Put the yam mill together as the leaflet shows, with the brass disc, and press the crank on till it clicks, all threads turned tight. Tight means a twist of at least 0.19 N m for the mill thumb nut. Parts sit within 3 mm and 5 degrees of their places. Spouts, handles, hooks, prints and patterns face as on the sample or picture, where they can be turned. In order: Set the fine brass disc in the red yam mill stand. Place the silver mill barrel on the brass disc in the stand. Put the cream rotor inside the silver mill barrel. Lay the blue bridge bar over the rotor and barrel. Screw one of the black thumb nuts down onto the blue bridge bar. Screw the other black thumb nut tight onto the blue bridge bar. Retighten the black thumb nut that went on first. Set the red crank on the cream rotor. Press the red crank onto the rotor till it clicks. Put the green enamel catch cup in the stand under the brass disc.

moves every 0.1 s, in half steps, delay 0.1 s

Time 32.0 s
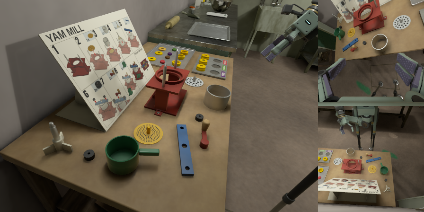C537 R596550396439579489539542582120e698565406

hold
R495500498
R485500494502498499500
R470500487504498499500
R451500479508496497500
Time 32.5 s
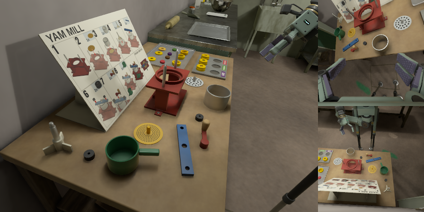C537 R594550396439579489539541583120e697564406

R431500471509494497500
R419500466511492496500
R409500463513492495500
R404500459513492495500
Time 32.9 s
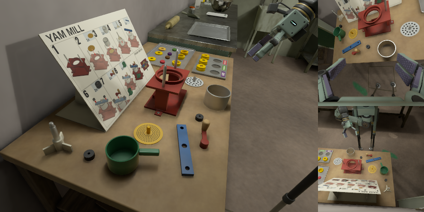C537 R578550389442581492535533587120e687555412

R404500459513492495500
R402500460513492495500
R402500460514492497500
R404498461514492497500
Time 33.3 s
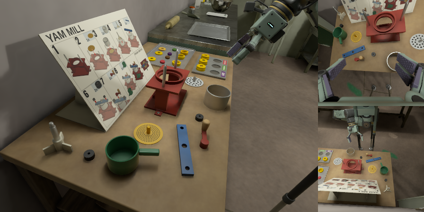C537 R558550380447585497531523592120e667540416

R404498459513490495500
R404500461511490496500e390458487
R404500461511492496500e378486489
R404498461513492495500e366508486
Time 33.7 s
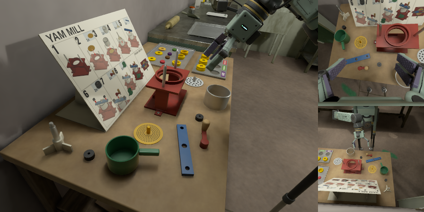C537 R537550372450587501525513596120e644529415

R402500460513490495500e369508475
R404504461511490496500e387498465
R416510465511492496500e395514466
R434524474509494497500e420522475
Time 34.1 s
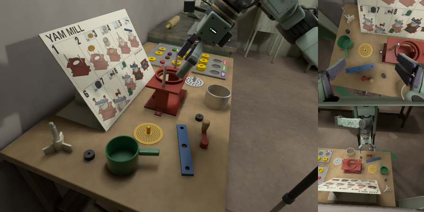C537 R519550364453588505519505598120e617529409

R456530483
R476526491502498499500
R492516496
hold
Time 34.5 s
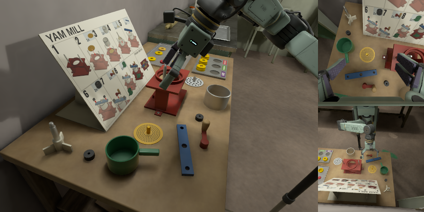C537 R509556360455589507516500599120e605532405

hold
hold
R500502500500500500460
R496510499500500500460
R492522496500500500460
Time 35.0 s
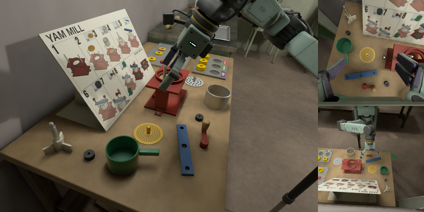C537 R509556360455589507516500599120e605532406

R485544493500500500460
R477566489500500500460
R472586486500500500460
R470594487501500502460
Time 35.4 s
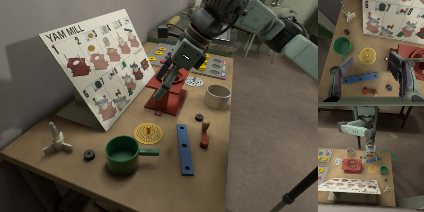C537 R505565358455589507516500599087e603536406

R475590488501500502460
R480578490500500500464
R487554494
R495534498
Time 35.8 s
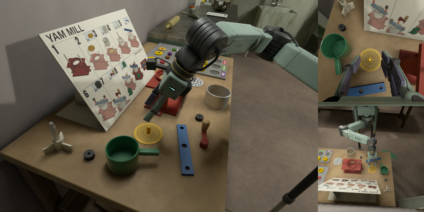C537 R500584356455589508516500599051e598544406

R499514498
R500504500
hold
hold
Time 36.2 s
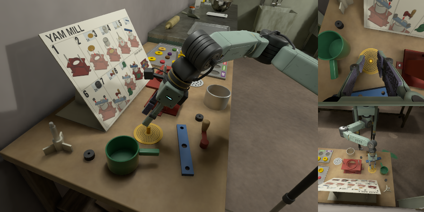C537 R499589355455589508516500599033e598546406

R500510500
R500522500
R499536498
R499544498500500500467
R500540500
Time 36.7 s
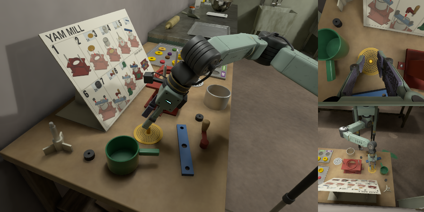C537 R499592355455589508516500599033e597548406

R500526500
R500512500
R500504500
hold
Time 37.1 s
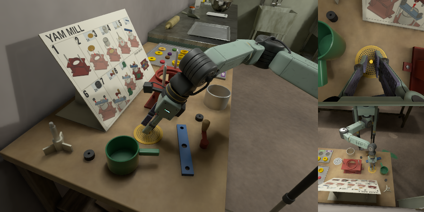C537 R499599355455589508516500599019e597551406

hold
R501492502
R501480504
R502458506
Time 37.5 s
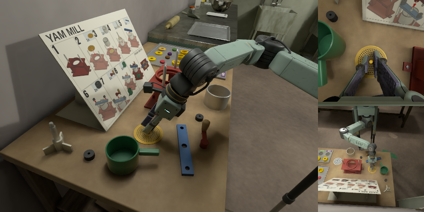C537 R499599355455589508516500599012e597551407

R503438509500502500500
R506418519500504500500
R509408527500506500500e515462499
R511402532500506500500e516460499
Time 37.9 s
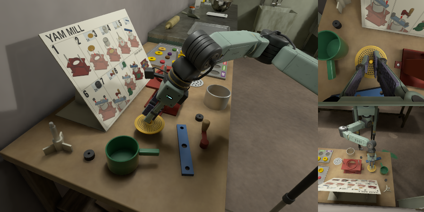C537 R500587358455589508518500598012e599545406

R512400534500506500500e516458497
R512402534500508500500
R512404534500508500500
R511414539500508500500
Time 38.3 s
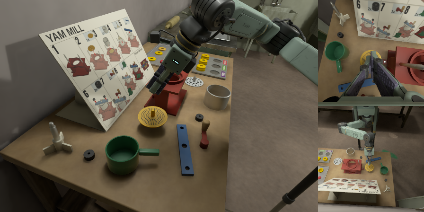C537 R502566365456589510523500597000e602536406

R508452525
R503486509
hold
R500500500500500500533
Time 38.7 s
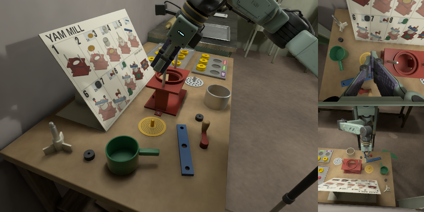C537 R504554370456589511526501597000e605531405

R499504498
R499514496
R497534492500498500500
R497548492
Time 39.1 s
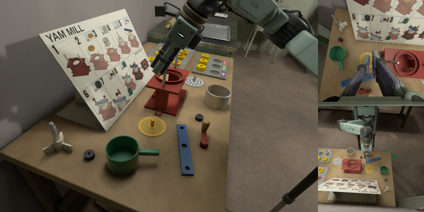C537 R504555369456589511526501597011e605532405

R496566489500498500500
R495580485500498500500
R494586483500496500500
R496588482500496500500
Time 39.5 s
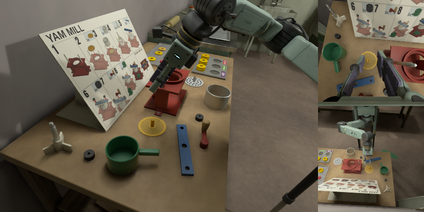C537 R503569367456589511524500597033e604538407

R497578486
R497566491500498500500
R498544494
R499528496
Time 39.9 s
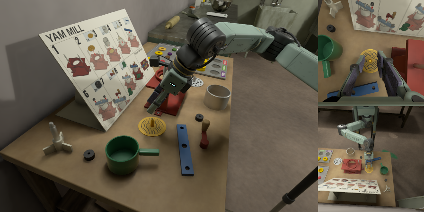C537 R502584364456589510523500597033e603545409

R501514497
R500504500
hold
hold
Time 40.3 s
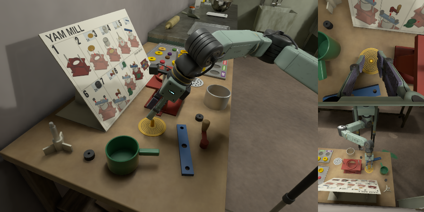C537 R502589364456589510522500598033e603547409

R500508500
R500520500
R500536500
R501542502500500500467
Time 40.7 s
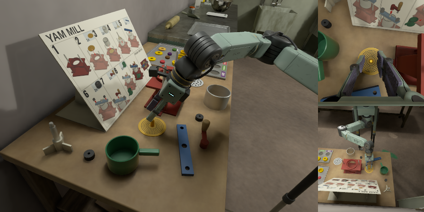C537 R502592364455589510522500598033e603548409

R501538502
R500524500
hold
R500504500
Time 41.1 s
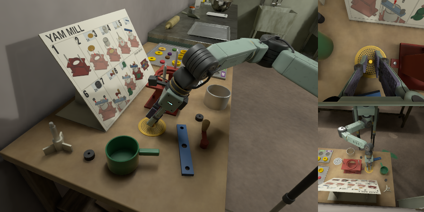C537 R502599364456589510522500598015e603551410

hold
R500498500
R500490500
R501476502
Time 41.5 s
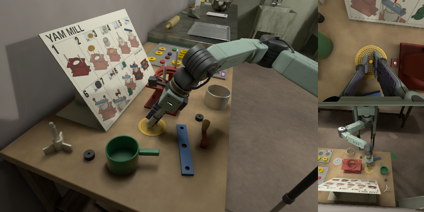C537 R502599364456589510522500598012e603551410

R501452504
R503428508500502500500
R505408513
R506394519500504500500
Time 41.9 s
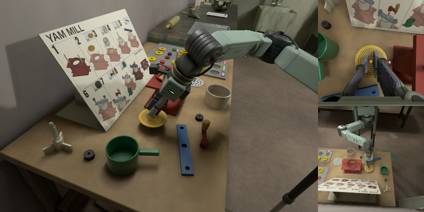C537 R502587365456589510523500597012e603547409

R507390521500504500500e505456490
R505388521500504500500
R508392523502506499500
R509394527502506499500
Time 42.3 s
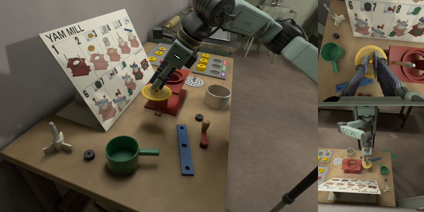C537 R504564370456589511526500597012e605537407

R513414538500508500500
R517436557500512500500
R525464580500516500500
R533484597501520502500
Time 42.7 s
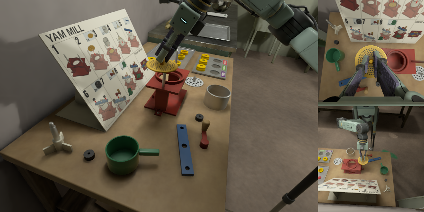C537 R507549377457589514531500595012e608528405

R537502602501522502500
R534516594500520500500
R525542574502514499500
R517564551502510499500
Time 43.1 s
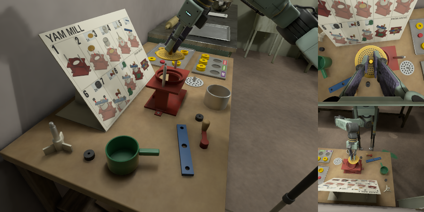C537 R514549400460589521546500589012e618529410

R509574527500506500500
R505574515500504500500e513542519
R503556508
R501532504
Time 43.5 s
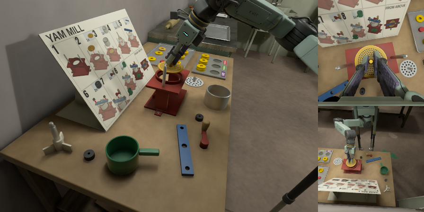C537 R516564406460589523550500587012e623537415

R503514501
hold
hold
hold
R501504497
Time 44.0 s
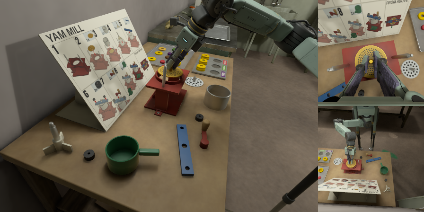C537 R516567406460589523550500587012e624540416

R501512497
R502520499
R501524502
R500522500
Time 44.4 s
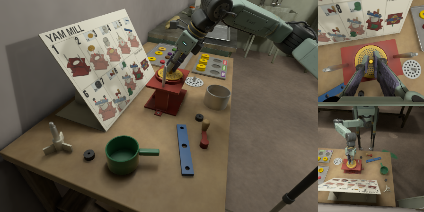C537 R517571406460589523550500587012e624541416

R499516498
hold
R502502499
hold
hold
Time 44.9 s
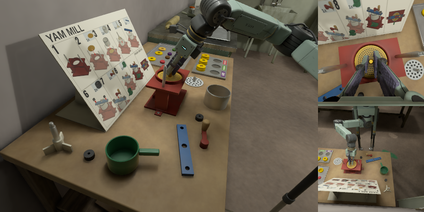C537 R517573406460589523550500587012e625542417

R500502500500500500518
R500500500
hold
R501496502
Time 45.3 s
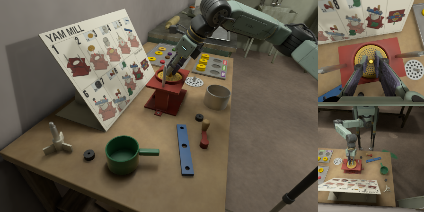C537 R517573406460589523550500587022e625542417

R501488502
R500478500
R499458498
R499442498500500500540
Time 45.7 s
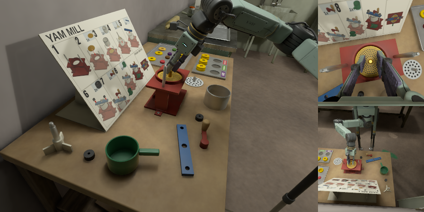C537 R517570406460589523550500587030e625541416

R504430501500502500540
R515432499500502500540
R531450498499504498540
R549480496499506498540
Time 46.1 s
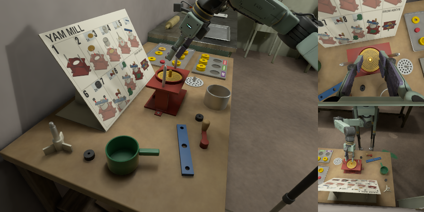C537 R519556406461589523550500586046e624534414

R568512496499508498540
R581534496497510499540
R588548493497510499540
R590552492497510497538e577532516
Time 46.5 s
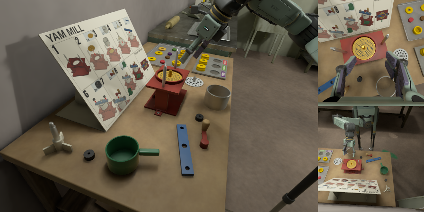C537 R534559405463589525556500583081e635534416

R590554492499510496500e573534511
R591556494499512496500
R588554493497512497500
R586556492497510497500
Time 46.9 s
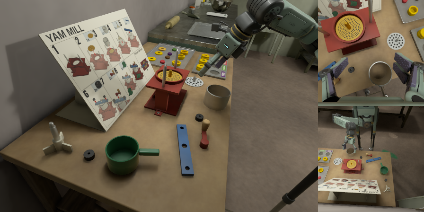C537 R551569403466590527561500579112e652541419

R570554495499508498500
R550552498499506498500
R528540497
R514528497
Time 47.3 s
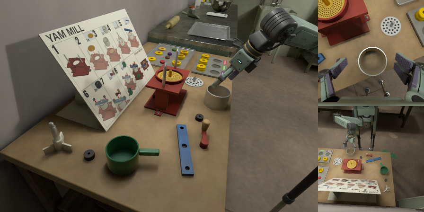C537 R566580402468590528566500575115e666548418

R506512498
hold
hold
hold
R501512502
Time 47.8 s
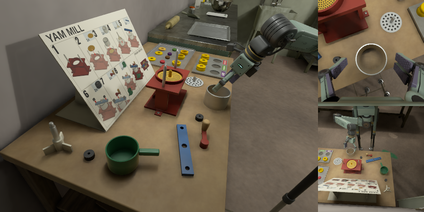C537 R568584402468591528566500575115e668550418

R501524502
R501538502
R501546502500502500467
R500542500
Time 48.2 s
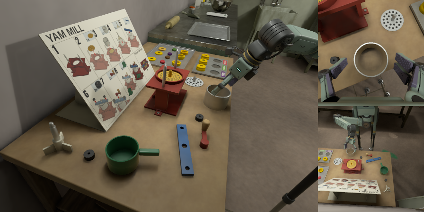C537 R568587402468591528566500575115e669552418

R500530500
R500512500
R500504500
hold
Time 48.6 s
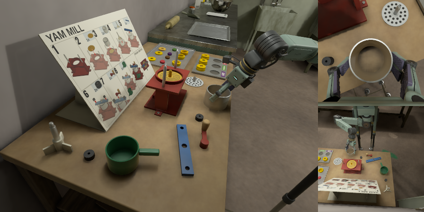C537 R568595402469591528567500574096e669555418

R500500500
R498492501
R496478499
R488458496500502500500
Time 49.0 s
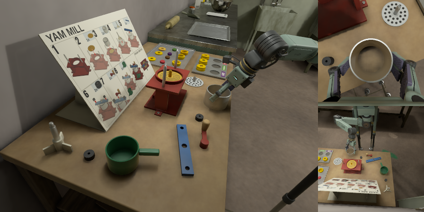C537 R568595402469591528567500574095e669555418

R479442494499504498500
R461426492500508500500
R448418490500510500500
R437416490500512500500
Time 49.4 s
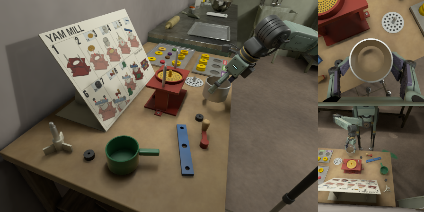C537 R563583401470591529569500572095e662547419

R434418493500512500500
R429424497500514500500
R420428500501516502500
R411442505503516501500
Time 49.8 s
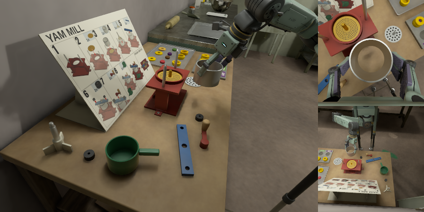C537 R549565400474591531576500565095e645534417

R408458510503518501500e406470473
R405474518503518501500
R408492521503518501500
R427518521503514503500
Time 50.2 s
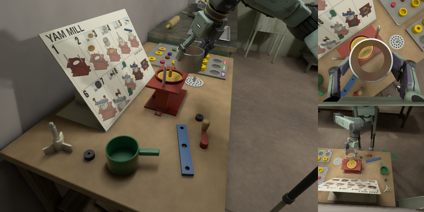C537 R532556401478591534583500556095e624526410

R453538516501510504500
R473540513
R488530508
R496514501
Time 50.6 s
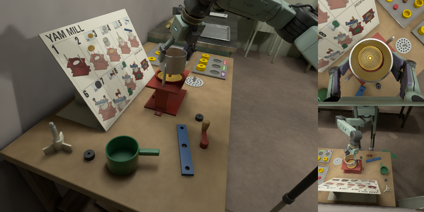C537 R518561405480591537588500548095e614528408

hold
hold
R500508500
R500514500
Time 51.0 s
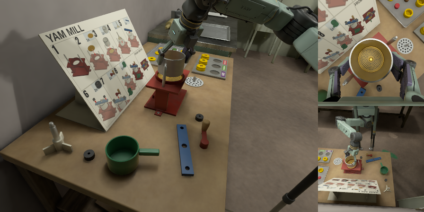C537 R517563405480591537588500548095e614528408

R500520500500502500500
R502522499
R502522499
R500516500
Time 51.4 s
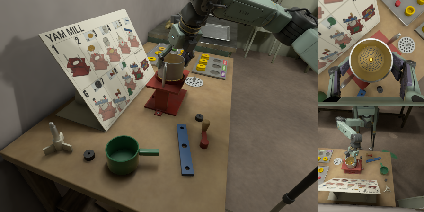C537 R517567405480591537588500547095e614530409

hold
hold
R500502500500500500514
R500500500
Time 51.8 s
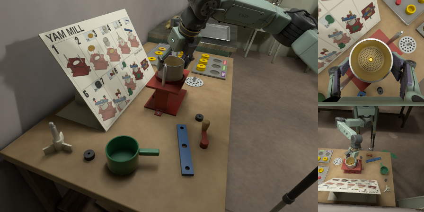C537 R517568405480591537588500547095e614531409

hold
R500496500
R500490500
R500480500
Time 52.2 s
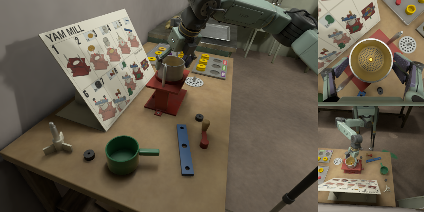C537 R517568405480591537588500547109e614531409

R499462498
R500446500500500500460
R500438500500500500460
R500442500500500500460
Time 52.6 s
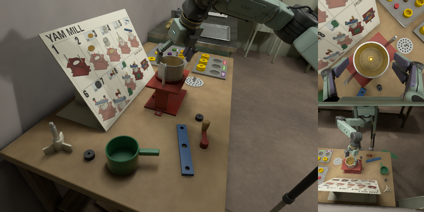C537 R517562405480591537588500547109e613527407

R500456500500500500460
R500474500500500500460
R498488501500500500460
R500496500502500499460
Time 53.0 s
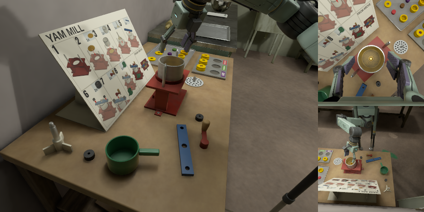C537 R517551405480591537588500547079e613523405

R500500500502500499465
hold
hold
hold
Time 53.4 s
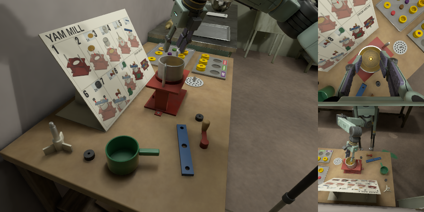C537 R517550405480591537588500547043e612522404

B501501500
B508506500
B520515500
B531523500
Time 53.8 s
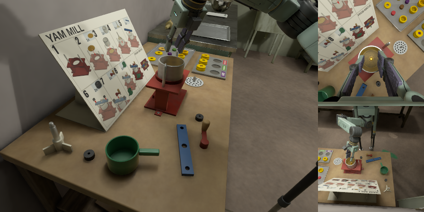C537 R516550404480591537588500547035e611523404

B537528500
B535527500
B526519500
B512509500
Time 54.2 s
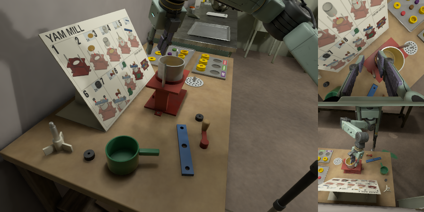C537 R502551397480591537588500547035e595523396

hold
hold
hold
hold
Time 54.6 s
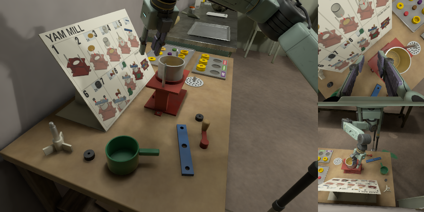C537 R496550395480591537588500547035e592522395

hold
hold
R499500490500496500500
R494498477500492500500
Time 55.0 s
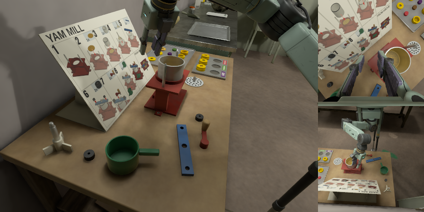C537 R497550395480591537588500547035e592522395

R489496455497486499500
R482492434497480499500
R472492419497472499500
R461492405497466499500
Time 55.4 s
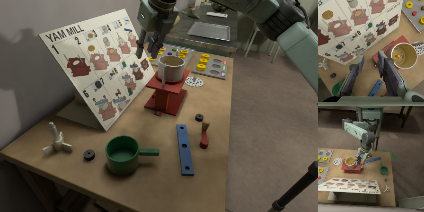C537 R494550386477591534583500556035e589522393

R451492405497466499500
R441490408498466501500
R433490415498464501500
R428490419499464503500
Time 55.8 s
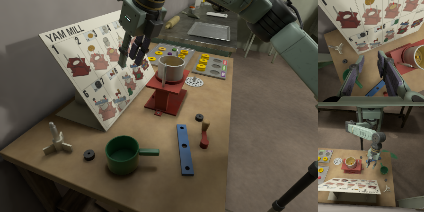C537 R482547364469592525564500577035e579522387

R421492423499466503500
R417494429499466504500
R414504439502466506500
R412518447503466508500
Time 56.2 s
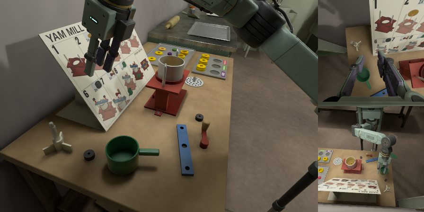C537 R465546348463592516543501590035e566523375

R415544455503468508500
R421566468503474508500
R424580475502476506500
R428582482502478506500
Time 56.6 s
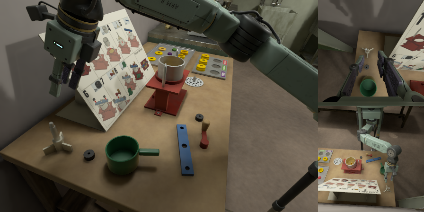C537 R448556339457590509522501598035e555529366

R441576488502480506500
R454568497502486506500
R471550501502492506500
R485532501501496504500
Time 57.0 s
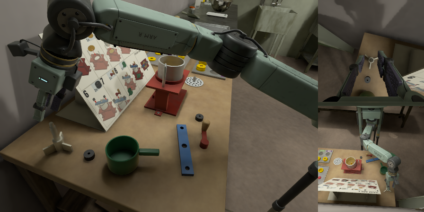C537 R436571336454589504509500600035e548539361

R494514502
hold
hold
hold
hold
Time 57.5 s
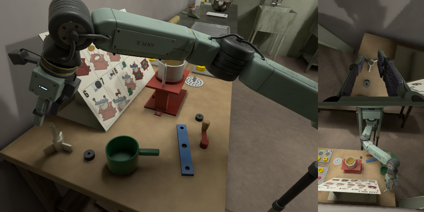C537 R435574336452588504508500600035e548541362

R502506499
R503516501
R503530503
R503538503
R503542501
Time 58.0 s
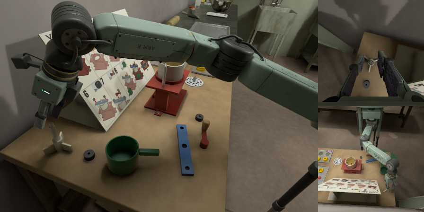C537 R436577336452588504508500600035e548543363

R500540500500500500465
R500530500
R500520500
hold
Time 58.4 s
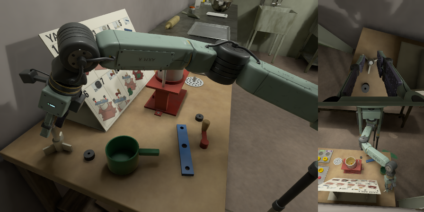C537 R436585337452588504508499600032e548546366

hold
R500500500
R502498499
R504490499
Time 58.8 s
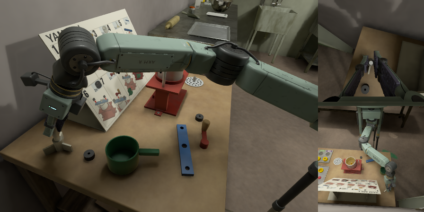C537 R436587337452588504508500600014e548547366

R508478497
R523462494500502500500
R541448490499506498500
R566444490499510498500e531470534
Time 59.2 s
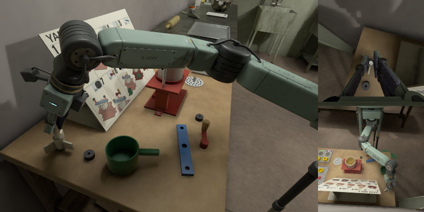C537 R438582336452588505509500600013e550545367

R585446490499512498500
R596448497499512498500
R599450506499512496500
R599452517499514496500
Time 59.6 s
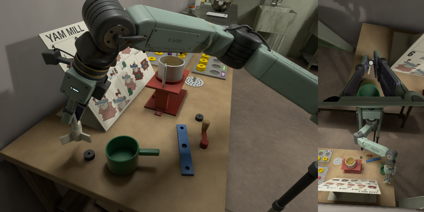C537 R455571334453588508517500599013e558537376

R599452525499514496500
R594452534499514496500
R590452541499514498500
R586452549499514498500
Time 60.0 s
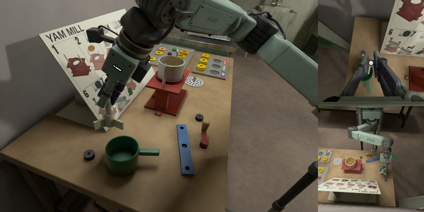C537 R473562338455588512525500597013e572530386

R584452554499512498500
R581450563499514498500
R576450567501514497500
R569452574501514497500e566492526
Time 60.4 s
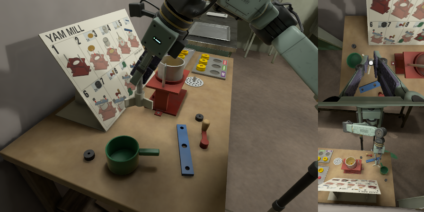C537 R494550351456588516536500593013e588525394

R564452577499514498500
R559452586499514498500
R554456591500514500500
R546468598500516500500
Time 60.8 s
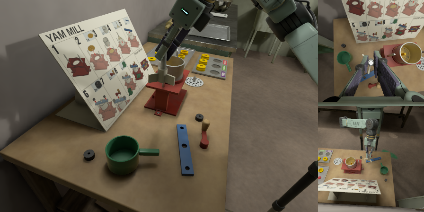C537 R507540367459589520545500589013e602523399

R537484603502516499500
R526496607503514501500
R517504604501514502500
R506514591501512502500
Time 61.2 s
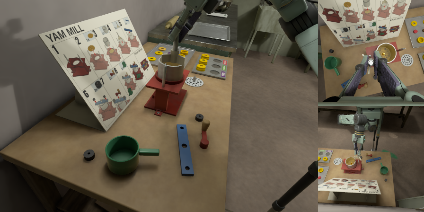C537 R516536389461588525554500584013e614525402

R498522575503510501500
R497522552503508501500
R497516528
R499508511500502500500
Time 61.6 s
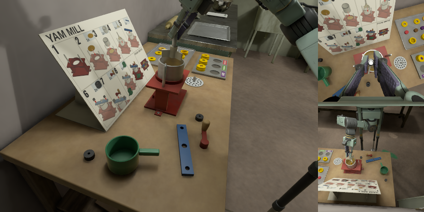C537 R516540405462588529560500580013e617528404

hold
hold
hold
R499508498
R500518500e500516506
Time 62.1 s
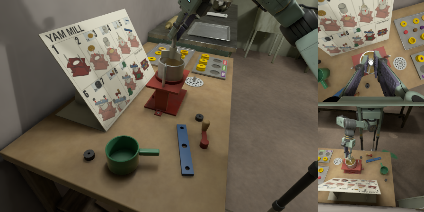C537 R516541406462588529561500579013e618529405

R500532500
R500542500
R502544499
R502542499
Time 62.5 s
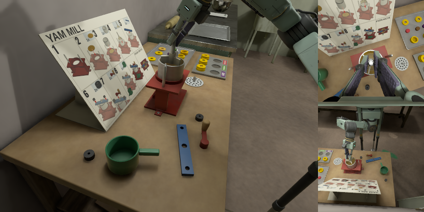C537 R516547406462588529561500579013e618533406

R500534500
R500530500
R500528500
R500528500
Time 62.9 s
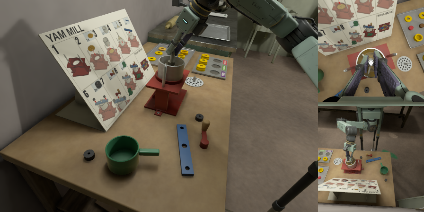C537 R516555406462588529561500579013e620537408

R500524500
R500518500
R502510499
hold
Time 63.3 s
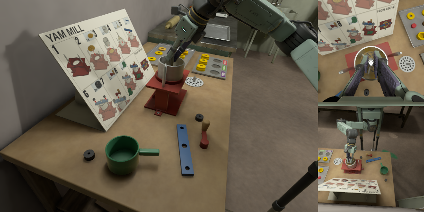C537 R516560406462588529561500579013e621539408

hold
hold
R498502501500500500518
R498500501
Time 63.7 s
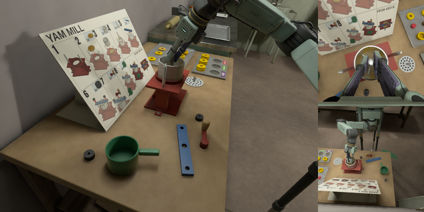C537 R516560406462588529561500579013e621539408

R500498500
R500496500
R500488500
R500478500
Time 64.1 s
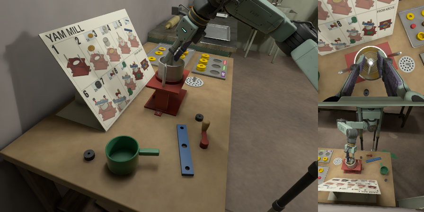C537 R516559406462588529561500579032e621539408

R501458497
R501442496497502499521
R502442487496504499500
R502454476493508498500
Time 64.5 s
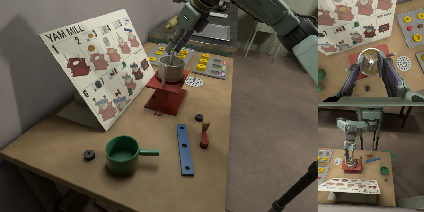C537 R516550406463588529562501579034e620535407

R505476460489514498500
R509498446486520496500
R512518435484526495500
R513530426481528494500
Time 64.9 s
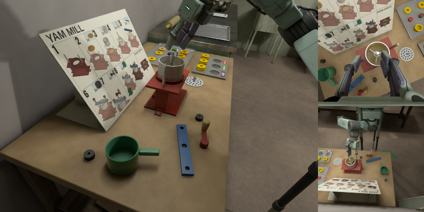C537 R518546396468591525571506570053e616530405

R512542424480530492500e477506500
R514554423480530492500
R512562424480530492500
R514566423482530491500
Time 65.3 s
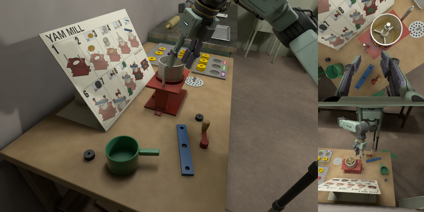C537 R520554382476595519583510554053e612530404

R513568421482530491500
R513568421482532491500
R513570421483532489500
R513570421485532488500
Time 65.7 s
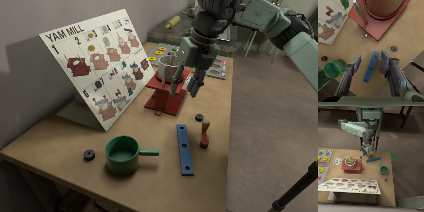C537 R523569365485598511594510533053e607532404

R514570423485532488500
R512566428487530487500
R510560442490524491500e465522497
R509556453491518492500
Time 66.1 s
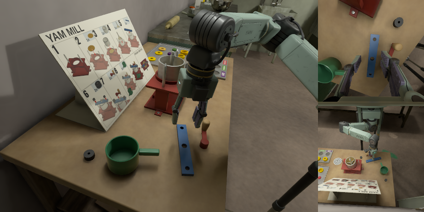C537 R526585347497600503600503507053e599534403

R505542471494512496500
R502526487
hold
R500502500
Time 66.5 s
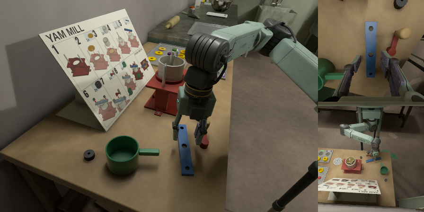C537 R527593342500600500600500500053e594538402

hold
R500500500
hold
R500508500
R500518500
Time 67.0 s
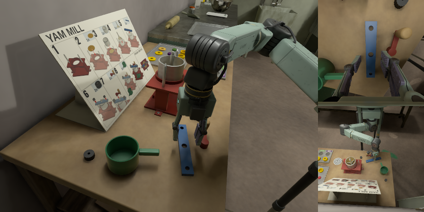C537 R527593342500600500600500500053e594538402

R498530501
R500536500499500498460
R500532500500500500460
R500522500500500500460
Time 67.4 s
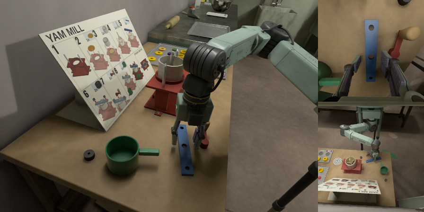C537 R527599342500600500600500500053e594540403

R501510502500500500460
R500504500500500500460
R500502500500500500466
R500500500
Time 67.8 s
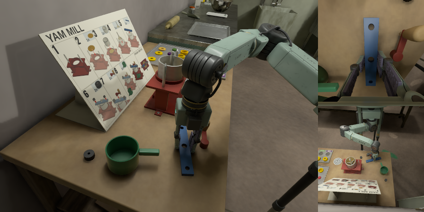C537 R527602342500600500600500500032e594542403

R500492500
R499480503
R498458507500502500500
R499436511
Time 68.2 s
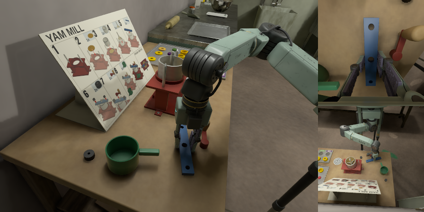C537 R527601342500600500600500500032e594541403

R498418520500504500500
R495408529500504500500e517466494
R493404536500506500500e517470494
R491404543500506500500
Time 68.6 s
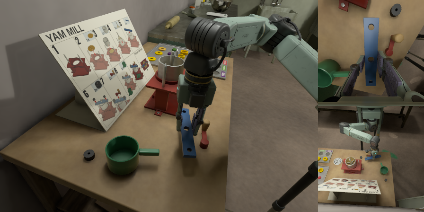C537 R526584346500600500600500497032e597534402

R490410552500508500500
R491416560500510500500
R490420569502510499500
R488424572502510499500
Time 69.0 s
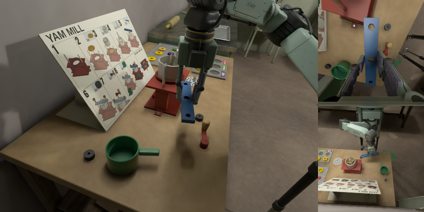C537 R525564357500600499600500491032e601527400

R486432577500512500500
R486440583501514502500
R486456589503514501500
R485470598502514499500
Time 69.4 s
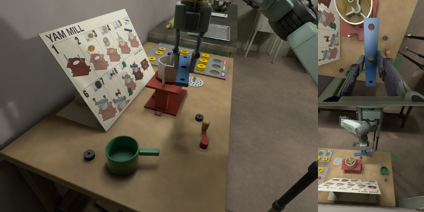C537 R522549373500600499599500483032e602522398

R484486601502514499500e490506501
R484498601502516499500
R485508585503514501500
R488512572503512501500
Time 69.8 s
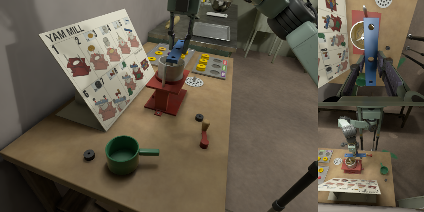C537 R519545392500600499597499474032e600522398

R493512547
R494512527502504499500
R498508511
hold
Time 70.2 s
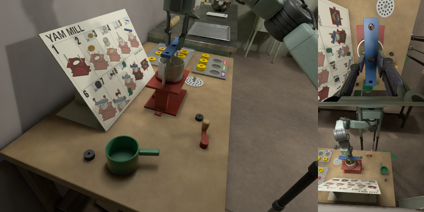C537 R517548406500600500594500467032e599524398

hold
hold
R498508501
R498518501
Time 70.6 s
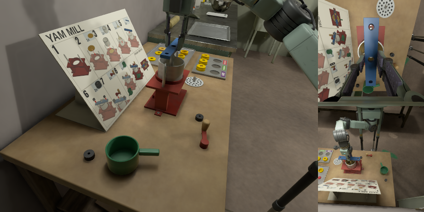C537 R517548406500600500594500466032e599524398

R498526501
R500528500
R502530499
R500530500
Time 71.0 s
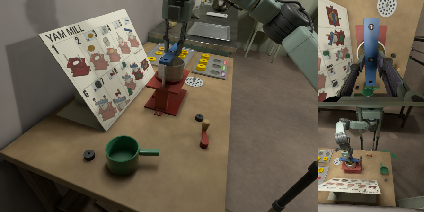C537 R517554406500600500594500466032e600526400

R500526500
R499522498
hold
R500504500
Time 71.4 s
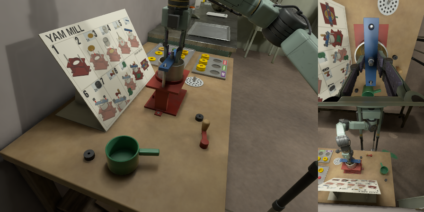C537 R517559406500600500594500466032e601529401

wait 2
R500502500498500501517
R500500500
R500498500
R500496500
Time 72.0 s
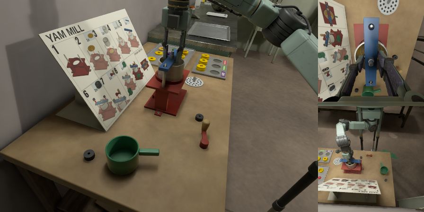C537 R516559406500600500594500466040e601529401

R500488500
R500478500500498500500
R502462499500496500500
R503450497500490500500
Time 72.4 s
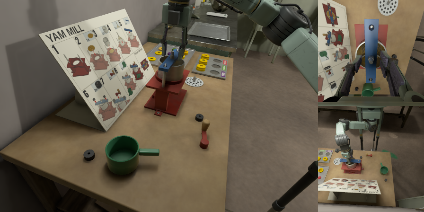C537 R517556406500600500594500467049e601528401

R508450491500476500500
R513464487500460500497
R519480481500442500500
R525492475500426500500
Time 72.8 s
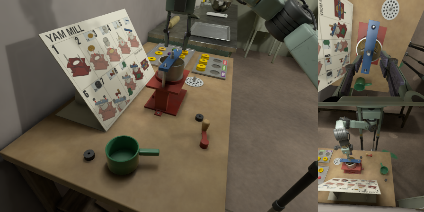C537 R519547404500600500599500489047e600524399

R528504471500410500500
R530510471500404500500
R531516468500402500500e535502509
R531518468500402500500e539498508
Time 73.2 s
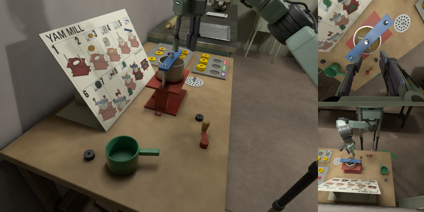C537 R525548398500600500585500553046e605527401

R531520468500404500500e536498507
R531522468497402499500e532506508
R531526468497400499500e534506507
R531532468499400498500e531514511
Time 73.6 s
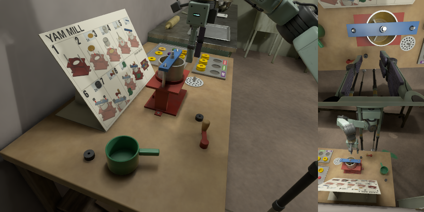C537 R532552391500600500529500596046e613527403

R531548468500402500500e534518512
R530564469498404501500e538522512
R530580471497404499500e534532514
R530588471499408498500e532536514
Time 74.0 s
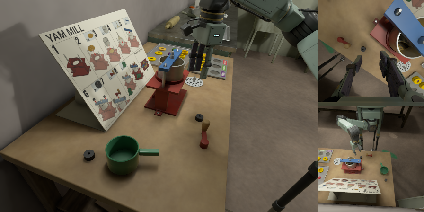C537 R538564384500600500458500591046e621530405

R526592472500416500500e530536513
R523592475498426501500e524546515
R517582482498444501500e513552514
R513568487500462500500e510546511
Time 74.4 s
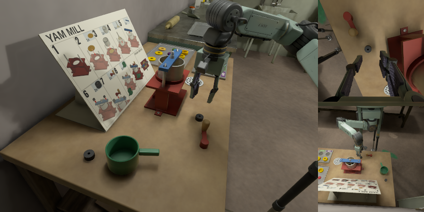C537 R543581379500600500417500556046e627539408

R508546493500478500500
R503526497500490500500
R502512499500496500500
hold
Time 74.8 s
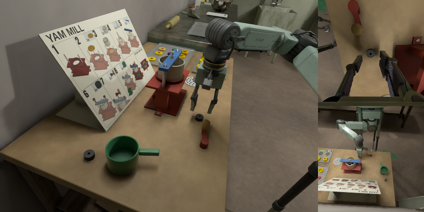C537 R545593377500600500407500538046e628546410

hold
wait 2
R499508498
R499518496
R499530496
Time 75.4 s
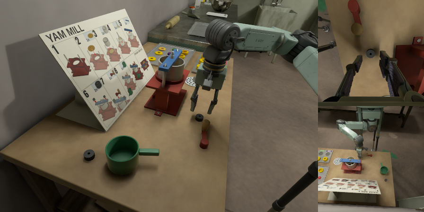C537 R545593377500600500407500538046e628546410

R501538497500500500460
R502534499500500500460
R500520500500500500460
R500510500500500500460
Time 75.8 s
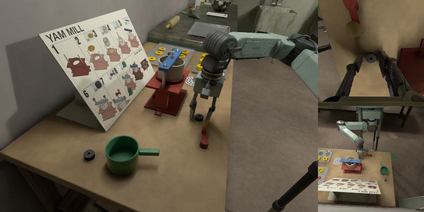C537 R545600376500600500407500538042e628550411

R500504500500500500465
hold
R500498500
R498490501500498500500
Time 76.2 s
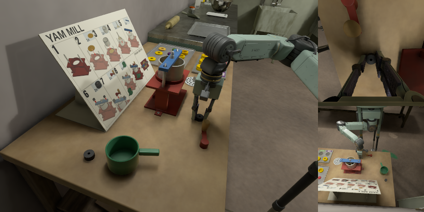C537 R545601376500600500407500538026e628550411

R499478503500496500500
R496458508500494500500
R493438515500490500500
R489418525500480500500e500440487
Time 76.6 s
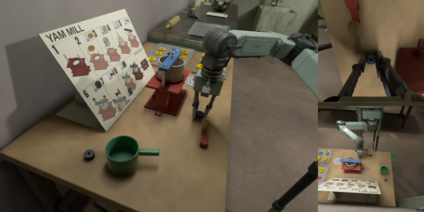C537 R545597377500600500407500535025e628548411

R484406533500472500500e497434484
R482400540500466500500e487448486
R482402540500466500500
R481402543500464500500
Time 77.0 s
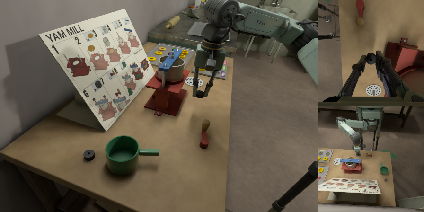C537 R542577384500600500401500517025e627537408

R481406543500464500500
R479416543500464500500e475454481
R479434545502464499500e478454480
R479450545502462499500e474472486
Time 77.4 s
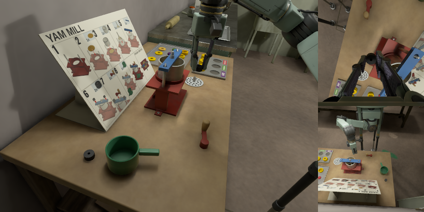C537 R538558393500600499400500491025e621529405

R479468545502462499500
R478476546503462501500
R478478546501462502500
R479482545500462500500
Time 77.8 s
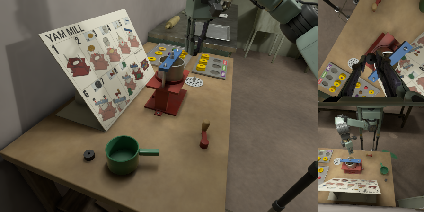C537 R534550401500600500405500467025e615526403

R479490545502462499500
R480498547503462501500e477498495
R479506545503464501500e479498494
R481508543501464502500e480502496
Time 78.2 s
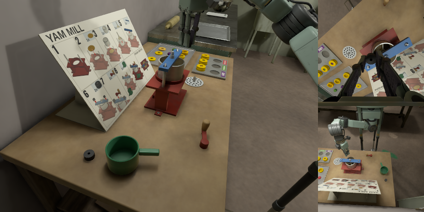C537 R529546412500600499421500439025e609526402

R480510541500464500500
R481512538502468499500
R484516533502472499500
R490516520501480502500
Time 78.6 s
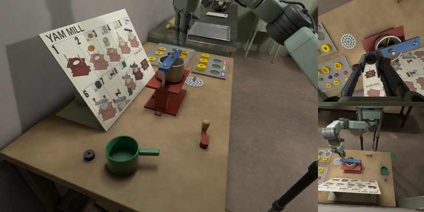C537 R525548421501600499439500421025e603527401

R496514514501490502500
R498508507
R499502503500498500500
hold
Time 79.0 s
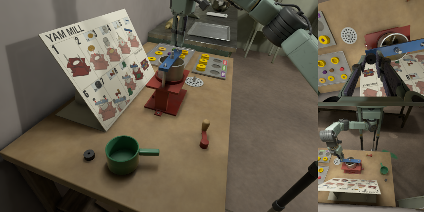C537 R523551424500600500446500416025e602529402

hold
R499504498
R501510497
R502516499
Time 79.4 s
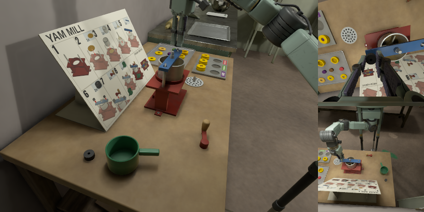C537 R523551424500600500447500415025e602529402

R500518500
R500516500
R500512500500508500500
R500506500500546500500
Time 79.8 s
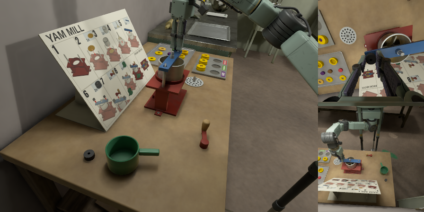C537 R523554424500600500447500415025e603531403

R498506501500586500500
R498506501500608500500
R500506500500612500500
R501506502500612500500
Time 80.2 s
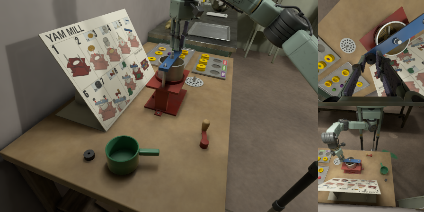C537 R523555424500600500412500453025e603530402

R501506502499612498500
R501506502499614498500
R501506502500612500500
R501506502500614500500
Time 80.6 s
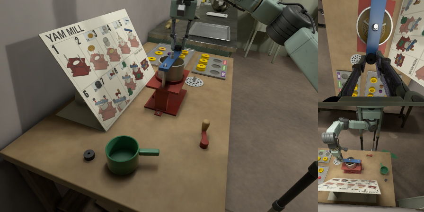C537 R523555424500600500405500532025e604527401

R501506502500614500500
R501506502500614500500
R501506502500614500500
R501506502500616500500
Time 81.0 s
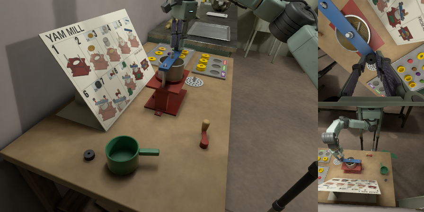C537 R523555424500600500449500586025e605524400

R501506502500612500500
R501506502500612500500
R501506502500612500500
R501506502500612500500
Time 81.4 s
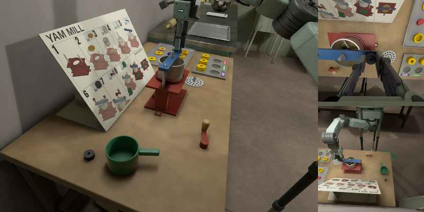C537 R523555424500600500540500592025e605521399

R502506499500612500500e503498501
R502506499500612500500
R500506500499614498500
R500506500499612498500e500504500
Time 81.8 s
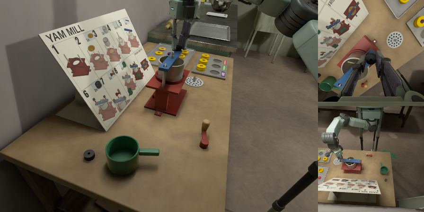C537 R523555424500600500590500543025e606519398

R500506500500612500500
R500506500500614500500e501506504
R500506500500614500500
R500506500498614501500e502498499
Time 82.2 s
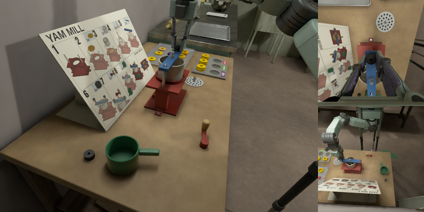C537 R523555424500600500593500464025e606519398

R500506500500612500500
R500506500500614500500e502498499
R500506500500606500500e499504504
R500506500500568500500
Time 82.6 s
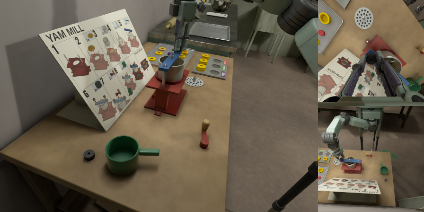C537 R523555424500600500527500404025e606518397

hold
hold
hold
R500502500500500500514
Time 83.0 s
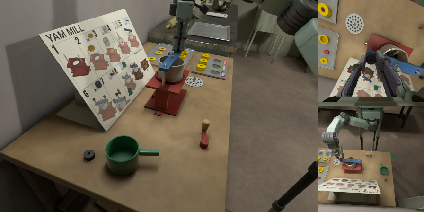C537 R523555424500600500498500400025e606518397

R500500500500492500500
R500498500500452500500
R500498500500412500500
R500500500500390500500
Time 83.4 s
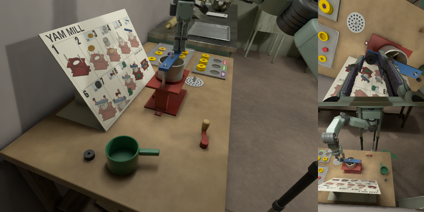C537 R523555424500600500504500400037e606519397

R500500500500386500500
R499500498500386500500
R498500501500386500500
R500500500500386500500
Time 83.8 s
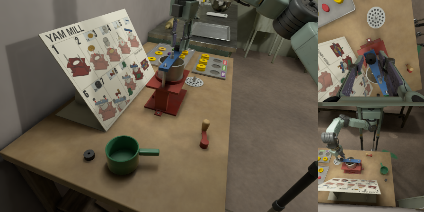C537 R523555424500600500580500441039e606522399

R500500500500386500500
R500500500500386500500
R499502498500386500500
R500502500500388500500
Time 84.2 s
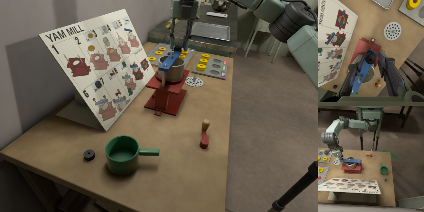C537 R523555424500600500598500520039e605525401

R500500500500386500500
R500500500500386500500
R500500500500388500500
R500500500500388500500
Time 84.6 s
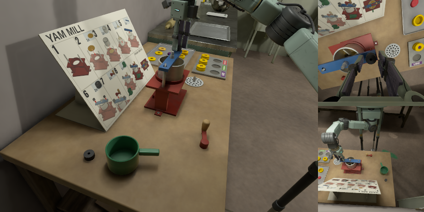C537 R523555424500600500551500586039e604528402

R500500500500386500500
R500500500500386500500e500502500
R500500500500384500500e503492497
R500500500500388500500
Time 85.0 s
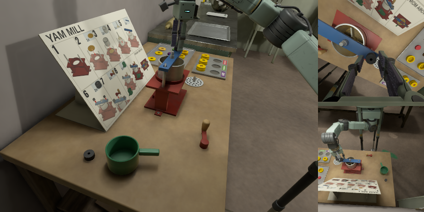C537 R523555424500600500470500595039e603530402

R500500500500386500500
R500500500500388500500
R500500500500386500500e502496499
R500500500500386500500
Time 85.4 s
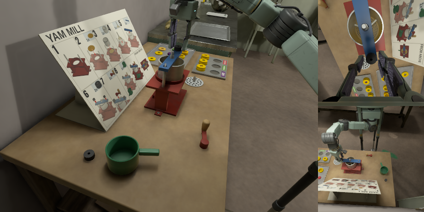C537 R523555424500600500409500542039e603530402

R500500500500386500500
R500502500500388500500
R500500500500388500500
R500500500500386500500
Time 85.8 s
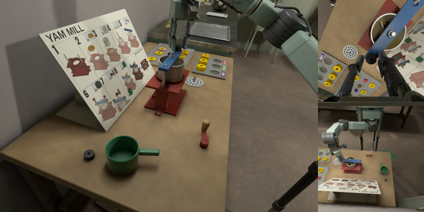C537 R523555424500600500408500462039e603531403

R500500500500394500461
R500500500500434500500
R500500500500482500500
R500500500500544500500
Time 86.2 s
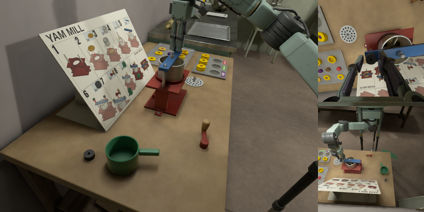C537 R523555424500600500452500412039e603532403

R498500501500588500500
R500500500500610500500
R500500500500612500500
R500500500500614500500
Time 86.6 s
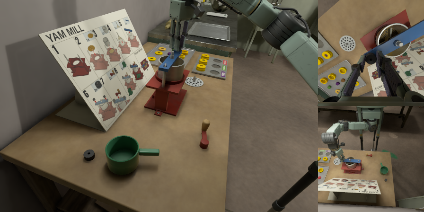C537 R523555424500600500422500437028e603531403

R500500500500614500500
R500500500500614500500
R500500500500612500500
R500500500500614500500
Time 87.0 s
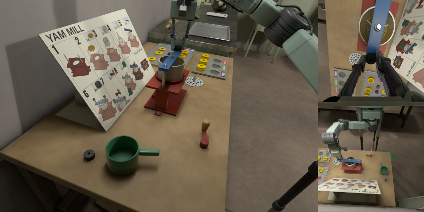C537 R523555424500600500403500525025e604529402

R500500500500614500500e504480492
R500500500500612500500
R500500500500614500500
R500500500500616500500
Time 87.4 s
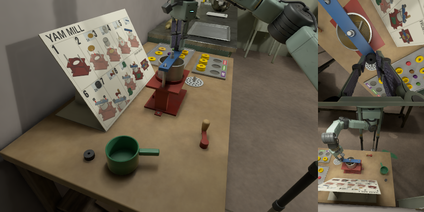C537 R523555424500600500452500588025e605526401

R500500500500614500500
R500500500500612500500
R500500500500614500500
R500500500500612500500
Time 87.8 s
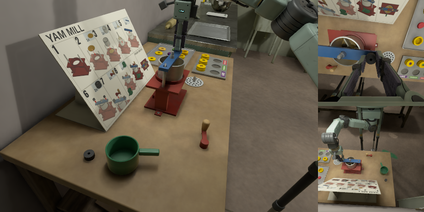C537 R523555424500600500533500594025e605522399

R500500500500612500500
R500500500500614500500
R500500500500612500500e502498499
R500500500500612500500
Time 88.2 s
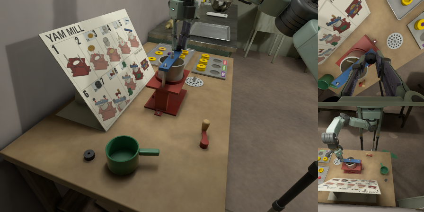C537 R523555424500600500588500548025e606519398

R500500500500614500500e501502502
R500500500500612500500e499504503
R500500500500614500500
R500500500500614500500e498502501
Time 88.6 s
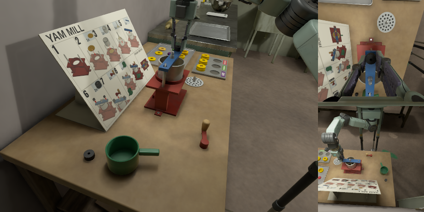C537 R523555424500600500591500459025e606519398

R500500500500614500500
R500500500500612500500
R500500500500606500500e500488494
R500500500500566500500
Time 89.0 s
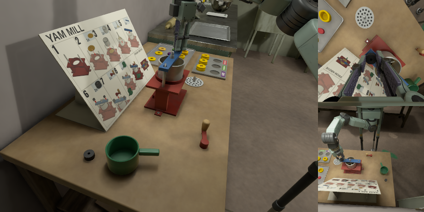C537 R523555424500600500530500405025e606518397

hold
R500500500500504500500
hold
hold
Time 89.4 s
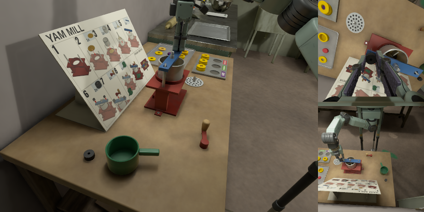C537 R523555424500600500501500400025e606517397

R500500500500498500513
R500500500500490500500
R500500500500452500500
R500500500500410500500
R500500500500390500500
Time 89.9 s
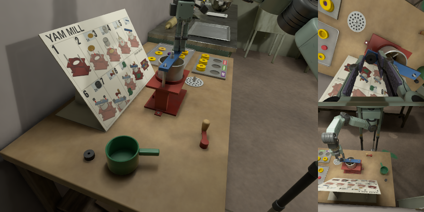C537 R523555424500600500516500401038e606518397

R500500500500390500500
R500500500500388500500
R500500500500388500500
R500500500500384500500
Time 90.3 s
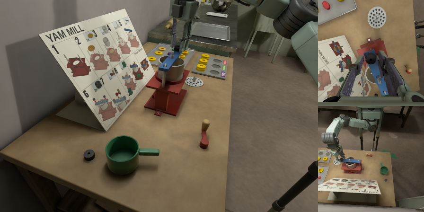C537 R523555424500600500576500435039e606522399

R500502500500386500500
R500500500500386500500
R500500500500386500500
R500500500500384500500
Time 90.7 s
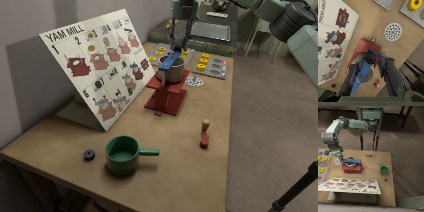C537 R523555424500600500597500523039e605525401

R500500500500386500500
R500500500500388500500
R500500500500386500500
R500500500500386500500
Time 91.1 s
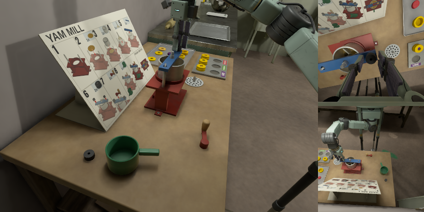C537 R523555424500600500548500588039e604528402

R500502500500386500500
R500502500500388500500
R500500500500386500500e502498499
R500500500500388500500
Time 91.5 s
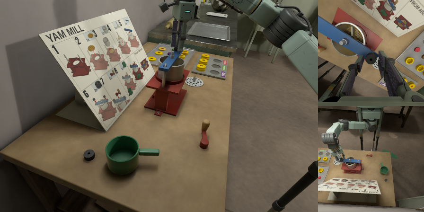C537 R523555424500600500476500597039e603530402

R500498500500386500500
R500500500500386500500
R500500500500388500500
R500500500500386500500e505490496
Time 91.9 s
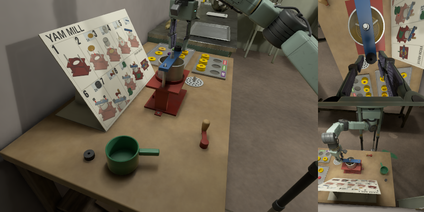C537 R523555424500600500408500538039e603531403

R500500500500386500500
R500500500500386500500
R500500500500386500500
R500500500500388500500
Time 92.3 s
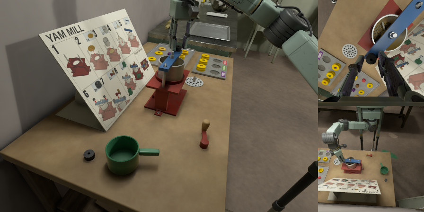C537 R523555424500600500410500457039e603530403

R500500500500394500462
R500500500499436498500
R500500500500484500500
R499500498500544500500
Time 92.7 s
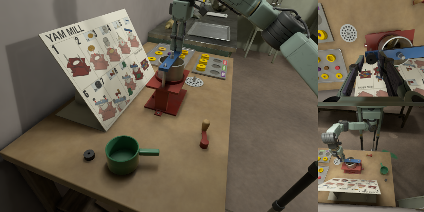C537 R523555424500600500458500409033e603532403

R499500498500590500500
R499500498500610500500
R500500500500612500500
R500500500500614500500
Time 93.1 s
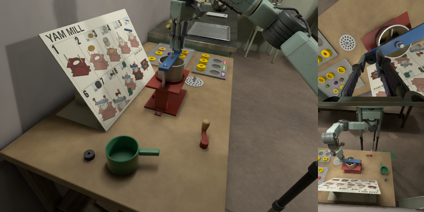C537 R523555424500600500418500442025e603531403

R500500500500612500500
R500500500500614500500
R500500500500612500500e506482494
R500500500500616500500
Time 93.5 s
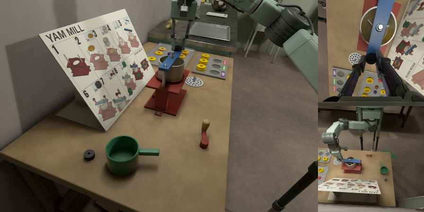C537 R523555424500600500401500511025e604529402

R500500500500614500500
R500500500500612500500
R500500500500612500500
R501500502500614500500
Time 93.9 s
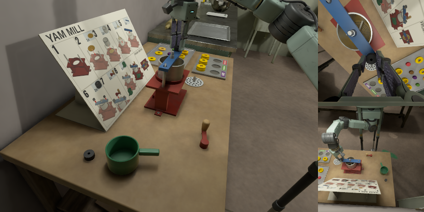C537 R523555424500600500451500587025e605525401

R501500502500616500500
R501500502500616500500
R501500502500612500500
R501500502500614500500
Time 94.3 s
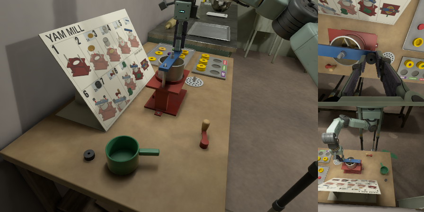C537 R523555424500600500531500595025e606522399

R503500501500612500500e501490496
R503500501500612500500e500498500
R503500501500612500500
R502500499500614500500e500498500
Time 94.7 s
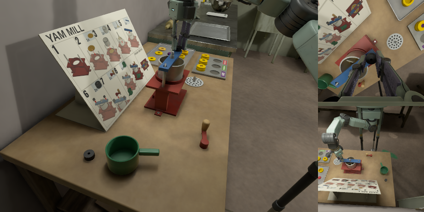C537 R523555424500600500591500541025e606520398

R502500499500612500500e501502502
R502500499500614500500
R502500499500614500500e501502502
R502500499500612500500
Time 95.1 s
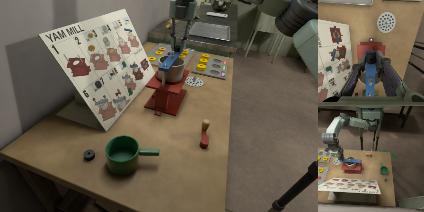C537 R523556424500600500595500469025e606519397

R502500499500612500500
R502500499500612500500e503492497
R502500499500604500500e501506504
R502500499500568500500
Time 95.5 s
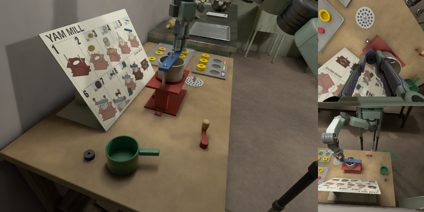C537 R523556424500600500532500405025e606518397

R501500497500524500500
hold
hold
R501500497500498500514
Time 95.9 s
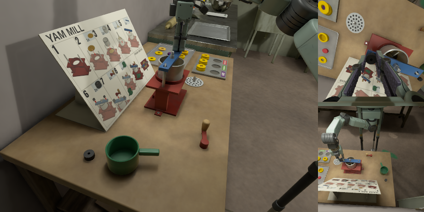C537 R523556424500600500501500400025e606518397

R501500497500490500500
R500500500500450500500
R498500501500410500500
R498500501500390500500
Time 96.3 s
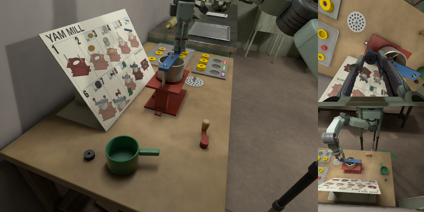C537 R523556424500600500516500401039e606519398

R500500500500388500500
R500500500500386500500
R500500500500388500500
R500500500500386500500
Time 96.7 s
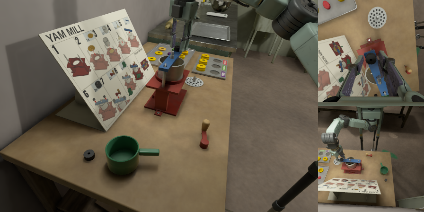C537 R523555424500600500583500444039e605523399

R499500498500388500500
R500502500500386500500
R500500500500384500500
R500500500500388500500
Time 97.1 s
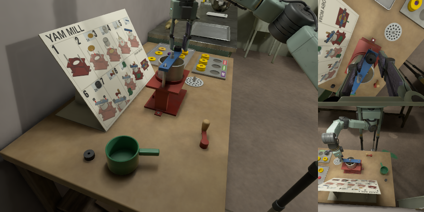C537 R523556424500600500599500514039e605526401

R500500500500386500500
R500500500500388500500
R500500500500388500500
R500500500500388500500
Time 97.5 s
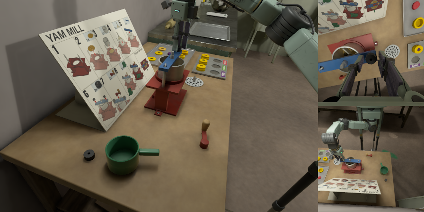C537 R523556424500600500555500583039e604529402

R500500500500386500500
R500500500500388500500e502498499
R500502500500386500500
R500500500500388500500
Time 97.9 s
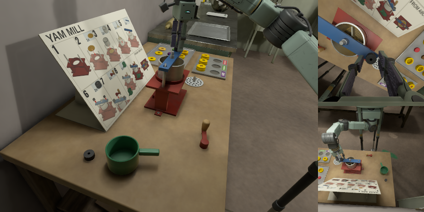C537 R523556424500600500466500594039e604530402

R500500500500386500500
R500500500500386500500e502498499
R500500500500384500500e503488497
R500500500500388500500
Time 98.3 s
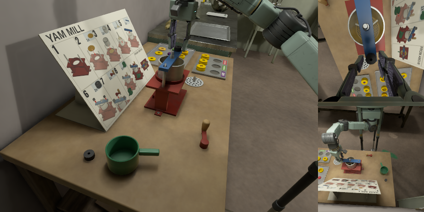C537 R523556424500600500407500538039e603531403

R500500500500386500500
R500500500500388500500
R500500500500386500500
R500500500500386500500
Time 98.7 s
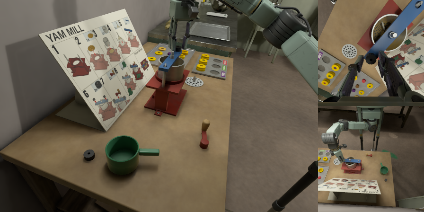C537 R523556424500600500410500457039e603531403

R500500500500394500461
R500500500500434500500
R500500500500484500500
R500500500500544500500e504480494
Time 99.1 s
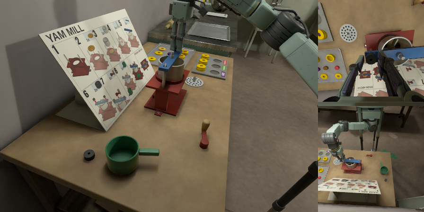C537 R523556424500600500458500409033e603533403

R500500500500590500500
R500500500500610500500e508476493
R500500500500614500500
R500500500500614500500
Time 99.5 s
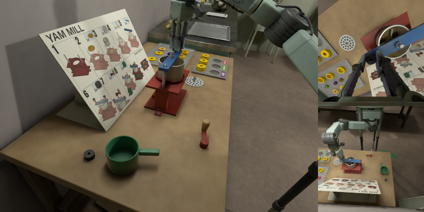C537 R523556424500600500419500442026e604529402

R500500500500614500500
R500500500500614500500
R500500500499614498500
R500500500499614498500
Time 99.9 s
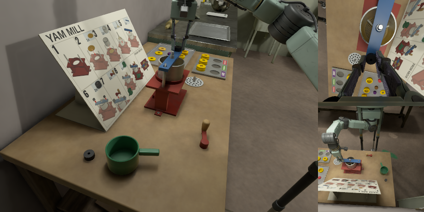C537 R523556424500600500402500521026e605526401

R500500500500610500500
R501500502500614500500
R501500502499616498500
R501500502499614498500
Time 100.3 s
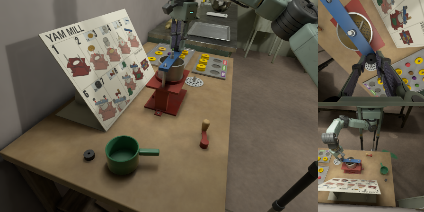C537 R523556424500600500450500587026e606523400

R502500499500612500500
R502500499500614500500
R502500499499614498500e501492496
R502500499499614498500
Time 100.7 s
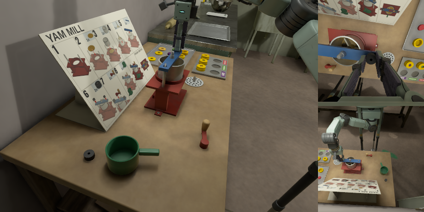C537 R523556424499600500531500595025e606519398

R502500499499614498500e499508503
R502500499500614500500
R502500499500612500500e500500500
R502500499499616498500e499506503
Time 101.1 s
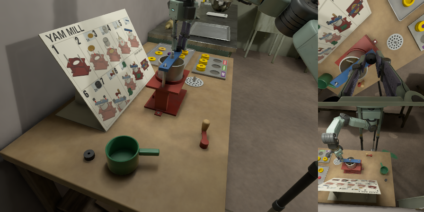C537 R523556424500600500591500542025e606519398

R502500499499614498500
R502500499500612500500e500500500
R502500499500612500500e499504503
R502500499499614498500
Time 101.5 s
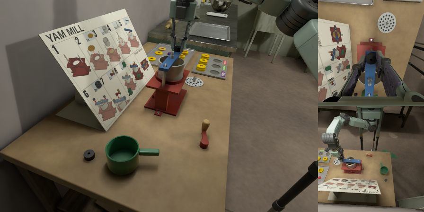C537 R523556424500600500592500461025e606519398

R502500499500612500500
R500500500500614500500e501494496
R500500500500604500500e499504503
R500500500500566500500
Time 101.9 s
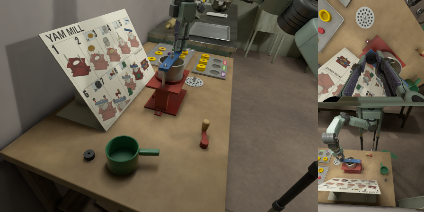C537 R523556424500600500541501409025e606518397

hold
hold
R500500500500500500500
hold
R500500500500500500513
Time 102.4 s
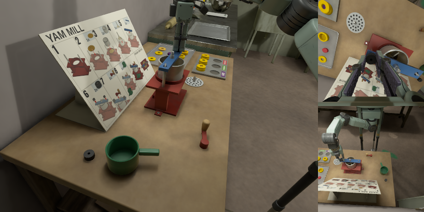C537 R523556424500600500503500400025e606518397

hold
R500500500500490500500
R500500500500456500500
R500500500500418500500
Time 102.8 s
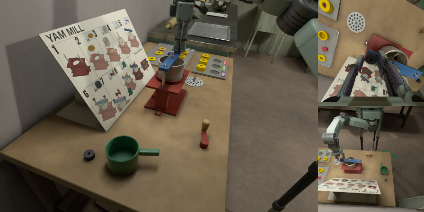C537 R523556424500600501509501400039e606518397

R500500500500400500500
R500500500500398500500
R499500498499396498500
R500500500500394500500
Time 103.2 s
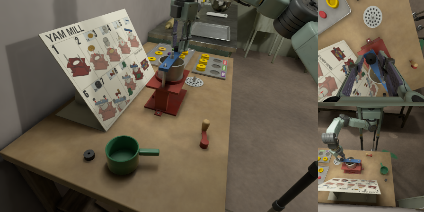C537 R523556424500600500572500430039e606521399

R500502500500394500500
R500500500500394500500
R499500498500394500500
R500500500500396500500
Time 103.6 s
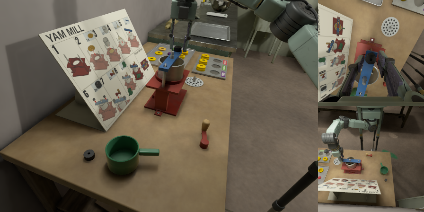C537 R523556424500600500600500501039e605524400

R500500500500398500500
R500500500500396500500
R500500500500398500500
R500500500500406500461
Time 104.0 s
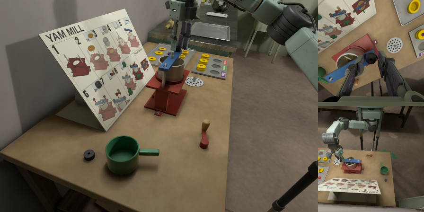C537 R523556424500600500577500563039e605527402

R500500500500440500500
R500500500500486500500
R500500500500540500500
R500500500500582500500
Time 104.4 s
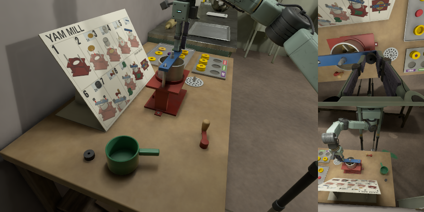C537 R523556424500600500547500588027e604529402

R500500500500602500500
R500500500500604500500
R500500500500602500500
R500500500500604500500
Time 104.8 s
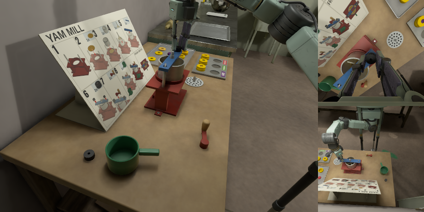C537 R523556424500600500594500535026e605526401

R500500500500606500500e501494497
R500500500499606498500
R501500502499606498500
R501500502500604500500
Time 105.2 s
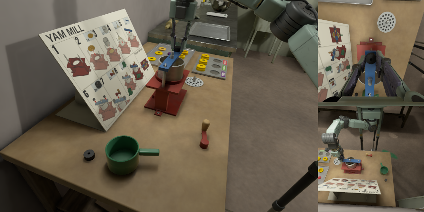C537 R523556424500600500592500460026e605524400

R503500501500604500500
R502500499499606498500
R502500499499604498500
R502500499499596498500
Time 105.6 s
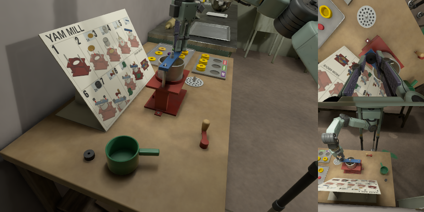C537 R523556424499600500538500408026e606521399

R502500499499562498500
hold
hold
hold
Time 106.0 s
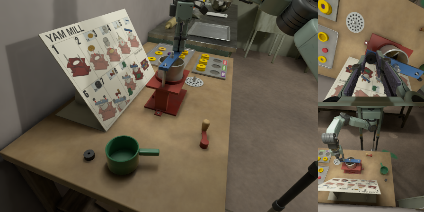C537 R523556424500600500502500400026e606518397

R502500499500500500516
hold
hold
hold
hold
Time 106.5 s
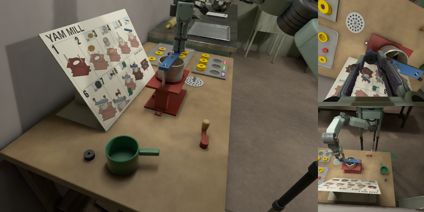C537 R523556424499600500502500400036e607518397

hold
hold
R500498500
R500494500
R499484498500498500500
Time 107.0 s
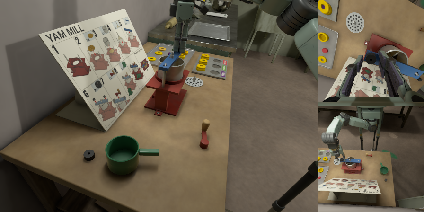C537 R523556424500600500502500400042e607518397

R497472491500490500505
R494458481500480500500
R490458463500462500500
R483470444500442500500
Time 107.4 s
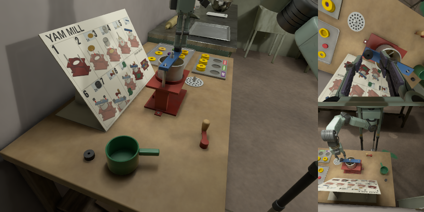C537 R523550422500600500509500400047e605516396

R476486430500428500500
R472496423500420500500
R468502418500414500500
R466504419500412500500
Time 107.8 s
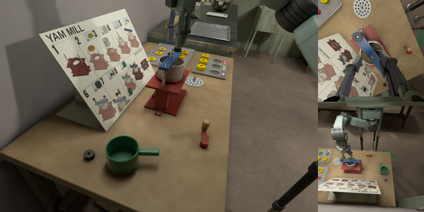C537 R518546408500600500556500417047e602515394

R463506422500412500500
R461510422499414498500
R458514421499412498500
R456514422498412501500
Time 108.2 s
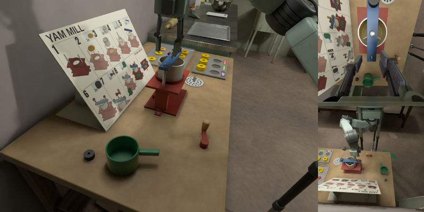C537 R510547391500600500595500468047e595518393

R455514424498412501500
R454518427500414500500
R450524426501412502500
R450532428498412501500
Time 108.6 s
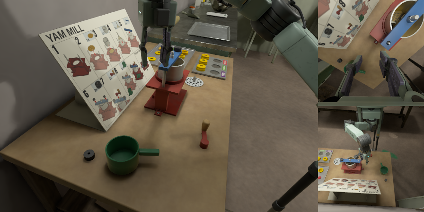C537 R499551373501600500592499540047e584522390

R448538429498410501500
R446542430500412500500
R443544431501412502500
R441542433499412503500
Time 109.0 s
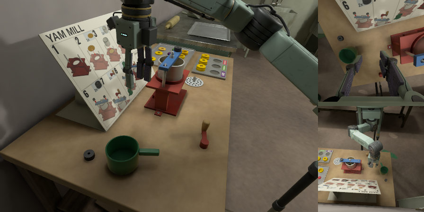C537 R488559358501600500549499587047e571528384

R442544435498412501500
R440546436500412500500
R437548439501414502500
R436550442501412502500
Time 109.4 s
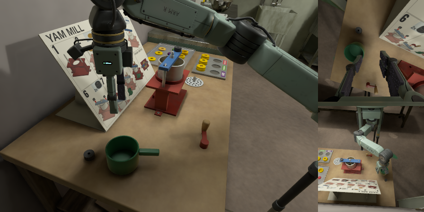C537 R476569344501600500486500599047e558534374

R434558444501412502500
R436566448501418502500
R449568460499436503500
R469568477499460503500
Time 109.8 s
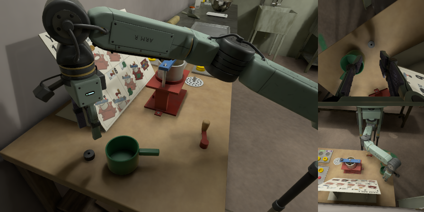C537 R462582332501600500432500573047e547541359

R487556492501482502500
R496538499501494502500
R498520501
hold
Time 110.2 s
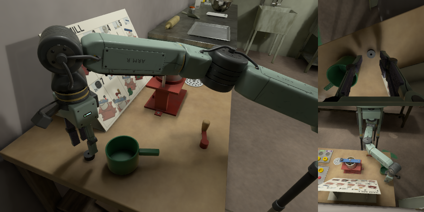C537 R459592330500600500422500563047e544547357

R500500500
hold
R500500500
R500504500
R500512500
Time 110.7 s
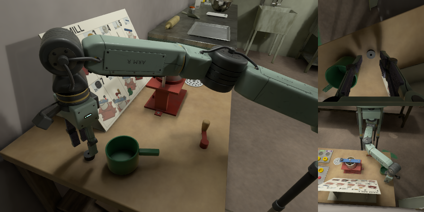C537 R459593330500600500423500563047e544547357

R500524500
R500536500
R500538500499500498460
R500528500500500500460
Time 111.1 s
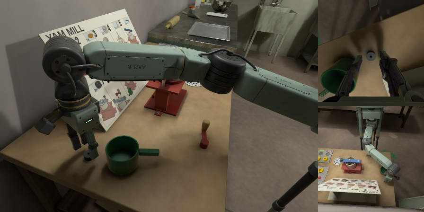C537 R459597330500600500423500563047e544550358

R500514500500500500460
R500506500500500500460
R500502500
hold
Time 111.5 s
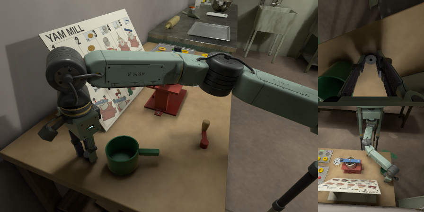C537 R459601330500600500423500563029e544552359

R500496500
R501486502
R503466501500498500500
R506446504500494500500
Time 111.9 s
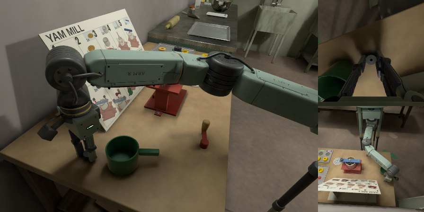C537 R459601330500600500423500563025e544551359

R510426511500488500500
R518416523500478500500
R531422534500464500500
R541436547500452500500
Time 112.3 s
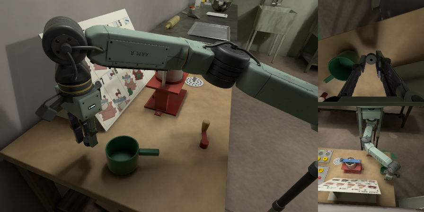C537 R461586332500600500417500556025e546544359

R548450553499444498500
R549458557499440498500
R551462557499440498500e545476552
R551460557499442498500e550470548
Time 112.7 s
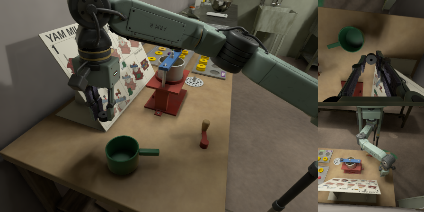C537 R471574343499600500402499520025e554539370

R551460557501442497500e544480542
R549460557502442499500e541488541
R549462557500440500500e543490540
R551462557499440498500
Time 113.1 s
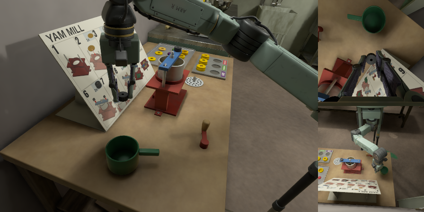C537 R482566355499600500403500476025e564534381

R550462555499442498500
R549460557499440498500e551470527
R549460557500440500500e553466524
R550460555500442500500
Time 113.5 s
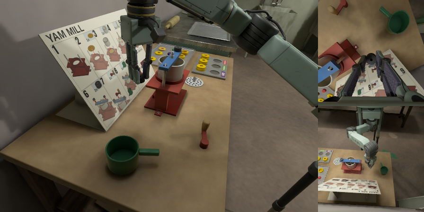C537 R493558368500600500422500437025e574530388

R551466557502440499500
R548474555501442497500
R545484550499448498500
R539498546500454500500
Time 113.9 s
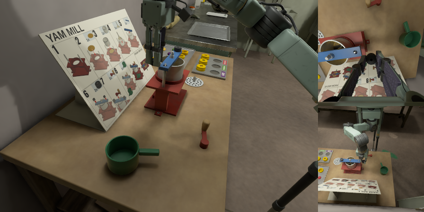C537 R502551378499600500451500413025e584528393

R529508535500464500500
R520510521499476498500
R510508509499488498500
R504504505502496499500
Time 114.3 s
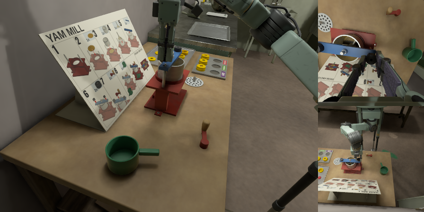C537 R510551387500600500482500402025e590530398

hold
hold
hold
R498506501e506494500
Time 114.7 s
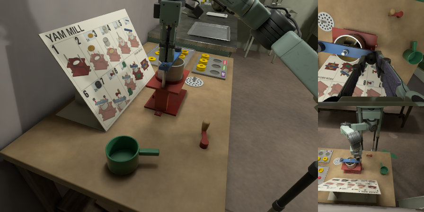C537 R511551388500600500484500401025e590531398

R496510501e508490499
R498514501e511490501
R500516500e511494502
R500516500e510500503
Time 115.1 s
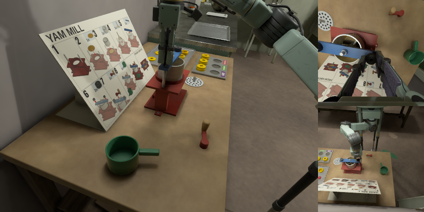C537 R510553388500600500484500401025e592529398

R500512500498506501500
R500508500498544501500
R498506501500586500500
R498506501500608500500
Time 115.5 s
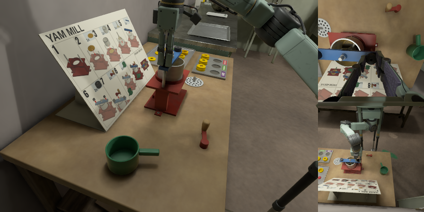C537 R510555388500600500471500404025e593528398

R498506501500614500500
R498506501500612500500
R499506503500612500500
R499506503500614500500
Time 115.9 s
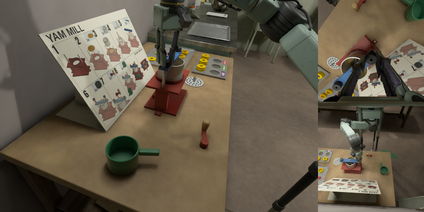C537 R510555388500600500412500453025e595524397

R499506503500612500500
R499506503500612500500
R499506503500612500500e505490496
R499506503500612500500e499506503
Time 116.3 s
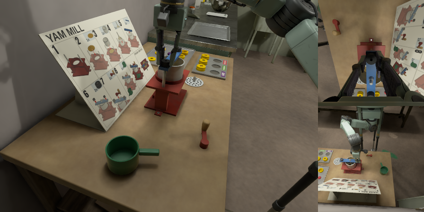C537 R510555387500600500409500542025e597519395

R499506503500614500500e498510505
R499506504500614500500
R499506504500612500500e499504503
R499506504499614498500
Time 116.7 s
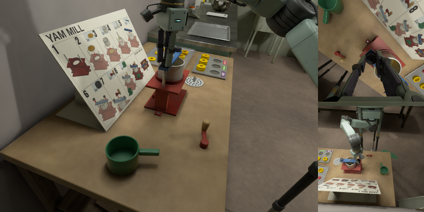C537 R510555387499600500469500595025e597519395

R501506504499614498500e497506503
R501506504500612500500
R501506504499610498500e499504503
R501506504499614498500e499506503
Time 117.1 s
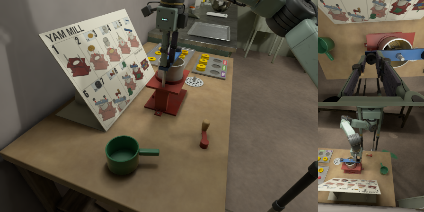C537 R510555387499600500548500588025e597519395

R501506502499614498500e501502502
R501506502499612498500e499504503
R501506502499614498500
R501506502499614498500e499506503
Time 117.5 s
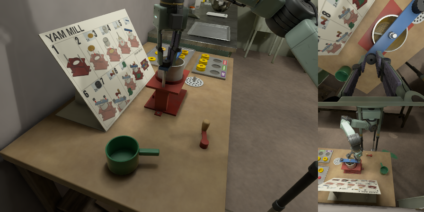C537 R510555388499600500597501525025e597519395

R503506501499614498500
R501506502499614498500e498510505
R501506502499612498500e497508503
R500506500499612498500
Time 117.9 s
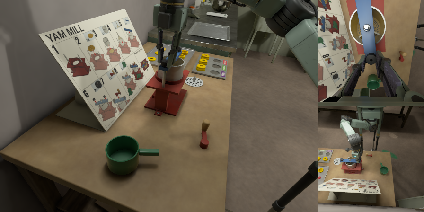C537 R510555388499600500584501446025e597519395

R500506500499604498500
R500506500499566498500
hold
hold
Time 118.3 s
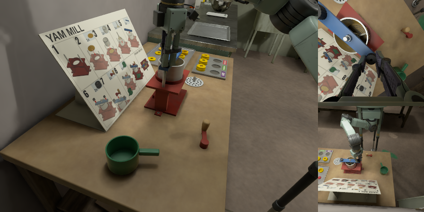C537 R510555388500600500539501408025e598516393

hold
R500502500499500498514
R500500500499492498500
R500500500500452500500
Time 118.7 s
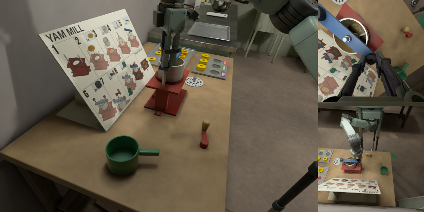C537 R510555388500600500539500408029e598516393

R500498500500410500500
R500500500500392500500
R500500500500388500500
R500500500500388500500
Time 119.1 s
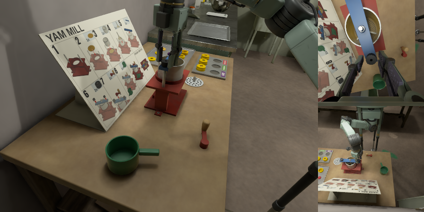C537 R510555388500600500586500449039e597520395

R499500498500384500500
R500502500500386500500e487530511
R500500500500386500500
R500500500500386500500
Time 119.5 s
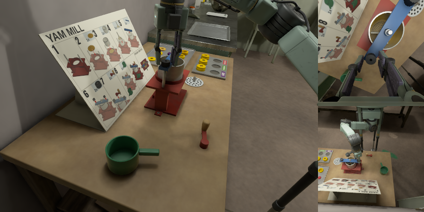C537 R510555388500600500595500530039e594526397

R500500500500386500500
R500502500500388500500e498502501
R500500500500388500500
R500498500500388500500
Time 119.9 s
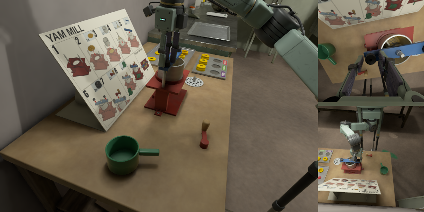C537 R510555388500600500551500586039e593529398

R500500500500388500500e499496498
R500502500500386500500
R502500499500388500500e500498500
R499500498500384500500e504492499
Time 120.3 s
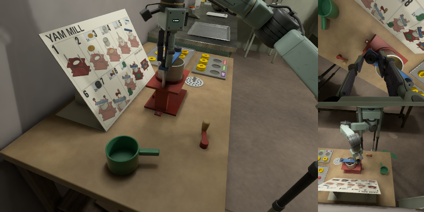C537 R510555388500600500471500596039e593529398

R500500500500386500500
R500500500500386500500e498504501
R498502501500386500500e504498499
R500500500500384500500
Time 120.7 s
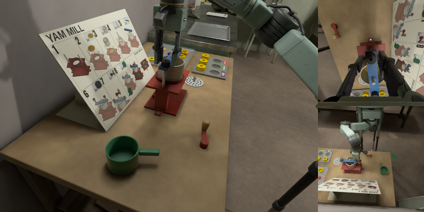C537 R510555388500600500405500532039e593529398

R502498499500388500500e498504501
R500500500500386500500e504494499
R500500500500388500500
R500500500500386500500e498504501
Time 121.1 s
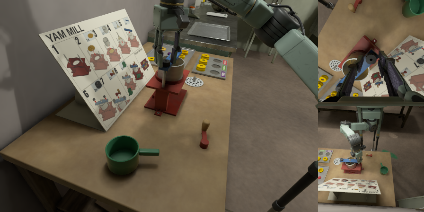C537 R510555388500600500412500452039e593529398

R498502501500386500500e502496499
R500500500500384500500
R502498499500394500461
R500500500500436500500
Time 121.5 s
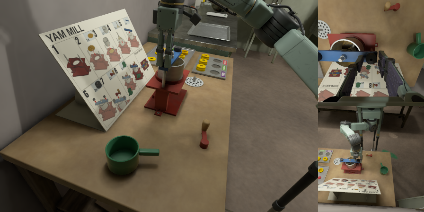C537 R510555388500600500477500403039e593529398

R498502501500484500500
R500500500500544500500
R500500500500590500500
R501500502500610500500e514474493
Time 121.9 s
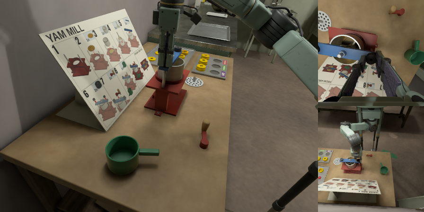C537 R510555388500600500473500404026e592530399

R501500502500612500500
R501500502500614500500
R501500502500616500500
R501500502500616500500
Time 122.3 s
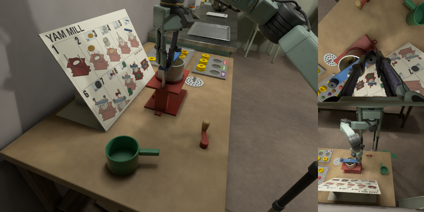C537 R510555388500600500411500455025e595525397

R501500502500614500500
R501500502500612500500
R501500502499616498500e502490495
R501500502499614498500
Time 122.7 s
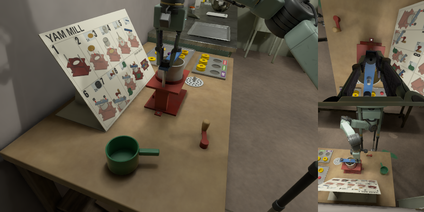C537 R510555388500600500407500536025e597520395

R500500500500612500500e498502501
R501500502500614500500
R501500502499612498500e498502501
R501500502499612498500e496504501
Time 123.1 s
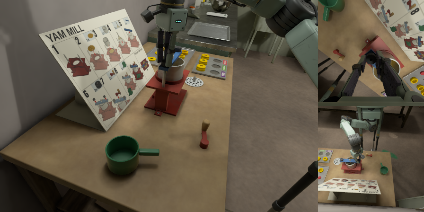C537 R510555388500600500464500593025e597519395

R501500502500614500500e499498498
R501500502500614500500e500502500
R501500502500614500500e498502501
R501500502500614500500e499504503
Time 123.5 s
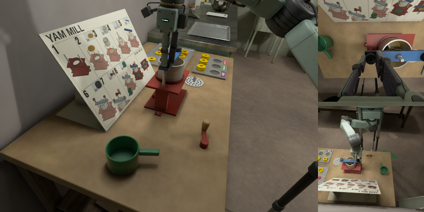C537 R510555388500600500535500594025e597520395

R501500502500614500500
R501500502500612500500e498500501
R501500502500616500500e500500500
R501500502500616500500e498502501
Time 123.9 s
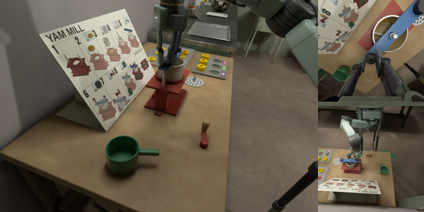C537 R510555388500600500593500537025e597519395

R501500502500612500500e498500501
R501500502500612500500e497504503
R501500502500614500500e498502501
R501500502499612498500
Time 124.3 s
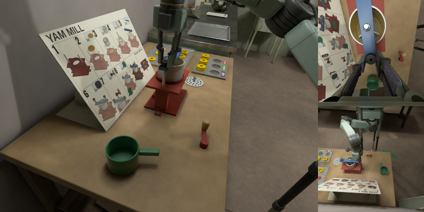C537 R510555388500600500585500447025e597520395

R501500502499608498500
R501500502500568500500
R501500502500526500500
hold
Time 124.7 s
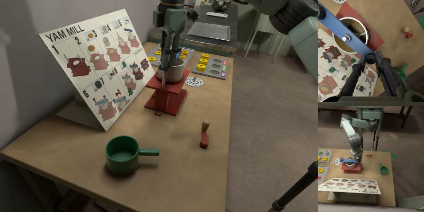C537 R510556388500600500540500408025e598517393

hold
R501500502500498500514
R501500502500490500500
R501500502500452500500
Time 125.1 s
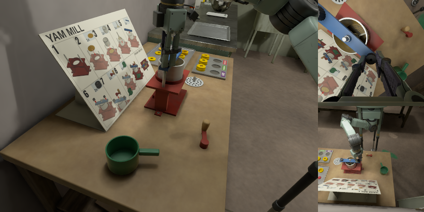C537 R510555388500600500539500408028e598517393

R500500500500410500500
R499500498499392498500
R499500498500386500500
R499500498500388500500e487532513
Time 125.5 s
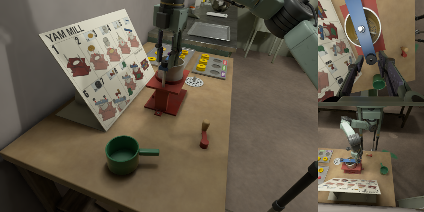C537 R510555388500600500586500449039e596520395

R500500500500386500500
R500500500500386500500
R500500500500386500500
R500500500500386500500
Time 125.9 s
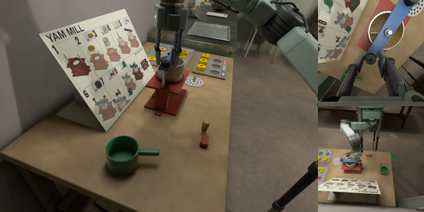C537 R510555388500600500595500531039e594526398

R500500500500388500500
R500502500500388500500e498500501
R500500500500386500500
R500498500500386500500e498502501
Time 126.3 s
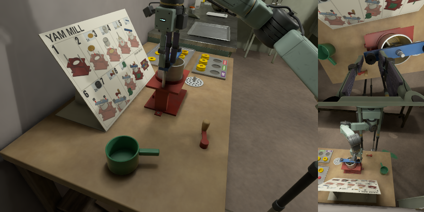C537 R510556388500600500542500591039e593529398

R499500498500388500500e501492497
R500500500500386500500
R500500500500386500500e498504501
R500502500500386500500e502498499
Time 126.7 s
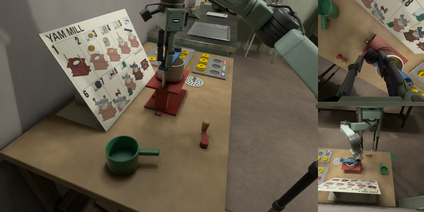C537 R510555388500600500461500592039e593529398

R500500500500386500500
R500498500500388500500e502496499
R500500500500384500500e504494499
R500500500500386500500
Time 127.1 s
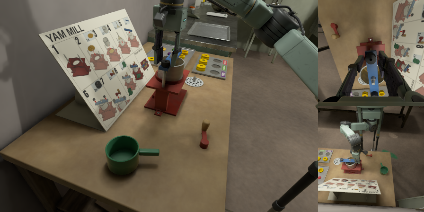C537 R510555388500600500406500533039e593529398

R500500500500386500500e500502500
R500500500500386500500e502494499
R502500499500386500500
R500500500500386500500e500502500
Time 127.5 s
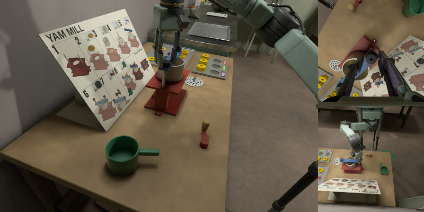C537 R510555388500600500412500452039e593529398

R498502501500386500500e499496498
R500500500500388500500
R500500500500396500461
R500500500500432500500
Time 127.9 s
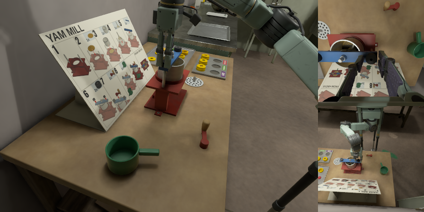C537 R510555388500600500476500403039e593529399

R500500500500484500500
R500500500500544500500
R500500500500590500500
R500500500500612500500
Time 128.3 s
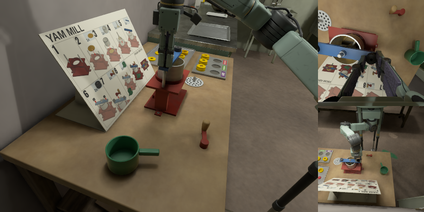C537 R510555388500600500483500401026e592531399

R500500500499614498500e512472492
R500500500500614500500
R500500500500612500500
R500500500500614500500
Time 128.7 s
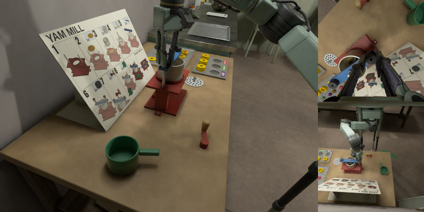C537 R510556388500600500411500455025e595525397

R500500500500614500500
R498500501500614500500
R498500501500614500500e502490495
R498500501500616500500
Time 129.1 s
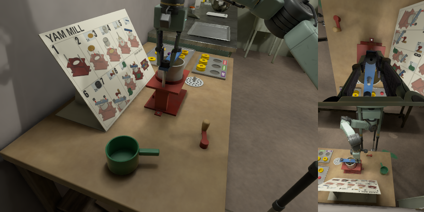C537 R510556388500600500406500535025e597520396

R499500503500614500500e499498498
R499500503500612500500e498502501
R499500503500612500500e497498499
R499500503500616500500e498502501
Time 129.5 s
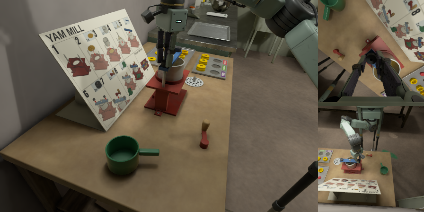C537 R510556387500600500464500593025e597520395

R499500503499614498500e498502501
R501500502499614498500e497508503
R501500502500616500500
R501500502500612500500e500502500
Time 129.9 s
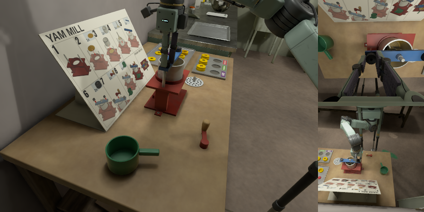C537 R510556387500600500545500589025e596520395

R501500502500612500500
R501500502500612500500e501504502
R501500502500616500500e499504503
R501500502500614500500e503500501
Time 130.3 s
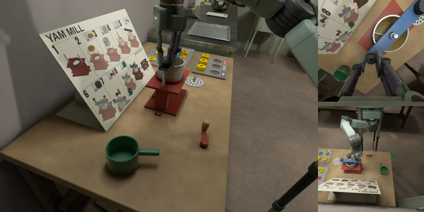C537 R510556387500600500596500527025e597519395

R503500501500614500500e501502502
R503500501500614500500
R503500501500612500500e501502502
R503500501500612500500
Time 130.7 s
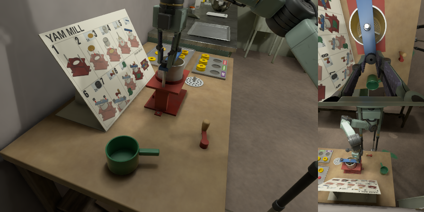C537 R510556388500600500585500447025e597519395

R503500501500608500500e505490496
R502500499500568500500
R502500499500526500500
hold
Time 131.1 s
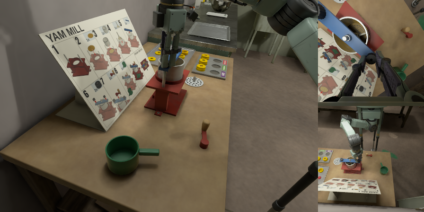C537 R510556388500600500540500409025e597518394

hold
R502500499500498500514
R502500499500490500500
R500500500500450500500
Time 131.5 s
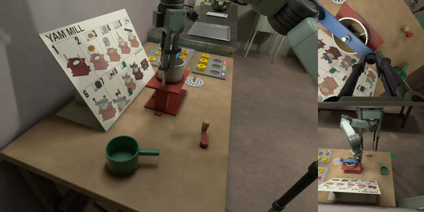C537 R510556388500600500538500408026e597518394

R500500500500410500500
R500500500500390500500
R500500500500388500500
R500500500500388500500
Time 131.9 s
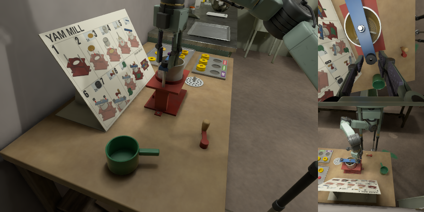C537 R510556388500600500587500450039e596521396

R500500500500388500500
R500500500500386500500
R500500500500388500500
R500502500500388500500
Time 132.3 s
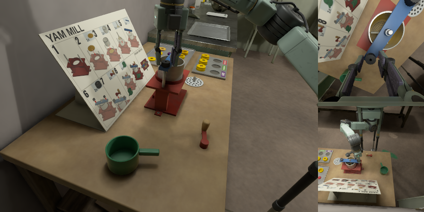C537 R510556388500600500595500531039e594526398

R500500500500388500500e492512503
R498500501500384500500e497500499
R499500498500384500500
R499500498501388502500e503500501
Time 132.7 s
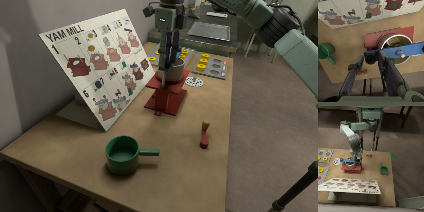C537 R510556388500600500541500591039e593529398

R500502500500386500500e504500501
R501500502500386500500
R500500500500386500500e500500500
R500500500500388500500e504492499
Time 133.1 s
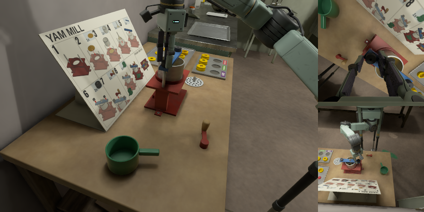C537 R510556388500600500459500591039e593530399

R502498499500388500500
R500500500500386500500e500502500
R498502501500386500500e501496497
R500500500500384500500
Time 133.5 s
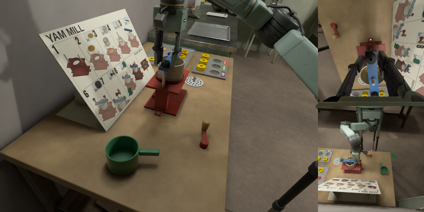C537 R510556388500600500406500533039e593529399

R500498500500384500500e498500501
R500500500500388500500e502494499
R500500500500388500500
R500500500500386500500e499496498
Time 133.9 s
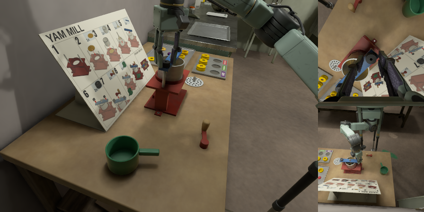C537 R510556388500600500413500451039e593529398

R500500500500388500500e501494497
R502500499500388500500
R500500500500394500461
R498500501500434500500
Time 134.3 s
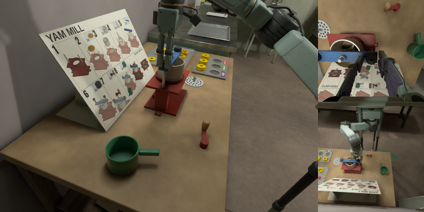C537 R510556388500600500468500405039e593530399

R500500500500486500500
R500500500500544500500
R500500500500588500500
R500500500500610500500
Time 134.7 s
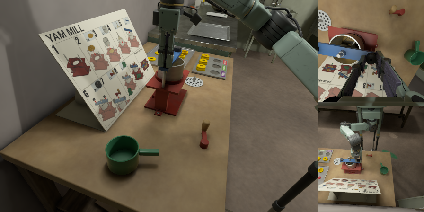C537 R510556388500600500474500403026e592531399

R500500500500614500500
R500500500500614500500
R500500500500614500500e514470491
R500500500500614500500
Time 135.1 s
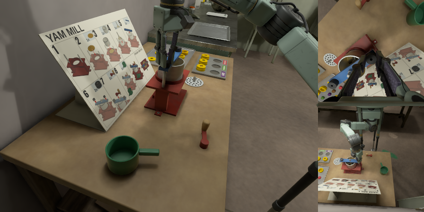C537 R510556388500600500411500454025e594527398

R500500500499614498500
R500500500500616500500
R500500500500614500500e504486494
R498500501499612498500e499496496
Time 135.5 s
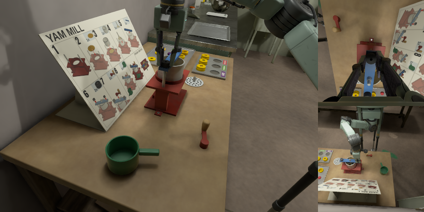C537 R510556388500600500406500535025e597521396

R498500501499614498500e499494496
R498500501500616500500e497500499
R498500501500614500500
R499500503500612500500e498502501
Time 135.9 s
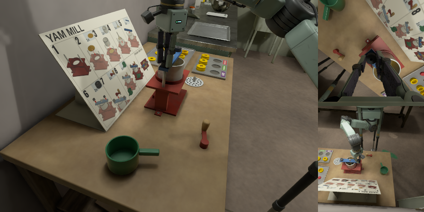C537 R510556388500600500454500589025e597520395

R499500503500616500500e498502501
R499500503500614500500e497508503
R499500503500614500500
R499500503500614500500e498500501
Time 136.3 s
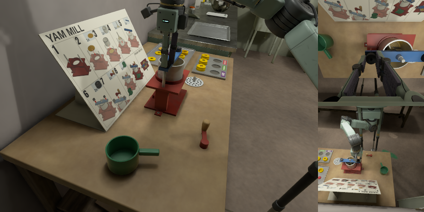C537 R510556387500600500543500590025e597520395

R501500502500614500500e499504503
R501500502500616500500e500498500
R501500502500616500500e500500500
R501500502500616500500e500500500
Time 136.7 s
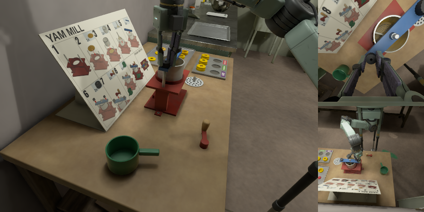C537 R510556387500600500596500530025e597520395

R501500502500616500500e499504503
R501500502500618500500
R501500502500616500500
R503500501500616500500e501494497
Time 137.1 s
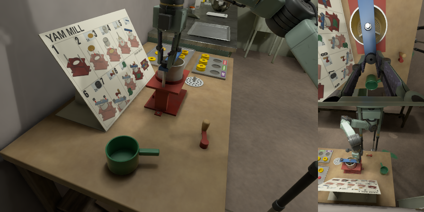C537 R510556388500600500586500449025e597519395

R503500501499610498500e498502501
R503500501499572498500
hold
hold
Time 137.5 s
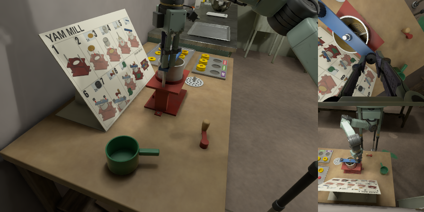C537 R510556388500600500541500409025e597518394

hold
R503500501500502500514
R503500501500494500500
R503500501500454500500
R500500500500412500500
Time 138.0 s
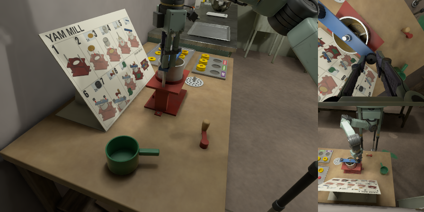C537 R510556388500600500542500409030e598518394

R499500498502394499500
R499500498500390500500
R499500498500390500500
R498502501500388500500
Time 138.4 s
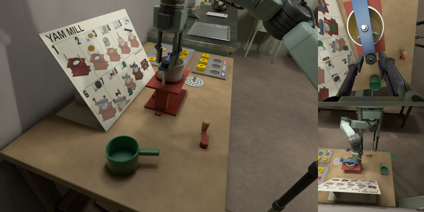C537 R510556388500600500591500459039e596522396

R500500500500388500500
R500500500500388500500e488528508
R500500500500390500500
R500502500500388500500e494510502
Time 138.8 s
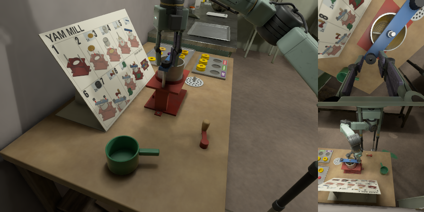C537 R510556388500600500592500538039e594528398

R500500500500390500500e502496499
R500498500500388500500
R500500500500390500500e500500500
R500502500500390500500e504496499
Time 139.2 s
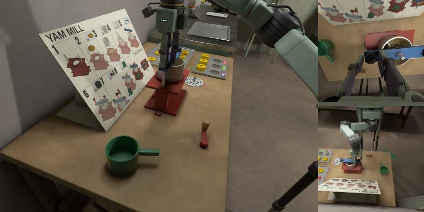C537 R510556388500600500534500594039e593529399

R500500500500388500500
R500498500500388500500e500500500
R500500500500390500500e504494499
R500500500500388500500
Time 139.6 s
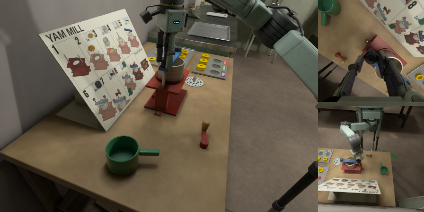C537 R510556388500600500465500594039e593529398

R500500500498390501500e500502500
R500500500498388501500e504498501
R500500500500390500500
R500500500500390500500e500498500
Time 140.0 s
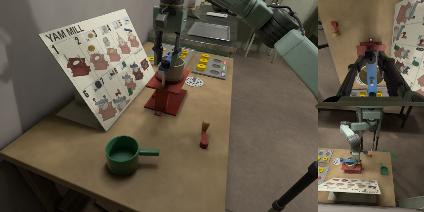C537 R510556388500600500404500528039e593529398

R500502500500390500500e504492499
R500500500500398500461
R500500500500436500500
R500500500500484500500
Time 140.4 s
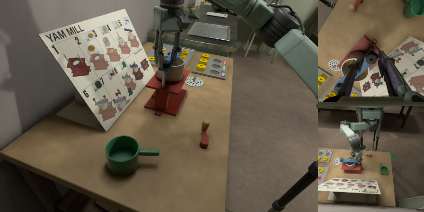C537 R510556388500600500413500451038e593529399

R500500500500538500500
R502498499500578500500
R500498500500596500500
R500500500500600500500
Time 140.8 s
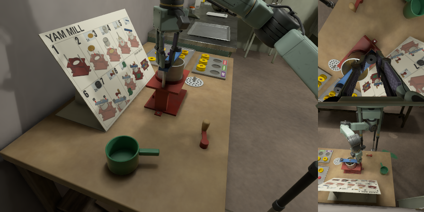C537 R510556388500600500406500467026e593529398

R498500501500600500500
R499500503502602499500
R501500504502602499500
R501500504502596499500
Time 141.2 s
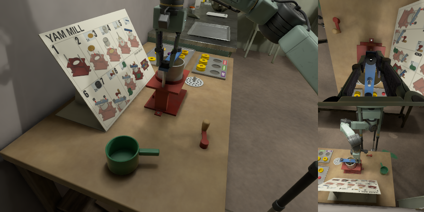C537 R510556387500600500407500537025e595525397

R501500504500560500500
R501500504500524500500
hold
hold
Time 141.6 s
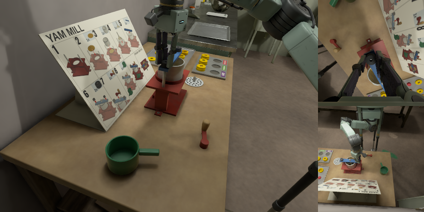C537 R510556387500600500431500572025e596522396

R503500503500504500517
hold
hold
R500498500
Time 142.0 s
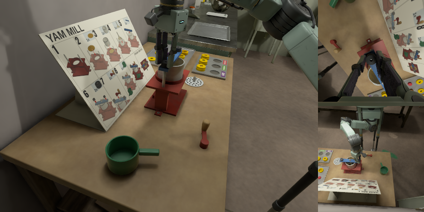C537 R510556388500600500432500573031e596522396

hold
hold
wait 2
R500498500
R501492502500492500500
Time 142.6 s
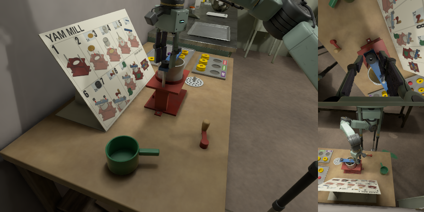C537 R510556388500600500432500574042e596522396

R502482506500480500500
R506472517500462500500
R510466530500444500500
R517472549500426500500
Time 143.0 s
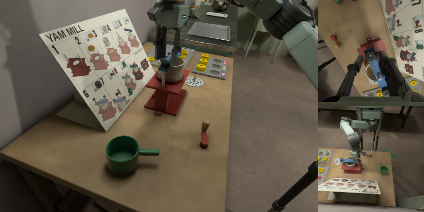C537 R511552389500600500422500563042e596521396

R524482566502412499500
R528490577502404499500
R530496581500404500500
R528500581500402500500
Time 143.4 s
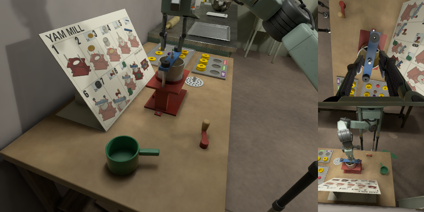C537 R515548400500600500401500515042e598524398

R527504580502402499500
R525514568502410499500
R520522552500424500500
R512528536500440500500
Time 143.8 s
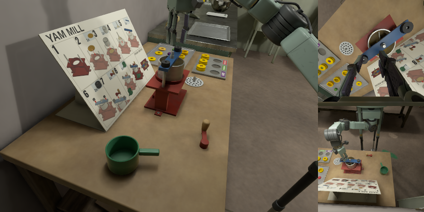C537 R520548417500600500415500448042e600528401

R506528519502458499500
R503524508502470499500
R502520506500480500500
R501512502500488500500
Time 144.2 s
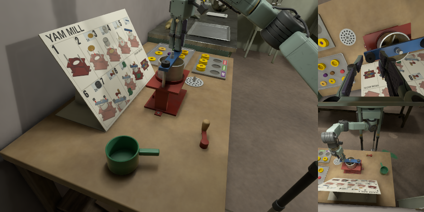C537 R523554424500600500444500417042e602532403

hold
hold
hold
R500500500500502500460
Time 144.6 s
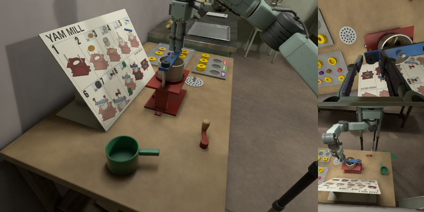C537 R523556424500600500449500414042e602533403

R500500500500510500460
R500500500500548500460
R500500500500588500500
R500500500500608500500
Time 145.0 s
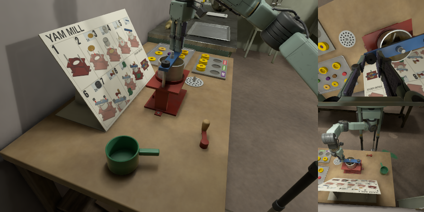C537 R523556424500600500436500423028e602533403

R499500503500614500500
R500500500500612500500
R498500501502614499500
R499500503502614499500
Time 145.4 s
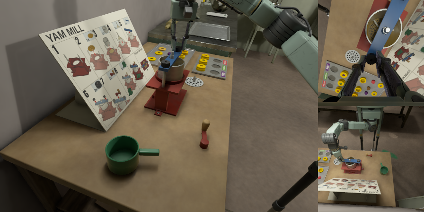C537 R523556424500600500400500502026e603531403

R501500504500616500500
R500500500501616502500e511482494
R498500501500616500500
R501500502500616500500
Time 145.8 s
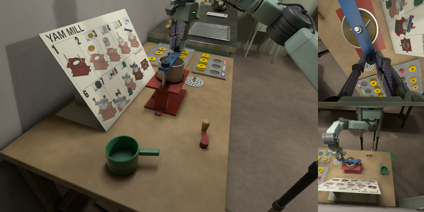C537 R523556424500600500426500567026e605528402

R503500501500616500500
R501500502500616500500
R499500503499616498500
R503500501501614497500
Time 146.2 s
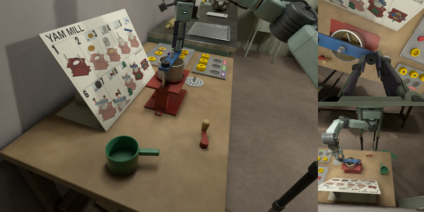C537 R523556424500600499510501599026e605525400

R503500501502608499500
R501500502500570500500
R501500502500530500500
hold
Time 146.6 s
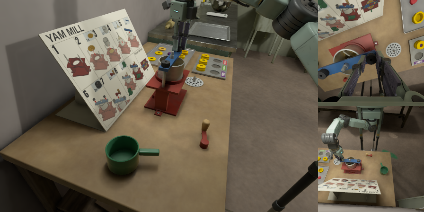C537 R523556424500600500563500577026e606522399

hold
R503500501500540500500
R503500501499580498500
R502500499499598498500
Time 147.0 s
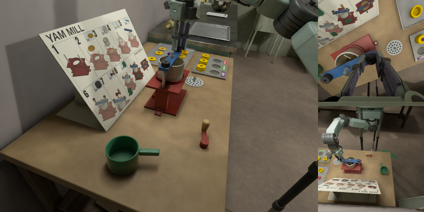C537 R523556424499600500578501563026e606521399

R500500500502598499500e499498498
R501500502502596499500
R503500501500598500500
R502500499500598500500e500496500
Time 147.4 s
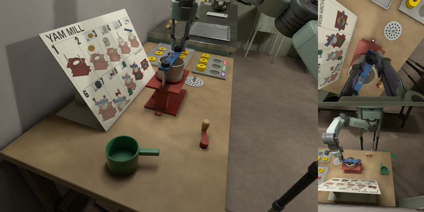C537 R523556424500600500600500499026e606520398

R499500498499592498500e497508503
R501500502499560498500
R503500501500526500500
hold
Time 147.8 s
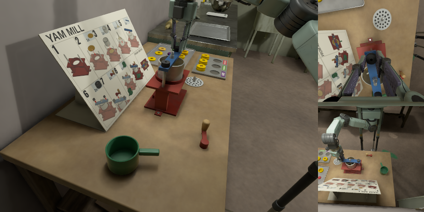C537 R523556424500600500587500450025e606520398

hold
R502500499500502500514
R502500499500492500500
R500500500500456500500
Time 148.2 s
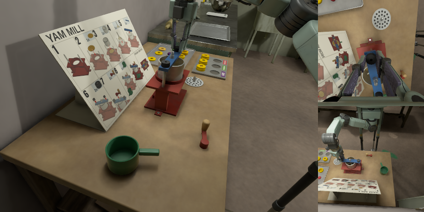C537 R523556424500600500586500449029e606520398

R500500500500418500500
R500502500500400500500
R500500500500394500500
R498500501500392500500
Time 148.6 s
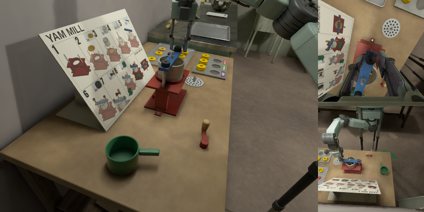C537 R523556424500600500600500506039e606522399

R498500501500392500500
R499500498500392500500
R500500500500394500500
R500500500500394500500
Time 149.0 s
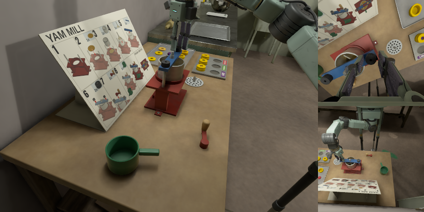C537 R523556424500600500566500575039e605525401

R500500500500394500500
R500500500500396500500
R500500500500394500500
R500500500500396500500
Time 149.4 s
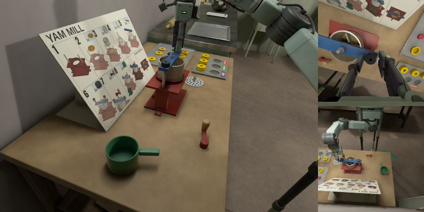C537 R523556424500600500494500600039e604528402

R500500500500396500500
R500500500500394500500
R500500500500394500500
R500500500500394500500e501494497
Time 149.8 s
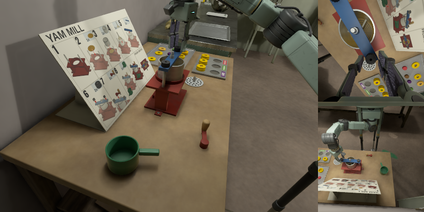C537 R523556424500600500433500574039e604530403

R500502500500394500500
R500500500500396500500
R500500500500400500461
R500500500500438500500
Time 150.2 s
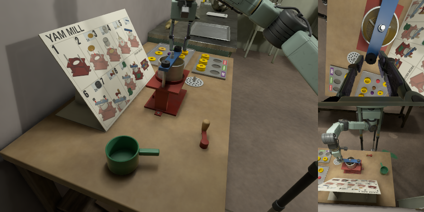C537 R523556424500600500400500505039e603531403

R500500500500484500500
R500500500500538500500
R500500500500576500500
R498500501500596500500
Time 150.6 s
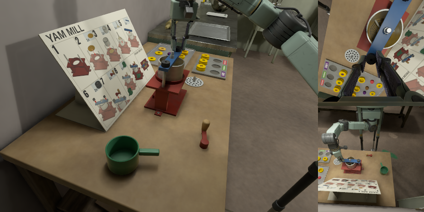C537 R523556424500600500400500496026e603531403

R499500503500602500500
R501500502500602500500
R498500501502602499500
R499500503502602499500
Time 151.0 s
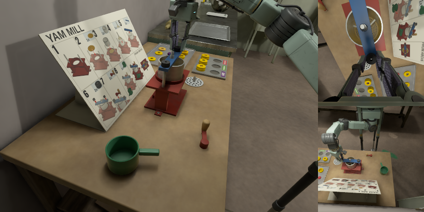C537 R523556424500600499416501555026e604529402

R501500502500598500500
R503500501501562502500
R500500500501526502500
R499500503
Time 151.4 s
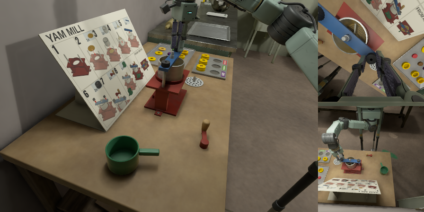C537 R523556424500600500463500593025e605527402

R499500503500504500500
R499500503500504500517
hold
hold
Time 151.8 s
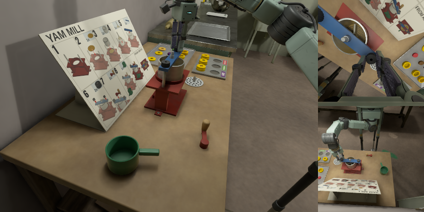C537 R523556424500600500465500594027e605527401

hold
R499498498
hold
hold
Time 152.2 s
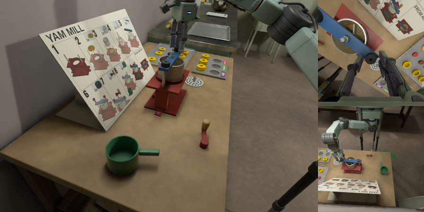C537 R523556424500600500466500594042e605527401

hold
R500498500500500500503
R501490497500498500500
R502478493
R504464482500492500500
R509456465500486500500
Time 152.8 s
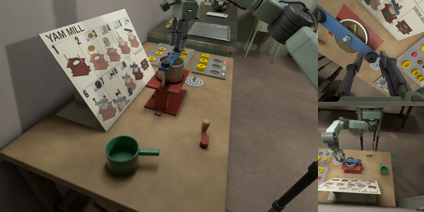C537 R523554424500600500465500594045e605526401

R515464438500476500500
R520480417500468500500
R524494403499464498500
R525504401499462498500
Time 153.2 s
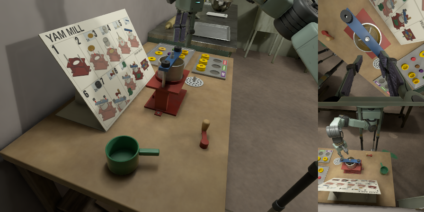C537 R526547412499600500450499587045e608522400

R525524405499462498500
R524544403497462499500
R523558406497464499500
R522564408498466501500e515526514
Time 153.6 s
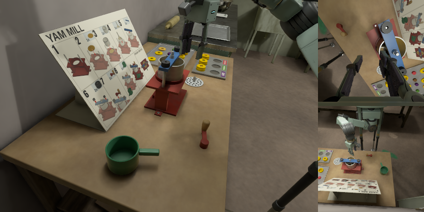C537 R531550394500600501431499572045e614524402

R523564412498466501500
R525564411497466499500
R521564413497466499500
R520568409497466499500
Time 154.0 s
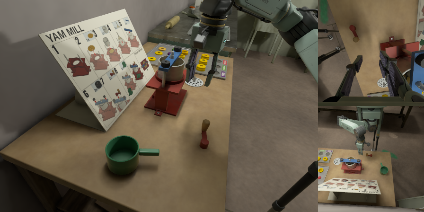C537 R536564372500600501413499550045e616530405

R521566413497466499500
R522564416498468501500
R518562428498474501500
R513556445498480501500
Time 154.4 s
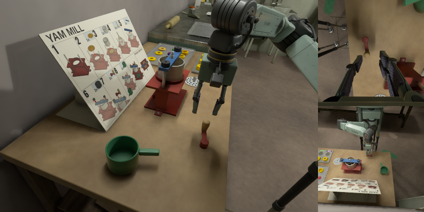C537 R541578353500600501404500527045e612536406

R507542466497486499500
R504528482
R502512493500498500500
R501504497
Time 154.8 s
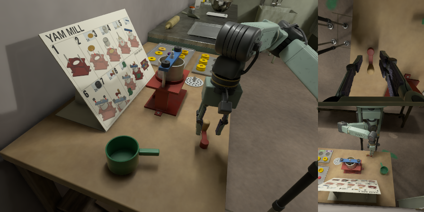C537 R543588345500600500401500516045e608540407

hold
hold
R500508500
R500516500
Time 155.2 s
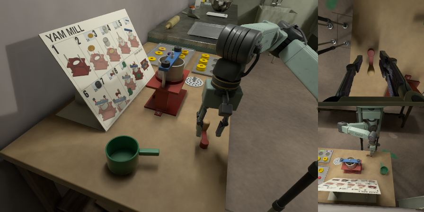C537 R543589345500600500401500516045e608540407

R500530500500498500500
R499540498
R499546498
R500540500500500500460
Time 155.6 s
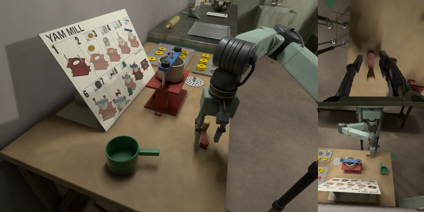C537 R543596345500600500401500515045e607543407

R500530500500500500460
R500520500500500500460
R500508500500500500460
hold
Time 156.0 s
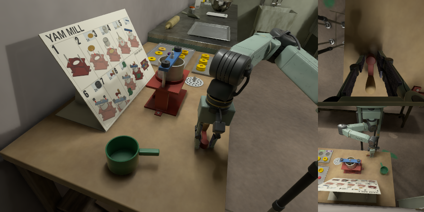C537 R543602345500600500401500515029e607546408

R500500500
hold
R501490502
R498478505
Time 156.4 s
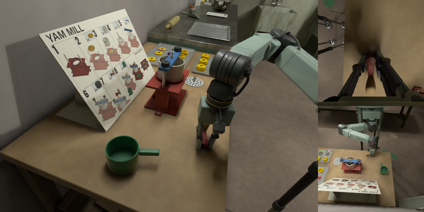C537 R543602345500600500401500515024e607546408

R493456515500502500500
R488438527
R482424546500504500500
R474420562500506500500
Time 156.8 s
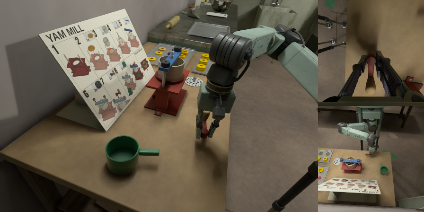C537 R541591349500600500401500516024e609543408

R470420567500506500500
R469420570502506499500
R469420570502506499500
R469420572503506501500
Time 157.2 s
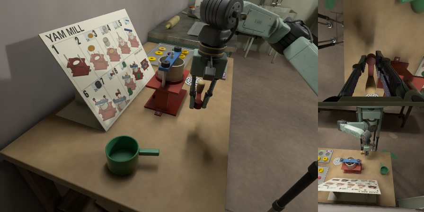C537 R535574363501600499402501521024e611537407

R469420570501506502500
R469420572501506502500
R468424572502506499500
R466430575502508499500
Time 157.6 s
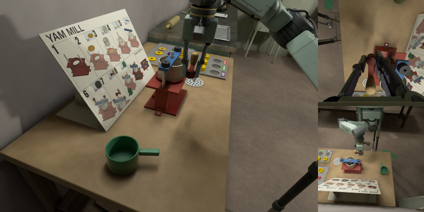C537 R529557379500600499403500525024e609531404

R463444584503508501500
R461460591503508501500
R463482584503508501500
R468498572503506501500
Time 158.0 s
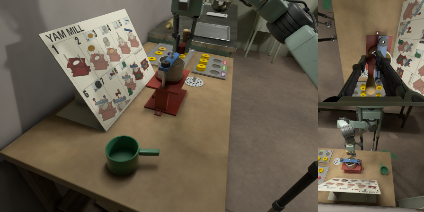C537 R521546396500600499405501530024e603526400

R478508552504504501500
R487510530504504499500
R493508511502502499500
hold
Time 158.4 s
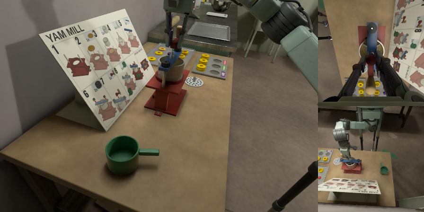C537 R517547406500600500406501534024e598526399

hold
hold
R500506500500498500500
R498514501500496500500
R498520501
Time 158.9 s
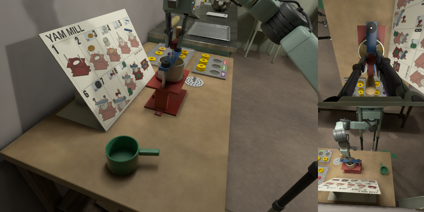C537 R517547406500600500406500533024e598526399

R499522498
R499522498
R500526500
R498526501
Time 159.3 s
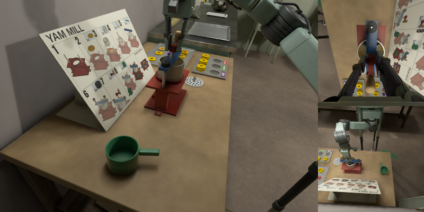C537 R517551406500600500405500532024e598528400

R498518501
R498522501
R498528501
hold
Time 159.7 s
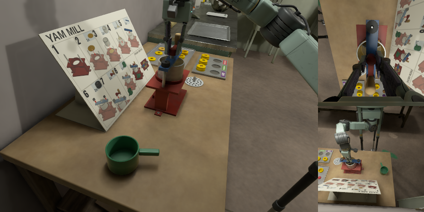C537 R517553406500600500405500532024e599529401

R499528503
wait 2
R499522503
R499516503
R499504503
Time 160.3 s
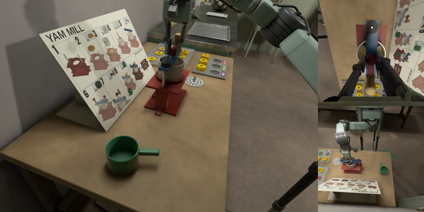C537 R517553406500600500405500532024e599529401

R499492503
R499486503
R500482500
hold
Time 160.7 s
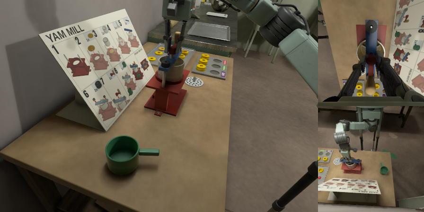C537 R516552406500600500405500532024e598529400

hold
hold
R500494500
R500490500
R499498498
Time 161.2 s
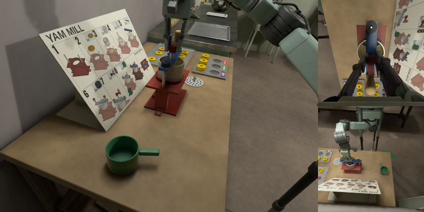C537 R516551406500600500405500532024e598528400

R499510498
R500520500
R501524502
R501524502
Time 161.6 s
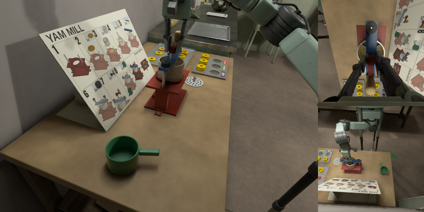C537 R516552406500600500405500532024e598528400

R500520500
R501526502
R499534503
R499540503
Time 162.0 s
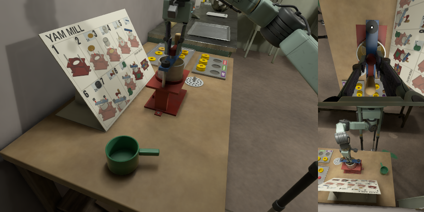C537 R517553406499600500405499532024e599529401

R499544503
R499542503
R499532503
hold
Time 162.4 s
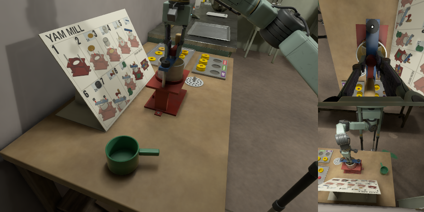C537 R517555406500600500405500531024e599530401

hold
R497522503
R497514503
R499506503
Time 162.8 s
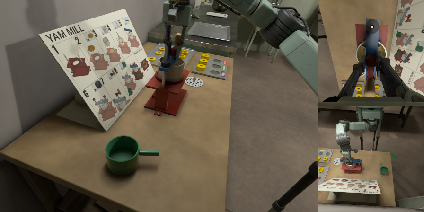C537 R517555406500600500405500532023e599530401

R499500503500500500513
R499498503
hold
R500498500
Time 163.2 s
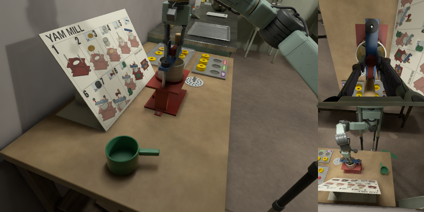C537 R516555406500600500405500531028e599530401

hold
hold
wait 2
R500498500
R500494500
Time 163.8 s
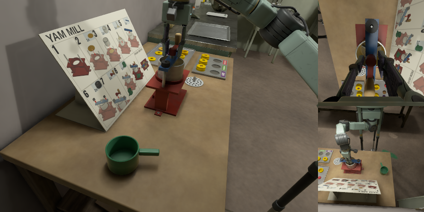C537 R516555406500600500405500532037e599530401

R500486500
R500476500
R499468498
R499474498
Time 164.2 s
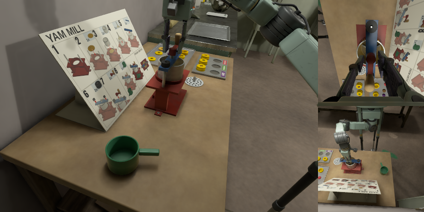C537 R516551406500600500405500532037e598528400

R500482500
hold
R500498500
hold
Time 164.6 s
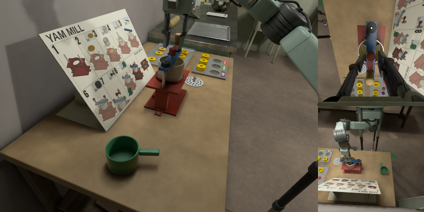C537 R516548406500600500405500532037e597526399

R500500500500500500463
R500500500
hold
hold
hold
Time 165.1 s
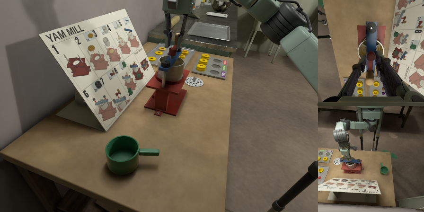C537 R516548406500600500405500532021e597526399

hold
hold
hold
hold
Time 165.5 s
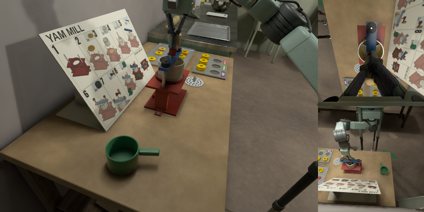C537 R516548406500600500405500532000e597526399

hold
R500502500
hold
R500504500
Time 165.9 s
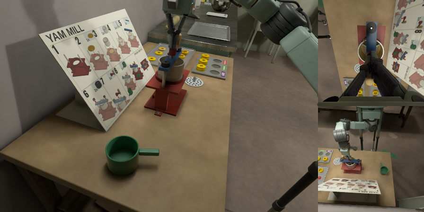C537 R516548406500600500405500531000e597526399

R500510500
R500518500
R500520500
R500524500
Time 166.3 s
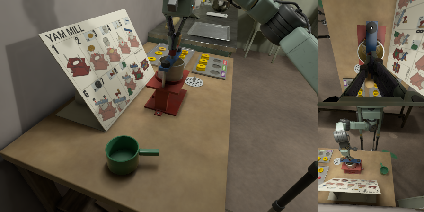C537 R516549406500600500405500532000e598527399

R498534501
R498542501
R499550503
R499550503
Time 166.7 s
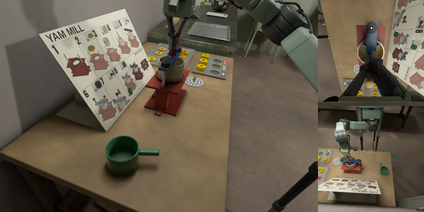C537 R517550406499600501405498532000e598527400

R494504502500500500500
hold
R498506501
hold
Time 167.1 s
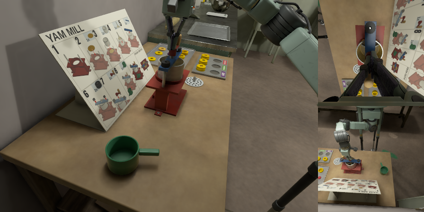C537 R516550406498600501405498532000e599527400

R500506500499500498500
R500506500499500498535
R503502501499500496500
R504500501498500494540
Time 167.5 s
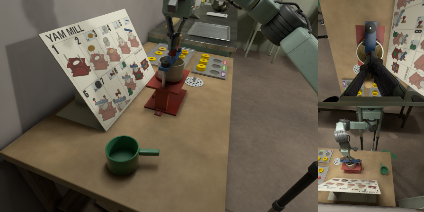C537 R516550406498600501405498532000e598527400

R504500501499500496539
hold
R498502501
hold
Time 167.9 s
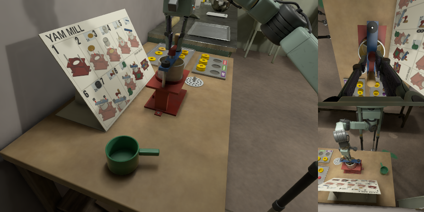C537 R517549406501600500405501532023e598527399

hold
R500500500
R500508500
R500516500500500500460
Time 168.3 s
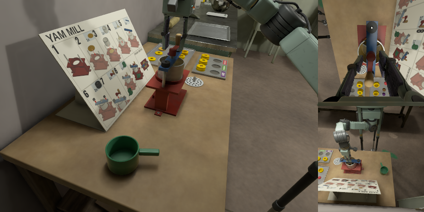C537 R517549406501600500405501532042e598527399

R500520500500500500460
R500520500500500500460
R500514500500500500463
hold
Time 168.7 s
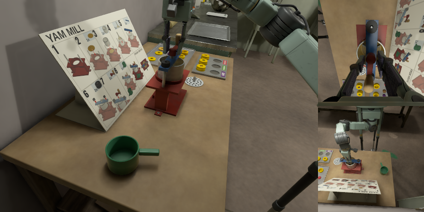C537 R517553406501600500405501532030e599529400

hold
R500504500
hold
hold
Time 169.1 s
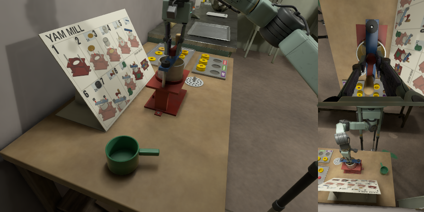C537 R517554406501600500405501532024e599529401

R500498500
R500494500
R500488500
R500486500
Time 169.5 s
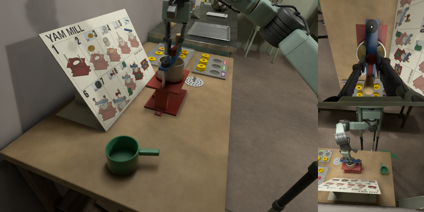C537 R517553406501600500405501532024e599529400

R500490500
R500494500
hold
hold
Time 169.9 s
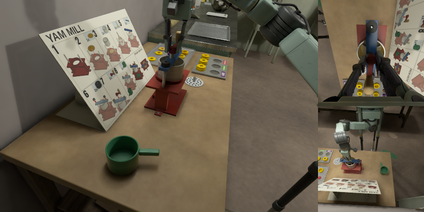C537 R517552406501600500405501532024e598528400

R500504500500496500500
R500508500500492500500
R500510500500490500500
R500510500500492500517
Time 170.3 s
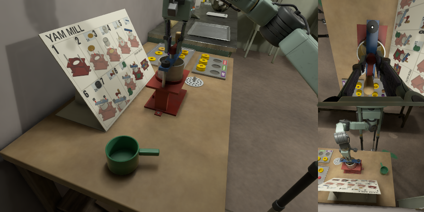C537 R517552406501600500404501529024e598529400

hold
R500502500500498500500
hold
R500500500
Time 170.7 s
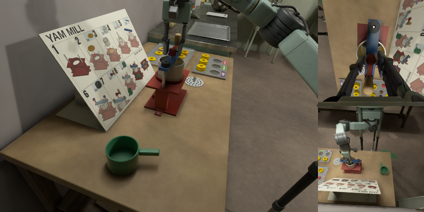C537 R517554406501600500403501525039e598529401

hold
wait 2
R500498500
R500488500
R500476500
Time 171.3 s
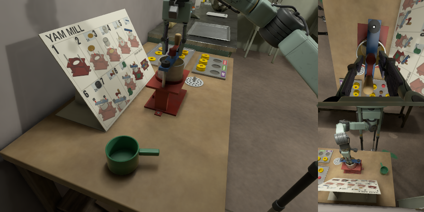C537 R517554406501600500403501525041e598529401

R499456498
R499440496500502500494e489456474
R499436490501506502500e495448472
R498448482501510504500e500458477
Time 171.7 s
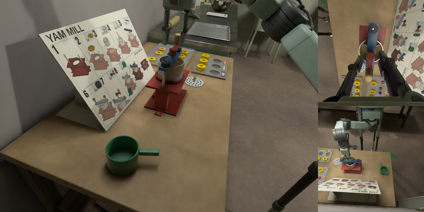C537 R516545406501600500403501525040e597524397

R495476468500516506500e509478490
R492498452499522509500
R492514439498528511500
R491522431498534511500
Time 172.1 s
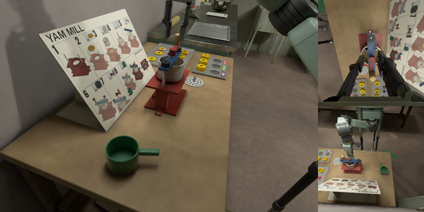C537 R515539397495600500408496538035e598518395

R489526425496536512500
R487524426494534515500
R489526425493534515500e510520516
R490526427492536513500e501526516
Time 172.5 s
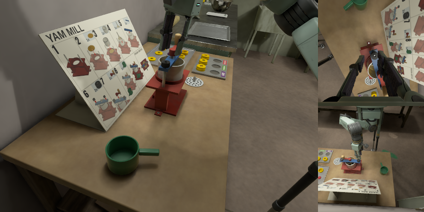C537 R513544382485599500421488561035e604518397

R487534426492536513500e496526514
R489540425492536513500e493534515
R489546425490534514500e492532513
R487552426489534512500e491526510
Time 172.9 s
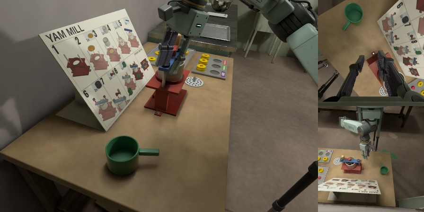C537 R511552366475597500441485580035e603524400

R489558425487534513500e480538511
R489558425487534513500e478540510
R490558427487534513500e482524504
R490556427486534513500
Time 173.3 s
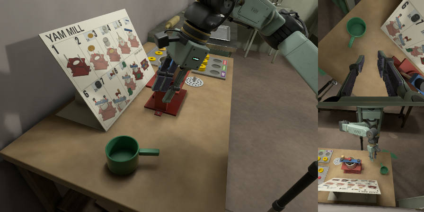C537 R508564350466594499464488593035e599531402

R489556425486534513500
R490558427486532513500
R492558439487526511500
R495552453488520508500
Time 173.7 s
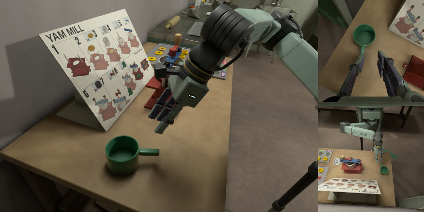C537 R506577334457590499488495599035e595532400

R495542468492514507500
R498528482495508504500
R500512494
R500504500
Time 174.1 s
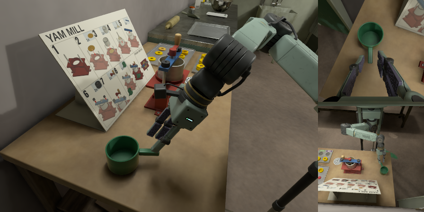C537 R505584328454589499498500600035e591534399

hold
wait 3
R499508498
R497520497
R497536497
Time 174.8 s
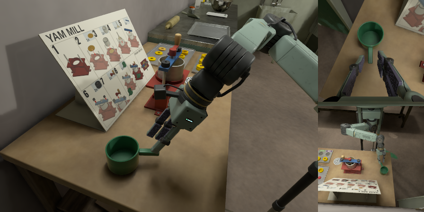C537 R505585328454589499497500600035e590535400

R499542498500500500465
R499538498
R500524500
R500512500
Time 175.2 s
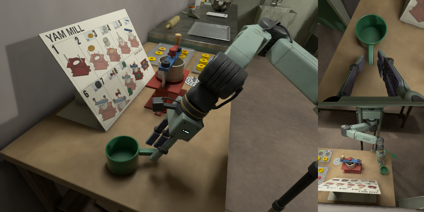C537 R505593328454589499497500600035e589538400

hold
hold
hold
R501492502
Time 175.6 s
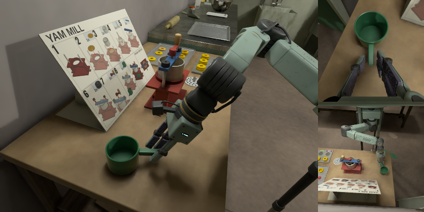C537 R505594328454589499497500600031e589538400

R504480505
R513464514500502500500
R525450525500506500500
R543444545500508500500
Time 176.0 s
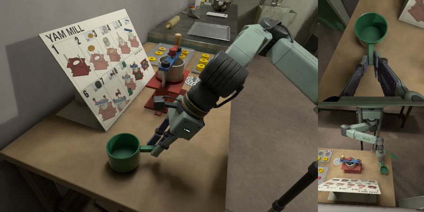C537 R505592329454589499498500600015e591537400

R555446557500510500500
R565448567500512500500
R567450566500512500500
R567452568500512500500
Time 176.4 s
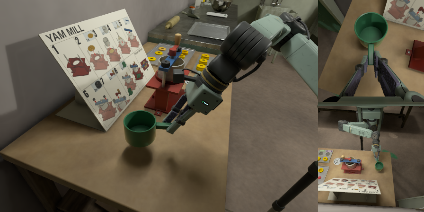C537 R517579340454589502505500600015e607533405

R566452568500512500500e591510511
R566452570501512497500
R566454568501512497500
R568460570500512500500
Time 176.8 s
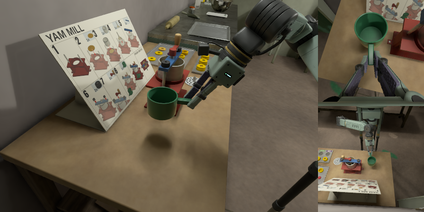C537 R529570353454589506513500599014e627535407

R571466573500512500500
R575476576500512500500
R573484577500514500500
R572496575503514501500
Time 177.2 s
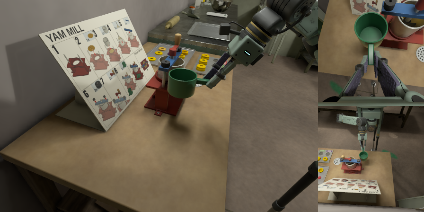C537 R546561370455589510522500597014e646540406

R567508568503512501500
R555534555500510500500
R539560540500508500500
R524584526
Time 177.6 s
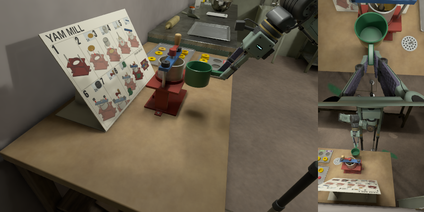C537 R559562383455588514530500595014e664550402

R515592514
R509586508500502500500
R506570504
R505550502
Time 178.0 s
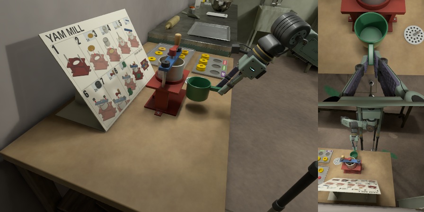C537 R564582388456589515533500594014e671564400

R503528501
R500512500
hold
hold
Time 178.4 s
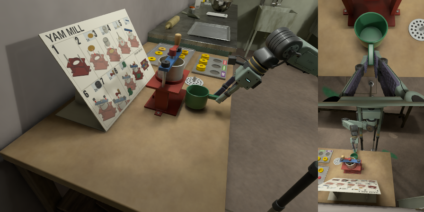C537 R564590389456589515533500594014e673569398

hold
R491498505
R480496509
R461496515
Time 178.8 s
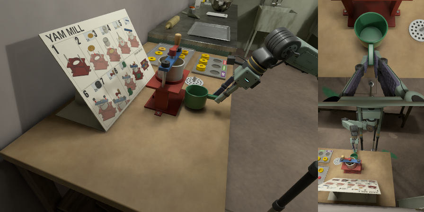C537 R564590389456589515533500594014e672569399

R444498521
R434500524
R432500525
R434500524
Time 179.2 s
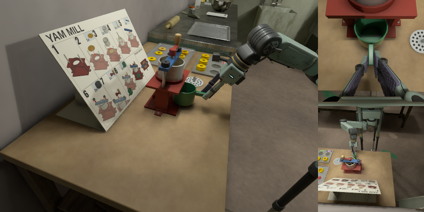C537 R553589393457589515533500594014e662565404

R438500521
R447500518
R464504512
R482508508
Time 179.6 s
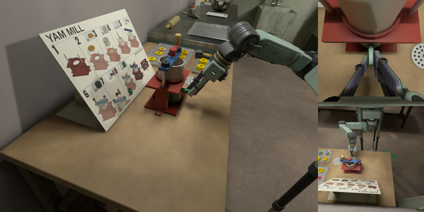C537 R539590398457589515533500594014e650563409

R492512503
R498510501
hold
hold
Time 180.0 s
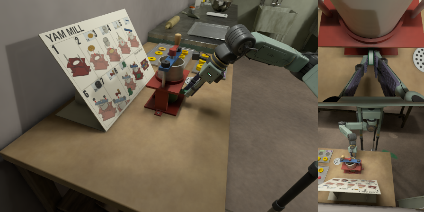C537 R537592399455588516533500594014e648564409

R500502500
R500502500499500498517
R500500500
hold
R500496500
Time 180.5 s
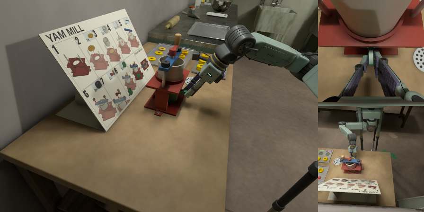C537 R537592399455588516533500594016e649564409

hold
R506494498
R511488496
R525474492e514496497
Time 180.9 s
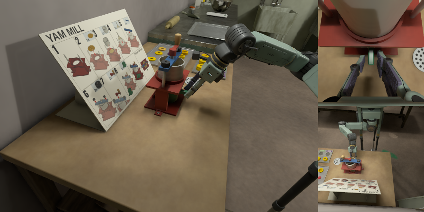C537 R537591399456588515533500594032e649564409

R534460488
R540442486501500504500
R542428486503500508500
R539416485503500509500
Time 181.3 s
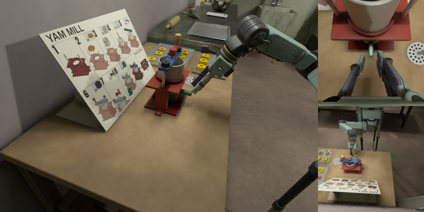C537 R543585397455588516533500594032e653561407

R537412485504500511500
R536414488504500511500
R536414488504500511500
R528426490503500509500
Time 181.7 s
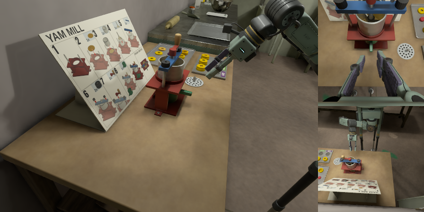C537 R552564393448583519534500594032e661556404

R523440492503498508500
R515462495502498506500
R509476497501500504500
hold
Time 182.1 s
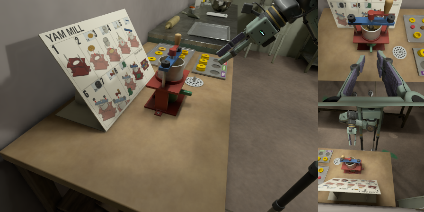C537 R558551391443579520533500594032e665552402

hold
R500500500
hold
hold
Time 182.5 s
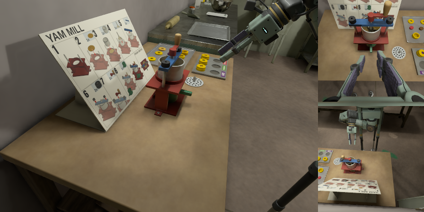C537 R558550391442579521533500594032e665552402

hold
hold
hold
hold
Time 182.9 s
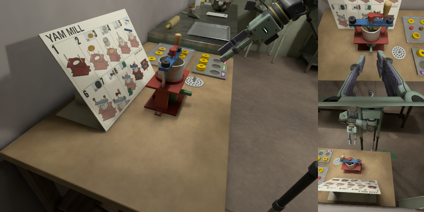C537 R558550391442579521533500594032e665552402

hold
hold
hold
hold
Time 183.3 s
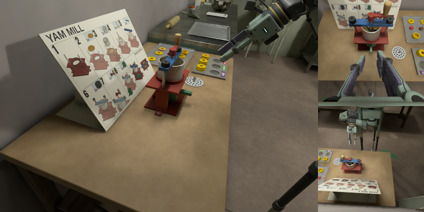C537 R558550391442579521533500594032e665552402

done
